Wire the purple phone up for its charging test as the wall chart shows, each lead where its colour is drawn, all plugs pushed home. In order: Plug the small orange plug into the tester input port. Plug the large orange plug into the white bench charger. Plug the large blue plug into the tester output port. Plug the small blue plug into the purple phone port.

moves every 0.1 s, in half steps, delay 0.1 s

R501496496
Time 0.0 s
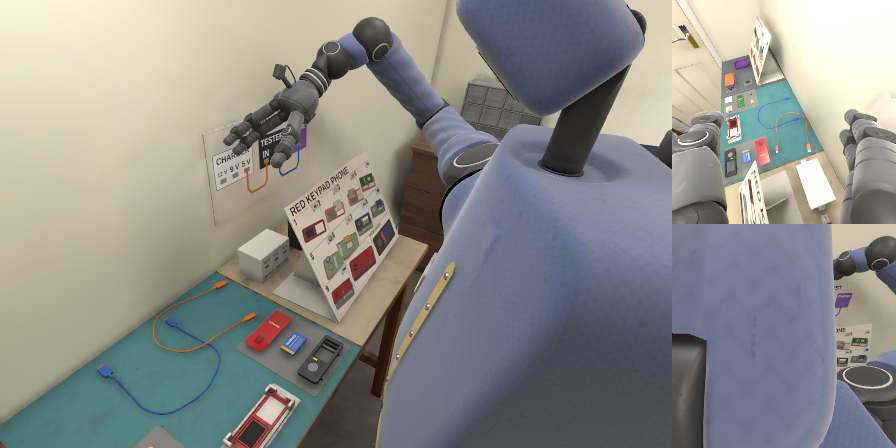C533 R464571423444559442437515577152t500408677i515590678m485590678e583577531

B499503497
B496512488
B491525476
B487537465
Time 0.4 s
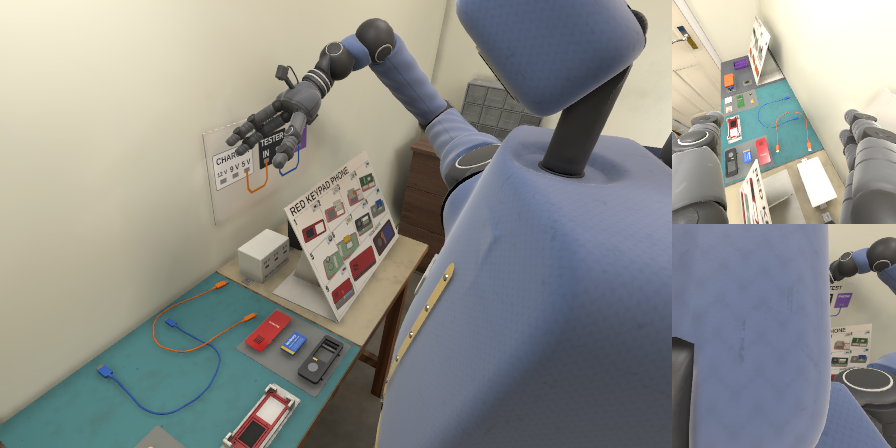C533 R466571423443559443439516578152t500408677i515590678m485590678e585577529

B485547456
B483556448
B481560443
B480563440
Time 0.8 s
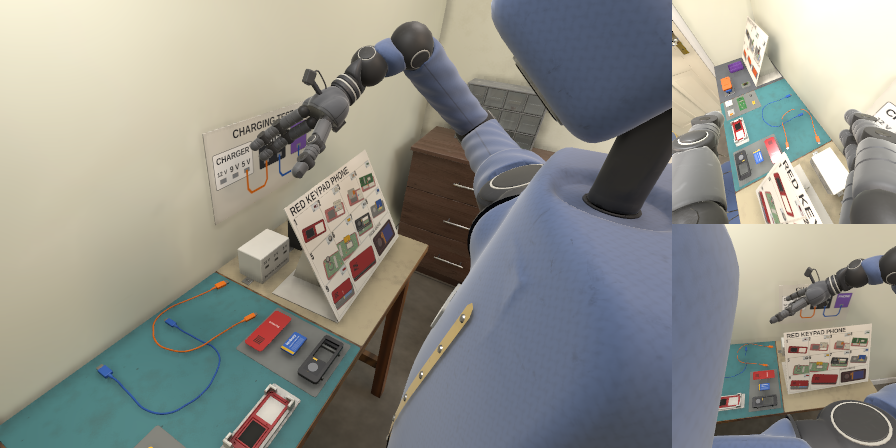C533 R479570414436559452450515585152t500408677i515590678m485590678e608577507

B481562441
B482558445
B484551452
R499500502 B486543460
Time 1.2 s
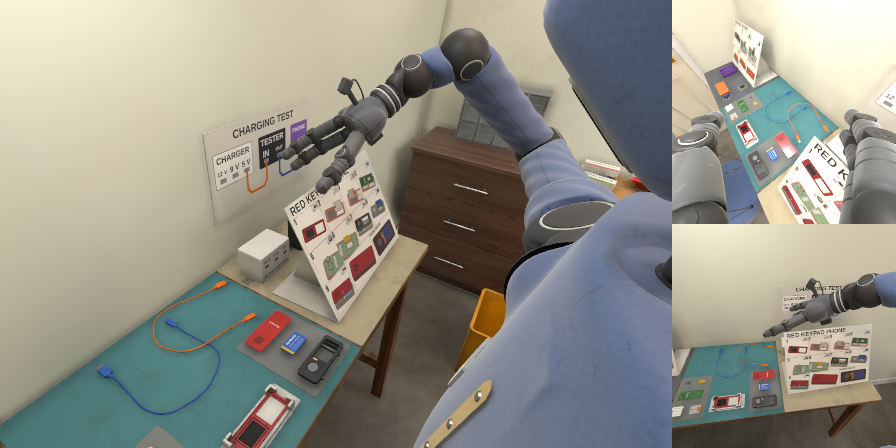C533 R493570402429559463465515592152t500408677i515590678m485590678e637577472

B489531470
B493518483
hold
hold
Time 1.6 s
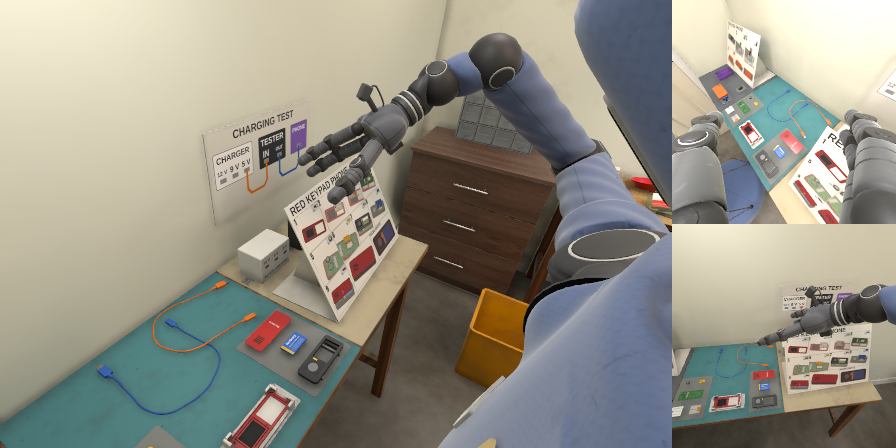C533 R499570396426559468472515595152t500408677i515590678m485590678e651576450

hold
hold
hold
hold
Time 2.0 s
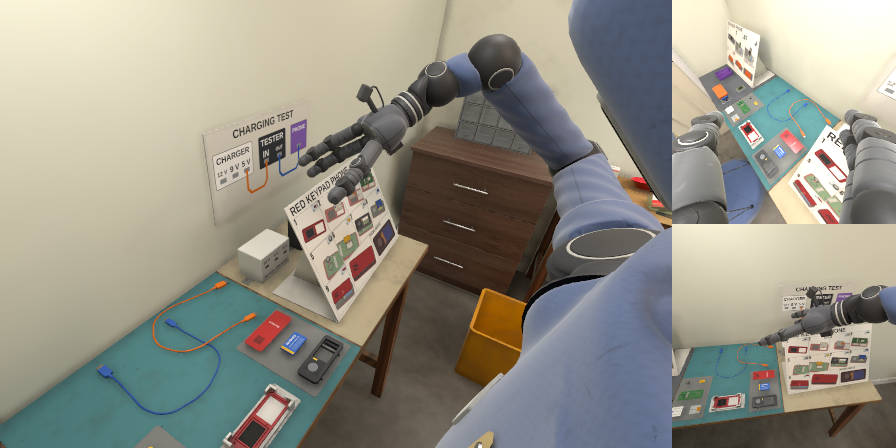C533 R499571397426559468472516595152t500408677i515590678m485590678e651577450

hold
hold
hold
hold
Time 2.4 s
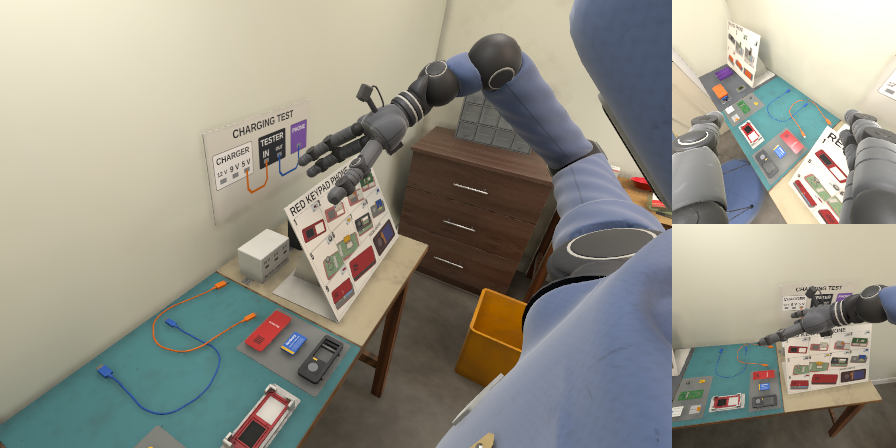C533 R499571397426559468471515595152t500408677i515590678m485590678e650577451

hold
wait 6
R501498510492510494500t500507500i500493500m500493500
R504500528481520485500t500512500i500488500m500488500
R509502550470532476500t500511500i500489500m500489500
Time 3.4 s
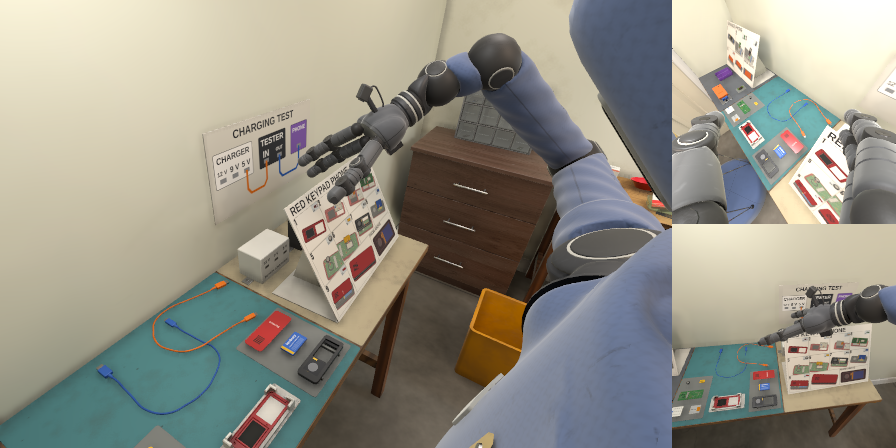C533 R499571397426560469474518595152t500410677i515588679m485588679e650576451

R509504564462542470500t500509499i500490499m500490499
R511506572458552467500t500507499i500489499m500489499
R512508574457556467500t500506500i500489500m500489500
R513506578457558467500t500506500i500488500m500488500
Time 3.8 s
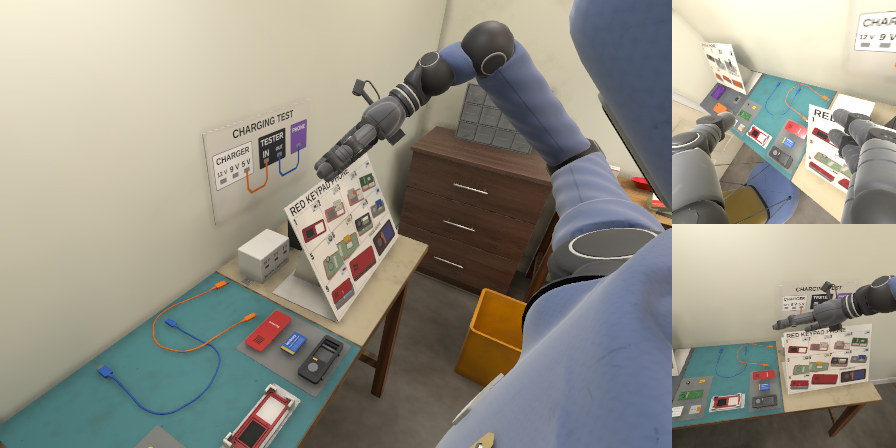C533 R501572410430566472507545589125t500424677i515572678m485572678e649576451

R513506576459558469500t500507500i500488500m500488500
R510506566467552473500t500508500i500488500m500488500
R508504554472546477500t500508500i500488500m500488500e491490505
R506502548477540480500t500509500i500488498m500488498e504476499
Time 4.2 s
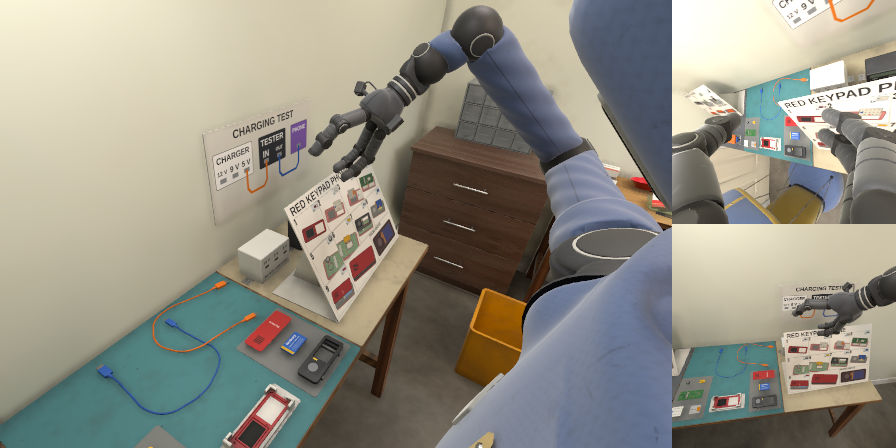C533 R504574427435573479549562561102t500433677i515557678m485557678e645576453

R507500542480536483500t500509500i500488493m500488493e515468493
R507500538483532486500t500510500i500488487m500488487e520466492
R506500534484530488500t500510500i500488485m500488485e520472490
R506500534484530488500t500510497i500489490m500489490e518470490
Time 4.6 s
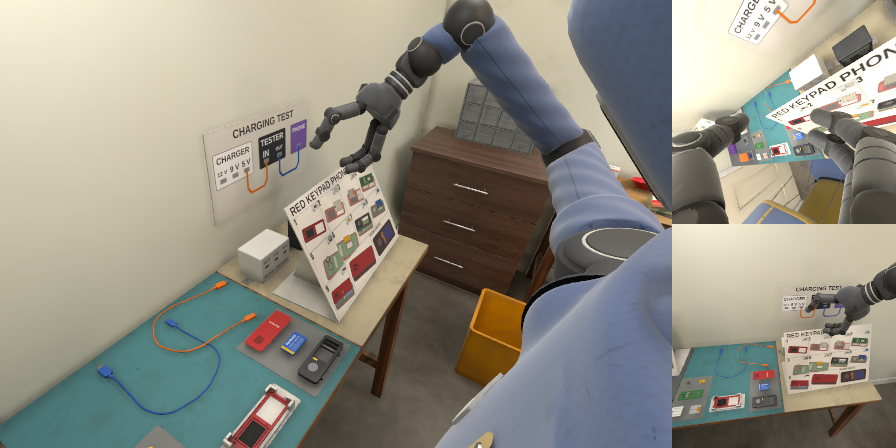C533 R506575436438577483569563535074t500444677i515541671m485541671e646570453

R506502534484530490500t500512490i500490495m500490495
R506500532486530490500t500512485i500491498m500491498e516472491
R505502530487528491500t500512486e517470488
R506498532486530490500t500510492i500495500m500495500e520466492
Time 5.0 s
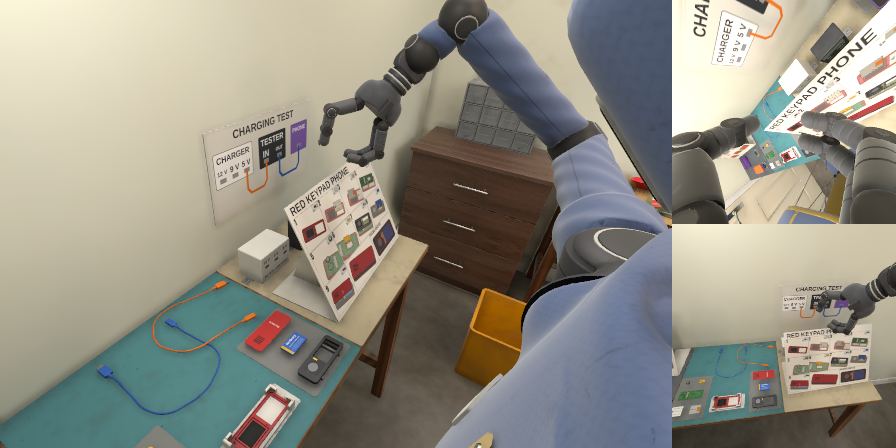C533 R507576444441580486579561513045t500460667i515527660m485527660e647565453

R506500532486530490500t500507496e513472494
R505500530487530491500t500505499e512474492
R506502532487530491500t500505500e510476493
R508500533487532491500e508476493
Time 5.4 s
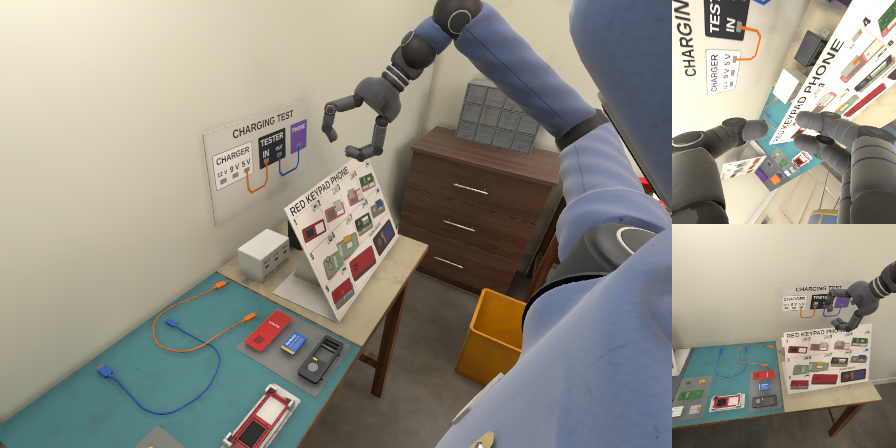C533 R508577451444582490583555489030t500470658i515523660m485523660e649558451

R506500534487532491500t500504499i500498499m500498499e507480496
R506500534487532491500t500503500i500500499m500500499e505474494
R507502538485536492500t500502499i500498499m500498499e508476493
R507500544483542491500t500501501i500501501m500501501e505472494
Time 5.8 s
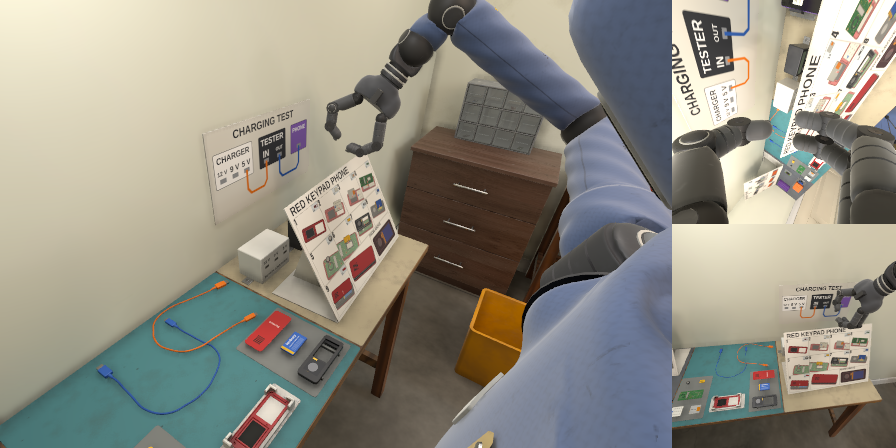C533 R510578459447584493581548465024t500475658i515522660m485522660e649553451

R508500548483546491500i500501501m500501501e499472496
R511502555480554489500e499468496
R512504565478564490500e498462494
R512506574478570490500e494462495
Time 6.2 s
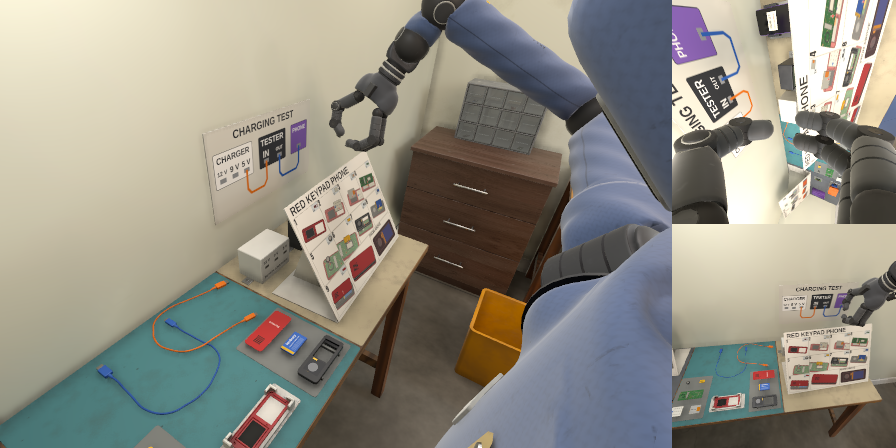C533 R511579470451587498567536434024t500476659i515522660m485522660e649546450

R513506576478572490500e487462498
R514506579479576492500e485462498
R513504578479576494500e484470501
R513506578482578495500e480472502
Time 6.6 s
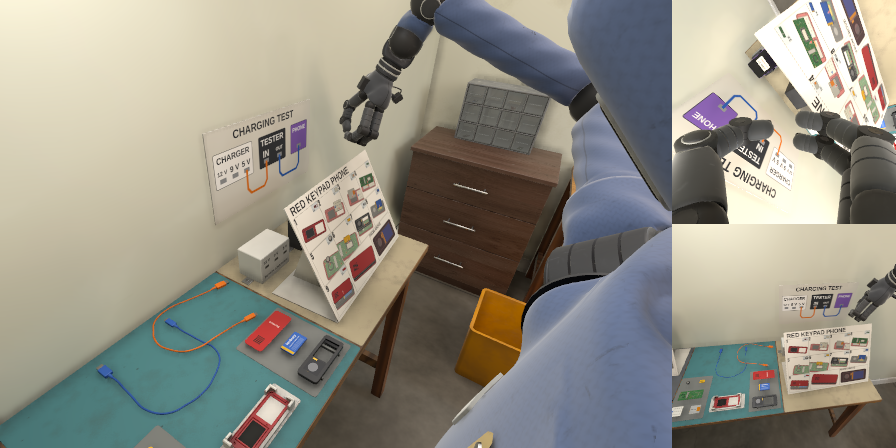C533 R514582486458591505526518405024t500476659i515522660m485522660e646537449

R513506578482578497500e476474503
R511504572485572498500e475480506
R510504562490564501500e480484504
R507504544494548500500e483492505
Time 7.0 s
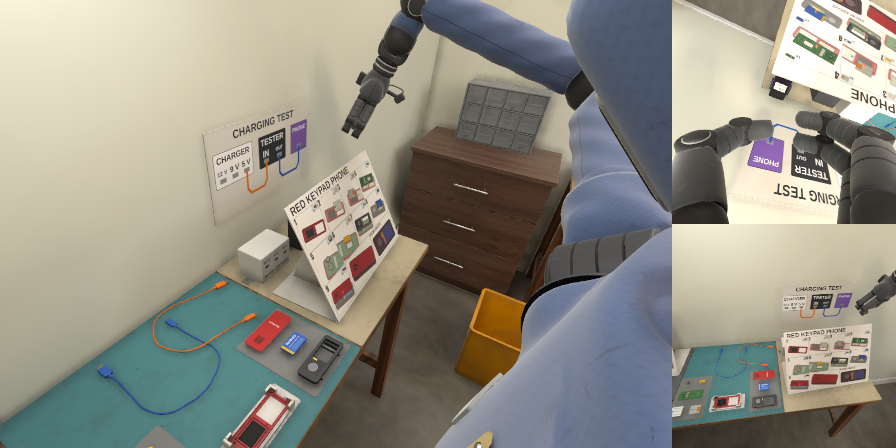C533 R517584503465593513473503404024t500476659i515522660m485522660e641531450

R504500528498532501500e489496504
R502498512500516500500
hold
hold
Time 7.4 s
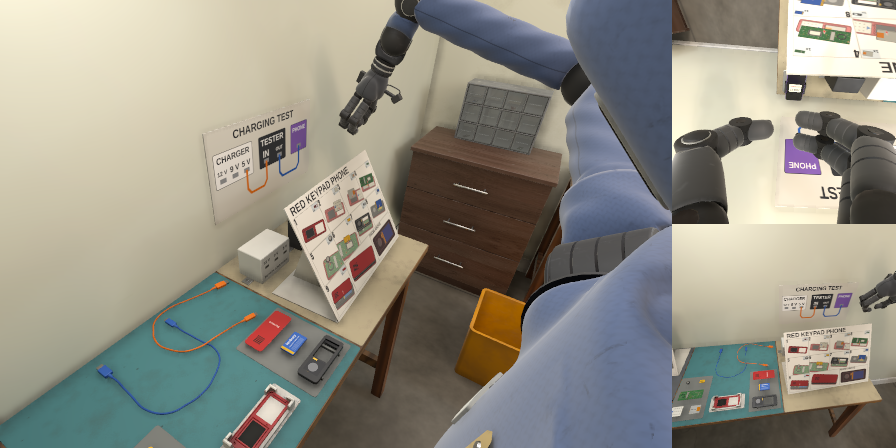C533 R519585511469593518449500414024t500476659i515522660m485522660e639529450

R499496496500500500500
hold
hold
R501514498
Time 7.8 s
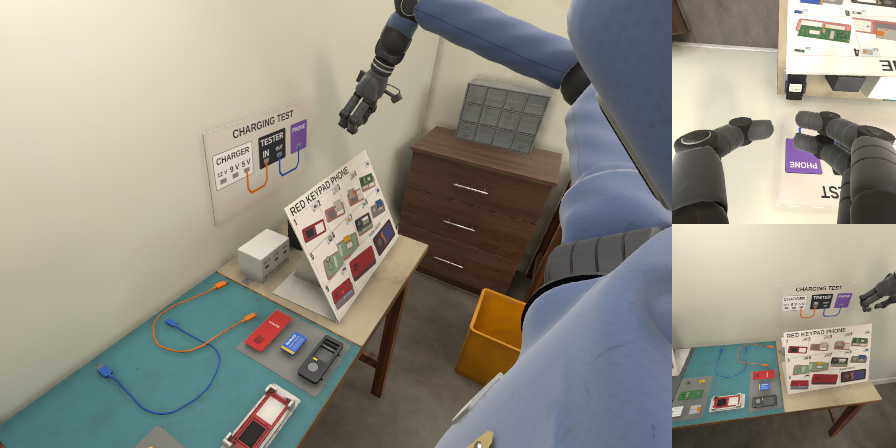C533 R519585511469593518449500414024t500476659i515522660m485522660e639529450

R503540497
R506560498
R506566498
R513552494
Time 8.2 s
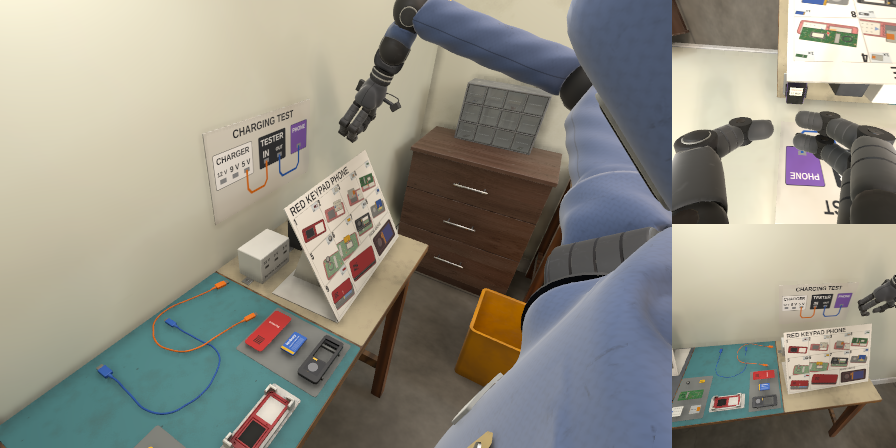C533 R519592511469594518449500414024t500476659i515522660m485522660e640533451

R521532485
R530510480
R532500480
R533498479e532516488
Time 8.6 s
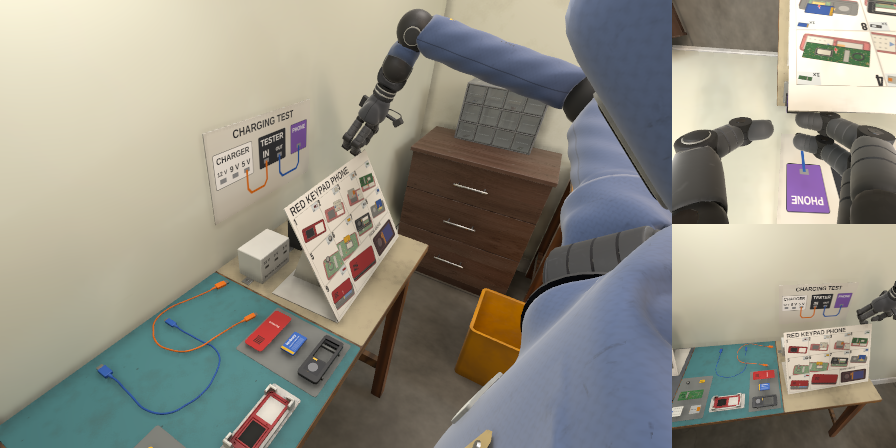C533 R523600509469593518449500414024t500476659i515522660m485522660e645539450

R531498478e528516489
R533496477
R533496477e528518489
R524486482e518500490
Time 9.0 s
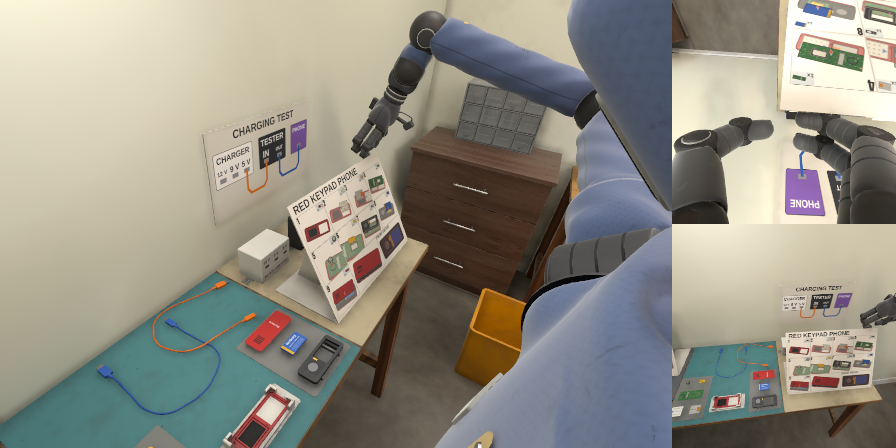C533 R530601505469593518449500414024t500476659i515522660m485522660e652543448

R512472490e508480491
R495460489e494466495
R482452482e485460498
R465462461e478464503
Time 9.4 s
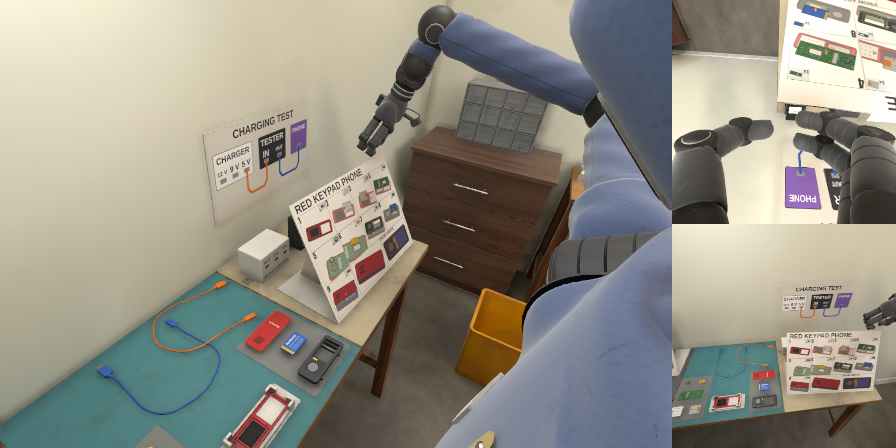C533 R532596503469593518449499414024t500476659i515522660m485522660e654540446

R449478434499500498500e474464504
R433492410e468464506
R425496398e462464507
R422498394e454458508
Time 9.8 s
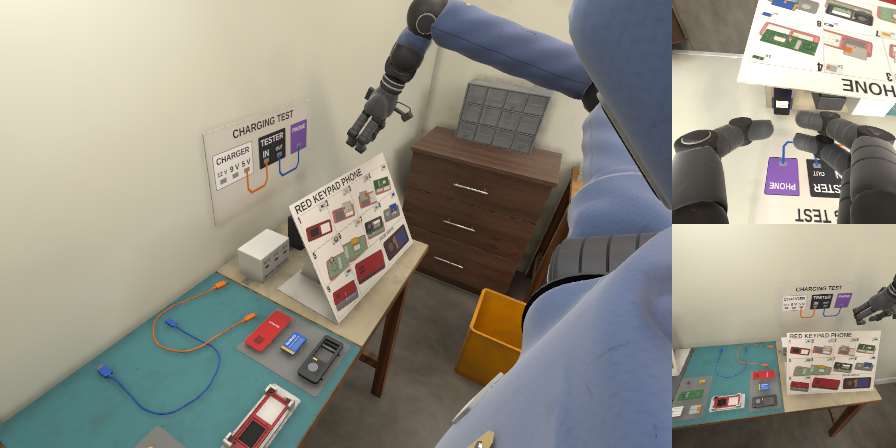C533 R522592491470594518449500414024t500476659i515522660m485522660e648531446

R421498392498498501500e448456508
R419498393e439452506
R420496395498498501500e433452506
R419496393e428450505
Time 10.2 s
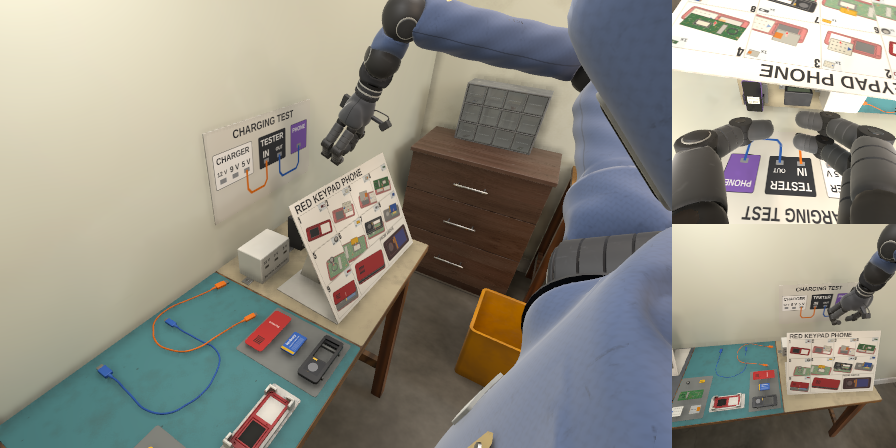C533 R506592470471594518449501414024t500476659i515522660m485522660e637520448

R419498391e423450503
R427502399496500501500e425458502
R437508410e429468501
R458522438498498501500
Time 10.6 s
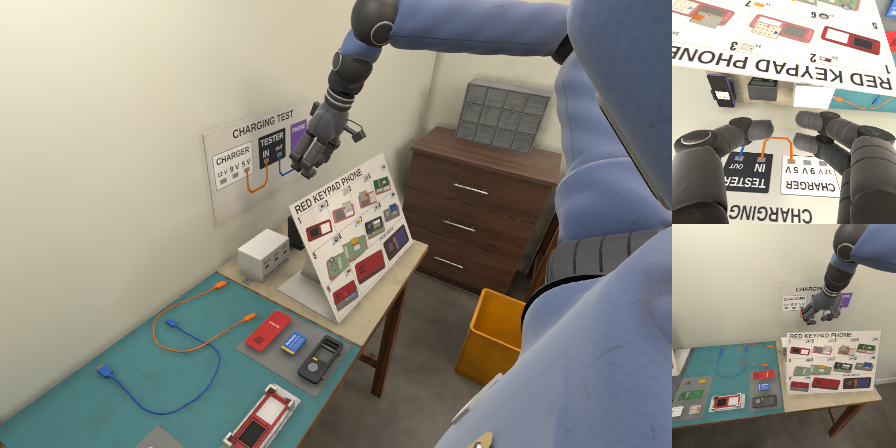C533 R490592449472594518449501414024t500476659i515522660m485522660e620507448

R481538464
R504538480
R522528483
R528510481498500501500
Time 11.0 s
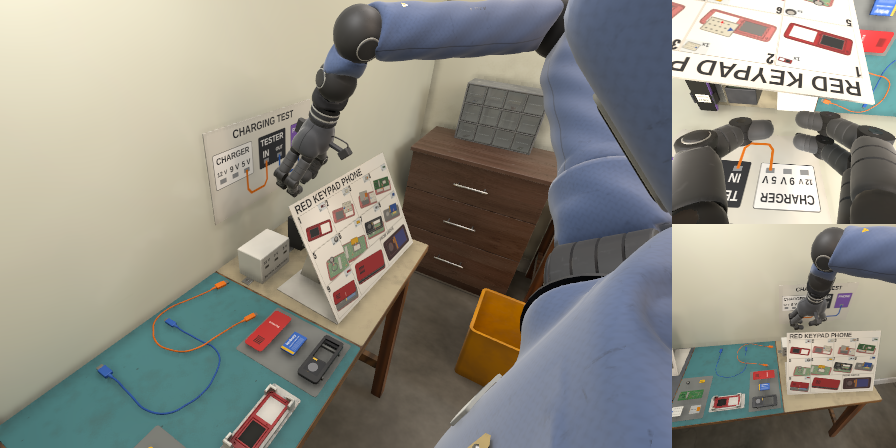C533 R485599440472594517449501414024t500476659i515522660m485522660e613506449

R531500478
R530496476e530510497
R531496478
R521484485
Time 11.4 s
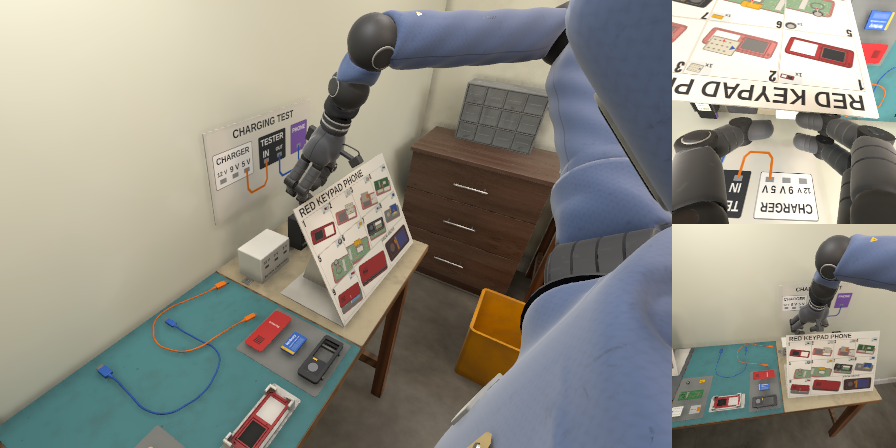C533 R491601436471594517449500414024t500476659i515523660m485522660e618509449

R506466494
R496456499
R494456500
R496470499
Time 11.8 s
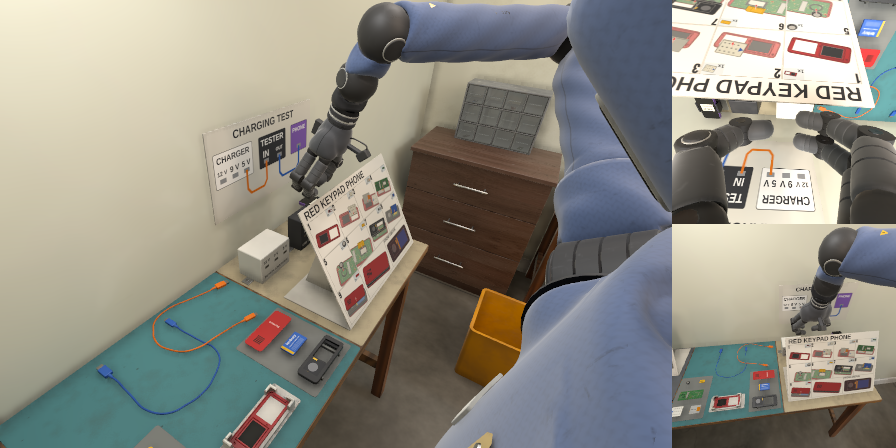C533 R493595435471594517449500414024t500476659i515523660m485522660e620507448

R499484498
hold
hold
hold
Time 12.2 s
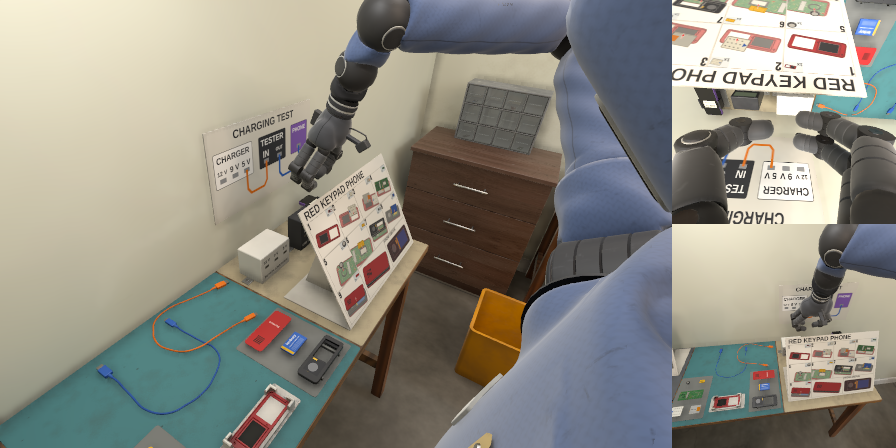C533 R493592436472594516449500414024t500476659i515523660m485522660e620506447

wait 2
R500494494e504500499
Re504500499
hold
R501498496
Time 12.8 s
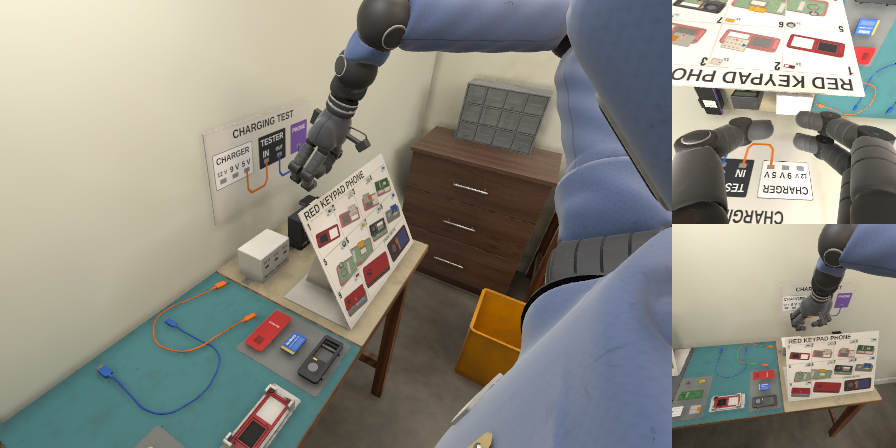C533 R492591435472594517449500414024t500476659i515523660m485522660e620505447

hold
R498498494
R486500475502496499500
R468502451504492499500e461478497
R450504425503486497500e436462495
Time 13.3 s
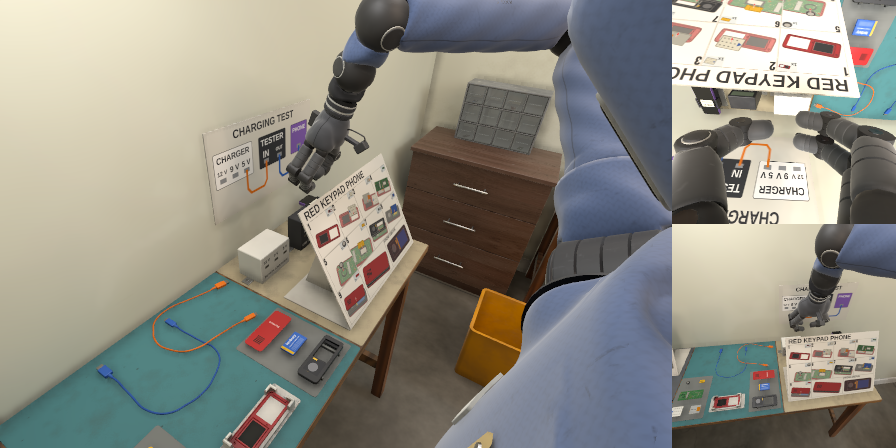C533 R491592432472594517451500413024t500476659i515523660m485522660e619504447

R440506407503484497500e418456492
R436508400506482498500e407456489
R436512400506482498500e404462486
R437516402501484498500e401468484
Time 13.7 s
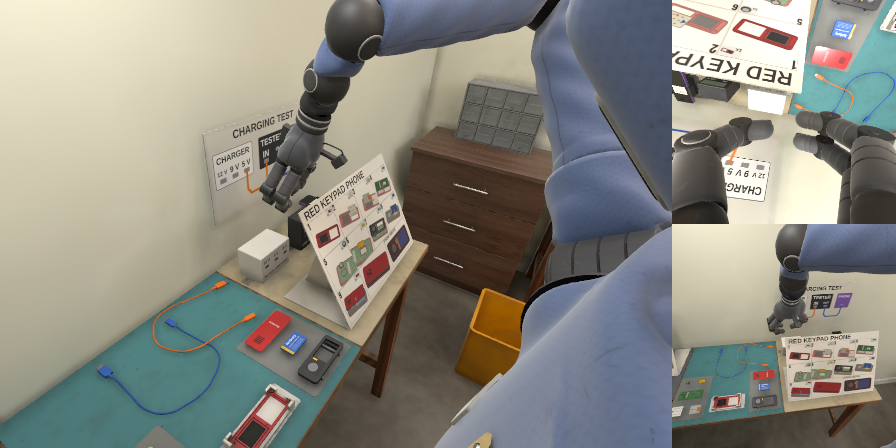C533 R478594414472594517461505408024t500476659i515523660m485522660e600494444

R440524407497488497500e402480488
R449540422491494497500e415504501
R462562438482502495500e431530515
R476586461473514494500e452558534
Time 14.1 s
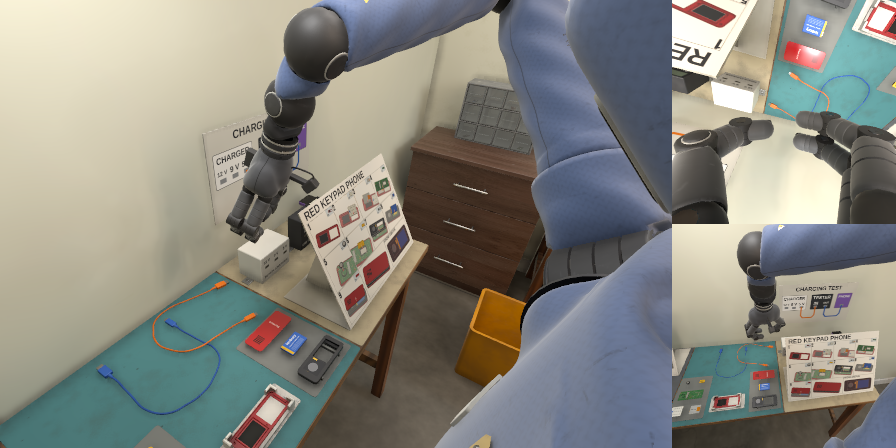C533 R466601397474596513467504406024t500476659i515523660m485522660e578488440

R487602477466522492500e466580546
R491612484463524488500e472594551
R491614484464526486500e473598548
R490616482464526484500e469602543
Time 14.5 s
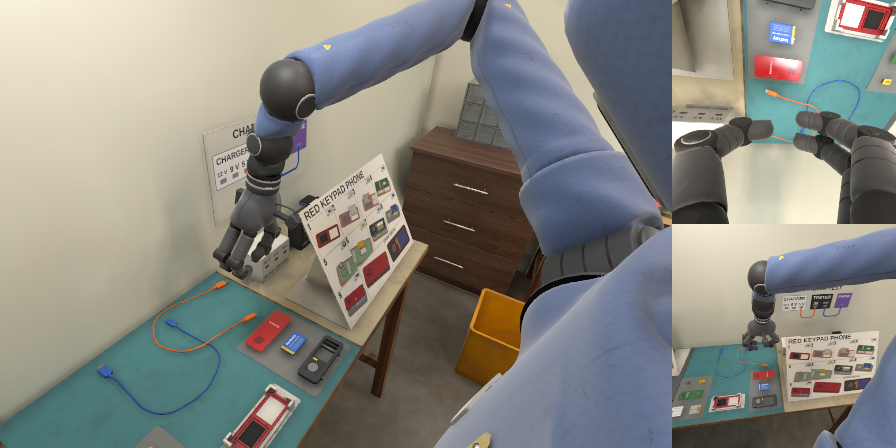C533 R463622391482598494453486413024t500476659i515523660m485522660e568500447

R490614482466526483500e473604542
R491608486468526483500e475596535
R494602487472524483500
R495580491479516487500
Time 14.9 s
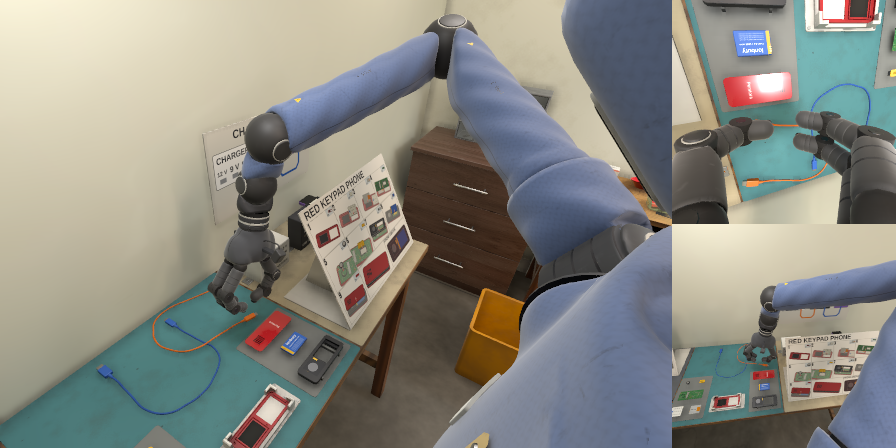C533 R461646388492596473435475428024t500476659i515523660m485522660e560519454

R498560494488510493500
R501546496
R499540498498502499500e489530505
R489528505e485516500
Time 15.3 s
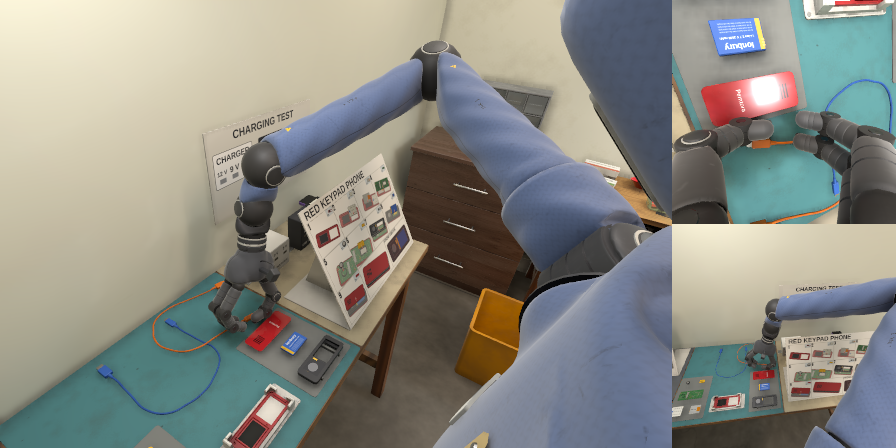C533 R461659387495594466429473435024t500476659i515523660m485522660e556532458

R479514513
R470502520
R469496522
R483484512
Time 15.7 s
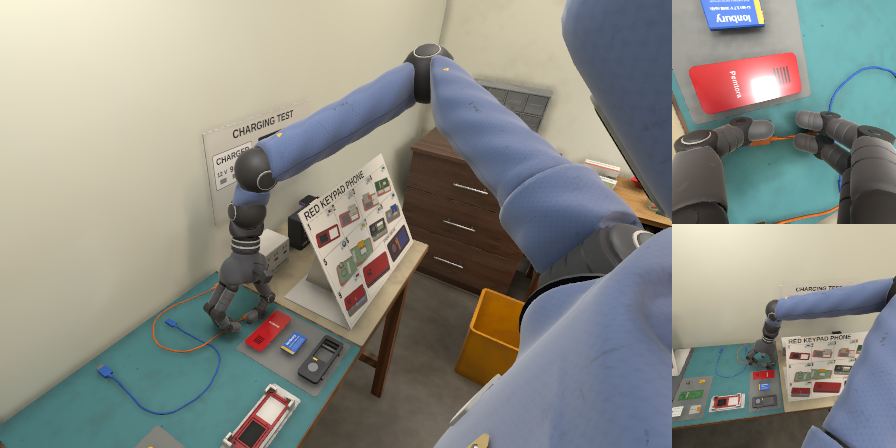C533 R457662390496594466429473435024t500476659i515523660m485522660e552534457

R500468500502504499500t500499500
R508464498506516498500
R506472500508528493500e508482498
R504482507512542490500e501482496
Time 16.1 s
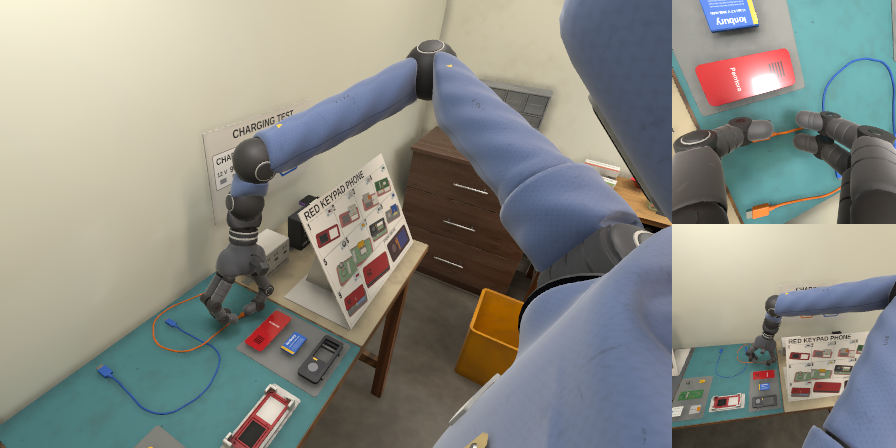C533 R456657391494595468424475440025t500476659i515523660m485522660e553532457

R502484512515552487500e497486497
R502486514515558489500e494492495
R502486512516558491500e494486495
R504486513515558493500e494486494
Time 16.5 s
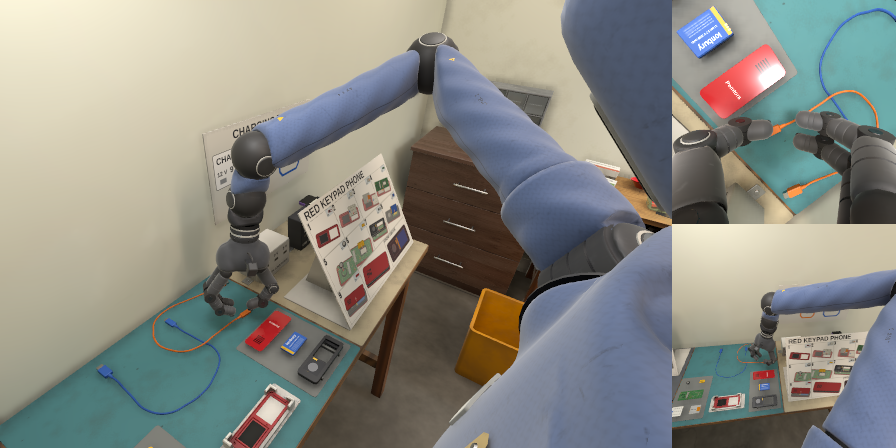C533 R456654395492598480405486471025t500475659i515523660m485522660e553528456

R504486513515560495500e492488494
R502486514514558498500e492488494
R502486512515558500500e487486491
R504488511513558502500e487488491
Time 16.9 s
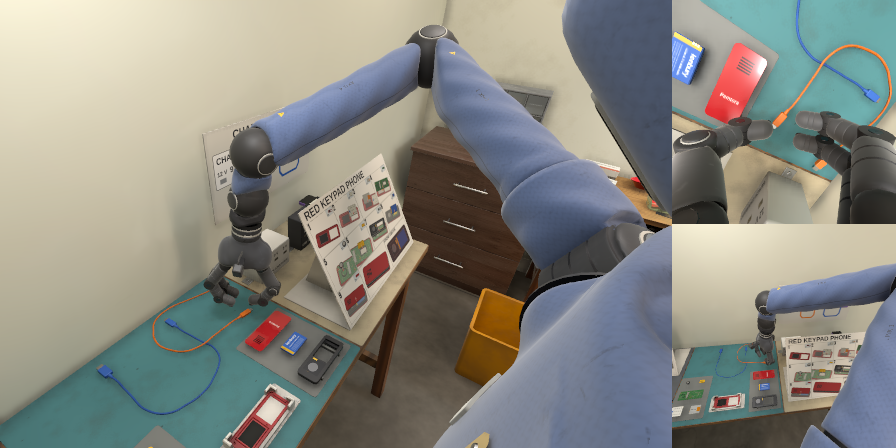C533 R457651398490599494401490511025t500475659i515523660m485522660e551525454

R504488511513556502500
R501488510509542503500
R502492506507528502500t500501500
R501494502504514501500
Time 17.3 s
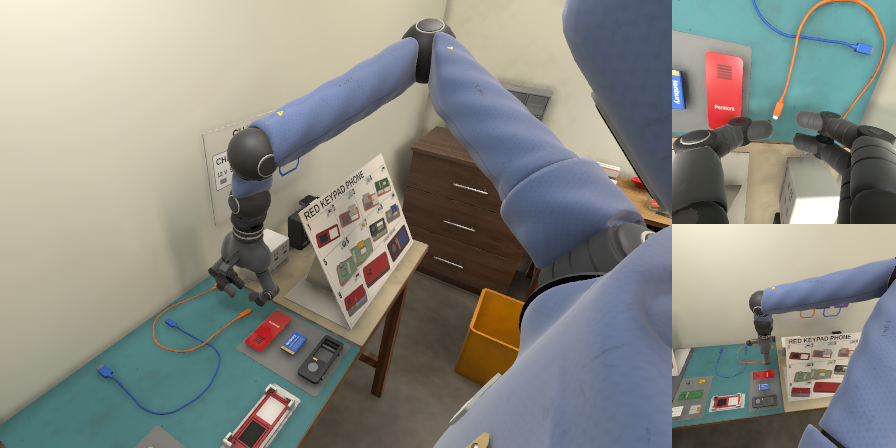C533 R457650401488599505411487544025t500475659i515523660m485522660e549522453

hold
hold
R501498498500500500500
R501500496
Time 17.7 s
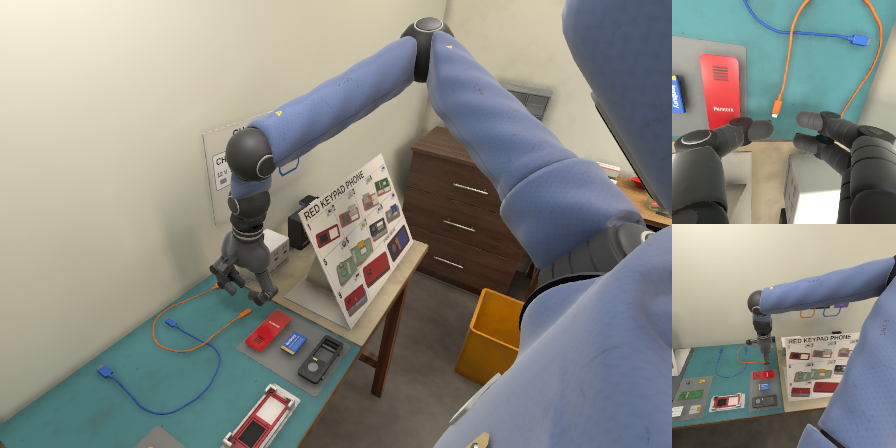C533 R457649402488599507413486547024t500476659i515523660m485522660e548522452

R496516489496504495500
R492532481492508488500
R491546478491510484500e452530494
R492546480491510484500e454530493
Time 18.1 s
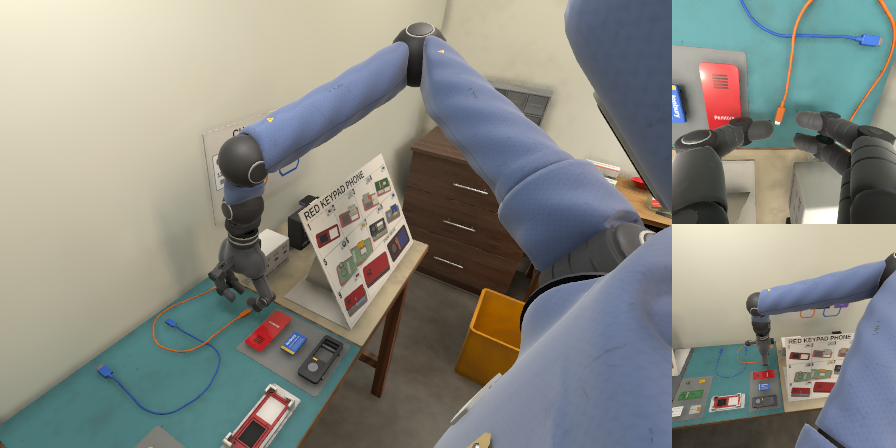C533 R457654400494600504414493551024t500476659i515523660m485522660e544524452

R495540485493506490500e467528495
R500532494
R501524498
R501516498
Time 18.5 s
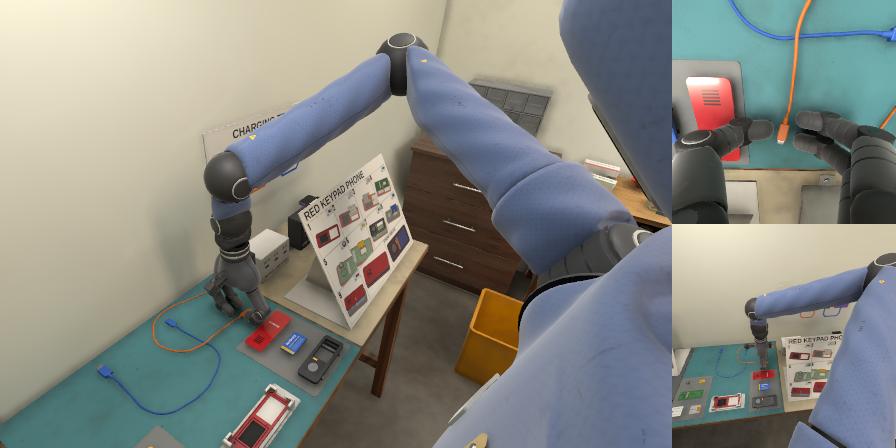C533 R456663398500600500416500554024t500476659i515523660m485522660e537529451

hold
hold
R499502498t500499500
Rt500503500i500496500m500496500
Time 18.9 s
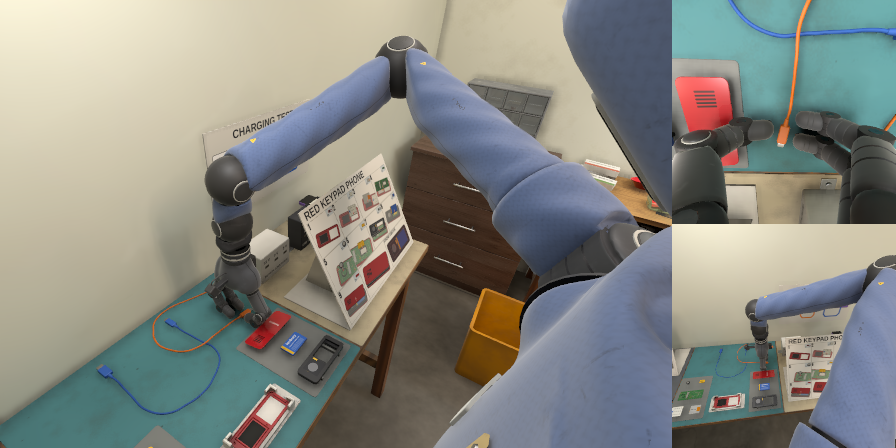C533 R456664398500600500416500554024t500476658i515523660m485522660e536530451

R498500499t500505500i500495500m500495500
R499500498i500495500
Rt500503500i500495500m500495500
Rt500503500i500495500m500495500
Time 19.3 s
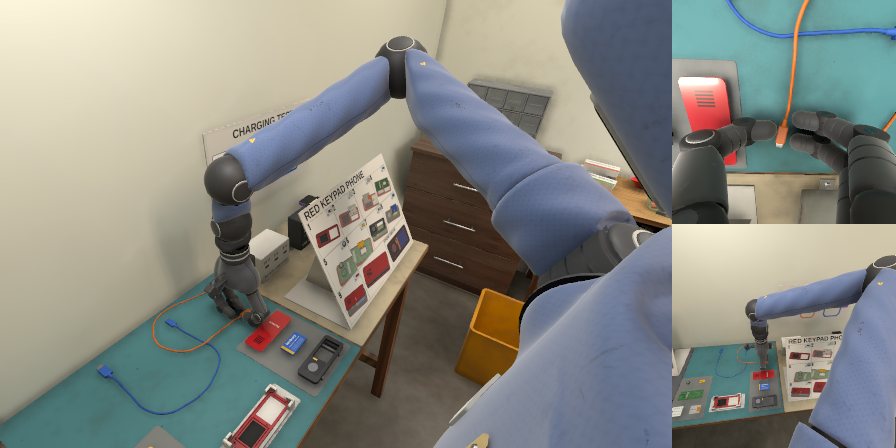C533 R456664398500600500416500554015t500481658i515518660m485518660e536530451

Ri500495500
Rt500503500i500495500m500496500
Rt500503500i500495500m500496500
Rt500504500i500495500m500496500
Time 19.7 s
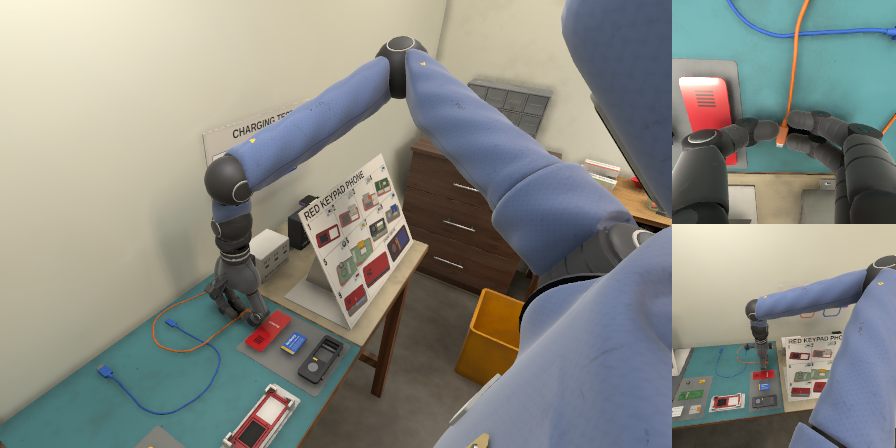C533 R456664398500600500416500554007t500483658i515512660m485513660e536530451

Rt500499500i500495500m500501500
Ri500495500
Rt500501499i500499499m500499499
Rt500504499i500499499m500497499
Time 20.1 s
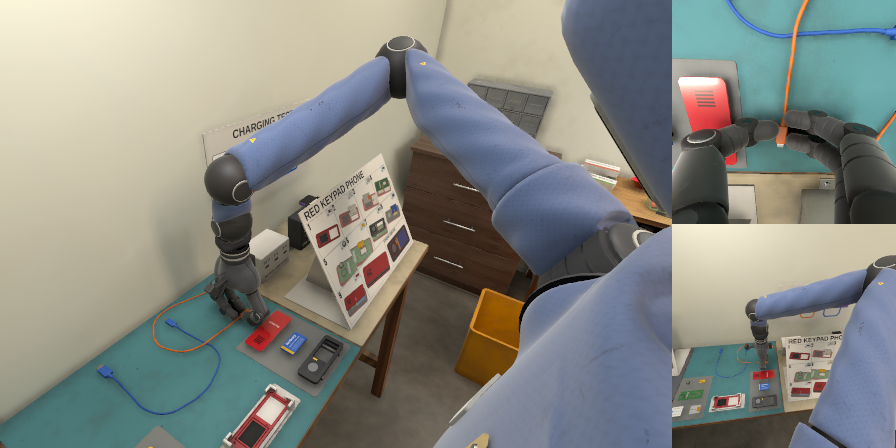C533 R455664398500600500416500554006t500482658i515509660m485513660e536530451

Ri500499499m500496499
hold
hold
hold
R501492498
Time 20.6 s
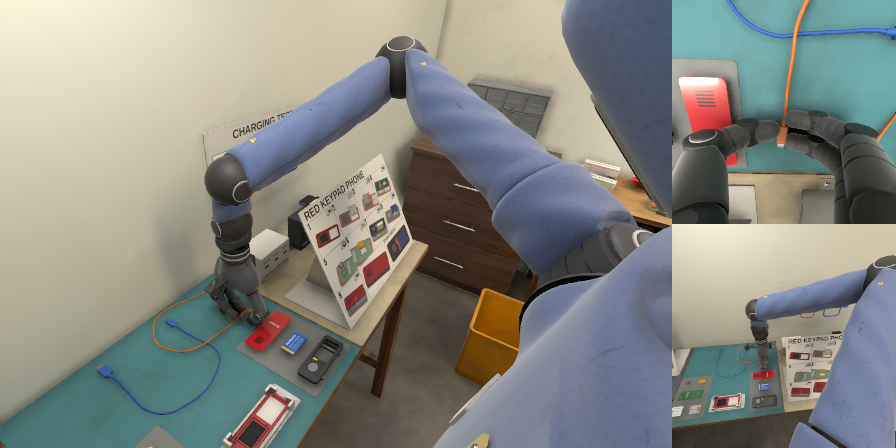C533 R456664398500600500416500554005t500484658i515510660m485513660e536530451

R501484498
R501478498
R501474498t500503499i500498499
R499470498i500498499
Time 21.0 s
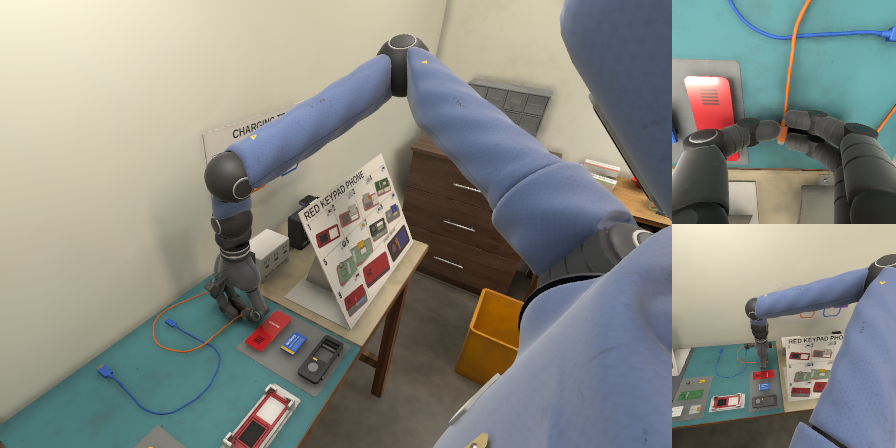C533 R456662398500600500416500554004t500484658i515509660m485512660e537529451

R499468498
R499476498
hold
hold
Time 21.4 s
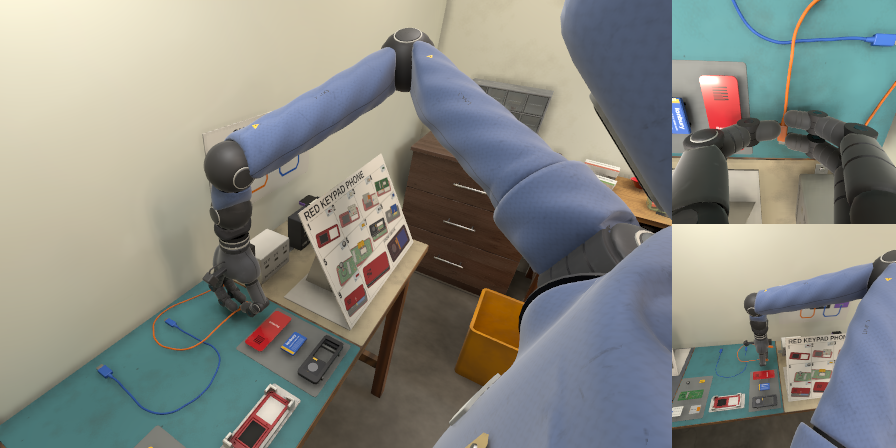C533 R456656398500600500416500554004t500485659i515509660m485512660e539526451

hold
hold
R500504494502490499500e496500499
R501510491500478500500
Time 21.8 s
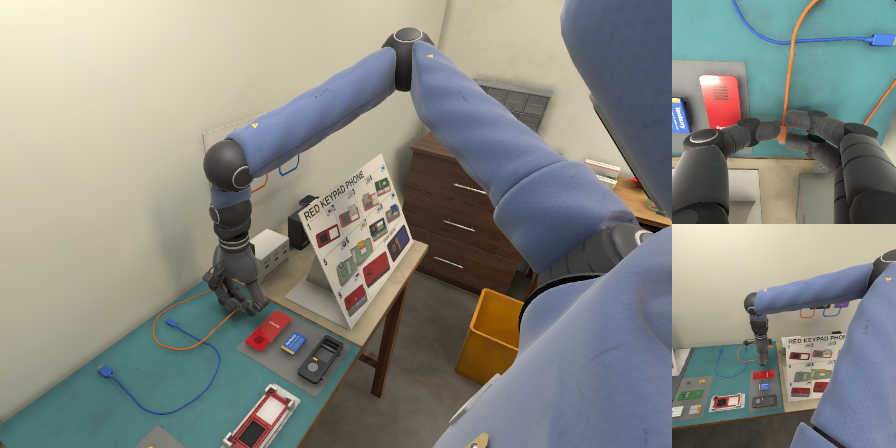C533 R456656398500600500416500554004t500485659i515509660m485512660e539526451

R501516491500478500500
R503518495500484500500
R501518498
R501514498
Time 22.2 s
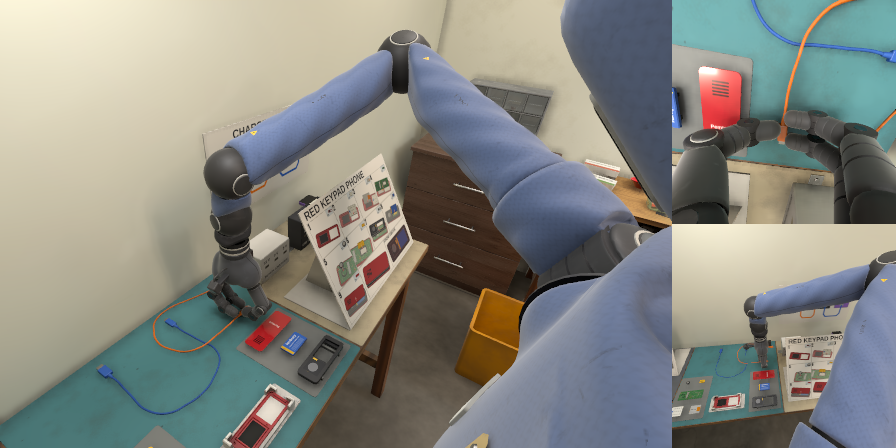C533 R456660397500600500409500542004t500485659i515509660m485512660e537528450

Rt500501500i500499500m500499500
Rt500499500i500501500m500501500
R499498498t500497500i500503500m500502500
Rt500496500i500504500m500504500
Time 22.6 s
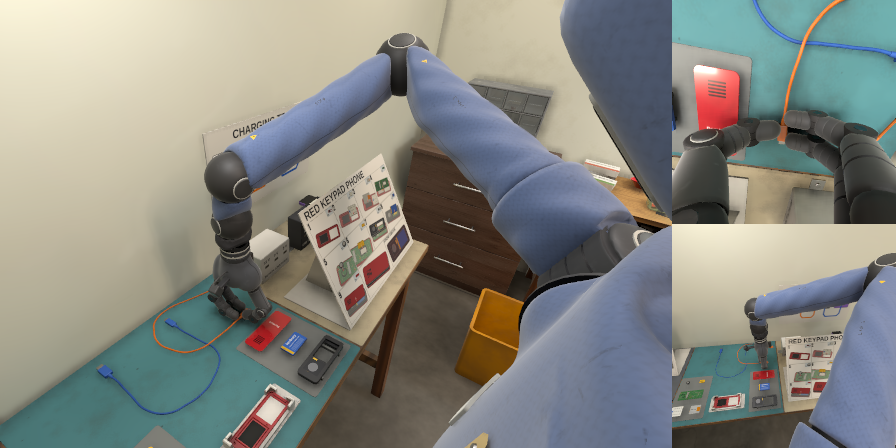C533 R456662397500600500409500541005t500484659i515510660m485513660e537529451

Rt500494500i500510500m500507500
Rt500496500
hold
hold
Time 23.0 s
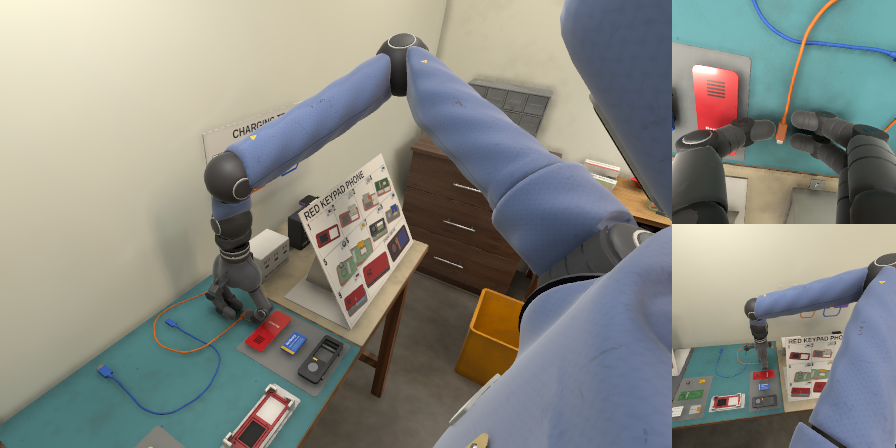C533 R456662397500600500409500542018t500478659i515519660m485519660e537529451

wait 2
R501504496e495500497
R501512496e493504498
Re496510501
R499502498
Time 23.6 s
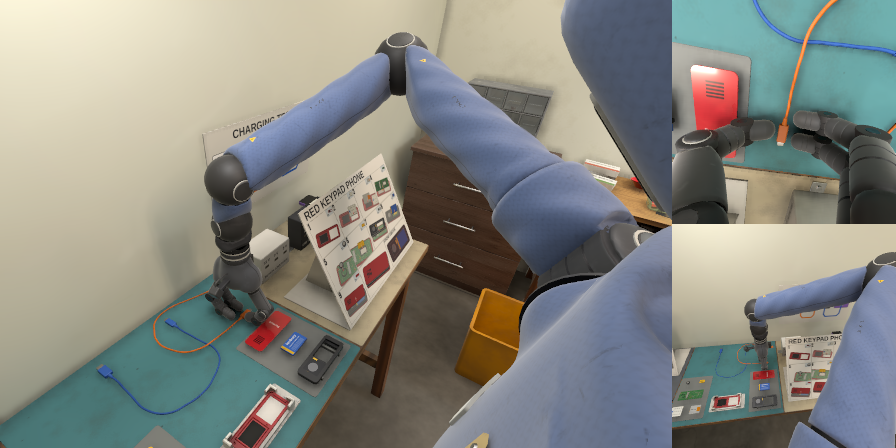C533 R456663397500600500409500541020t500478659i515520660m485520660e536529450

hold
hold
R502500499t500501500
Rt500505500i500496500m500496500
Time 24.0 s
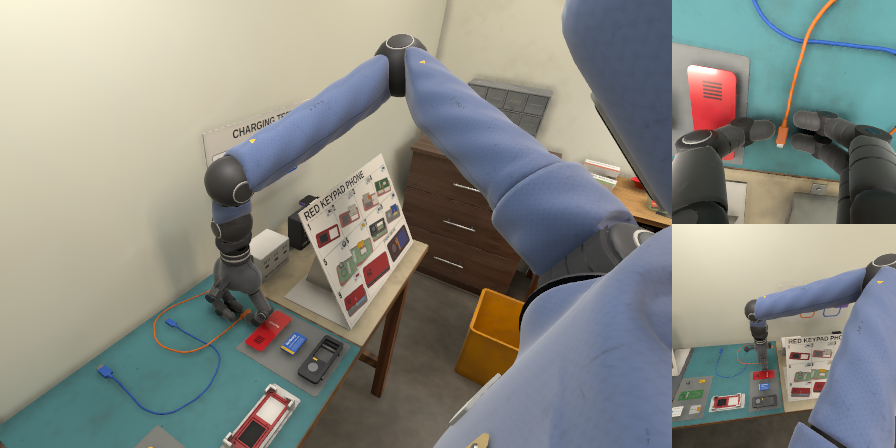C533 R456664397500600500409500542019t500478659i515520660m485520660e536529450

Rt500505500i500495500m500495500
Rt500504500i500495500m500495500
Rt500503500i500495500m500495500
Rt500503500i500495500m500495500
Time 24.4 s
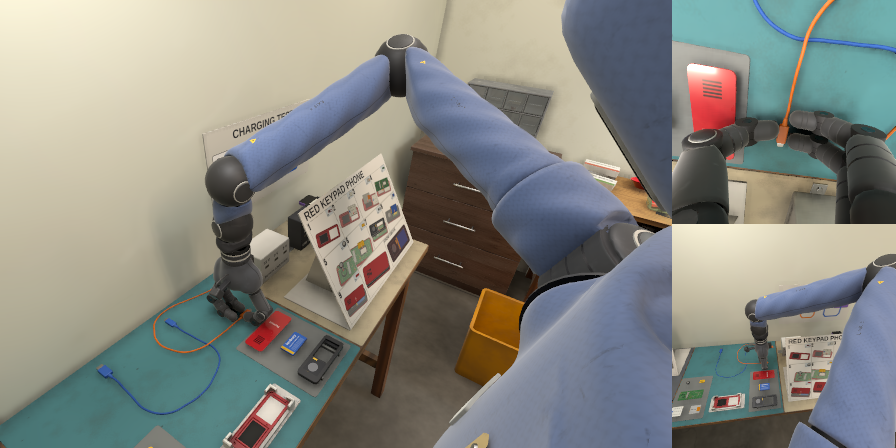C533 R456664397500600500409500542010t500483658i515515660m485515660e536530451

Rt500503500i500495500m500495500
Rt500499500i500495500m500501500
R501500498i500495500m500501500
Ri500494500
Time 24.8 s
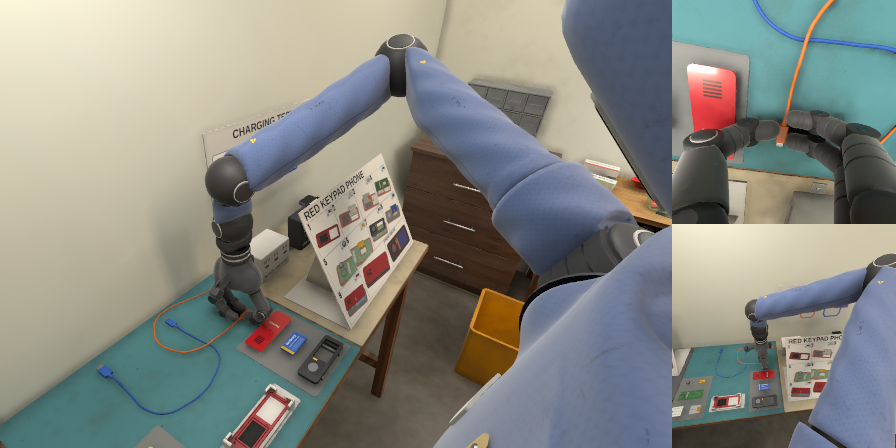C533 R456664397500600500409500542006t500483659i515511660m485513660e536529451

Ri500494500
Ri500494500
Rt500503499i500499499m500498499
Rt500505499i500498498m500497499
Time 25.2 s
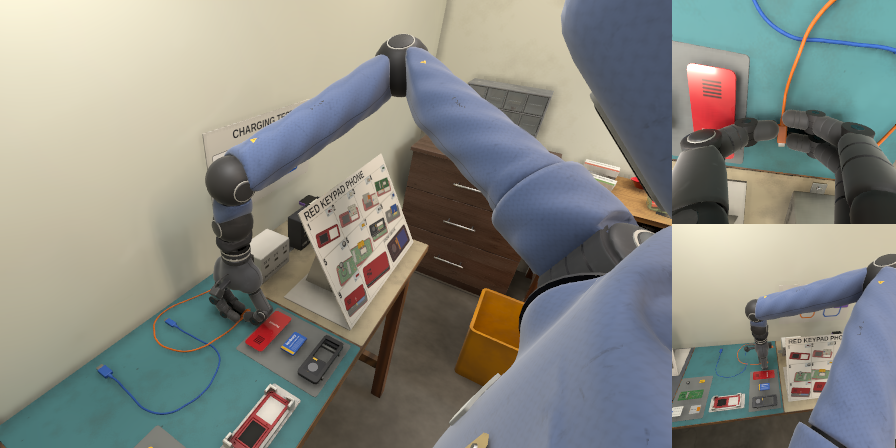C533 R456664397500600500409500542006t500482659i515507661m485514660e536530451

hold
Rm500497499
Rt500503498
hold
R501492498
R501484498
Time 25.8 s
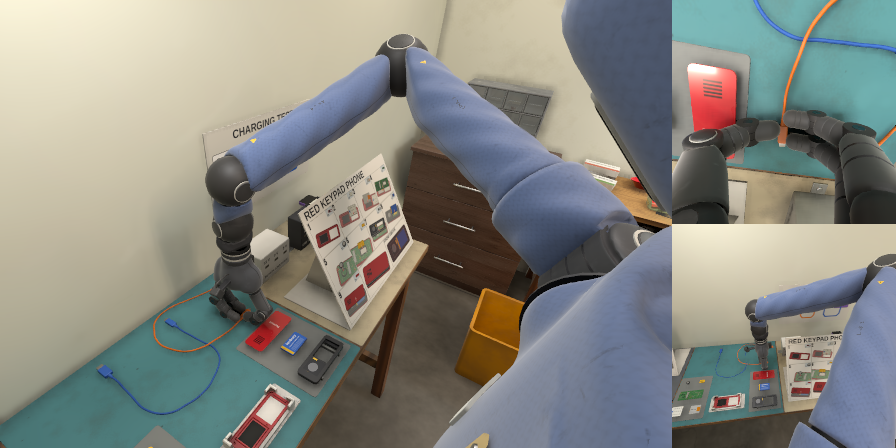C533 R456664397500600500409500542005t500484658i515508660m485513660e536530451

R499476498
R499474498
R501470498
R501468498
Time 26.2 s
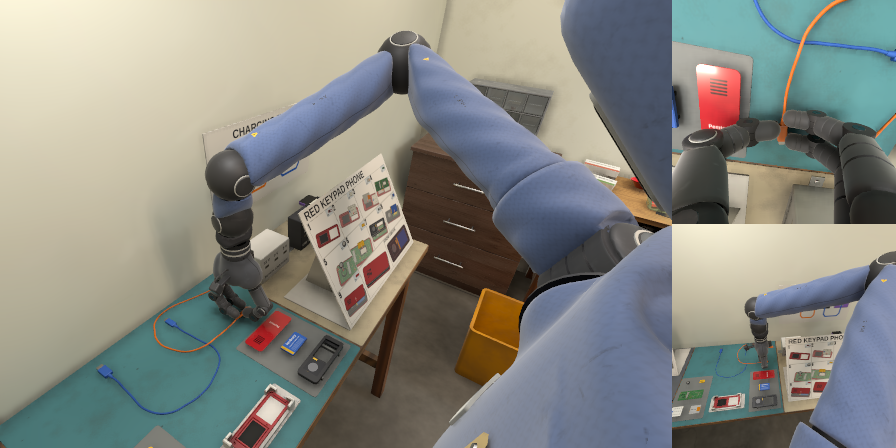C533 R456660397500600500409500541004t500484658i515508660m485512660e538528451

R499476498
hold
hold
hold
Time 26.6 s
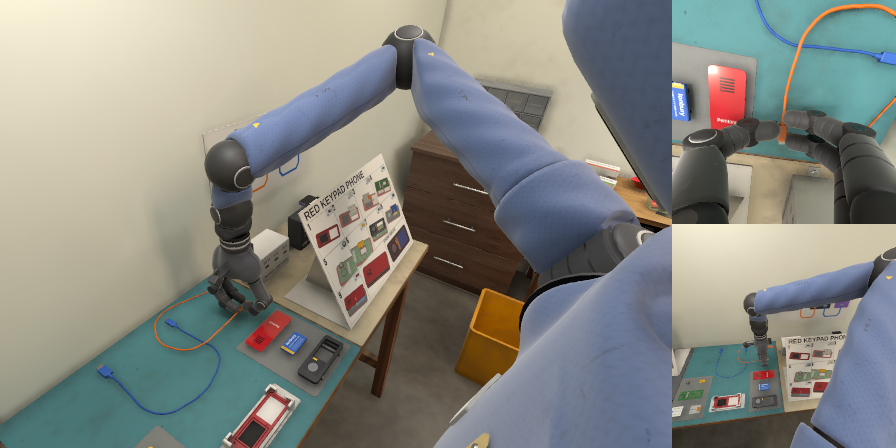C533 R456656397500600500409500542004t500484658i515508660m485512660e539525450

hold
R493474492503490503500t500505498i500496497m500496498e503482495
R486448488504480505500t500508496i500493496m500494497e505464488
R475414480505468509500m500493497e509446483
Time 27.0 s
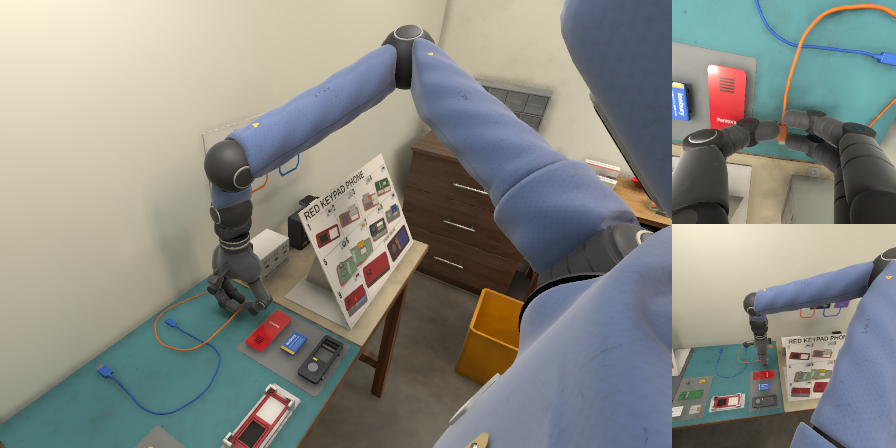C533 R456655397499600500408499539004t500484658i515508660m485512660e539524450

R470396478507460510500t500509495i500492495e514436479
R463382476510454512500t500510495i500491495m500492496e515428474
R463378476510452512500e516428470
R461374474512450511500t500511494m500491495e518428469
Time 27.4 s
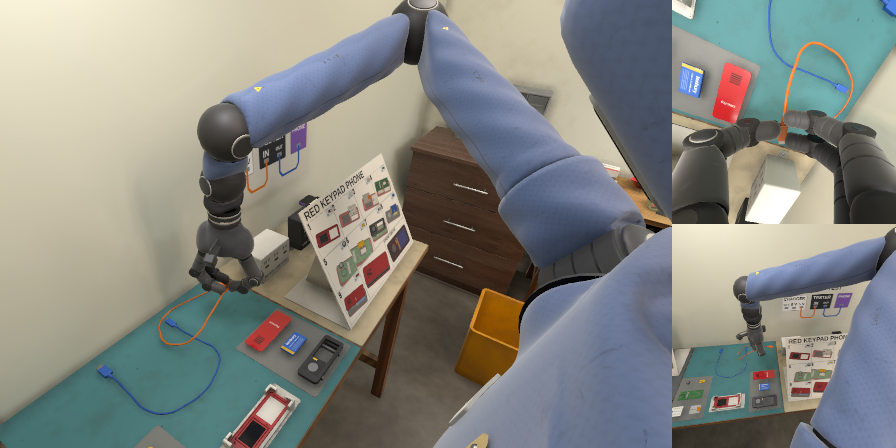C533 R450635393491600504401491513003t500485658i515508661m485512660e541510445

R463376476514450510500i500490494e520432469
R466384477513452509500e520438469
R474392483512454507500t500512493i500489493m500490494e521444473
R491422497508458498500e522462483
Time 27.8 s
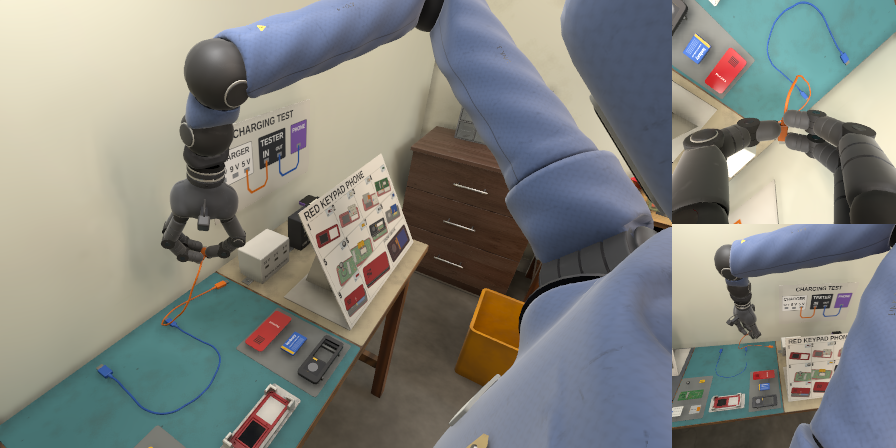C533 R441610389481598508404484476003t500485658i515508661m485512660e545495438

R510450514503460491500e525478494
R537484533498458480500t500513492i500488493m500488494e530496508
R556504548494456473500e529506514
R568518557488454468500t500514491i500487492m500488493e524512516
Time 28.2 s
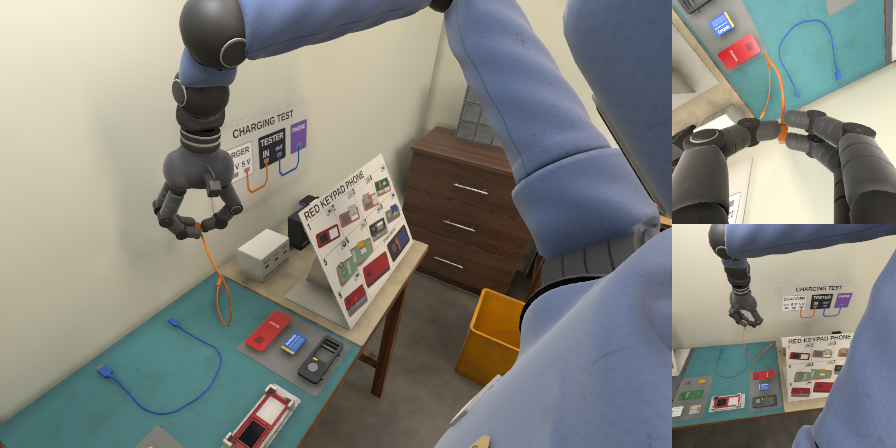C533 R443598392485599505415490448003t500485658i515508661m485512660e550489435

R576526563486452467500e517512514
R580532570484454467500t500516491i500486492m500487493e512512513
R579538572485460471500e508496500
R575548580487470479500t500516490i500485491m500486492e511490495
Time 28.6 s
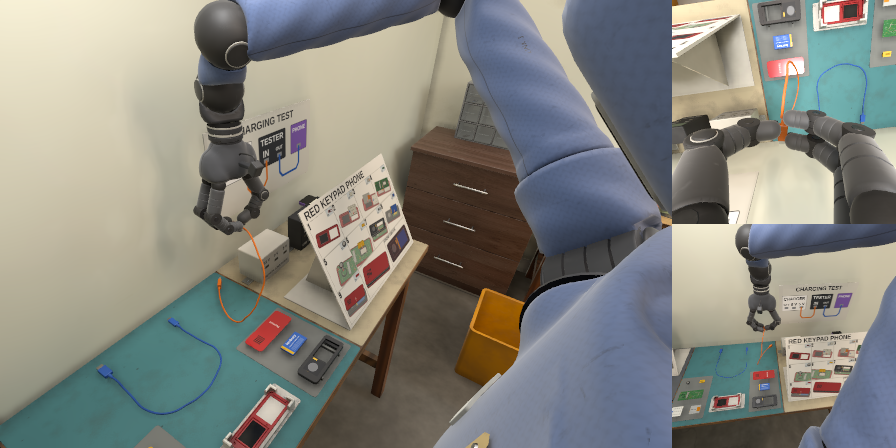C533 R459604404507600493436499423003t500485659i515508661m485512661e555491438

R567556582493482485500t500517489i500484490m500485491e517506507
R559564584e525530526
R554566586e534552542
R554568586t500518488i500483489m500483491
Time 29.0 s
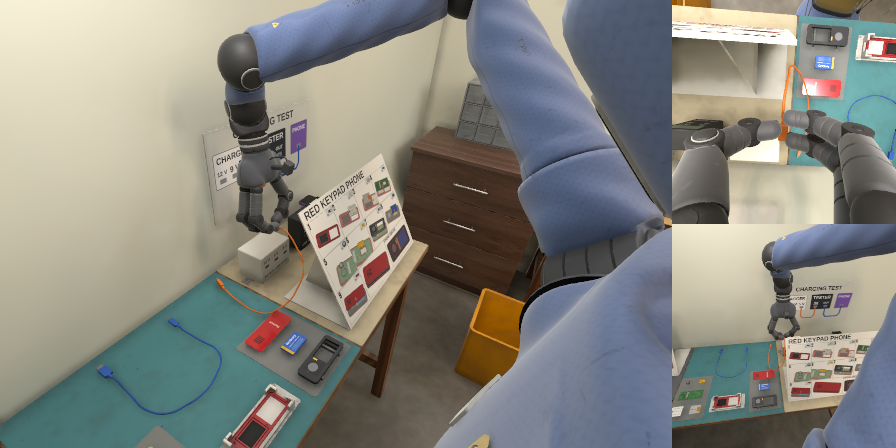C533 R473615421519598488449499414003t500485659i515508662m485513661e560492440

R554568582
R552566580
R552566580e533544527
R549562577502502501500e535540525
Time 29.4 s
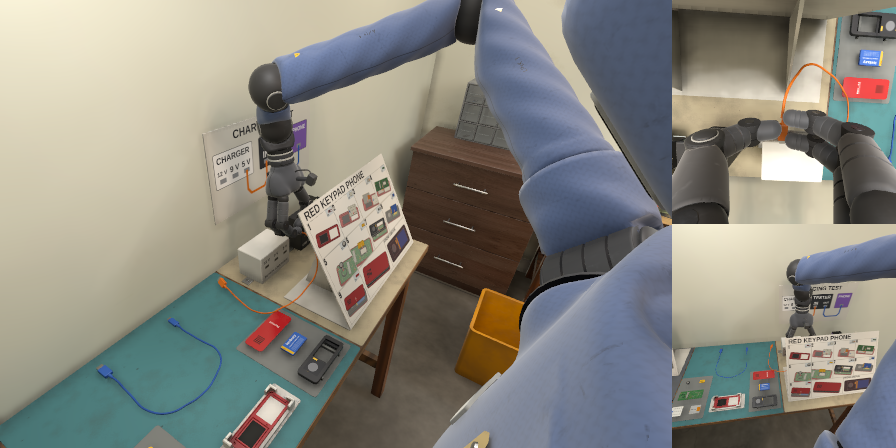C533 R484630439519597488449499414002t500485659i515508662m485512661e569503449

R544558570506502505500
R537548553508500512500e566554530
R527538534512500517500e585568533
R522532523516500524500e606578532
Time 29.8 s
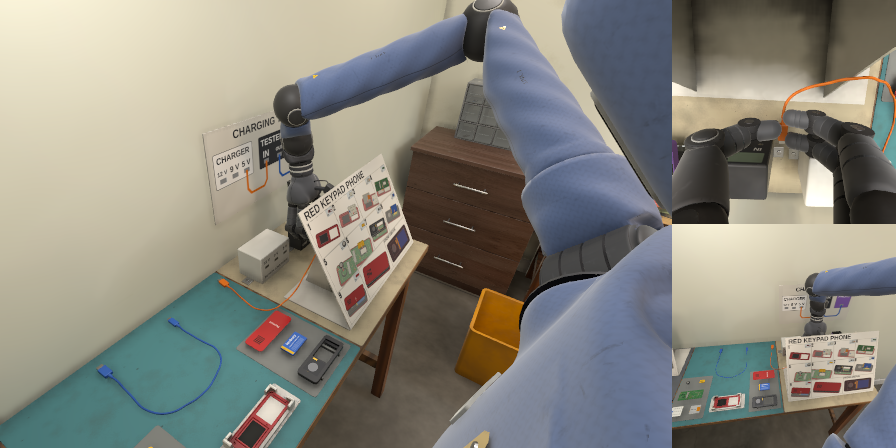C533 R494643454515598489448499415002t500485659i515508662m485512661e579511454

R518530519518500530500
R515522514515500529500
R509516508513500523500e580552509
R502506501509500514500e548540506
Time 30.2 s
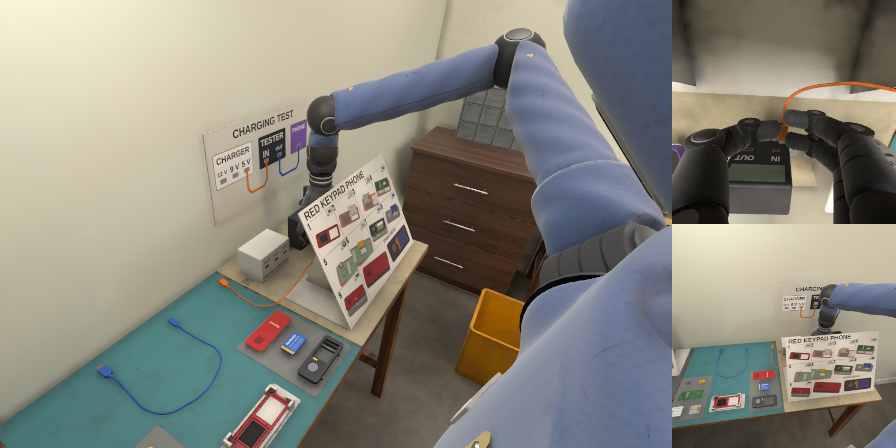C533 R497650459497600500448498414002t500485659i515508662m485512662e600524458

R502502499
hold
hold
hold
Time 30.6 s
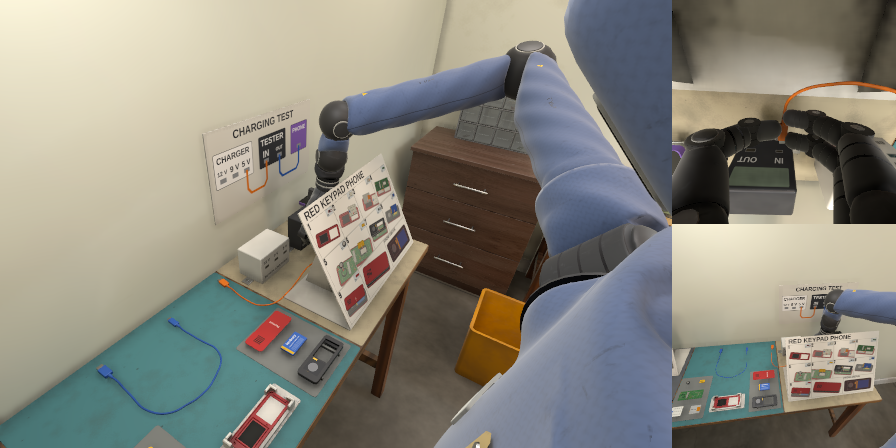C533 R498651460491600503448498414002t500485659i515508662m485512662e606529459

hold
R494498502501502502500
R489500505e504522507
R485500507501502504500e502530508
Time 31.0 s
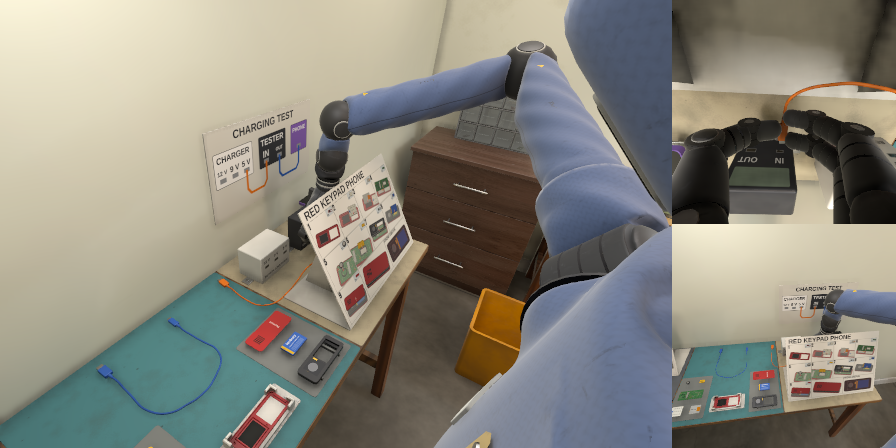C533 R497651460491600503448498415002t500485659i515508662m485512662e606529459

R488500508e502528508
R491498505
R494498500
R494498500
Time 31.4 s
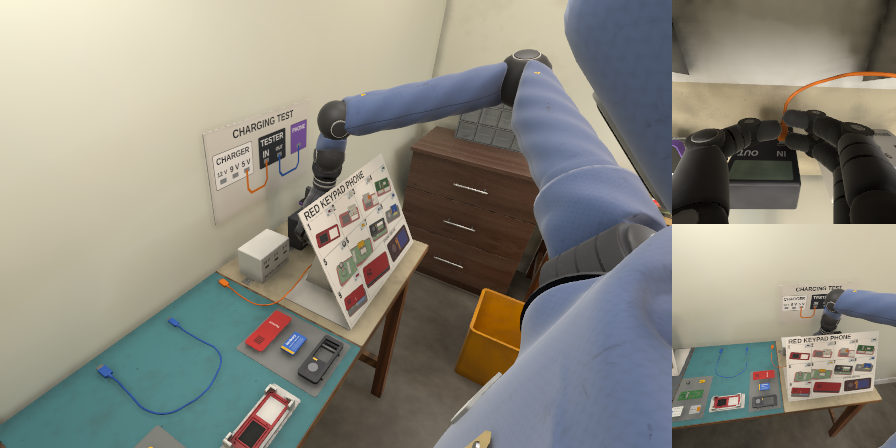C533 R495652462489599504447498415002t500485659i515508662m485512662e606533460

hold
hold
R494496502501500502500
R491496505
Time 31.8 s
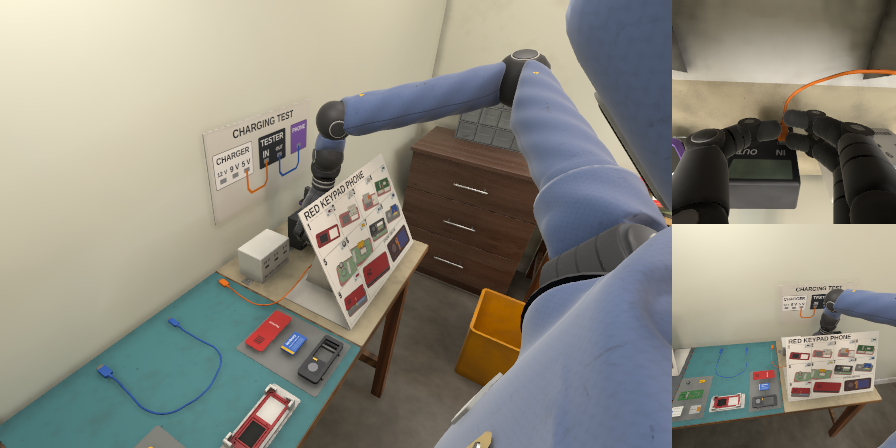C533 R494652462489599504447498415002t500485659i515508662m485512662e605533460

R489496505501498502500
R489496505503496503500
R489496505503496503500
R489496505503496503500e503518503
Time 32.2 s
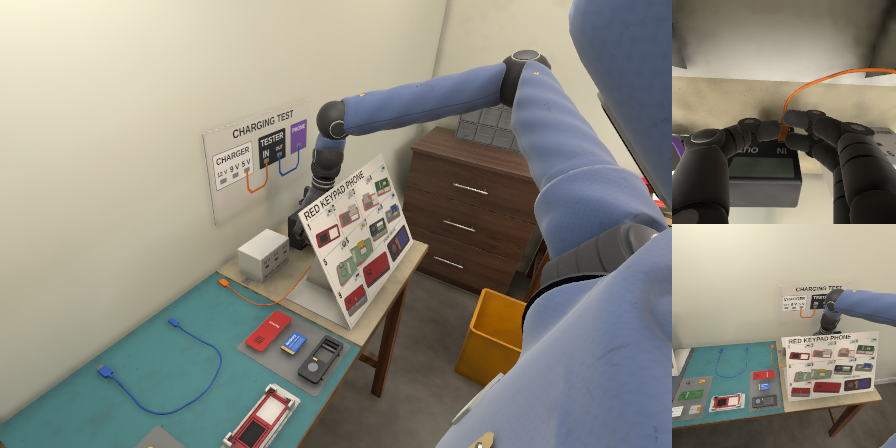C533 R493652463488599504448497414002t500485659i515508662m485512662e606533460

R492496502501496502500e506524505
R490496503501496502500e504526505
hold
hold
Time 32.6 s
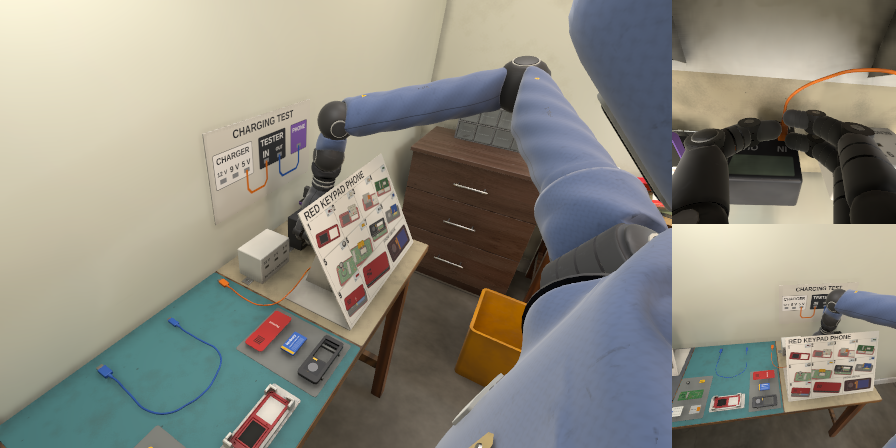C533 R493652464487599504451497413002t500485659i515508662m485512662e607537461

hold
R493494498t500517489i500485490m500485491
R496494495t500507495i500496494m500494495
R498494492t500497498i500509497m500505497
R500492492t500492500i500512498m500509499
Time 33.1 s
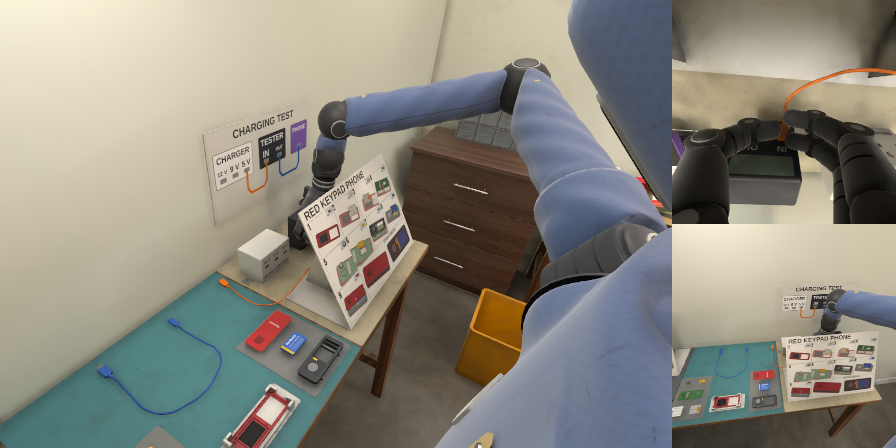C533 R493652464487599505451498413003t500485659i515508662m485512661e607537461

Rt500492500i500513500m500510500
R503492495t500497500i500505501m500506501
R505484494495498491500t500495500i500506501m500507500
R508476491490496480500t500497500m500504500
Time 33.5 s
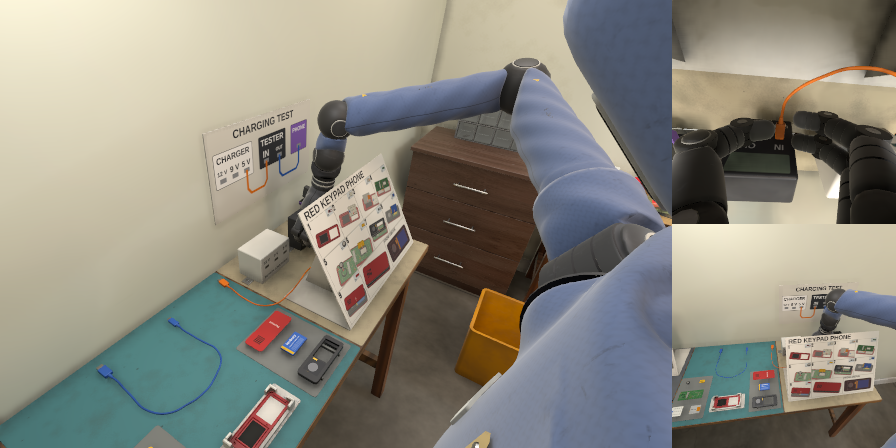C533 R493651463486599505451498413020t500478658i515520660m485521660e608537461

R507474481487494471500m500502500
R506478471485490465500i500501500
R492484454489492472500e406460493
R477490440493494483500e419452487
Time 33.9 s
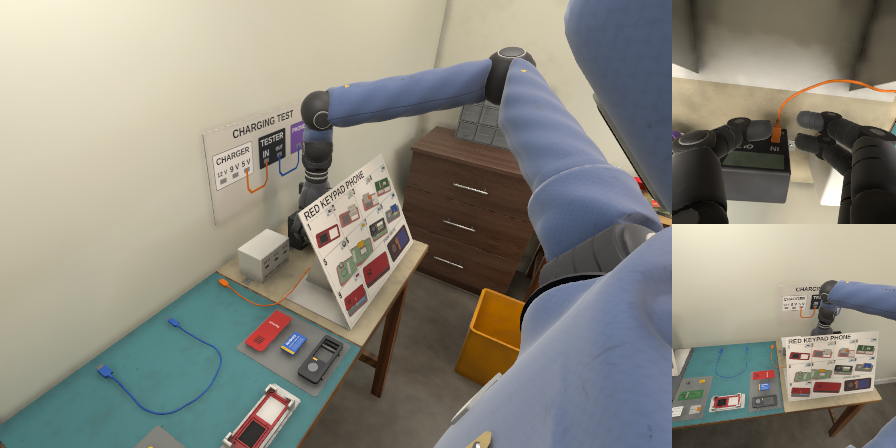C533 R495647460504600496455498411027t500475658i515524660m485524660e595532461

R462494416498498494500e429460486
R444496394e428478491
R437498383501500502500e424492492
R434498380501500502500e422496492
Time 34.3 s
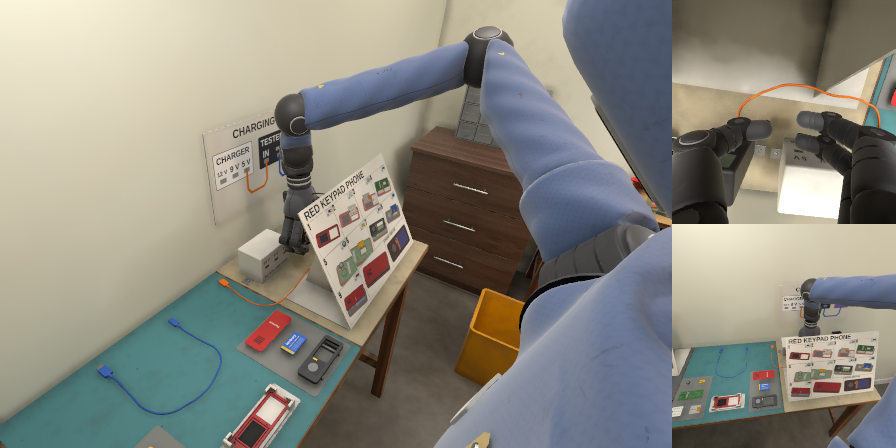C533 R488646444511599494457499410027t500475658i515524660m485524660e579523458

R433498378501500504500e419498489
R434498380e414498485
R437496383499502504500e414498480
R440498393499504504500e423502482
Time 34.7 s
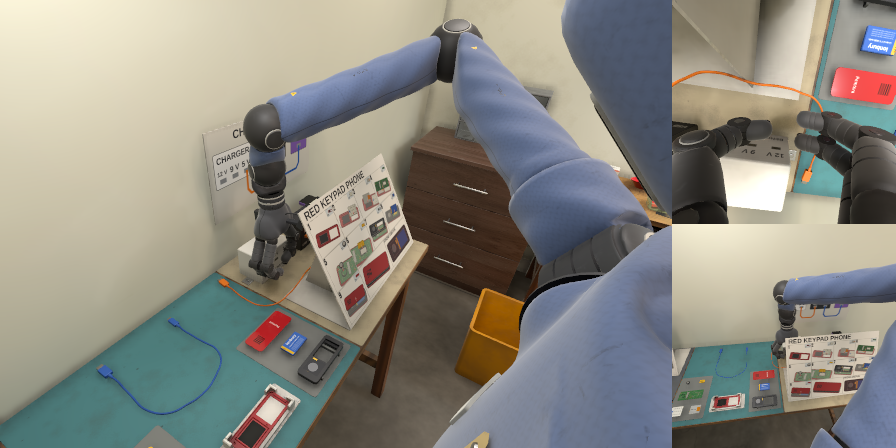C533 R474646420509599495457500410027t500475658i515524660m485524660e561521455

R451500423502514508500e443508486
R462504457505526509500
R474506489505542511500
R479508513507552515500
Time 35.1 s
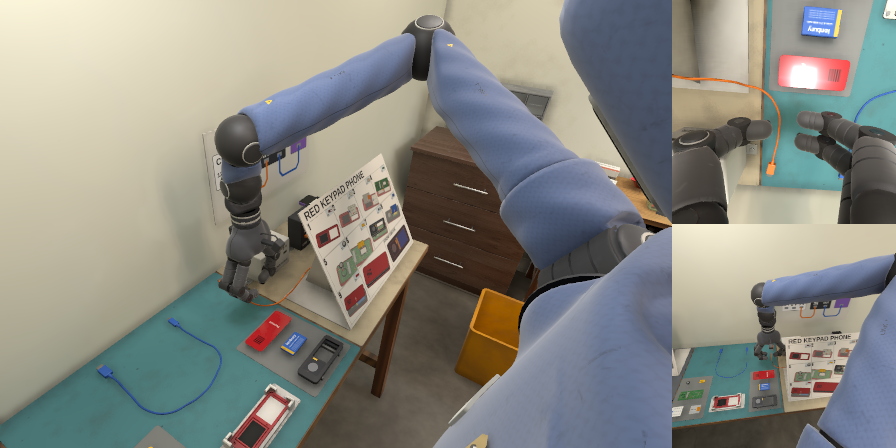C533 R463647404505600497448501415027t500475658i515524660m485524660e547521452

R480508523507558517500e526524517
R480510525505562517500e526526517
R480510525504562520500e526526515
R480510525504560520500e524530516
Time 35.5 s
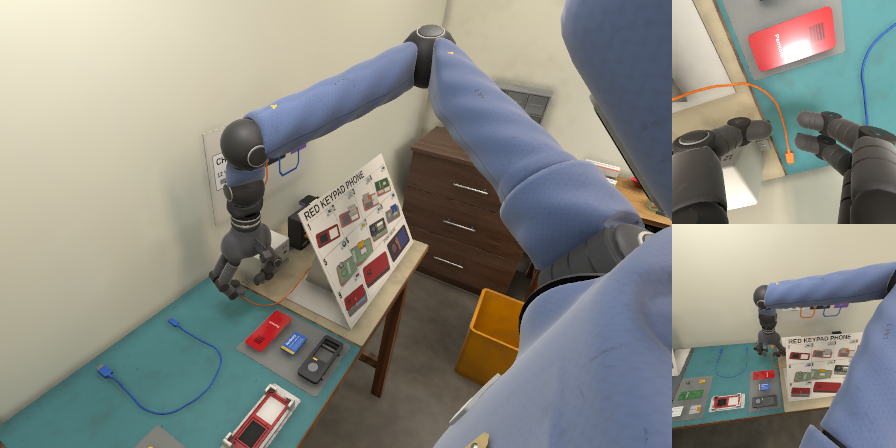C533 R458649408495600502418497442027t500475658i515524660m485524660e550525454

R480510525502560520500e526528515
R480510525500560521500e527544519
R482510524498560521500e527552521
R482512524496556522500e529544518
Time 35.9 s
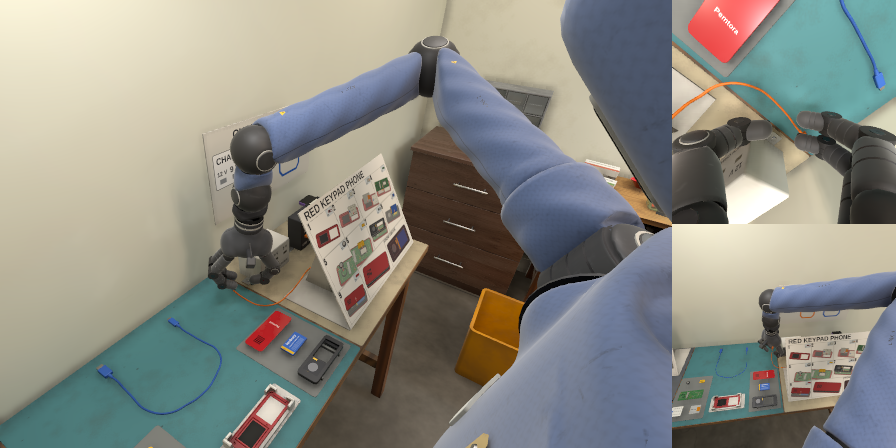C533 R454652414484598508403485482027t500475658i515524660m485524660e555531457

R483518520496548520500
R488524514496538516500
R494532506499522511500
R498534499502508506500
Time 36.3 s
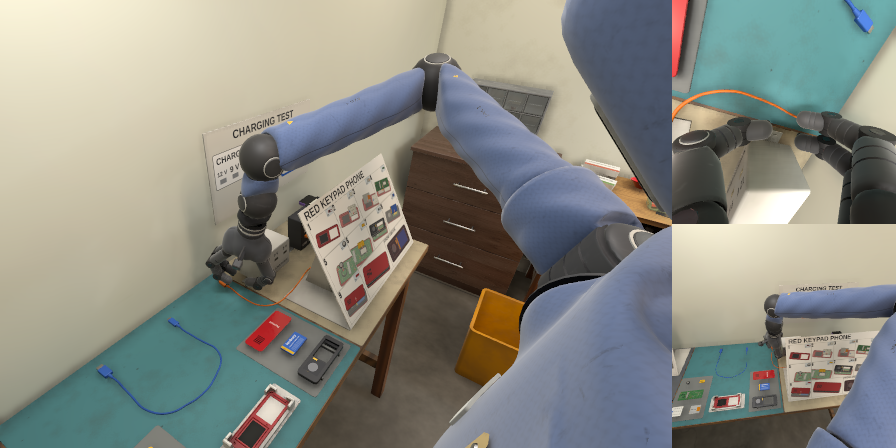C533 R450656419475596513405473518027t500475658i515524660m485524660e558539460

R498528486501502502500
R492514473
R487504456e466500492
R482504443e455500489
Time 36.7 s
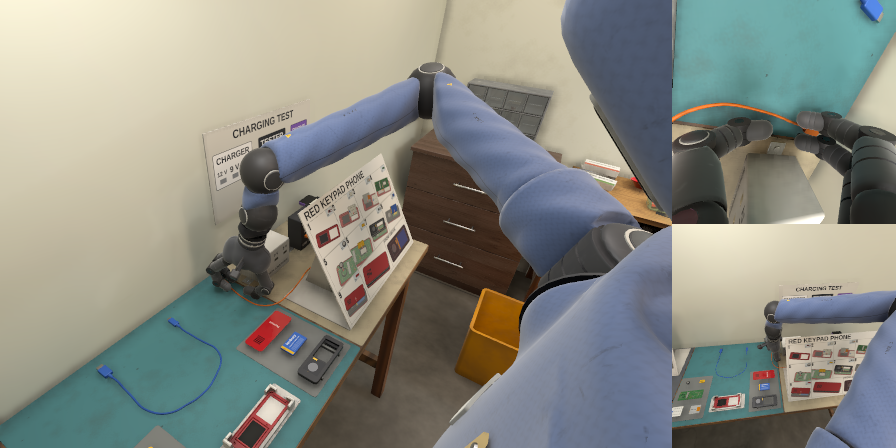C533 R449662417473595514407471522027t500475658i515524660m485524660e556543460

R480504435e450500486
R481502439t500498501e452502486
R485496452
R491488469t500498502
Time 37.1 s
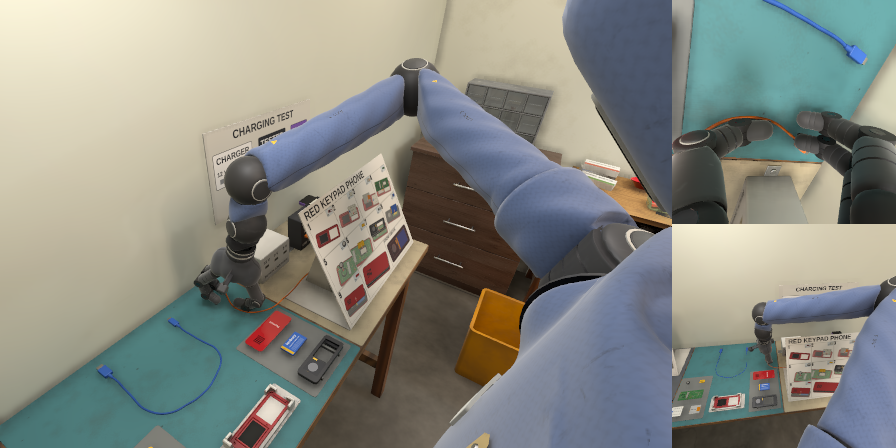C533 R445662406474596514407472521026t500476658i515524660m485524660e545541457

R497474490500496500500
R499460504503488497500
R495462512506472492500t500501499
R487472512508456485500e496476493
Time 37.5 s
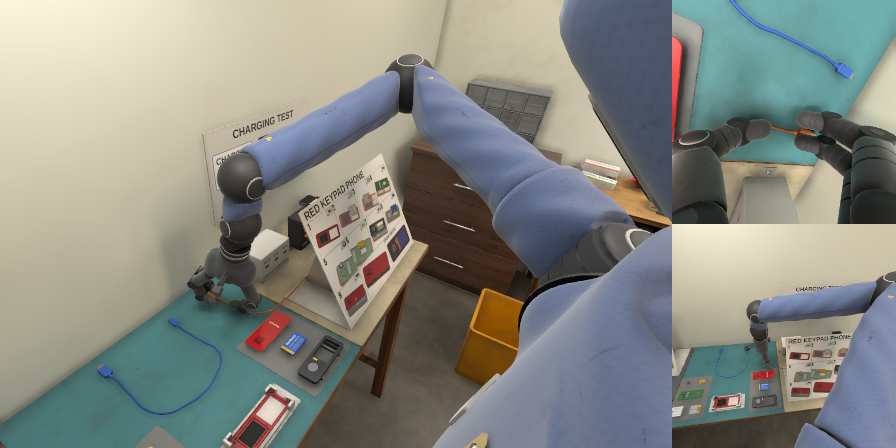C533 R444657403474596513406472518028t500474660i515524660m485524660e543538456

R483480512507446481500e486472488
R479478513507442481500
R481476514507442481500e480464483
R485478513505446484500e477464480
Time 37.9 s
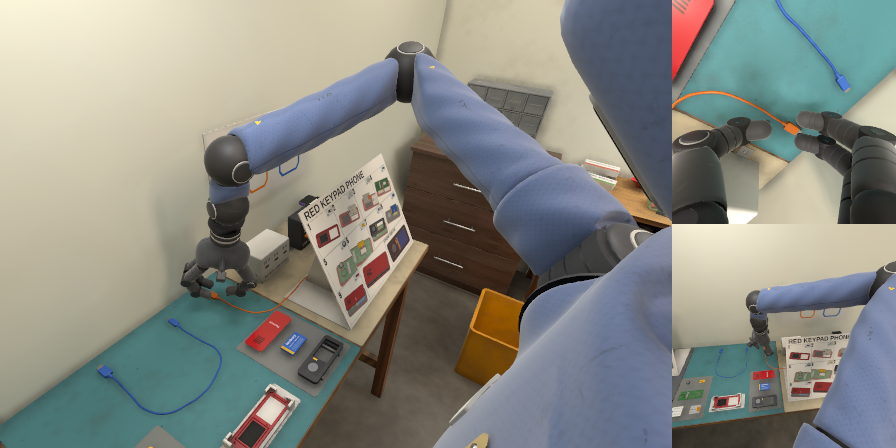C533 R441653406481598510403483481027t500474659i515524660m485524660e541532453

R488480508503458489500e482470482
R491488505501474491500
R496494501501486496500
hold
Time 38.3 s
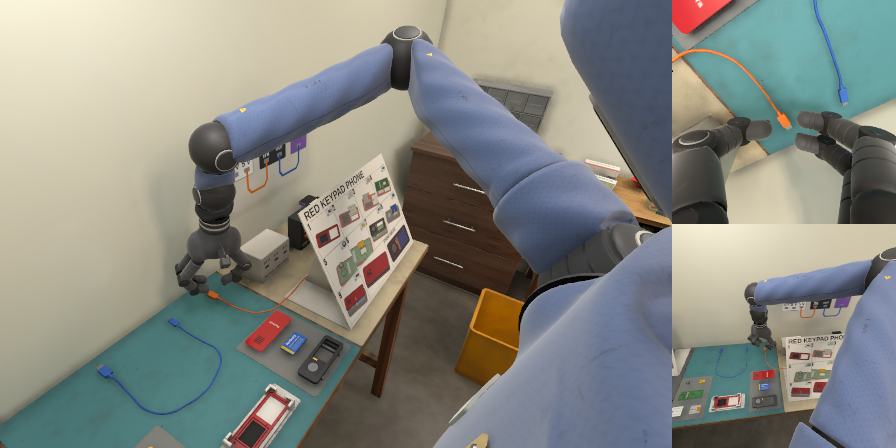C533 R438650409487599507412492453027t500474658i515524660m485524660e537525450

R501498498
hold
hold
hold
R498504499501486498500
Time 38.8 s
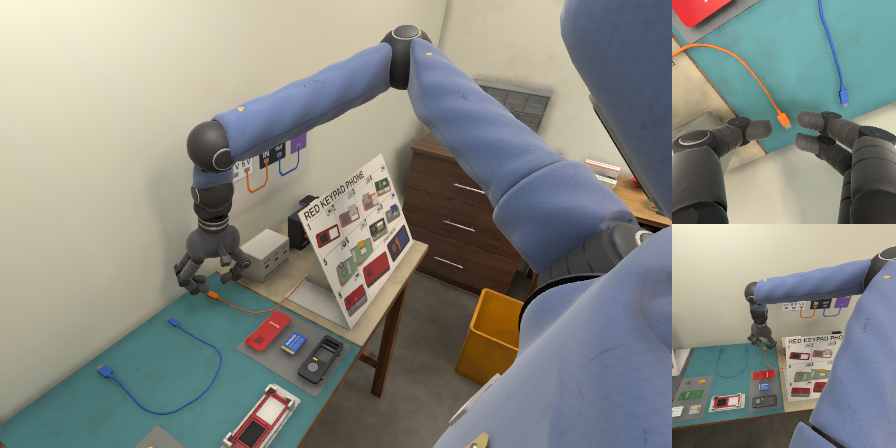C533 R438650409488599507413493450027t500474658i515524660m485524660e537525450

R496512501503468495500
R497520505504454493500
R498522507503448491500
R496524507501446491500e481500491
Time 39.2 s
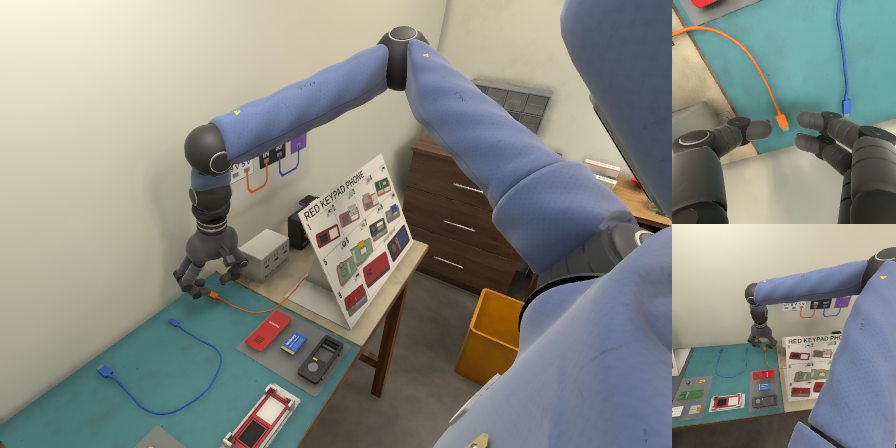C533 R438652409490599506424496435027t500474658i515524660m485524660e535526449

R495524506501446491500e481500491
R495520506502452493500
R499520502500460494500
R499522502499476496500
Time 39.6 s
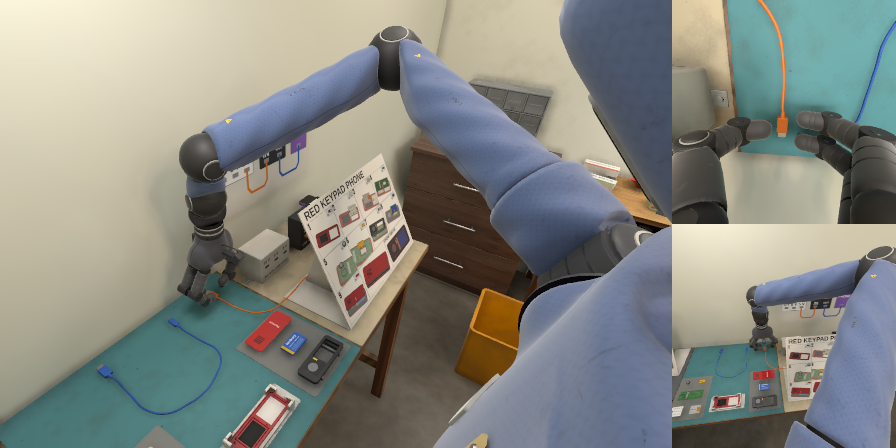C533 R437658411494600503454500411027t500474658i515524660m485524660e531526447

R500524500
R501522498
R501516496
hold
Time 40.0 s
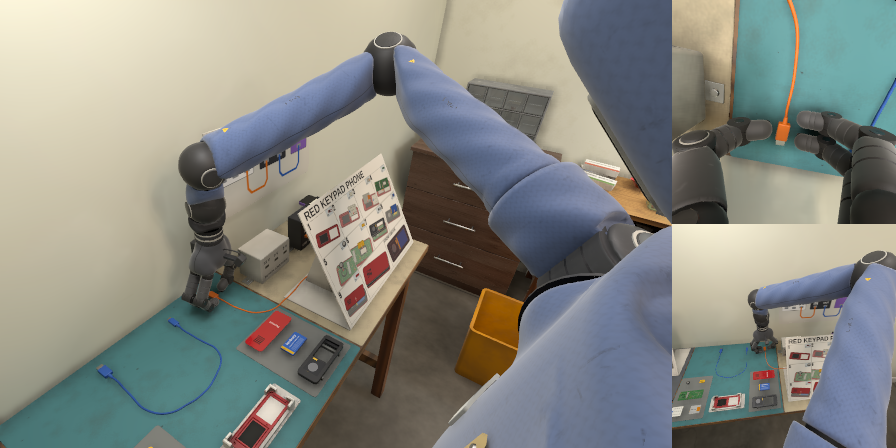C533 R437663412496600502464501407027t500474658i515524660m485524660e530529448

hold
Ri500501501
hold
R500500500
Ri500502501
R501500502i500502502
Rt500504500i500497501m500496500
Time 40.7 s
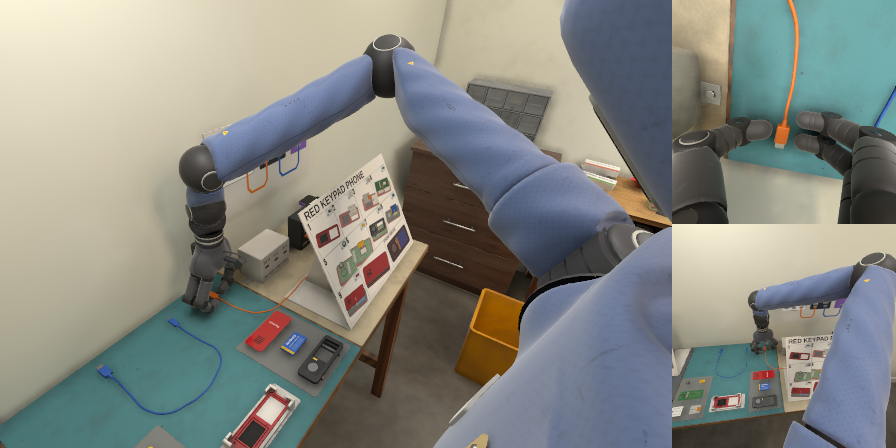C533 R437664412496600502464500407027t500475658i515524659m485524660e529530448

Rt500505500i500496501m500495500
Rm500495500
Rt500503500i500496501m500495500
Rt500503500i500496501m500495500
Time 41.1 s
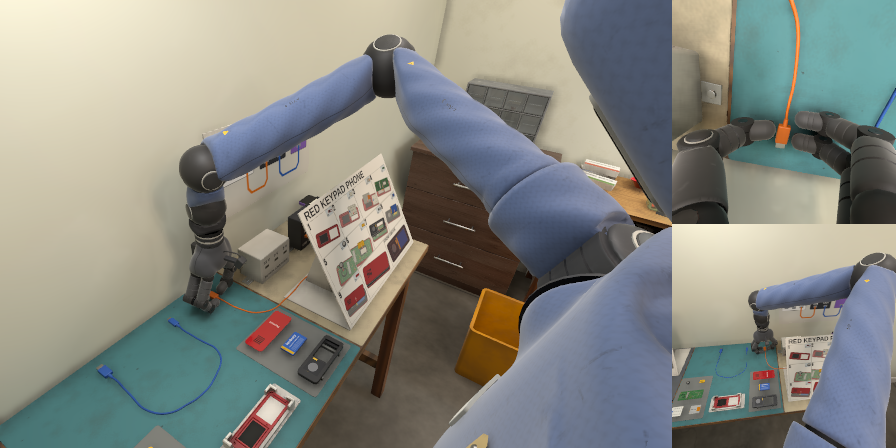C533 R437664412496600502464500407019t500479658i515521659m485520660e530530448

Ri500496501m500495500
Rt500503500i500496501m500495500
Rt500503500i500496501m500499500
Rt500498500i500496501m500501500
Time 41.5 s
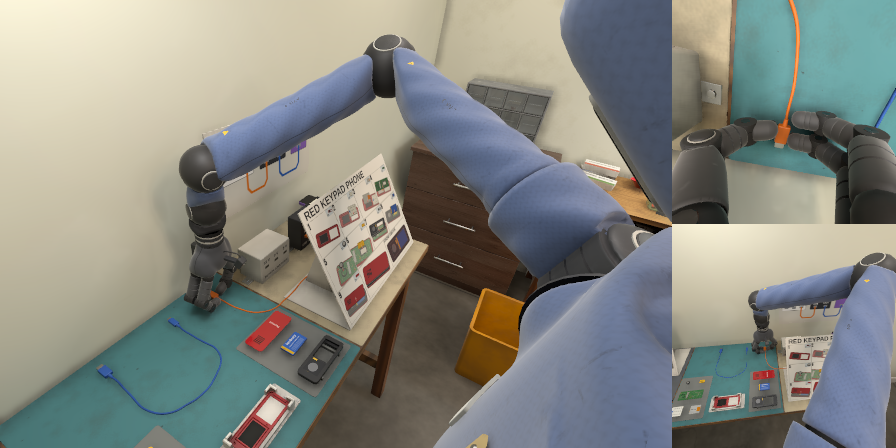C533 R437664412496600502464500407012t500482659i515518659m485515660e530530448

Ri500496501
Ri500495501
hold
Ri500495500
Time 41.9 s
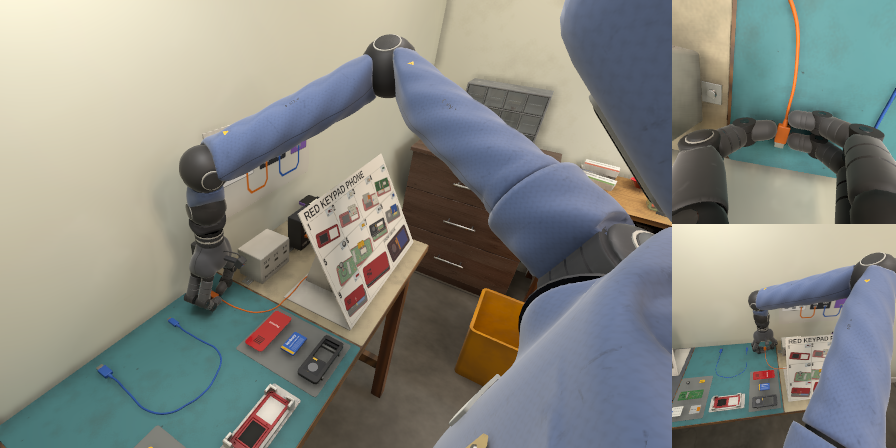C533 R437664412496600502464500407012t500480659i515513660m485516660e530530448

Ri500495500
hold
Ri500496501
Rt500502500i500500501m500499500
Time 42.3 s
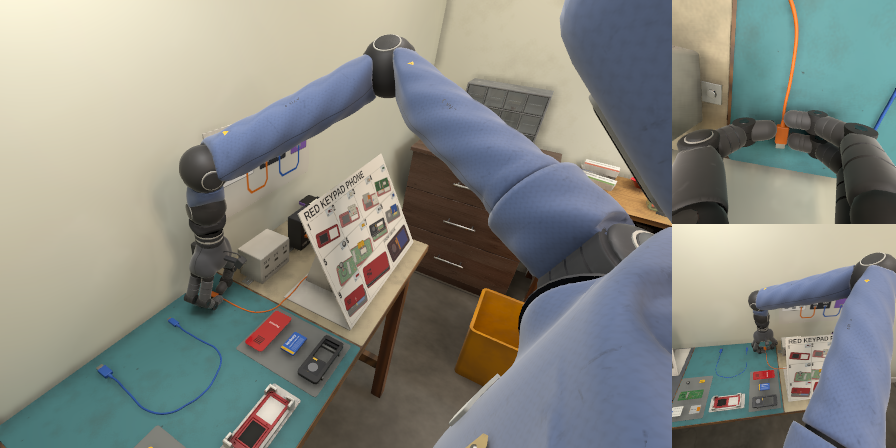C533 R437664412496600502464500407010t500480659i515509660m485516660e530530448

Rt500504499i500499500m500498499
Rt500505498i500499499m500497498
Rt500505498i500498499m500496498
R501498498i500497499
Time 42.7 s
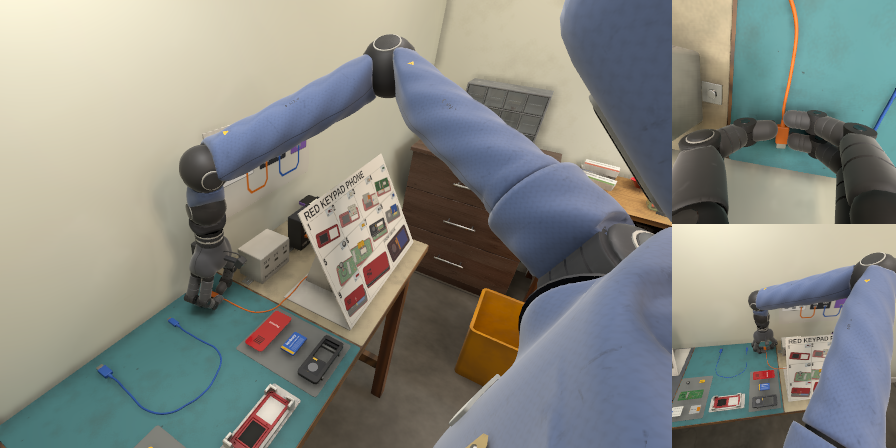C533 R437664412496600502464500407008t500481658i515509660m485515660e530530448

R501492498t500505498
R501484498t500503498i500498499m500497499
R501476498t500503499i500497499
R501472498e503482495
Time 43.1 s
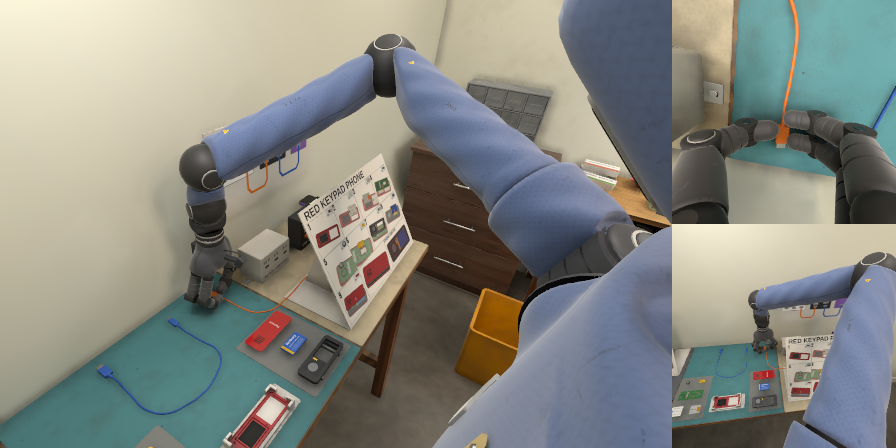C533 R437663412496600502464500407007t500482658i515509660m485514660e530529448

R499470498t500504499m500496499
R499468498
R501478498t500505497i500495498m500495498
R501490498
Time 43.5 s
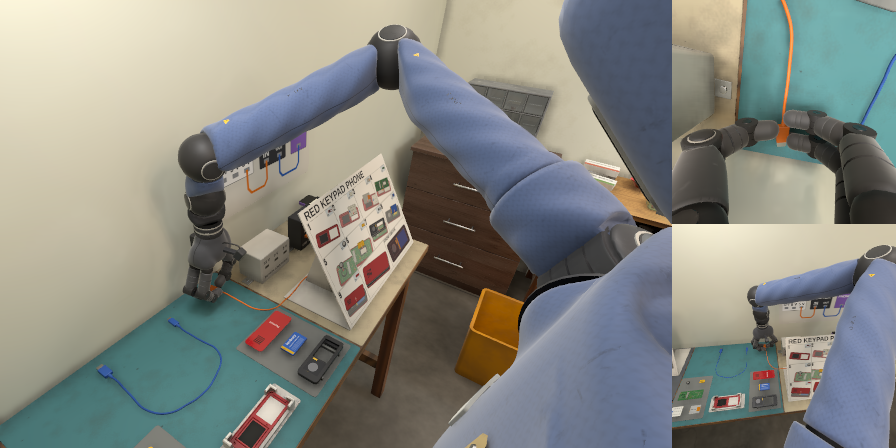C533 R437657412495600502464500407006t500483659i515508660m485514660e531525447

hold
hold
hold
hold
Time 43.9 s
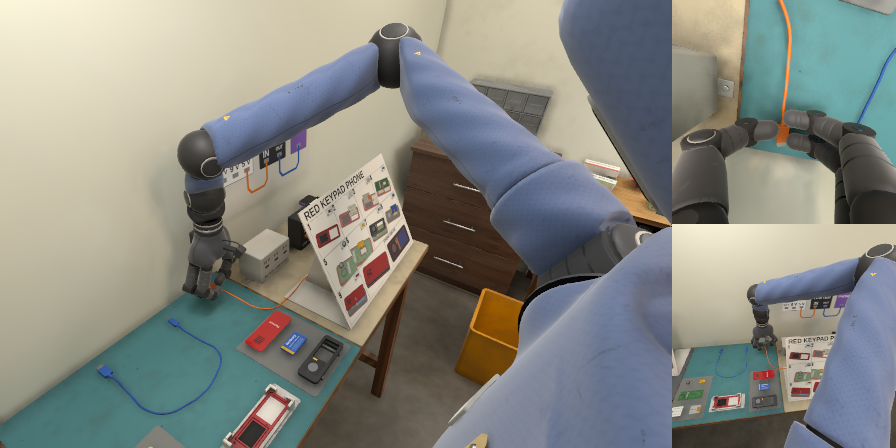C533 R437656412496600502464500407006t500482659i515508660m485514660e532525447

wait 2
R512470498502500501500
R522440497503502503500
R537414499501506504500
R549412502498508501500e563456508
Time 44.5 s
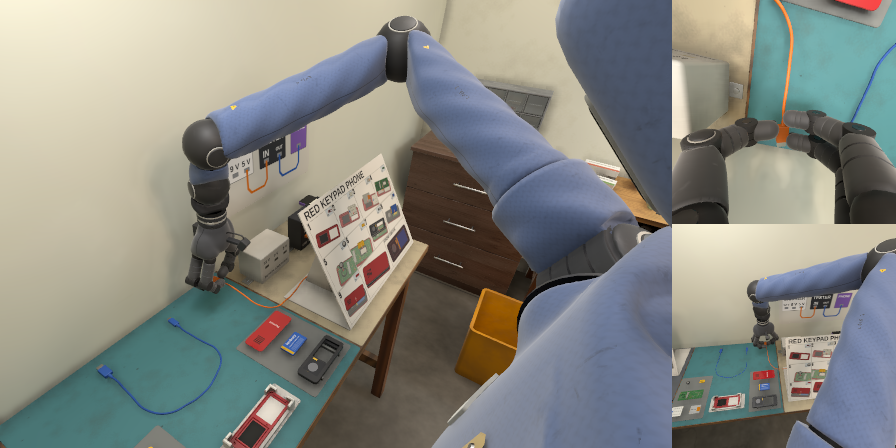C533 R440649412494600504463501407006t500482659i515508660m485514660e535521447

R566428517494508494500e571464512
R580452530490510486500e572484518
R594474542486510481500e576500523
R601484551483510480500e578506522
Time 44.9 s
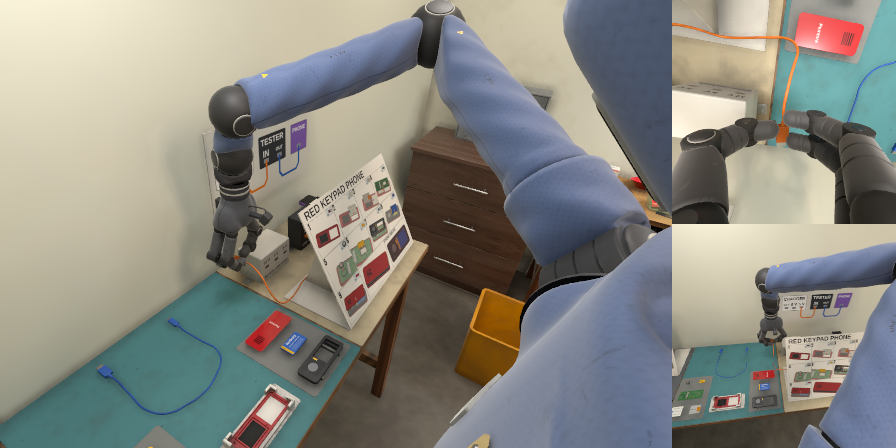C533 R455636416498600499457498410006t500482659i515508660m485514660e550514450

R601498557483510480500e574516523
R591510560485508484500e567524521
R578522562488506489500e561530521
R566530559492506494500e558532520
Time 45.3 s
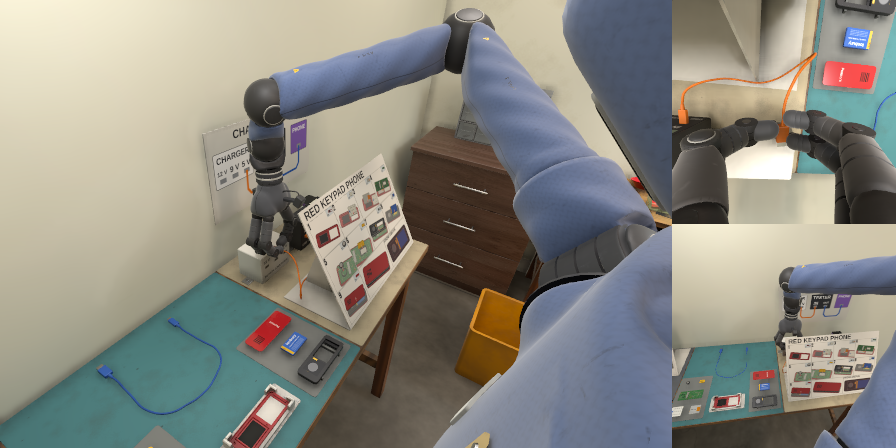C533 R475636428509599487451493413006t500482659i515508660m485514660e567516455

R547536544497504505500e565536520
R530540530501504516500e577544520
R518542519506502525500
R511542515509502531500
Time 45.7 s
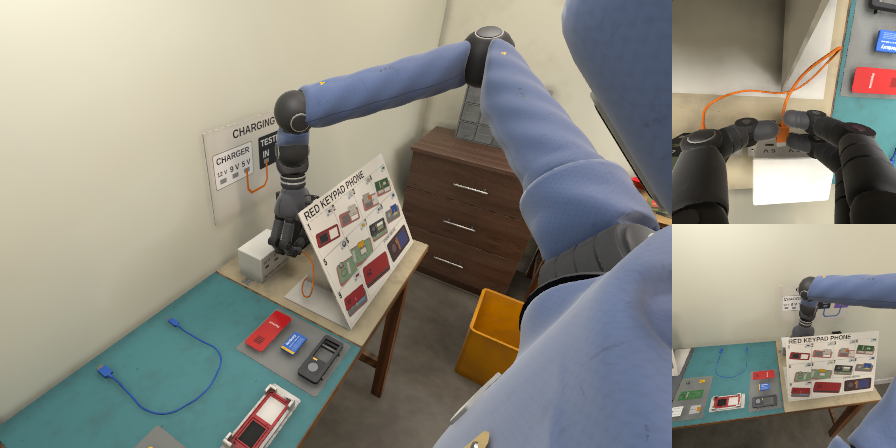C533 R484645437502599485449488415006t500482659i515508660m485514660e582523459

R505536509509502529500
R504524505506502521500
R500510500504500513500
R499502498502500506500
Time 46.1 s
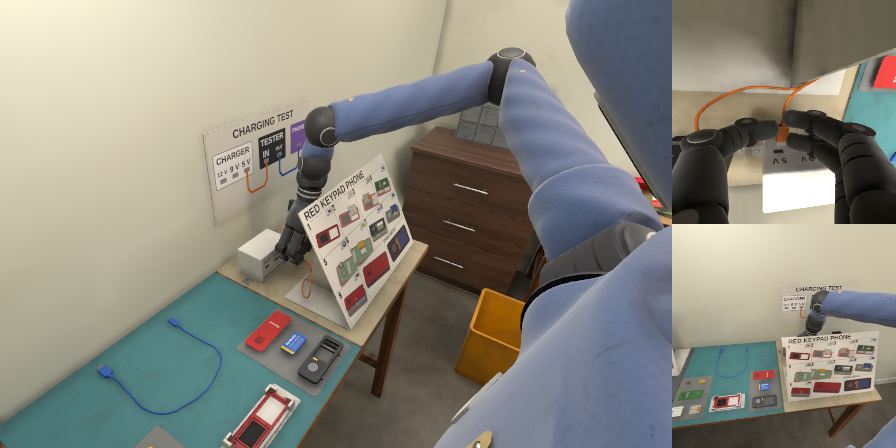C533 R484652440485598490450484415006t500482659i515508660m485514660e597533461

hold
hold
R498498501501502504500
R495498504500502506500
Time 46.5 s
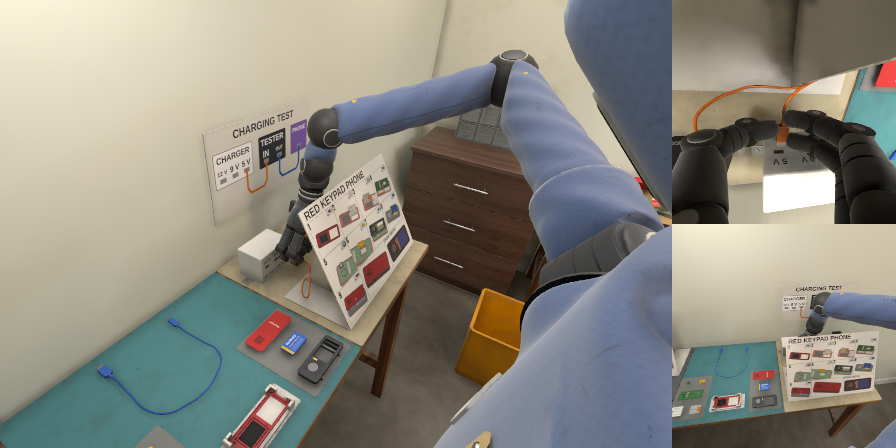C533 R484652439484598490451483415006t500482659i515508660m485514660e600534461

R495500506500502506500
R495500504502502506500
R492498502
R492496500501500502500
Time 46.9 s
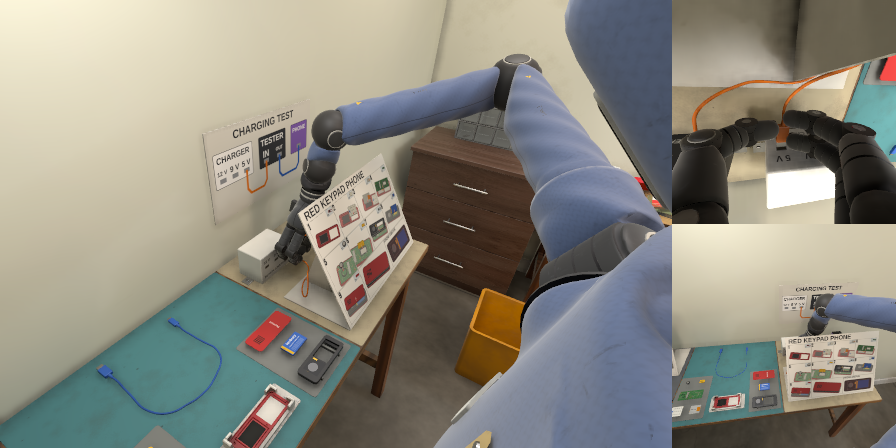C533 R483653441480597491450482415006t500482659i515508660m485514660e602536461

R494496500
R496498499
hold
hold
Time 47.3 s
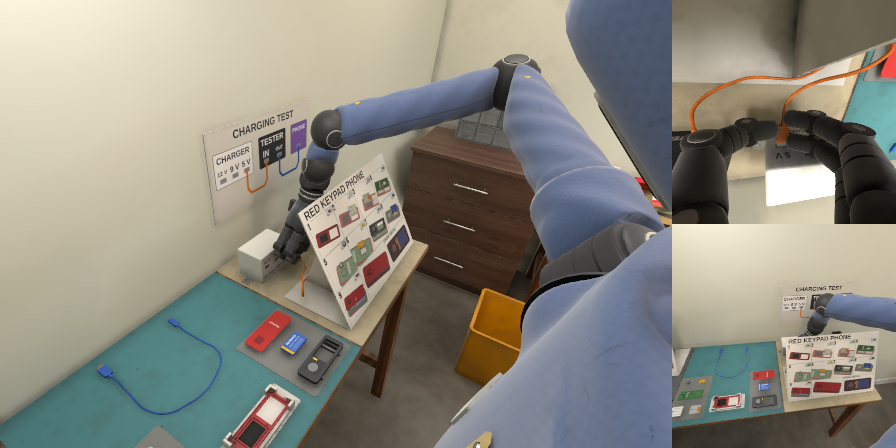C533 R482653441479597491450481415006t500482659i515508661m485514660e602536461

hold
R498496501
R496496501t500509496i500493496m500492497
R494496502t500513493i500489494m500489495
R490496503t500514492i500489493m500488494
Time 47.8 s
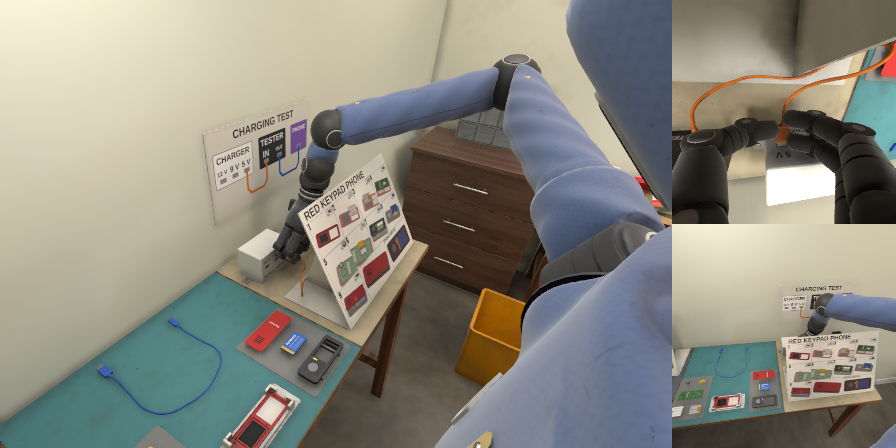C533 R482653442479597491450481415006t500483659i515508661m485514660e602536461

R487496504i500488493e487494500
R485496505t500514492
R483496507
R485498507
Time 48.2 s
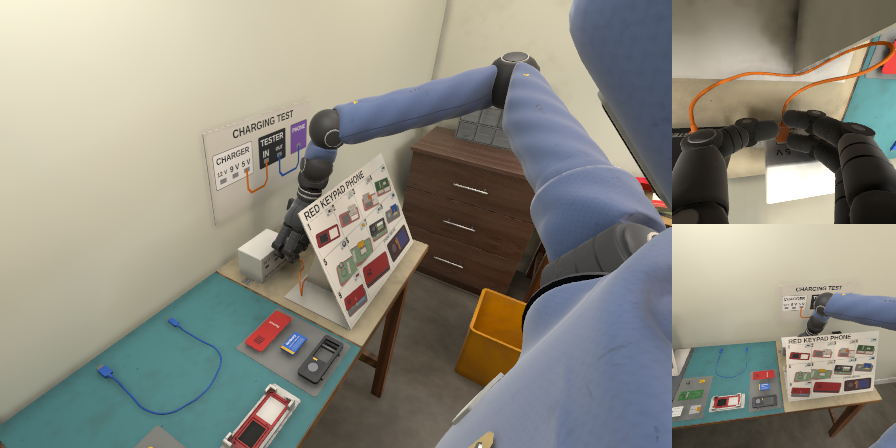C533 R481652442479597491450481415006t500483659i515508661m485514660e600535461

hold
hold
hold
hold
R494498502
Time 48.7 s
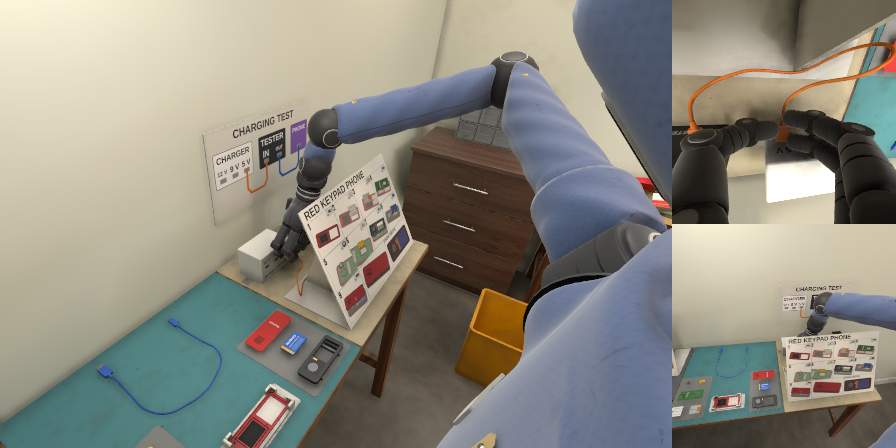C533 R480652443479597491450482415006t500483659i515507661m485514660e599535461

R498498499
R501498496
R503498495
hold
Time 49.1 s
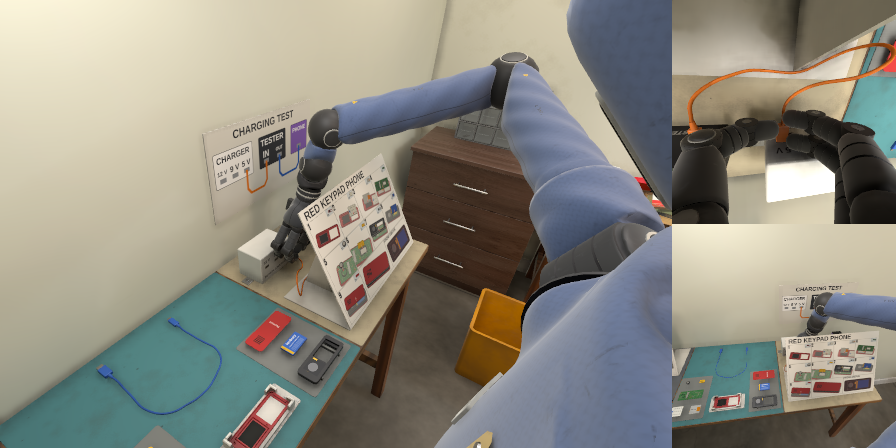C533 R480652442479597491450482415006t500483659i515507661m485514660e600535461

hold
R500496494t500513493i500491494m500489495
R500494494t500506496i500500496m500496497
R500494494t500498499i500510498m500505499
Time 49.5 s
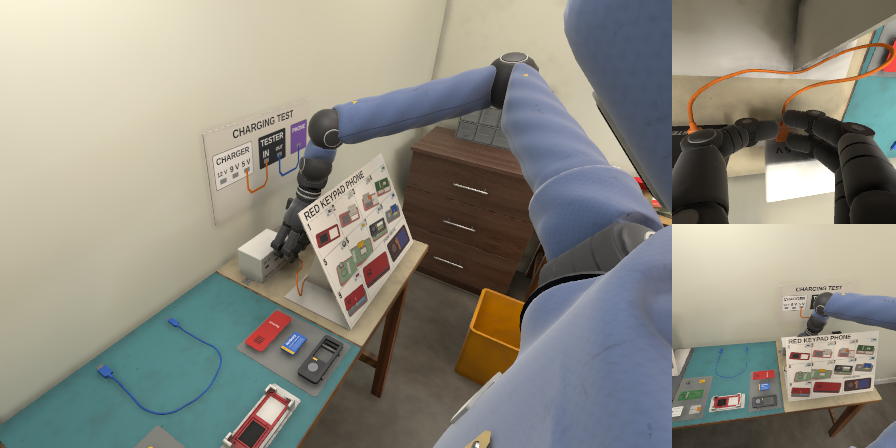C533 R480652442479597491450482415006t500482659i515507661m485513660e600535461

R500494494t500495501i500513500m500507500
R500494494t500494501i500512501m500508500
R501492496499500498500t500497500i500505501m500503501
R503484495497498490500t500496499i500505500m500505500
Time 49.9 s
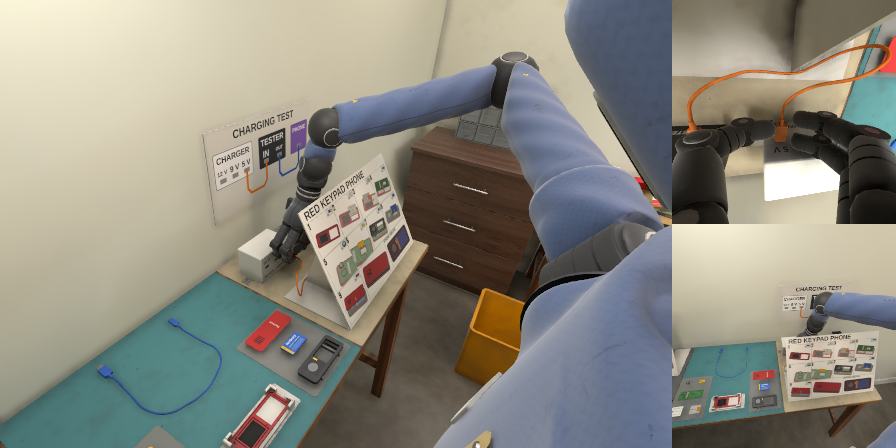C533 R480652442479597491450481415020t500478659i515520660m485520660e600535461

R506476492495496483500
R504474486499490471500m500503500
R500478481505486463500e378440483
R491482471508486464500
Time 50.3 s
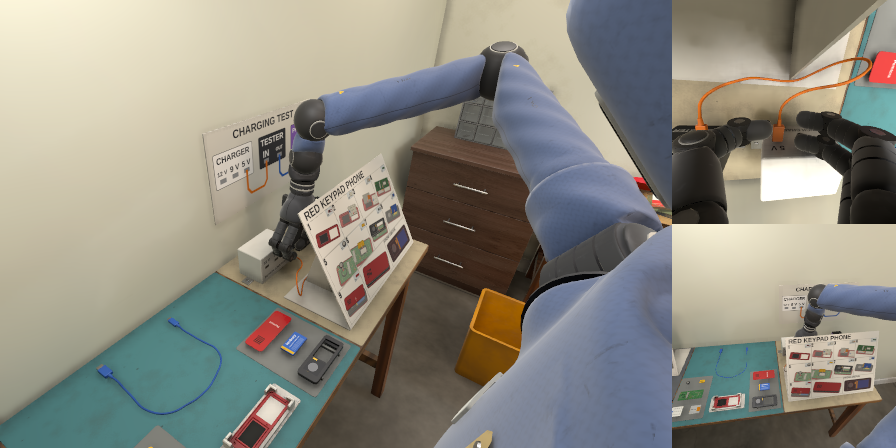C533 R482648440494599489452487413027t500475658i515524660m485524660e592530461

R485488459508490472500
R472494435505494484500
R457496413503496495500e416490484
R444498394502498501500e419494483
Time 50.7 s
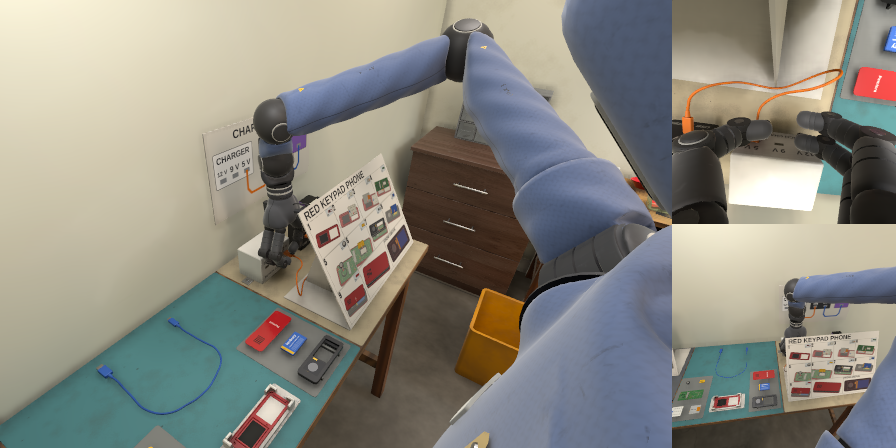C533 R478646430511599493456498410027t500475658i515524660m485524660e569521457

R440496385503500503500e416496480
R437498377504500505500e414500478
R438502379503502510500e420498476
R445508381507502515500
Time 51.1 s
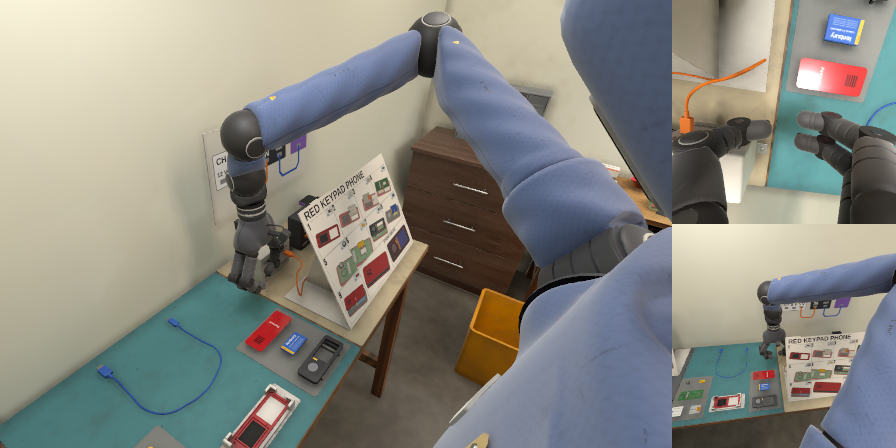C533 R465646407508600496457500410027t500475658i515524660m485524660e551519452

R450510386510504520500
R455512386511504524500e430510475
R455514388510506526500e426506468
R455516386510506526500e411506456
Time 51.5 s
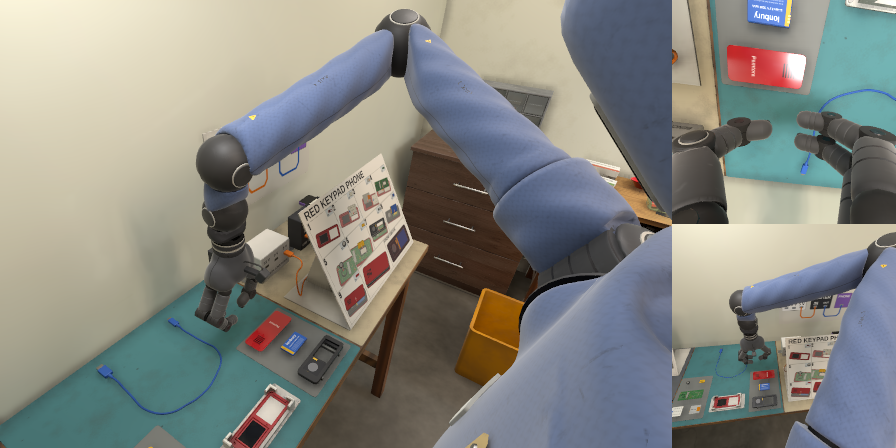C533 R454649384495600504454501411027t500475658i515524660m485524660e534519446

R453516387512506526500e400508447
R456516390512504526500e395508438
R460516395511504524500e395508430
R469518420508502520500e417514442
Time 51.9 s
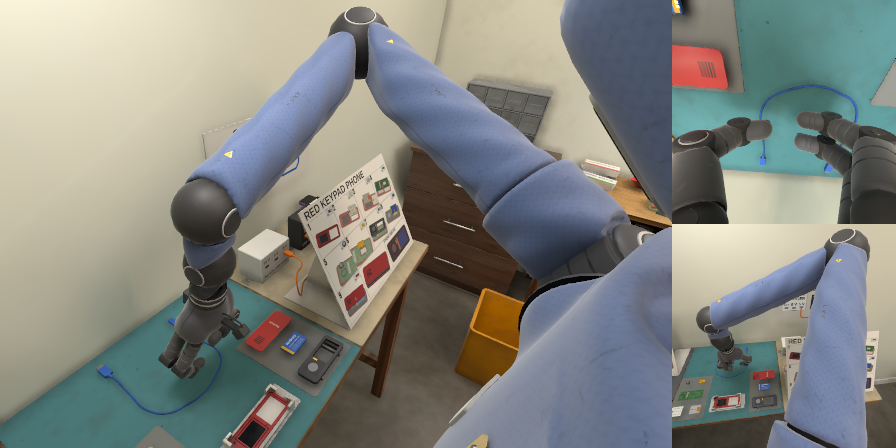C533 R444653362478597513450501413027t500475658i515524660m485524660e512519434

R480526448504502513500e442522461
R490534476502502508500
R498538488
R513526488
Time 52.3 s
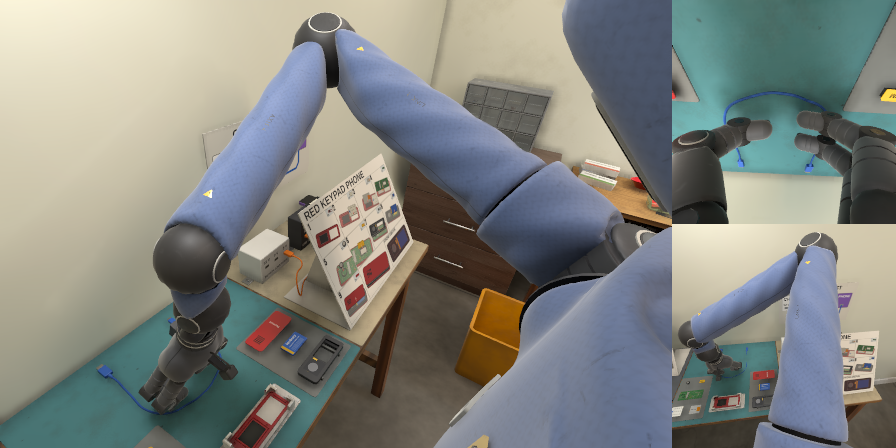C533 R440659353471594517449500414027t500475658i515524660m485524660e497522423

R526512482
R540502473
R545498469
R535490477e498486492
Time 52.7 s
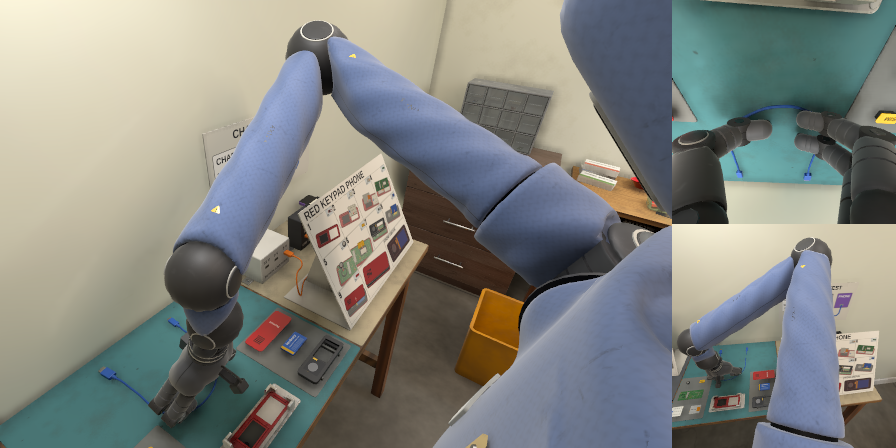C533 R445662349470594517449500414027t500475658i515524660m485524660e495525422

R515480487
R487470498499498498500
R460464506498496494500
R427470514497496490500
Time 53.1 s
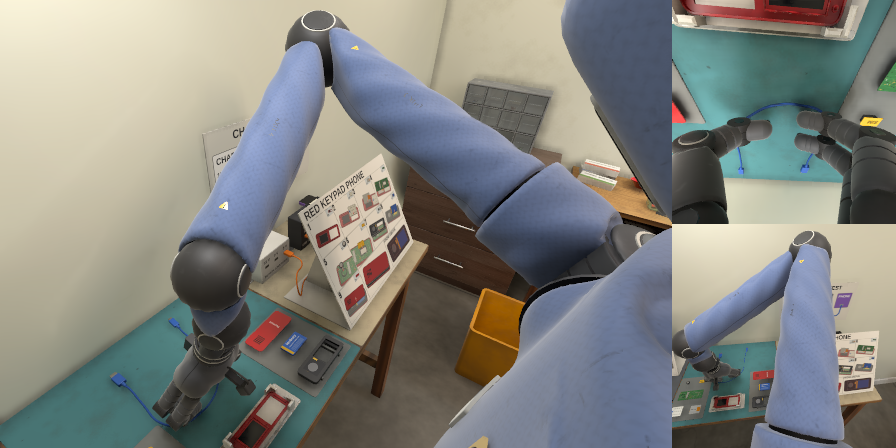C533 R446658347471594517450500414027t500475658i515524660m485524660e495521420

R399478518496494487500e504504507
R382484517493492485500e493510498
R376480517493492485500e481510487
R380480518494492487500e473514479
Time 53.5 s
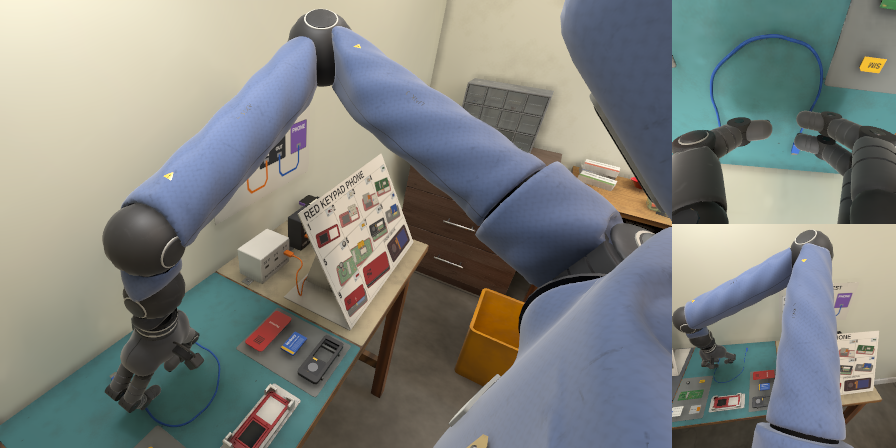C533 R425654351480597512454501411027t500475658i515524660m485524660e495520420

R392482516495492489500e469512474
R418486512495494491500
R450490507
R478494503500500500500
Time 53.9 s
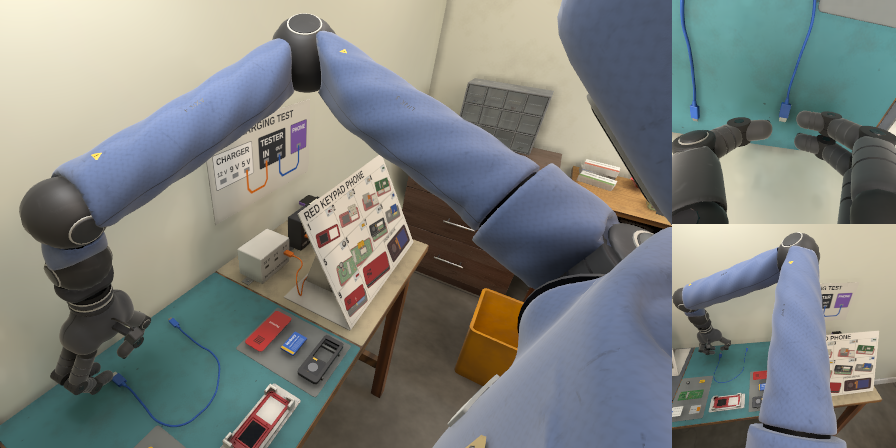C533 R406651355488599507458501409027t500475658i515524660m485524660e489522415

R494498500500500500500
hold
hold
R510516493496500495500
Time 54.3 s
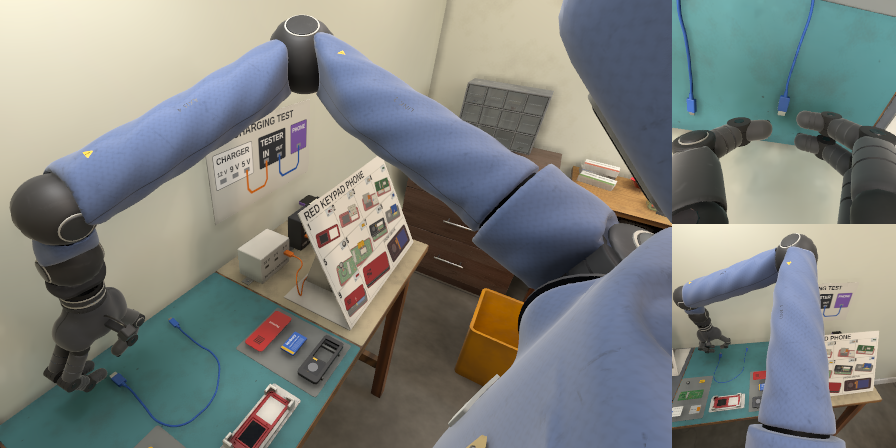C533 R404651355488599507458501409027t500475658i515524660m485524660e488523414

R520534490492498488500
R522544491491498484500
R519540492493500485500
R512536492495500491500e487530498
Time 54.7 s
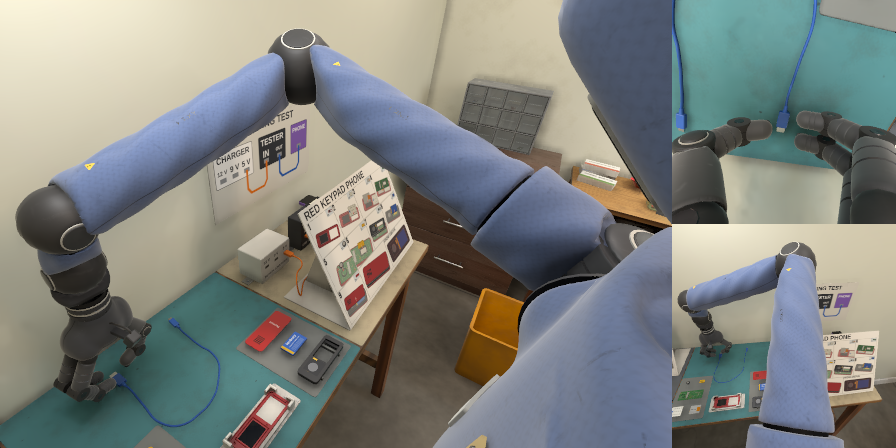C533 R408658354497600502459500409027t500475658i515524660m485524660e487528415

R505528494e491520497
R501520498
R501514498
R499506498
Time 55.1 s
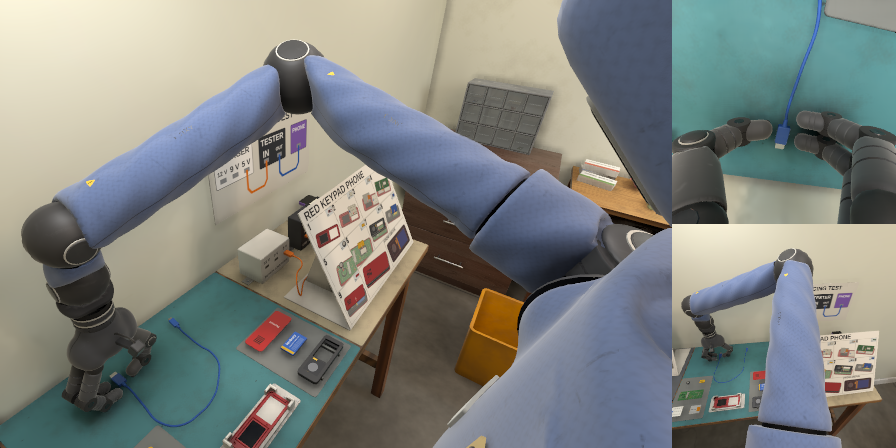C533 R409664353499600500459500409027t500475658i515524660m485524660e485532415

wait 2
Ri500501501
Rt500505501i500497501m500496501
R498502499t500506501i500496501
Ri500496500m500495500
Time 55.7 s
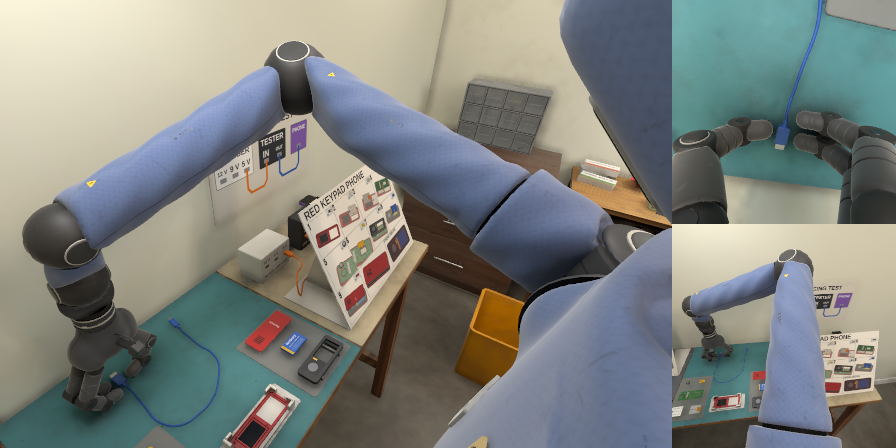C533 R409664353499600500459500409023t500477659i515523660m485522660e485532415

Rt500503500i500495500m500495500
R501502498t500502500i500495500m500495500
Rt500502500m500495500
Rt500503500i500495500m500495500
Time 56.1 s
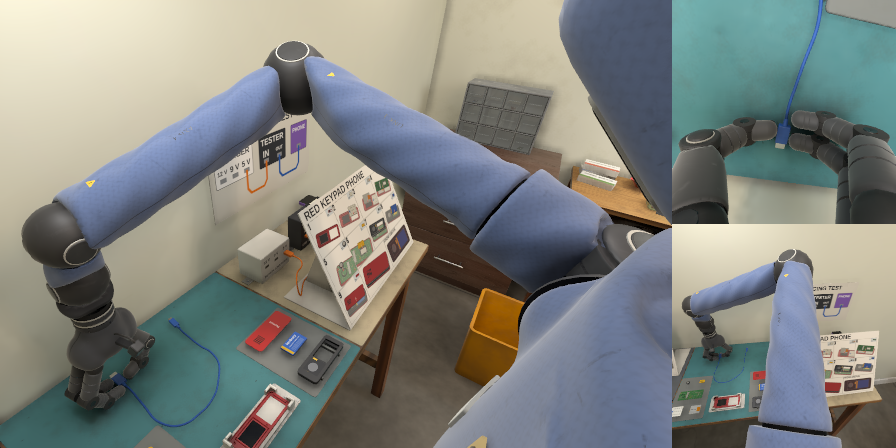C533 R408664353499600500459500409014t500481658i515517660m485517660e485532415

Rt500504500i500495500m500495500
Rt500499500m500501500
Ri500495500m500501500
Ri500495500
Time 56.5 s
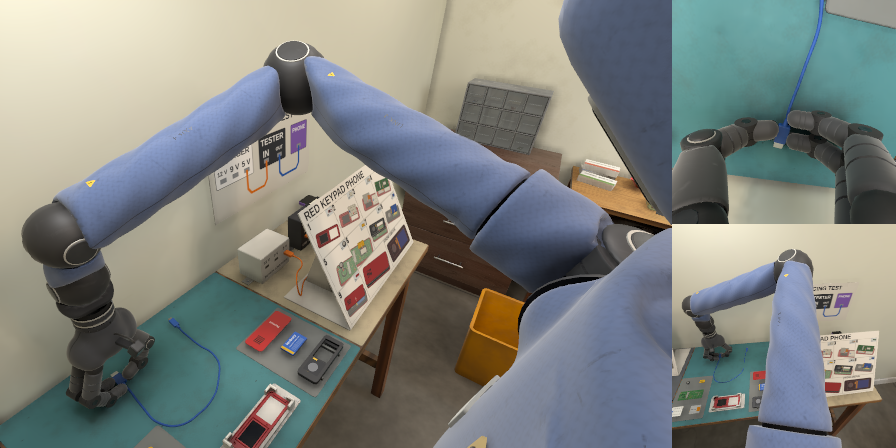C533 R408664353499600500459500409010t500481658i515513660m485514660e485532415

Ri500499500
Rt500503499m500498499
Rt500505499i500499499m500497499
Rt500506498i500497498m500495498
hold
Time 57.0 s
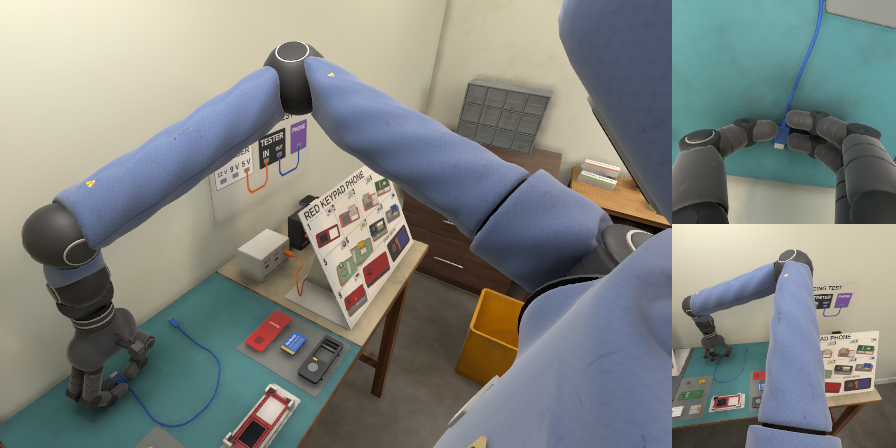C533 R408664353499600500459500409008t500482658i515511659m485514660e485532415

R501500498
R501494498i500497499
R501486498
R501478498
R501472498
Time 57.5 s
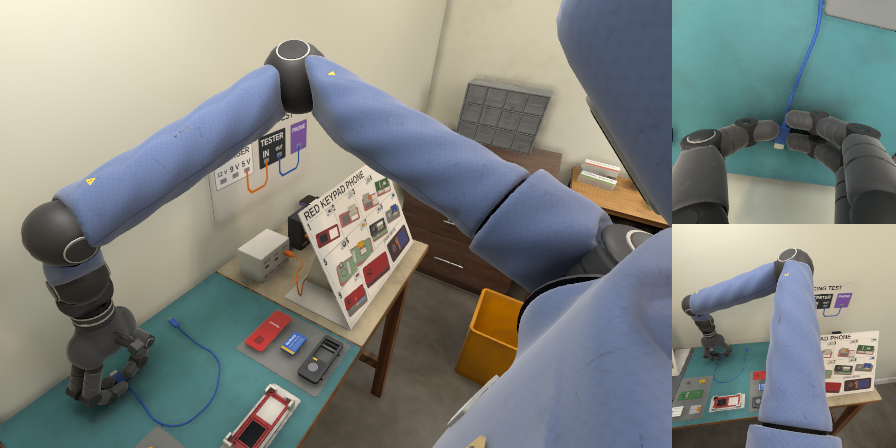C533 R409662353499600500459500409008t500482658i515511659m485514660e485532415

R501468498
R499468498
R499478498
hold
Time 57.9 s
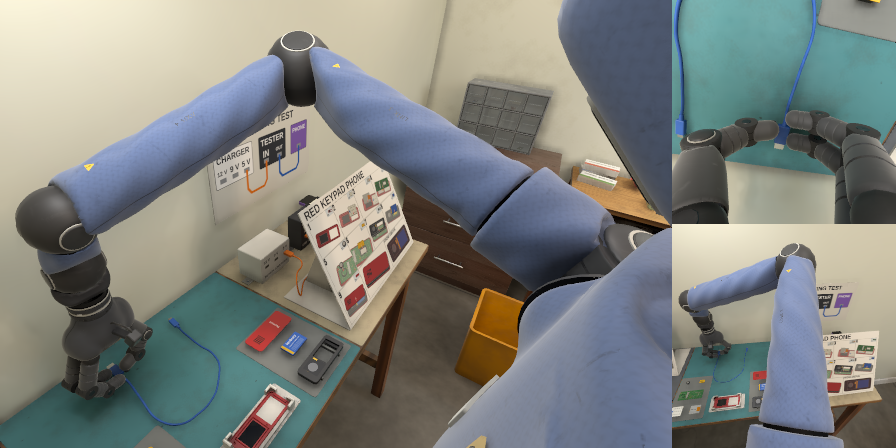C533 R409657353499600500459500409008t500482658i515511659m485514660e487528416

hold
hold
hold
R509472508502502501500
R516442518502502506500e532460517
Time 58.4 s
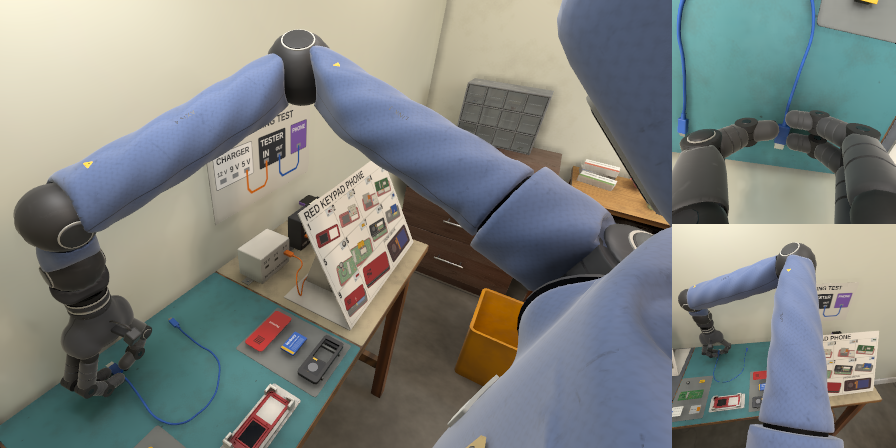C533 R409656353499600500459500409008t500482658i515511659m485514660e487528415

R526408532503504510500
R535390539504504511500
R536382543504506513500e583432539
R534382544504506513500e586432534
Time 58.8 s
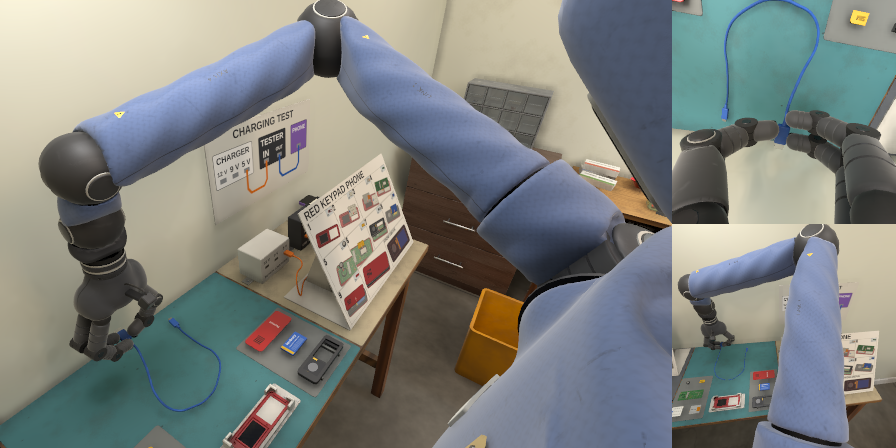C533 R414637361491600502457498410008t500482658i515511659m485514660e498517421

R534380544504506511500e589434531
R536378543504506511500e592438528
R537382545504504511500e592444526
R539388547503504510500e594452526
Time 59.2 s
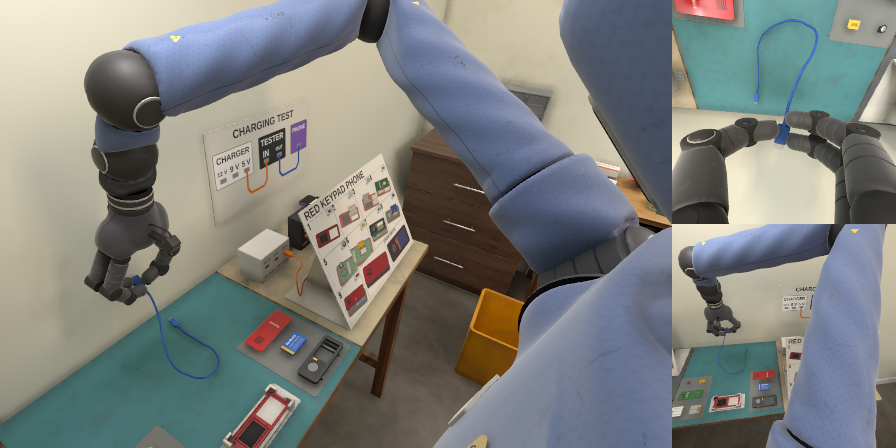C533 R422612370482598506453496412008t500482658i515511659m485514660e517502428

R550410554501504502500e591460524
R560440559498504494500e589452510
R569472569493504483500e579466513
R582500575490502476500e566494526
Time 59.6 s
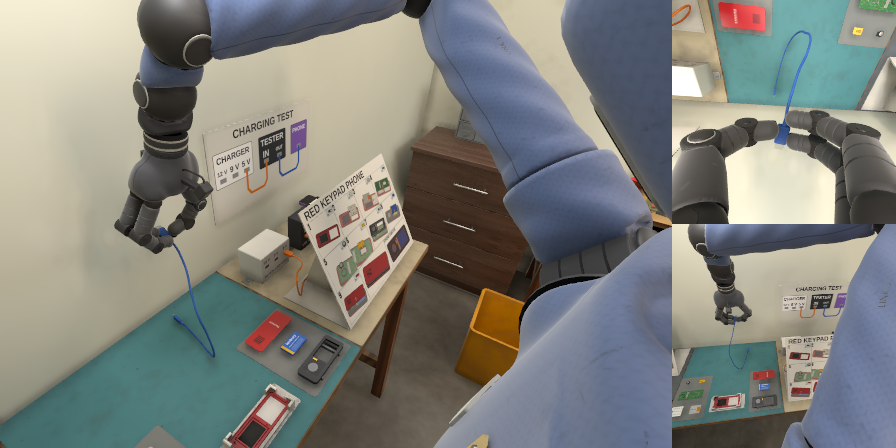C533 R433596383481598506451495413008t500482658i515511659m485514660e538491432

R590518583489500470500e560492517
R593524585488500468500e550486508
R592524583488500468500e541498512
R591530585489500470500e534514521
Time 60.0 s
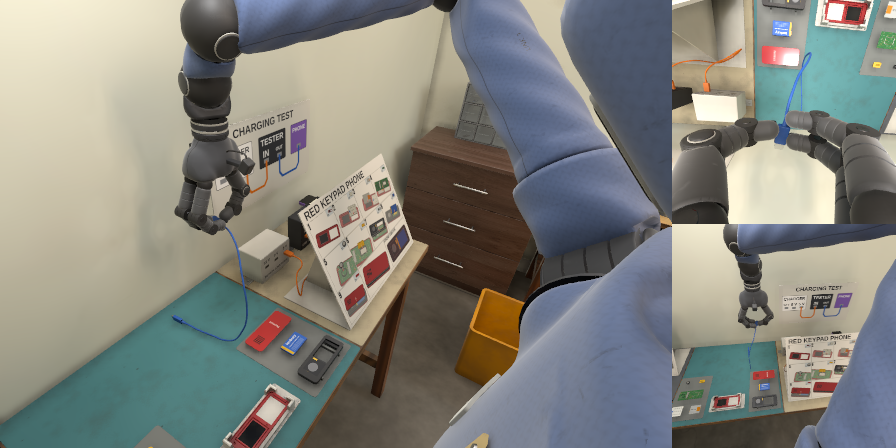C533 R452600399500600497450497414008t500482658i515511659m485514660e552488435

R583540587490498476500e533522525
R575548588495496483500e533528527
R566554586499494490500e534534529
R560560586500494494500e539538532
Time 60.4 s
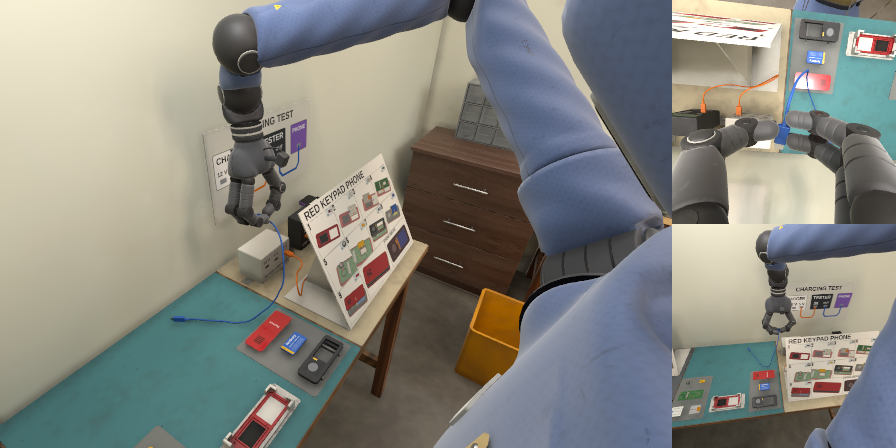C533 R469608418514599490451498413008t500482658i515511659m485514660e561492441

R556562587499494498500e541540531
R556564587500492500500e543540531
R555562586502492499500e542540529
R556562587502492499500e540542528
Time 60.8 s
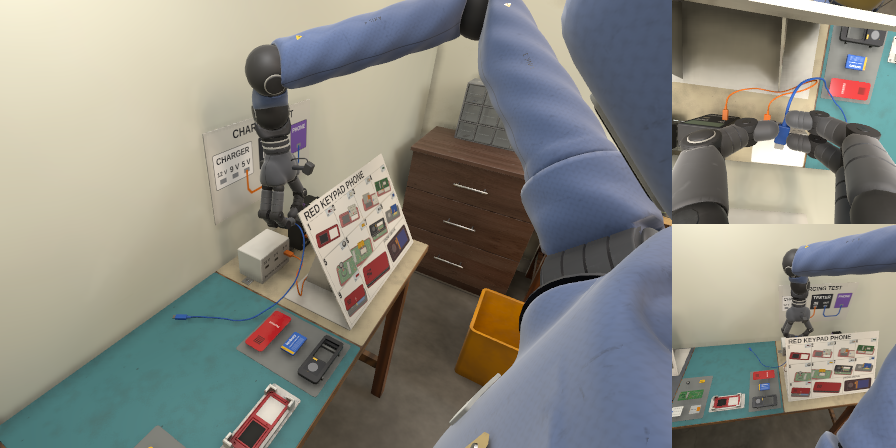C533 R481622436515598489456497410008t500482658i515511659m485514660e570499447

R556562587502492499500e543552531
R555562584502492501500e543556531
R553562584502494501500e542552527
R549558577503494503500e536544521
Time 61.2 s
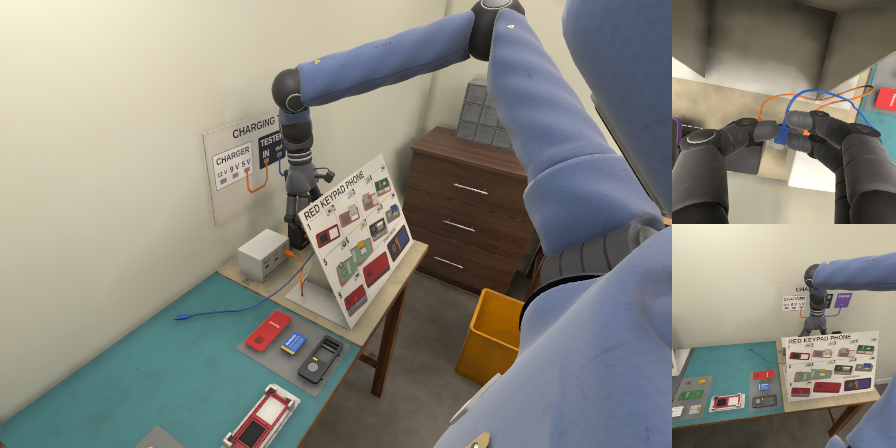C533 R493635454515598490461497408008t500482658i515511659m485514660e580509453

R538548557504496505500
R528538537507496508500
R520534525508498512500e551548518
R517532520509500514500e558560520
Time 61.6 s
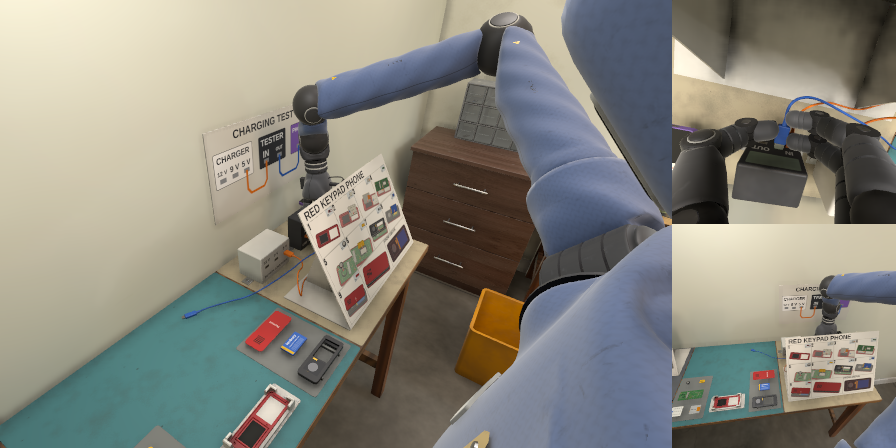C533 R500646466512599492464497407008t500482658i515511659m485514660e588517456

R513530517508500512500e555554517
R510524514507500510500e540534509
R506512506504500507500e522520504
R502500499
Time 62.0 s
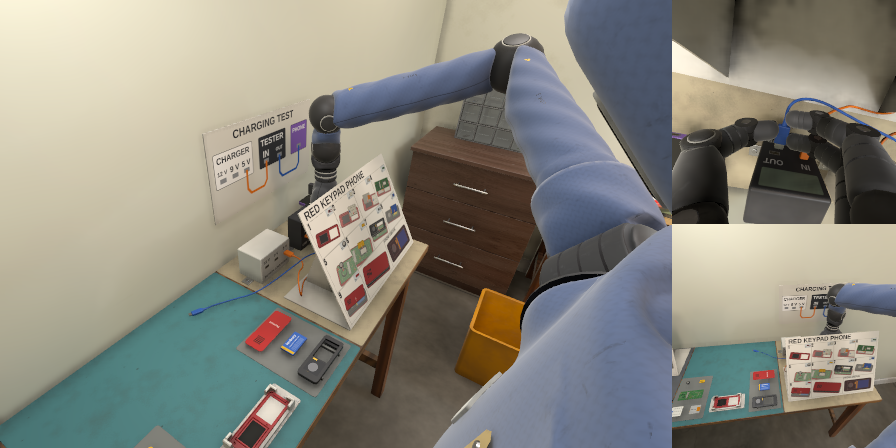C533 R503652470504600497464498407008t500482658i515511659m485514660e599526459

hold
hold
R498498501
R495500504
R490500503
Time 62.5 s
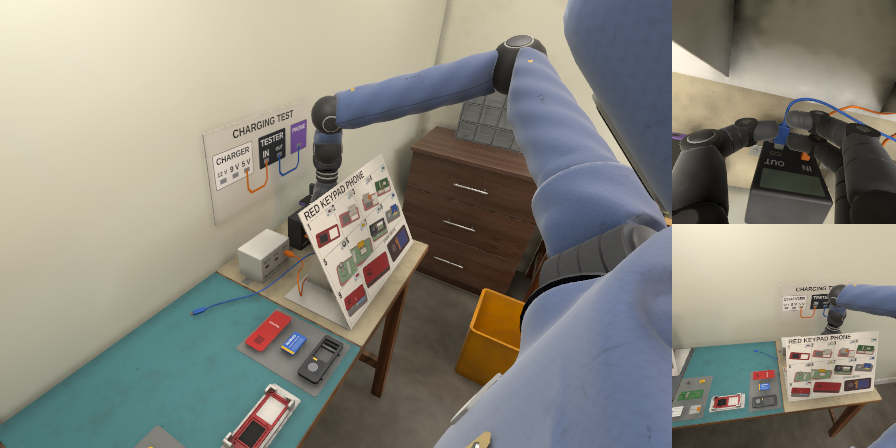C533 R502652470503600497464498407008t500482658i515511659m485514660e600526459

R490500503e498520507
R492500502e500528508
R496500501e502526508
R494496502
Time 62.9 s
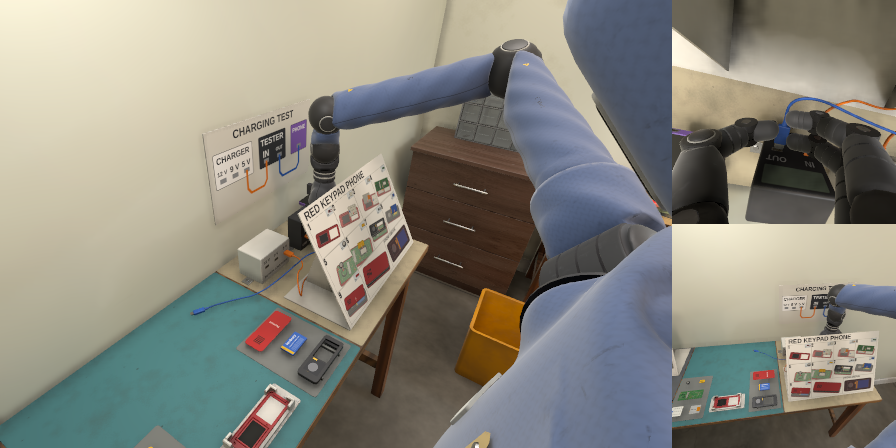C533 R501653471503600497464498407008t500482658i515511659m485514660e599529460

hold
hold
hold
hold
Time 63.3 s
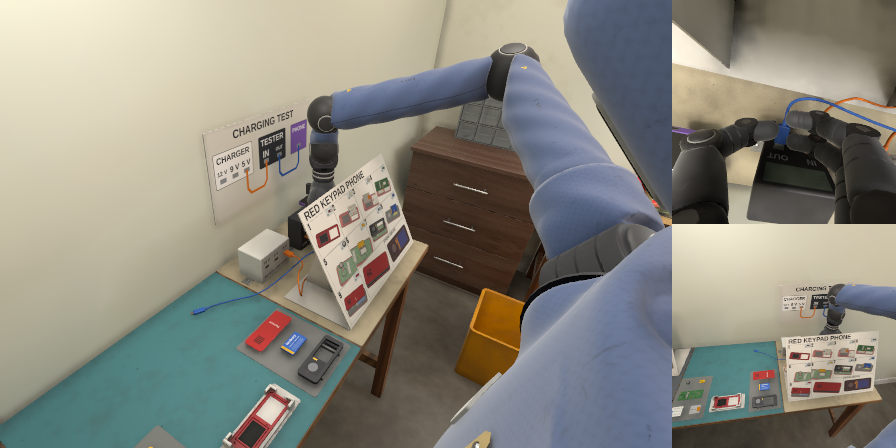C533 R500653472503600497464498407008t500482658i515511659m485514660e599530460

R498496499t500508496i500494497m500493497
R495496497t500513493i500490495m500490495
R494498500502500501500m500489495
R492498500503500503500t500514493i500490495
R490498501504500505500t500514492m500488494
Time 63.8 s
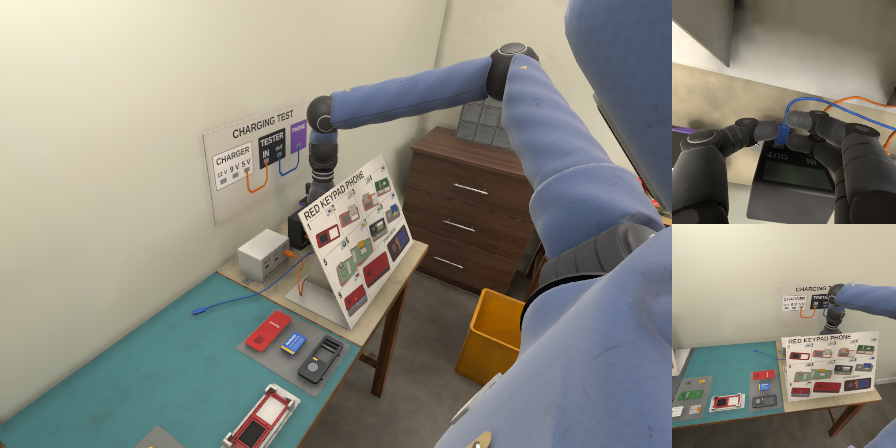C533 R500653472503600497463498407007t500483658i515510660m485514660e598530460

R488498502i500490494
R486496502501498504500
R484496503503498503500
R485498505504500505500
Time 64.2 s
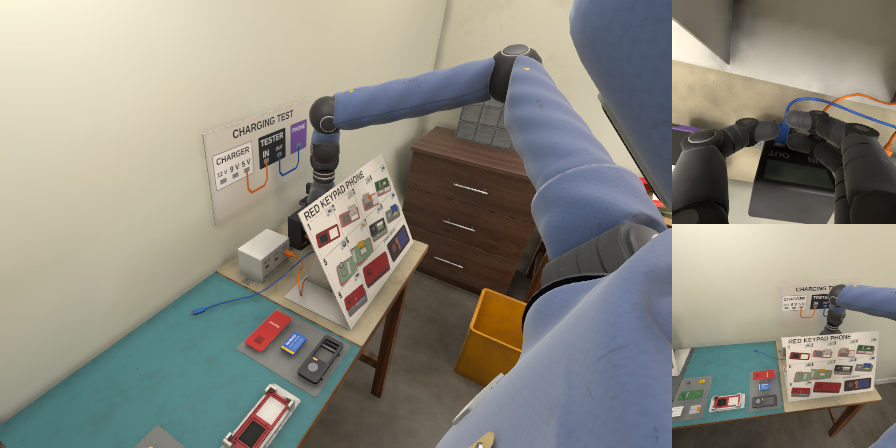C533 R499653472500600499463499407007t500483659i515510660m485514660e600531460

R485498505
R488498502
hold
hold
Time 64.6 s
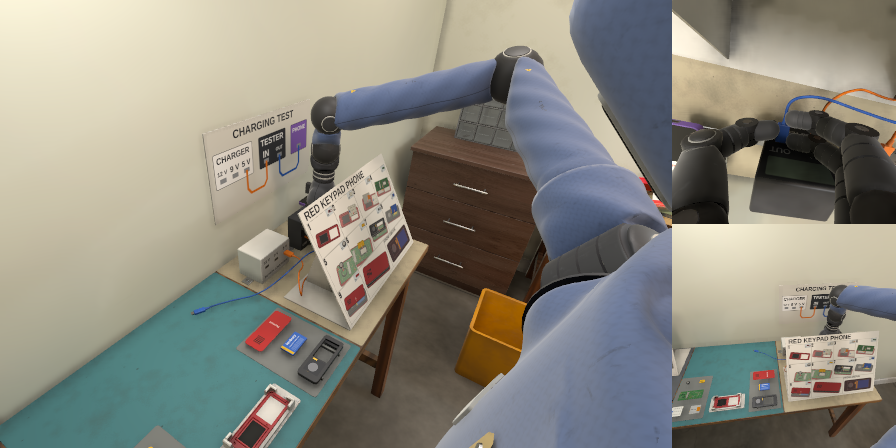C533 R498653473498600500463499407007t500483659i515510660m485514660e601532460

hold
R493496498
R498496494
R502498493
R504498493
hold
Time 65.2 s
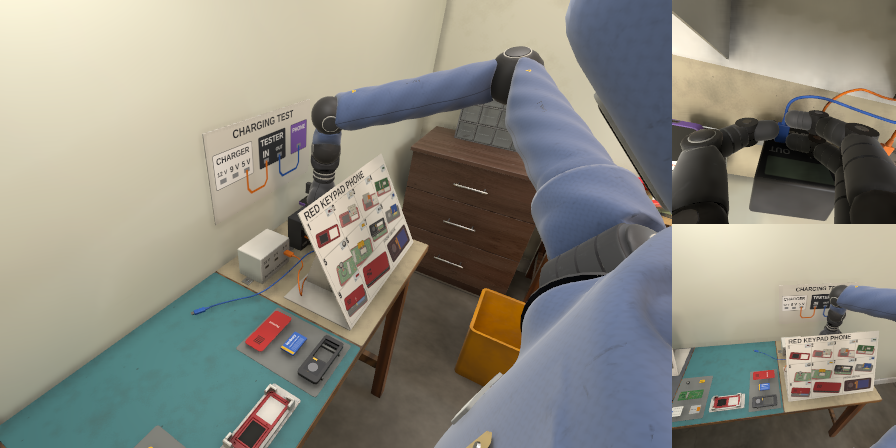C533 R498653473498600500463499407007t500483659i515510660m485513660e602532460

R502498493500498500500
hold
hold
R502498493
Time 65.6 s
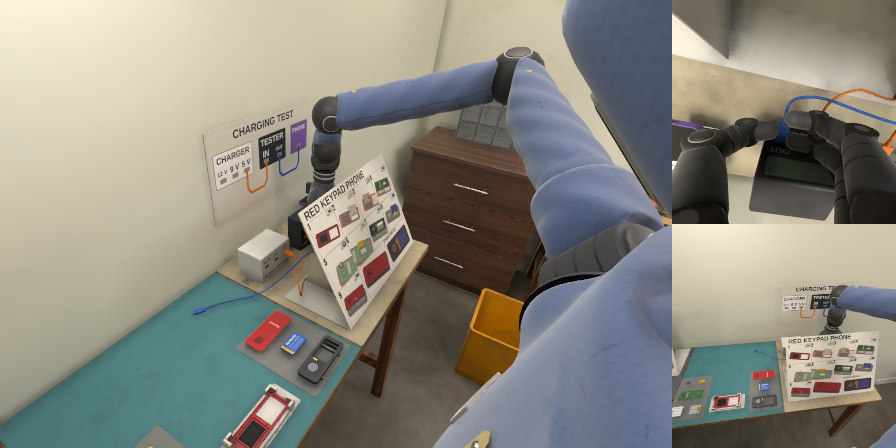C533 R498653473497600500463499407007t500483659i515510660m485513660e602532460

Ri500489494
Rt500513493i500492495m500490495
R501496491t500506496i500499498m500497498
R501494491t500498499i500507500m500504500
R500494494t500496500i500509500m500506500
R501494496t500496500i500509501m500507500
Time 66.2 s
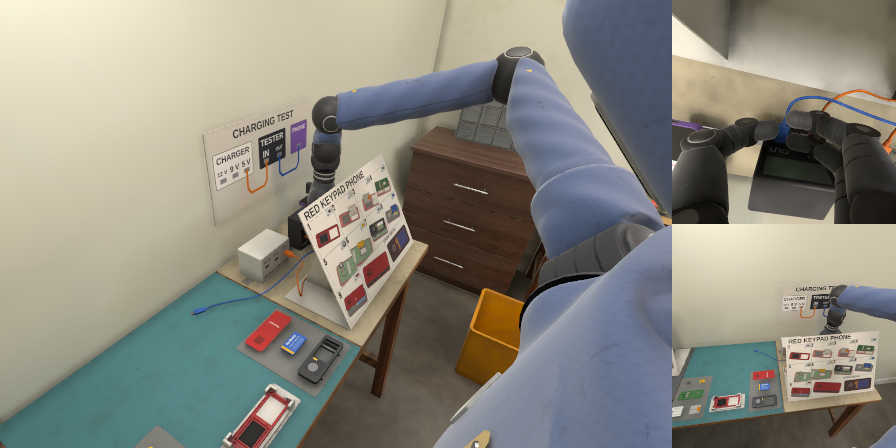C533 R498653472497600500463499407008t500482659i515512659m485514660e602532460

Rt500500499i500502500m500501500
R503488495496500495500t500496500i500504500m500504500
R506476492492502488500t500497500
R504468484492506481500
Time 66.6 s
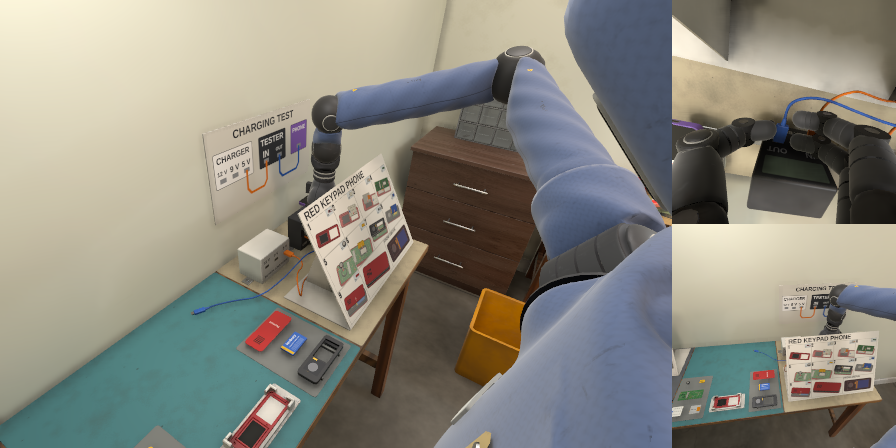C533 R499652472499600499464499407018t500479658i515519660m485519660e601531460

R503470474492512480500
R490478453495512485500e444478496
R471488433e449484497
R454494412e443490497
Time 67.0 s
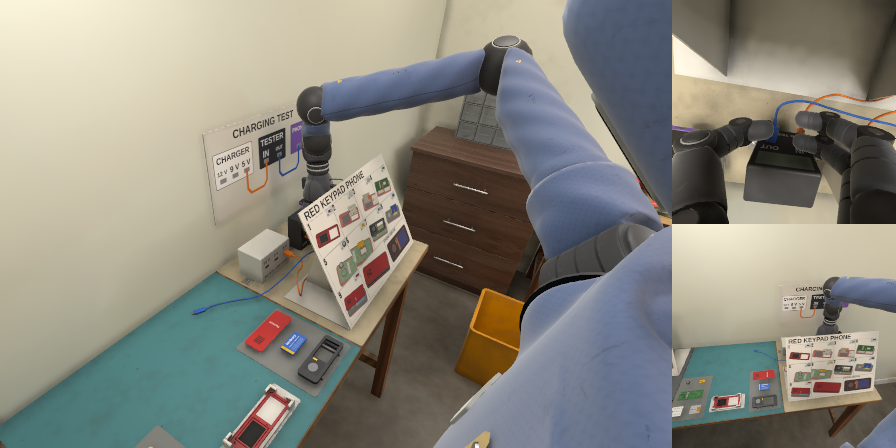C533 R499647467510599493457498410023t500476658i515522660m485522660e592526460

R444498394e441496497
R438498387e436496497
R438498385501500502500e434496495
R436496386499500504500e431496492
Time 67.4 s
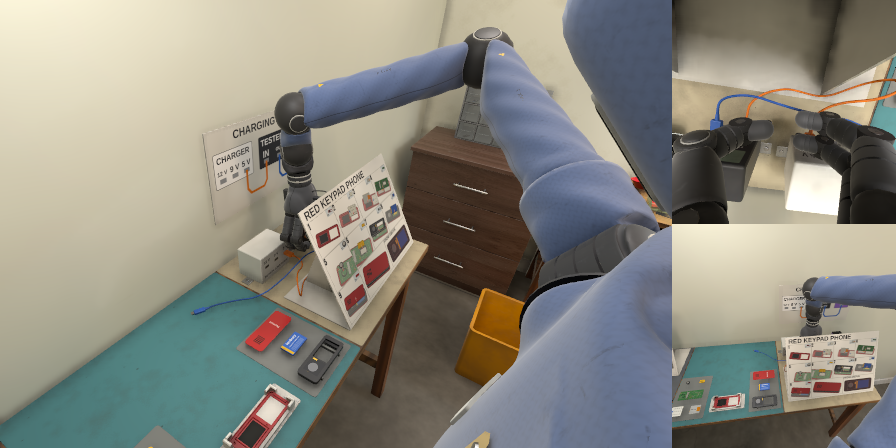C533 R488646447511599494457499410024t500476658i515522660m485522660e579524459

R437498383e428498491
R438498387499500502500e423500488
R438498385e416500484
R438498392499498504500e419500481
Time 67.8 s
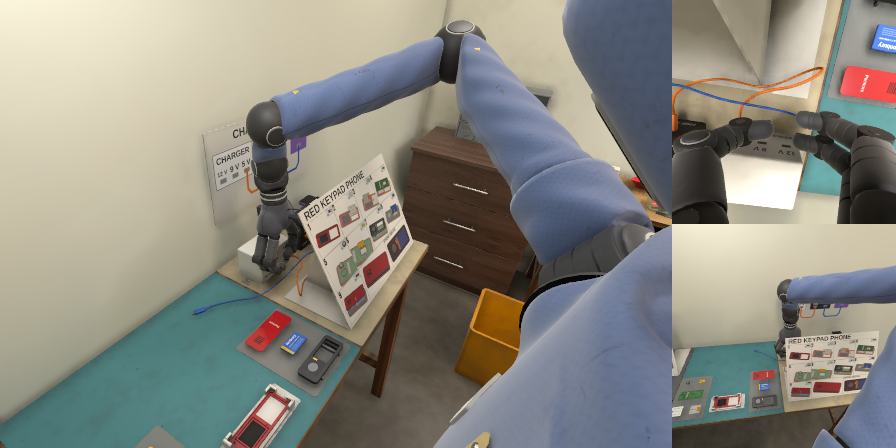C533 R474646424509599495457500410024t500476658i515522660m485522660e563522456

R441496403500494506500e427500480
R446498425501482510500e442500482
R451500450504468511500
R454502472505456515500
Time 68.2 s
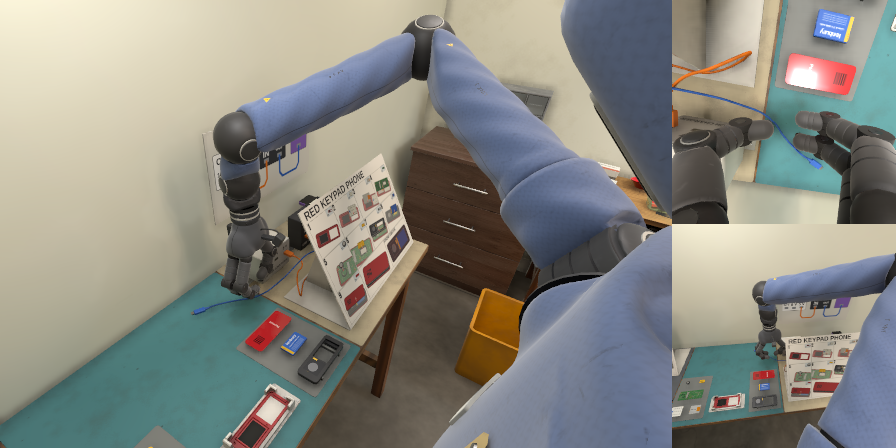C533 R462646405506600497462499407024t500476658i515522660m485522660e547520451

R456502486507448517500
R456504493509442516500
R454506493510442512500e478496490
R450510492509442508500e469496487
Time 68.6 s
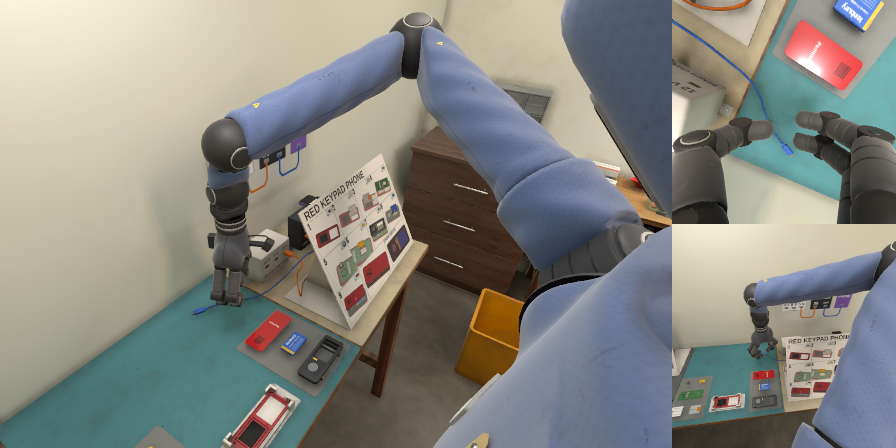C533 R452647401497600502498502400024t500476658i515522660m485522660e541520449

R447514491507440504500e462500484
R446518494506440500500e455506482
R448522493503444497500e450508480
R456518494503456497500
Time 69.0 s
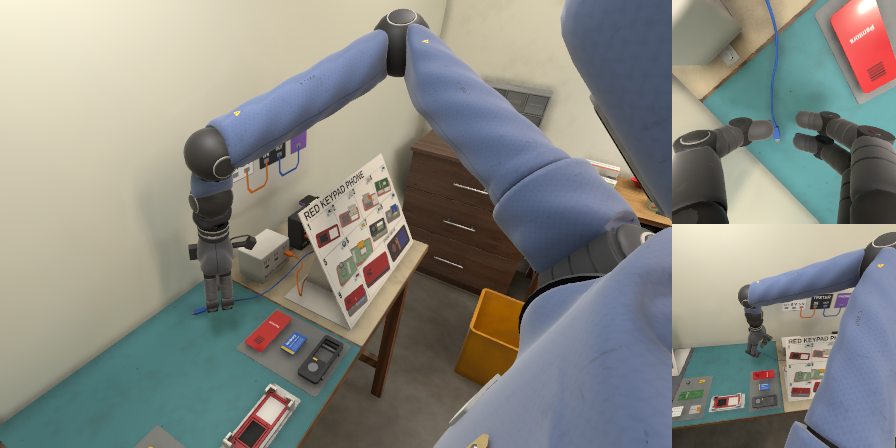C533 R441651400493600504540507408024t500476658i515522660m485522660e532519445

R469512495501472498500
R484504496501484498500
R495500497500494500500
hold
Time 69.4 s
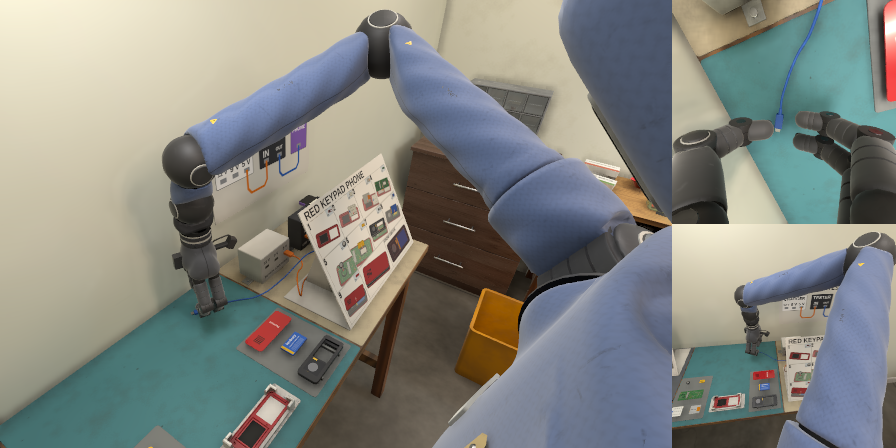C533 R434654400495600503560506420024t500476658i515522660m485522660e524519441

hold
R499500498
R496516501499502496500
R493534504495504491500
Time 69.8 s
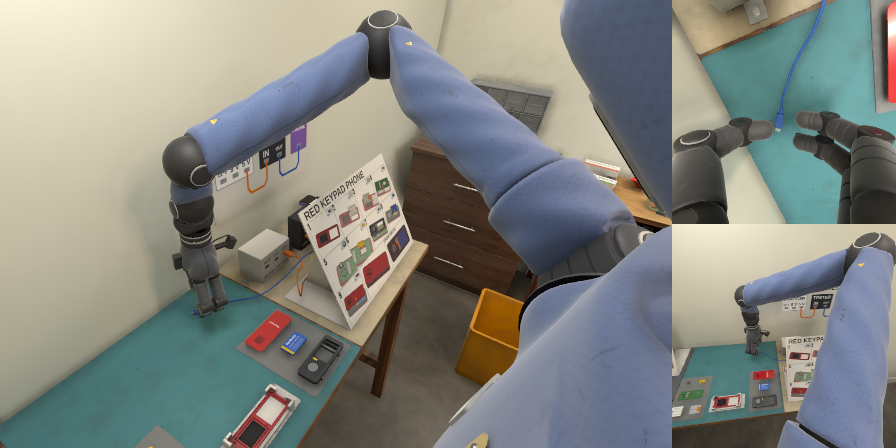C533 R434654400494600503560506421024t500476658i515522660m485522660e525520442

R495540504
R498532501
R501522498
R501514496
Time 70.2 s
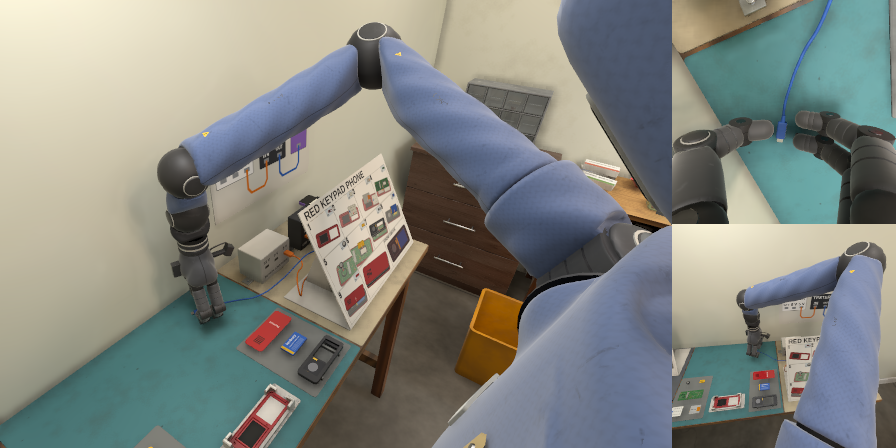C533 R433662401498600501559502419024t500476658i515522660m485522660e521525442

hold
hold
Ri500501501
Rm500501501
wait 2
R499502496t500505500i500497501m500497501
Ri500496501m500496500
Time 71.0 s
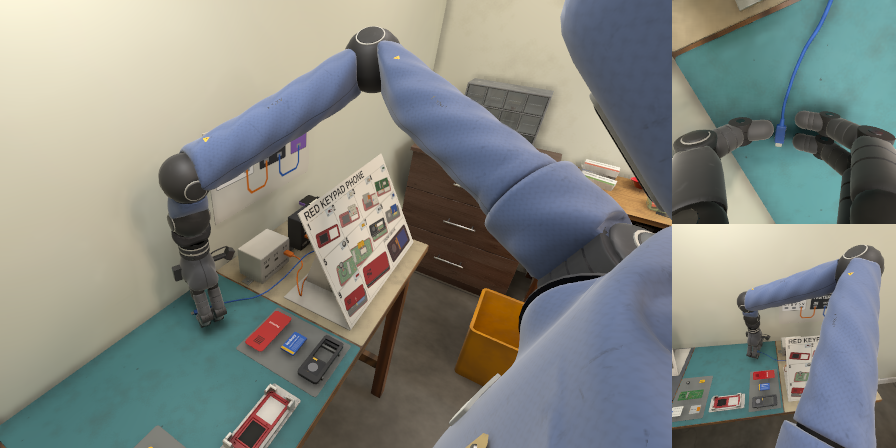C533 R433664401498600501559502419024t500476659i515522659m485522660e520526442

Rt500505500i500496501m500495500
R498502499t500503500i500496500m500495500
Rt500503500i500496500m500495500
Rt500503500i500496501m500496501
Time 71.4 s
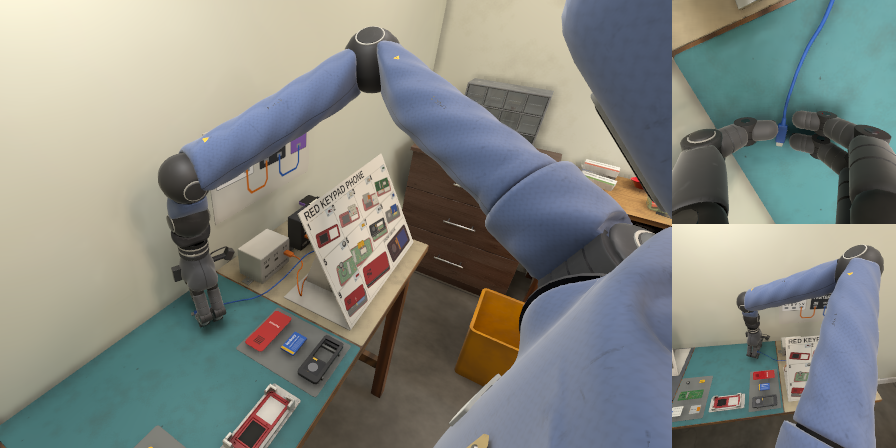C533 R433664400498600501559502419014t500482659i515518659m485517660e520527442

Rt500503500i500496501m500496501
Rt500503500i500496501m500496501
Rt500498500i500495500m500499500
R500502500i500495500
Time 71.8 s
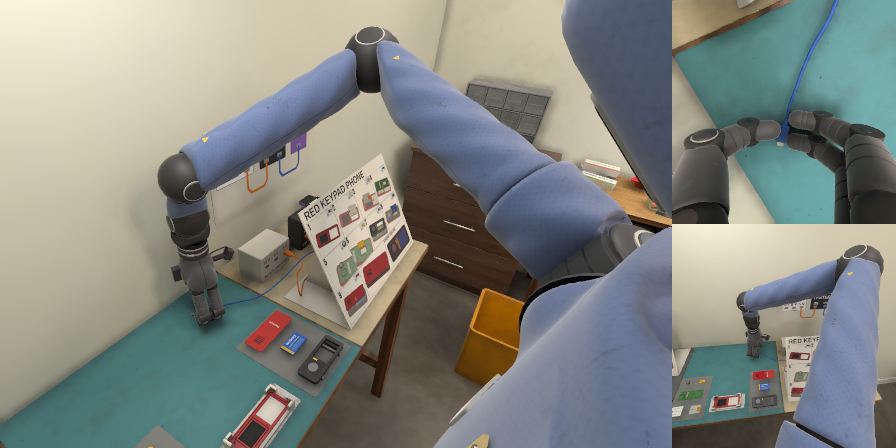C533 R433664400498600501559502419007t500485659i515514660m485513660e520527442

Ri500495500m500501500
Ri500496500
Rt500502499i500501500m500499500
Rt500504498i500500499m500497499
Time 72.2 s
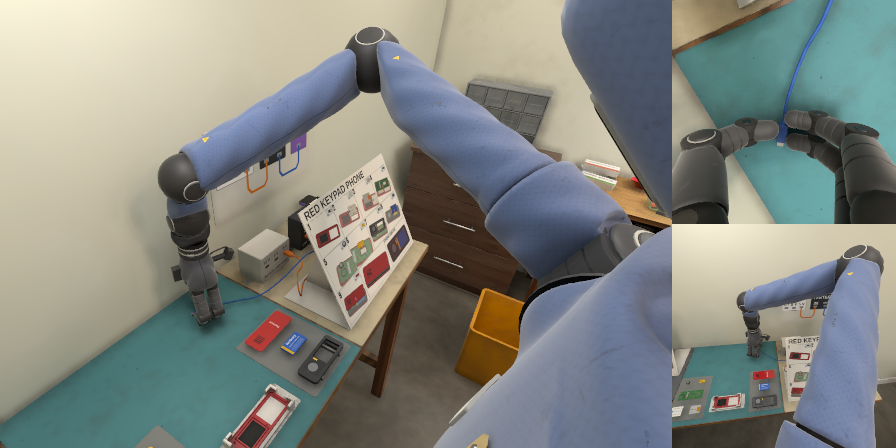C533 R433664400498600501559502419007t500482659i515509660m485513660e520527442

hold
hold
Rt500503499
R501492498
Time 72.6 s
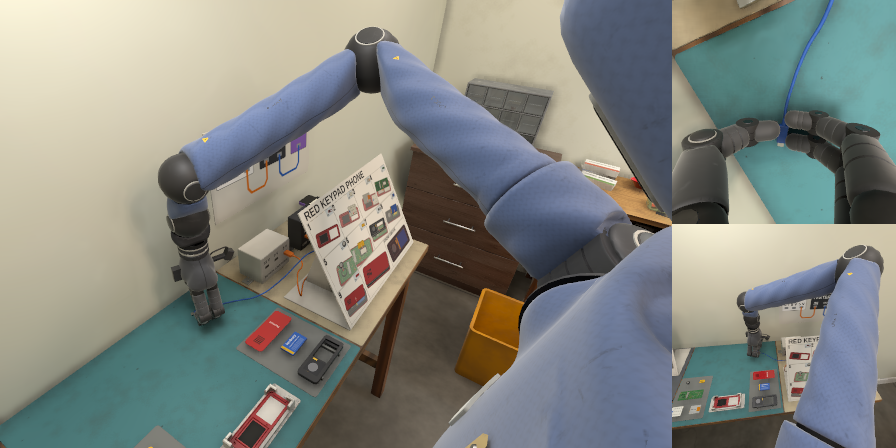C533 R433664401498600501559502419005t500484658i515510659m485513659e520527442

R501484498
R501476498e501488496
R501472498e503482495
R499468498
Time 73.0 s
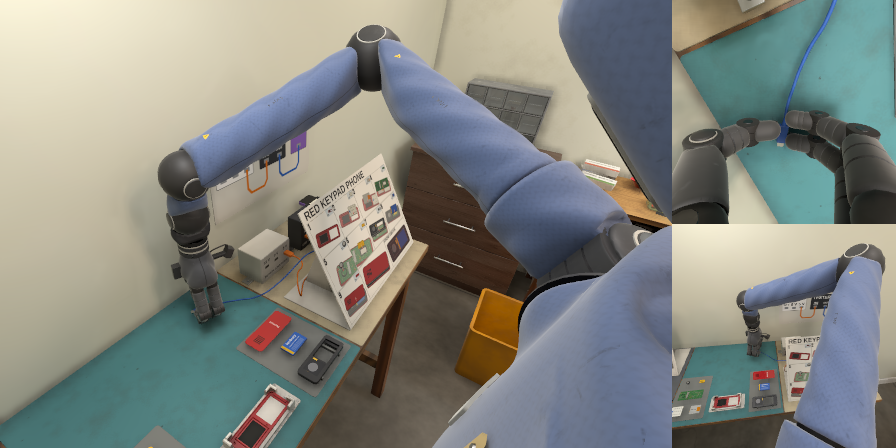C533 R433662401498600501559502419005t500484658i515511659m485513660e521525442

R501468498
R501478498
hold
hold
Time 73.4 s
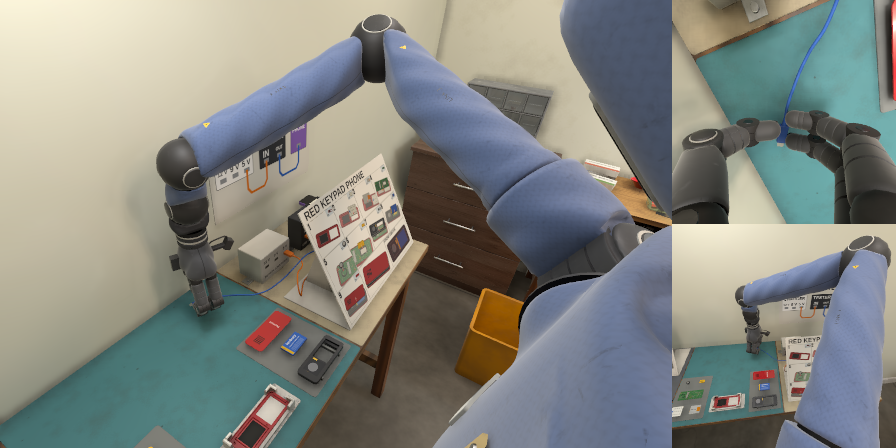C533 R433656401498600501559502419005t500484658i515511659m485513660e522521441

hold
R511484501502514499500t500504498i500497499m500496498
R525470505503530503500t500507497i500495498m500494498
R538454507504546507500t500508496i500494497m500493497
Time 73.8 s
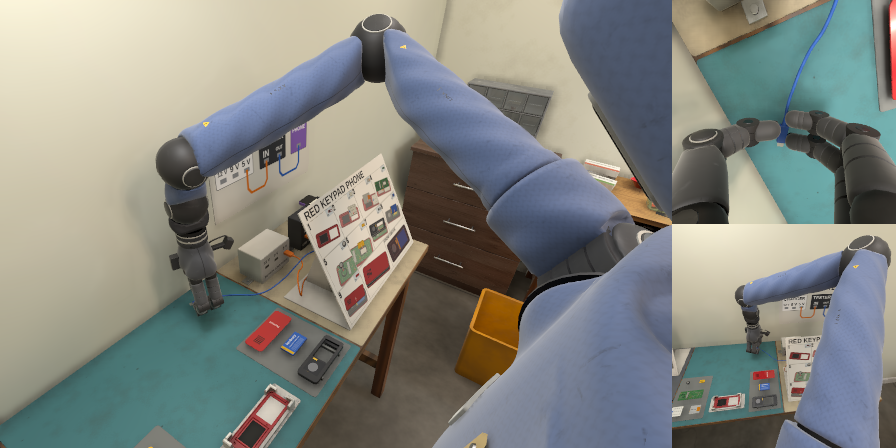C533 R434656401498600501556502417005t500484658i515511659m485513660e523521441

R550448512504558507500t500508496i500494497e559482522
R557446516502562506500t500509495i500493496m500492496e563480521
R563450521498562501500e567484521
R574460532493562492500t500510495i500492496m500491496
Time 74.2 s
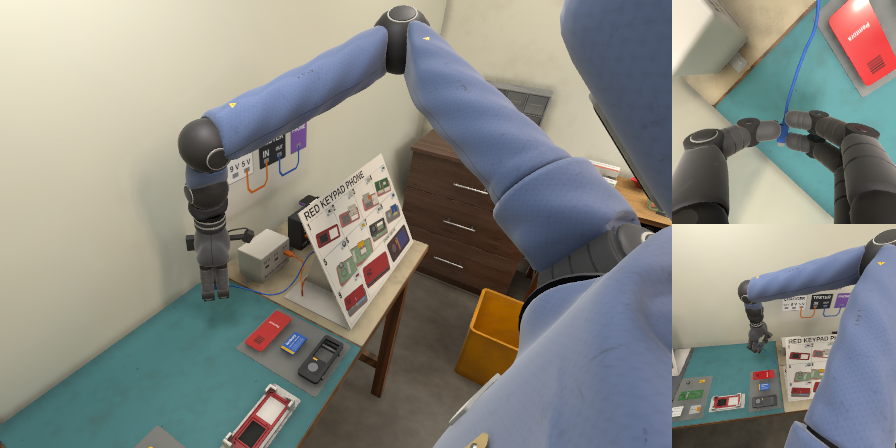C533 R443646404494600505521507403004t500485658i515510659m485513660e535517445

R582468542489560485500
R586476549485556479500
R585484553485548477500t500511493i500491495m500490495e566510524
R583494567490536480500e565510522
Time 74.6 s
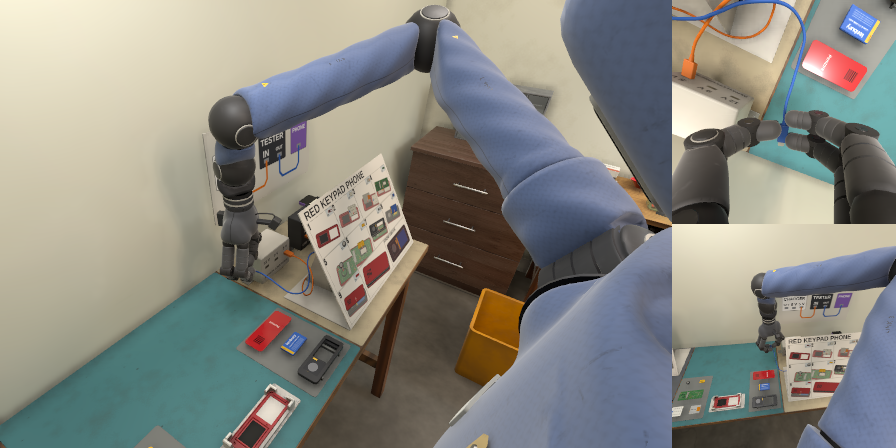C533 R460639412503600499479500402004t500485659i515510660m485513660e551517451

R578502583493524485500t500512492i500490494m500489494e565496514
R574512599497512490500e567488509
R575516609500506494500t500513492i500489494m500488494e570496510
R574516611e574512515
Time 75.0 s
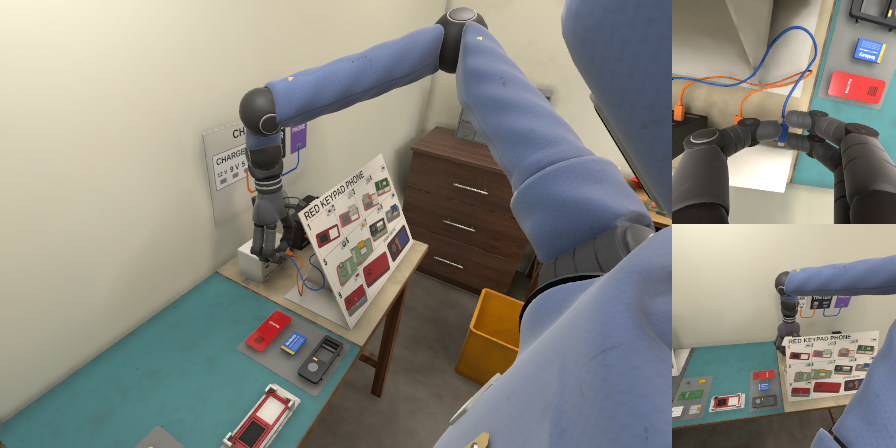C533 R476640428512599491460497408004t500485659i515510660m485513660e566516454

R571514610501502498500t500514491m500487493e569518514
R570510612t500515491i500488493e564518512
R568506613e562518510
R569504615t500516490i500487492m500486492e559516507
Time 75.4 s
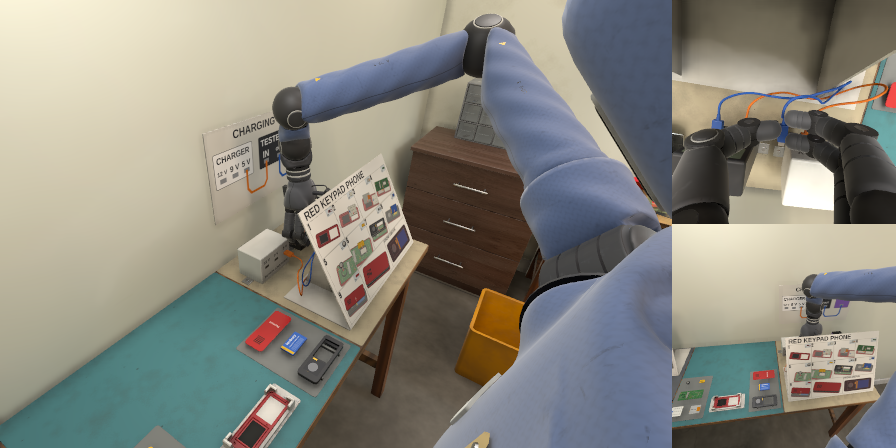C533 R492643452513599490458497409004t500485659i515510660m485513660e581518457

R566502614e552516505
R567502616504500501500e550520506
R566502614t500517489i500486492m500484492e547530509
R560506601505498503500e544530507
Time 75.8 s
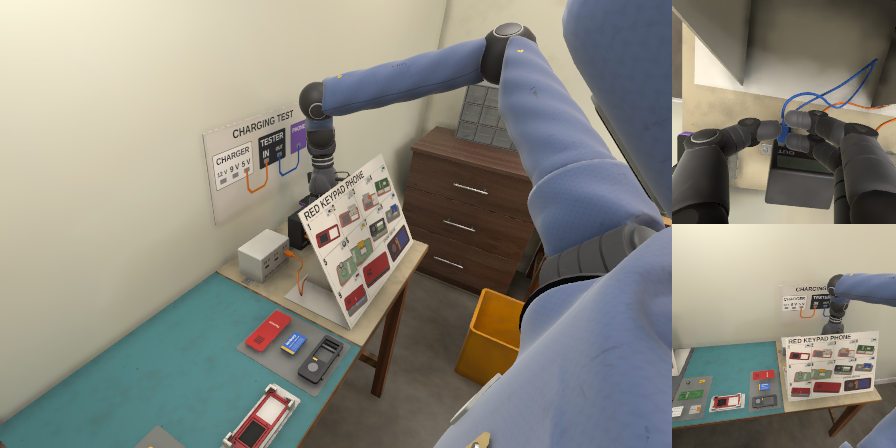C533 R506645476513599491458497409003t500485659i515510660m485513660e594522458

R551510585506498506500t500518488i500485491m500484491
R535516560509498510500
R525520540510500514500
R515522523510500514500
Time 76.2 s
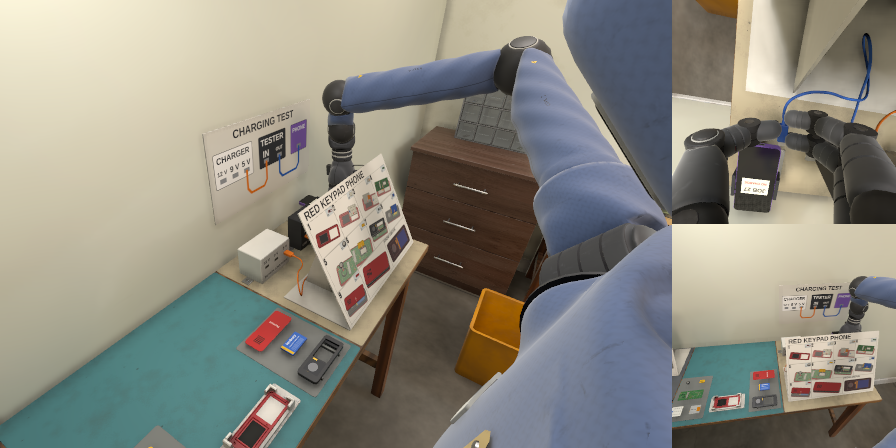C533 R517648494508599493459497409003t500485659i515509661m485512661e604527459

R510518514509500514500e555542502
R504510507e534530502
R502502501
R497496497502500501500
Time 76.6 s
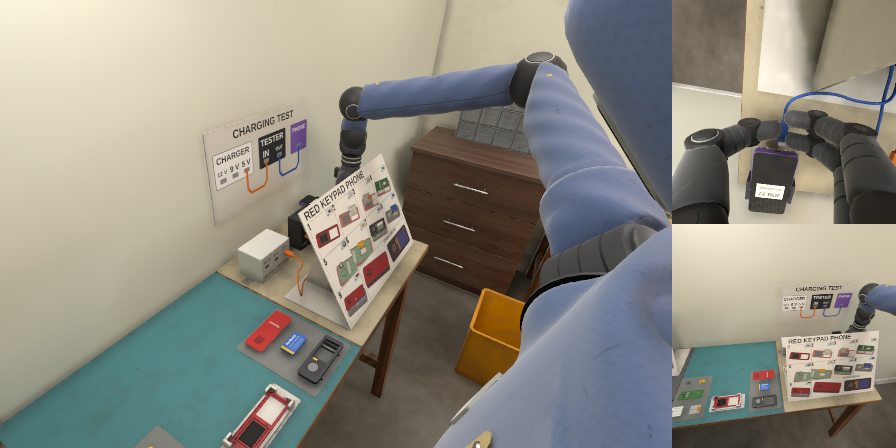C533 R519652498500600498458498409003t500485659i515509661m485512661e614534459

hold
hold
hold
hold
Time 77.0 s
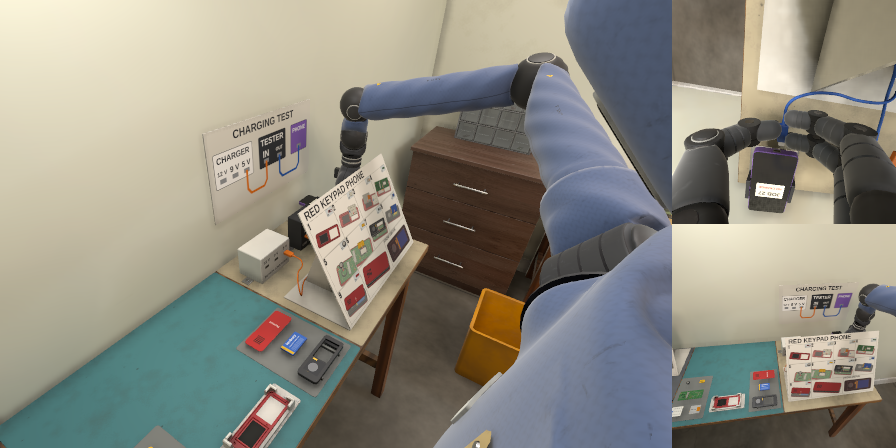C533 R519652498499600499458499409003t500485659i515509660m485512661e615534459

R498496501500502500500
R495496504502506499500
R493498504502508499500
R493498504502508499500
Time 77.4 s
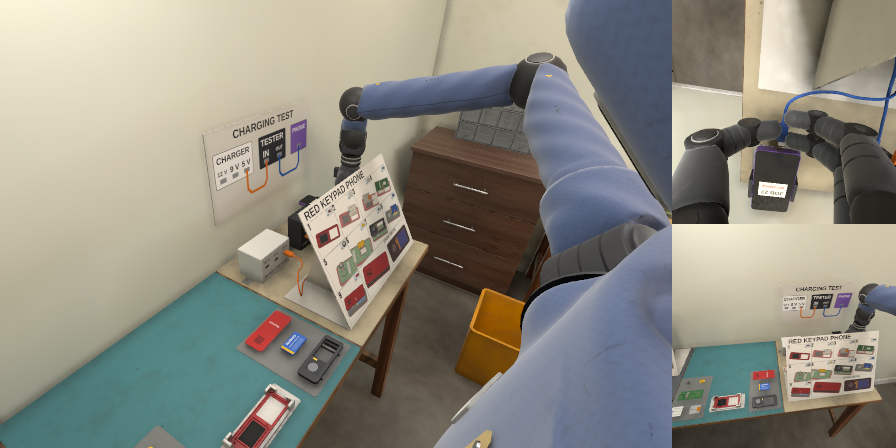C533 R518652499500600500456500410003t500485659i515509661m485512661e614534459

R494498502500506500500
R494496502
R494496502
hold
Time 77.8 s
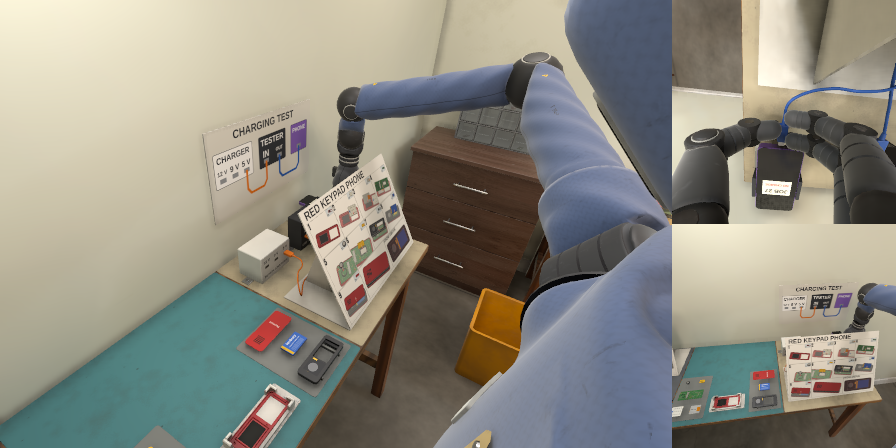C533 R517652500500600500453499412003t500485659i515509660m485512661e613534459

R498496499
hold
hold
R496496499502500501500
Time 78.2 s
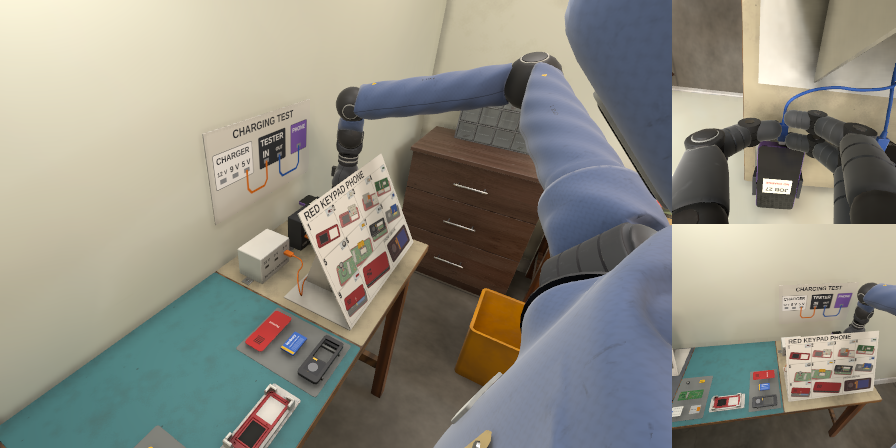C533 R516652500500600500453499412003t500486659i515509661m485513661e612534459

R492498500503498503500
R490498501504498507500
R490498503505496511500e527524500
R490498503508496512500e534532500
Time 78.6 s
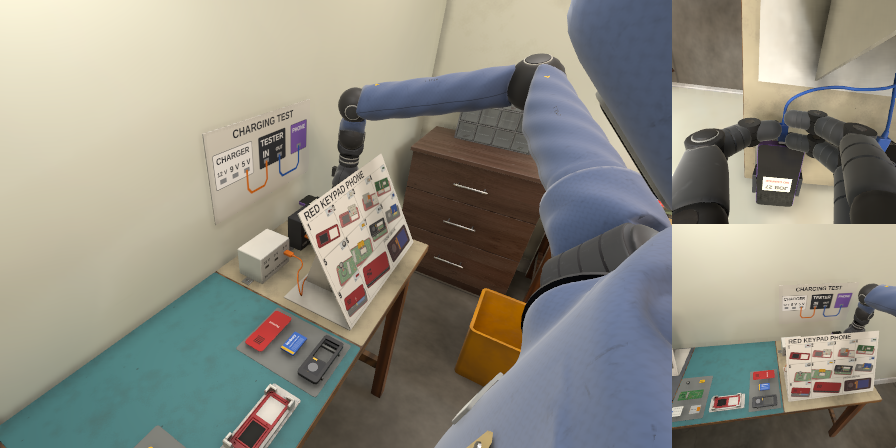C533 R516653501497600502454500411003t500485659i515509661m485513661e614534459

R490498503508496512500e535534500
R490498503505496511500e529530499
R492498502505496509500e527532500
Re513528502
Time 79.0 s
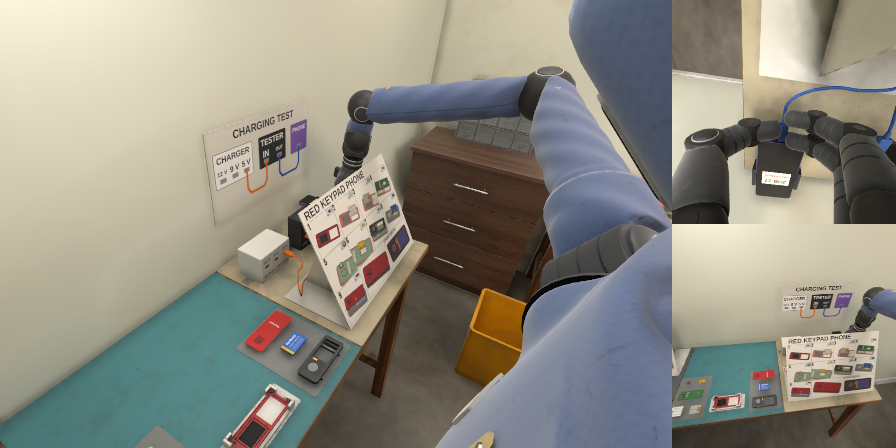C533 R515653501489599506456501410003t500486659i515509661m485513661e621540459

hold
hold
hold
R495494497t500516489i500487491m500485491
R498494494t500507494i500497495m500494495
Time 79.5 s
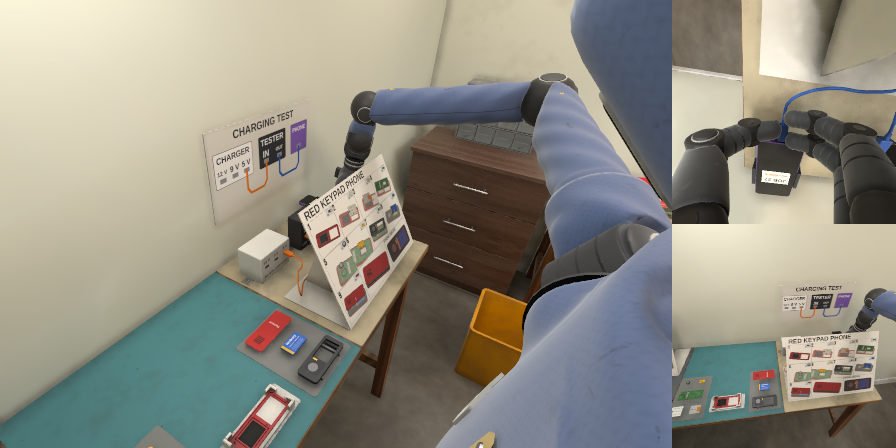C533 R515653501488599507457501410003t500486659i515509661m485513661e624544459

R500494494t500496499i500508498m500505498
R500492494t500492501i500512500m500509499
Rt500491502i500512501m500510501
R503492495499500498500t500497500i500505501m500504501
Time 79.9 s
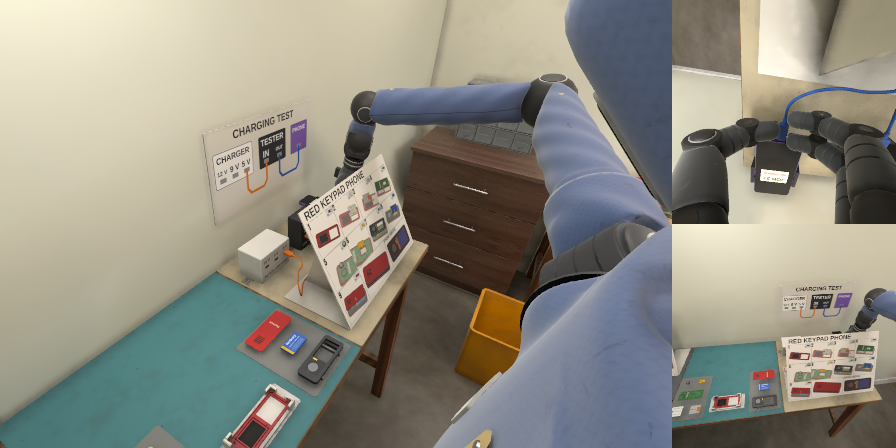C533 R515653501487599507457501410011t500482658i515515659m485516659e624544459

R506484494493500490500t500494499i500506500m500506500
R508472491487500479500
R505464488482500468500t500496500i500504500m500504500
R502464485480500462500e369448511
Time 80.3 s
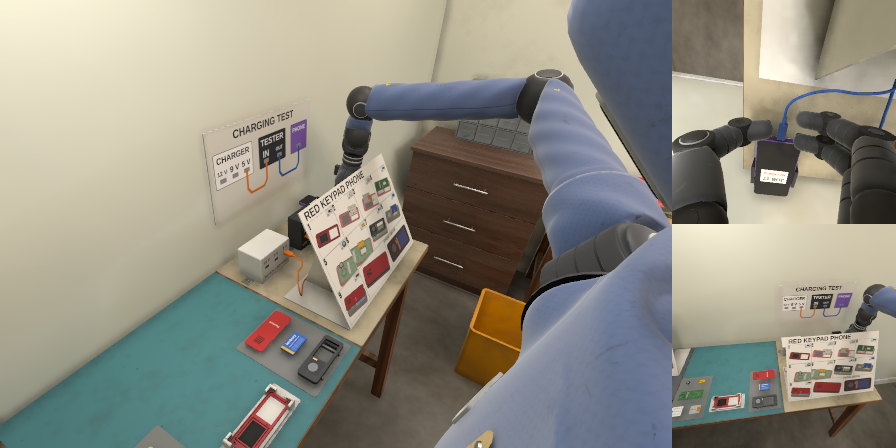C533 R516650500494600502457500410027t500474658i515524660m485524660e619541460

R491458490484500469500e379440501
R480450502491500484500e408444495
R471436513502500499500e455456491
R460426521510500512500e495470491
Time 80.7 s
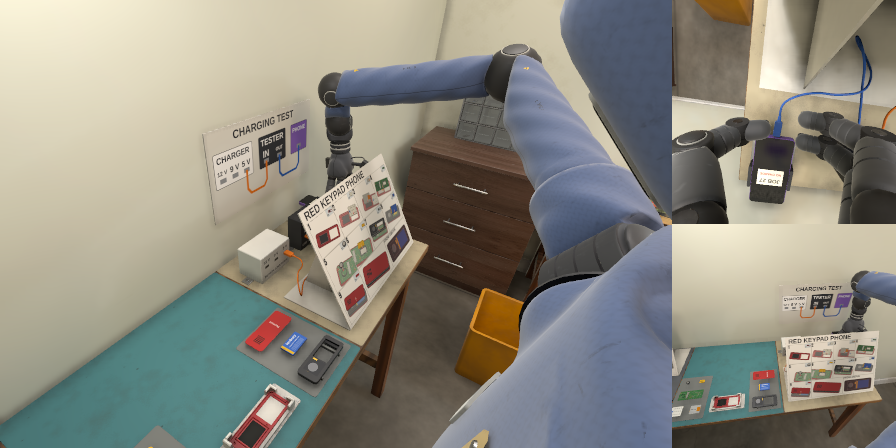C533 R515642499513599491457498410030t500473658i515526660m485525660e599529460

R457412524513500521500e524478490
R459400523514500525500e539480490
R473390515514500525500e551482489
R485382505513500521500e554480486
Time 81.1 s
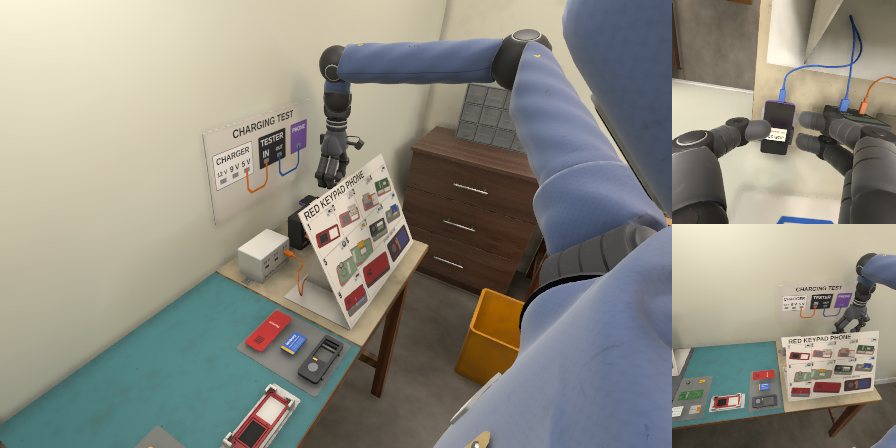C533 R507625504500600499457499410030t500473658i515526660m485525660e602523458

R494388500512500519500e552484486
R494390500512500517500e546486486
R496420499508500512500e533492490
R496446499505500509500e519496494
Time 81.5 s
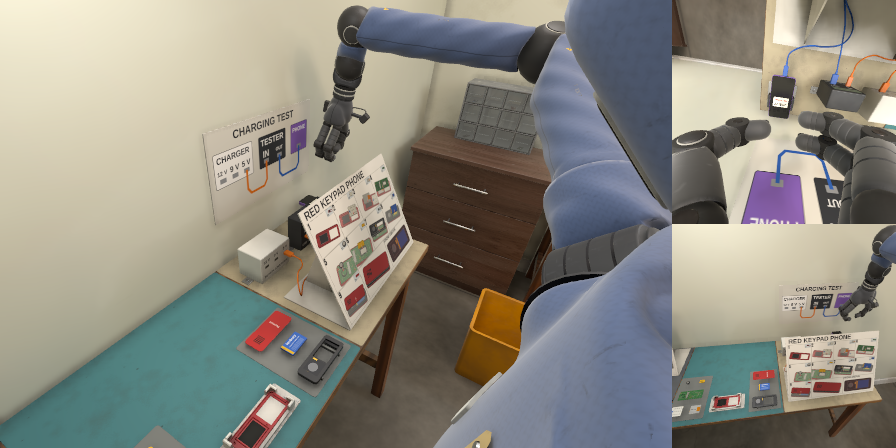C533 R504603506486599508457501410030t500473659i515526660m485525660e614518454

R498474499
hold
R501496496
R501496496
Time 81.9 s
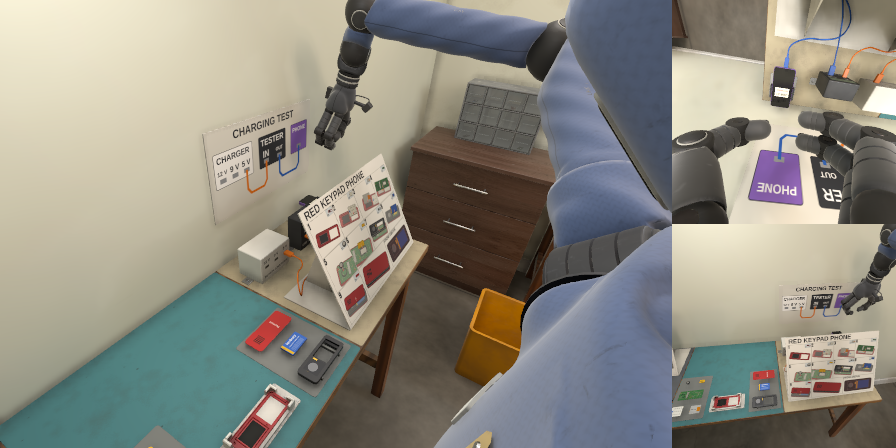C533 R503596506482598510457501410030t500473659i515526660m485525660e616517453

hold
hold
hold
hold
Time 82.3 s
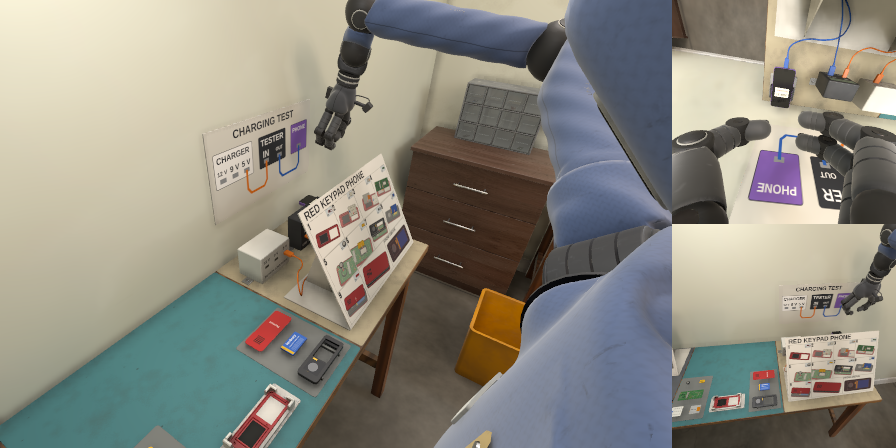C533 R503596506482598510457501410030t500473659i515526660m485525660e617517453

hold
hold
hold
hold
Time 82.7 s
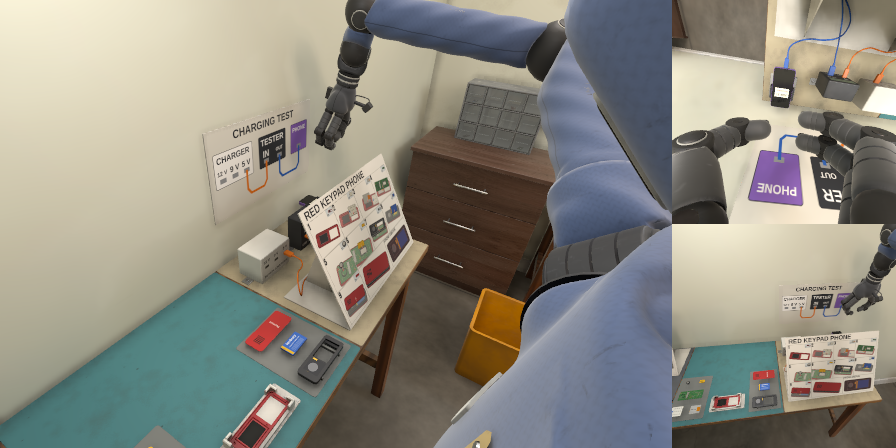C533 R503596506482598510457501410030t500473659i515526660m485525660e617517453

done
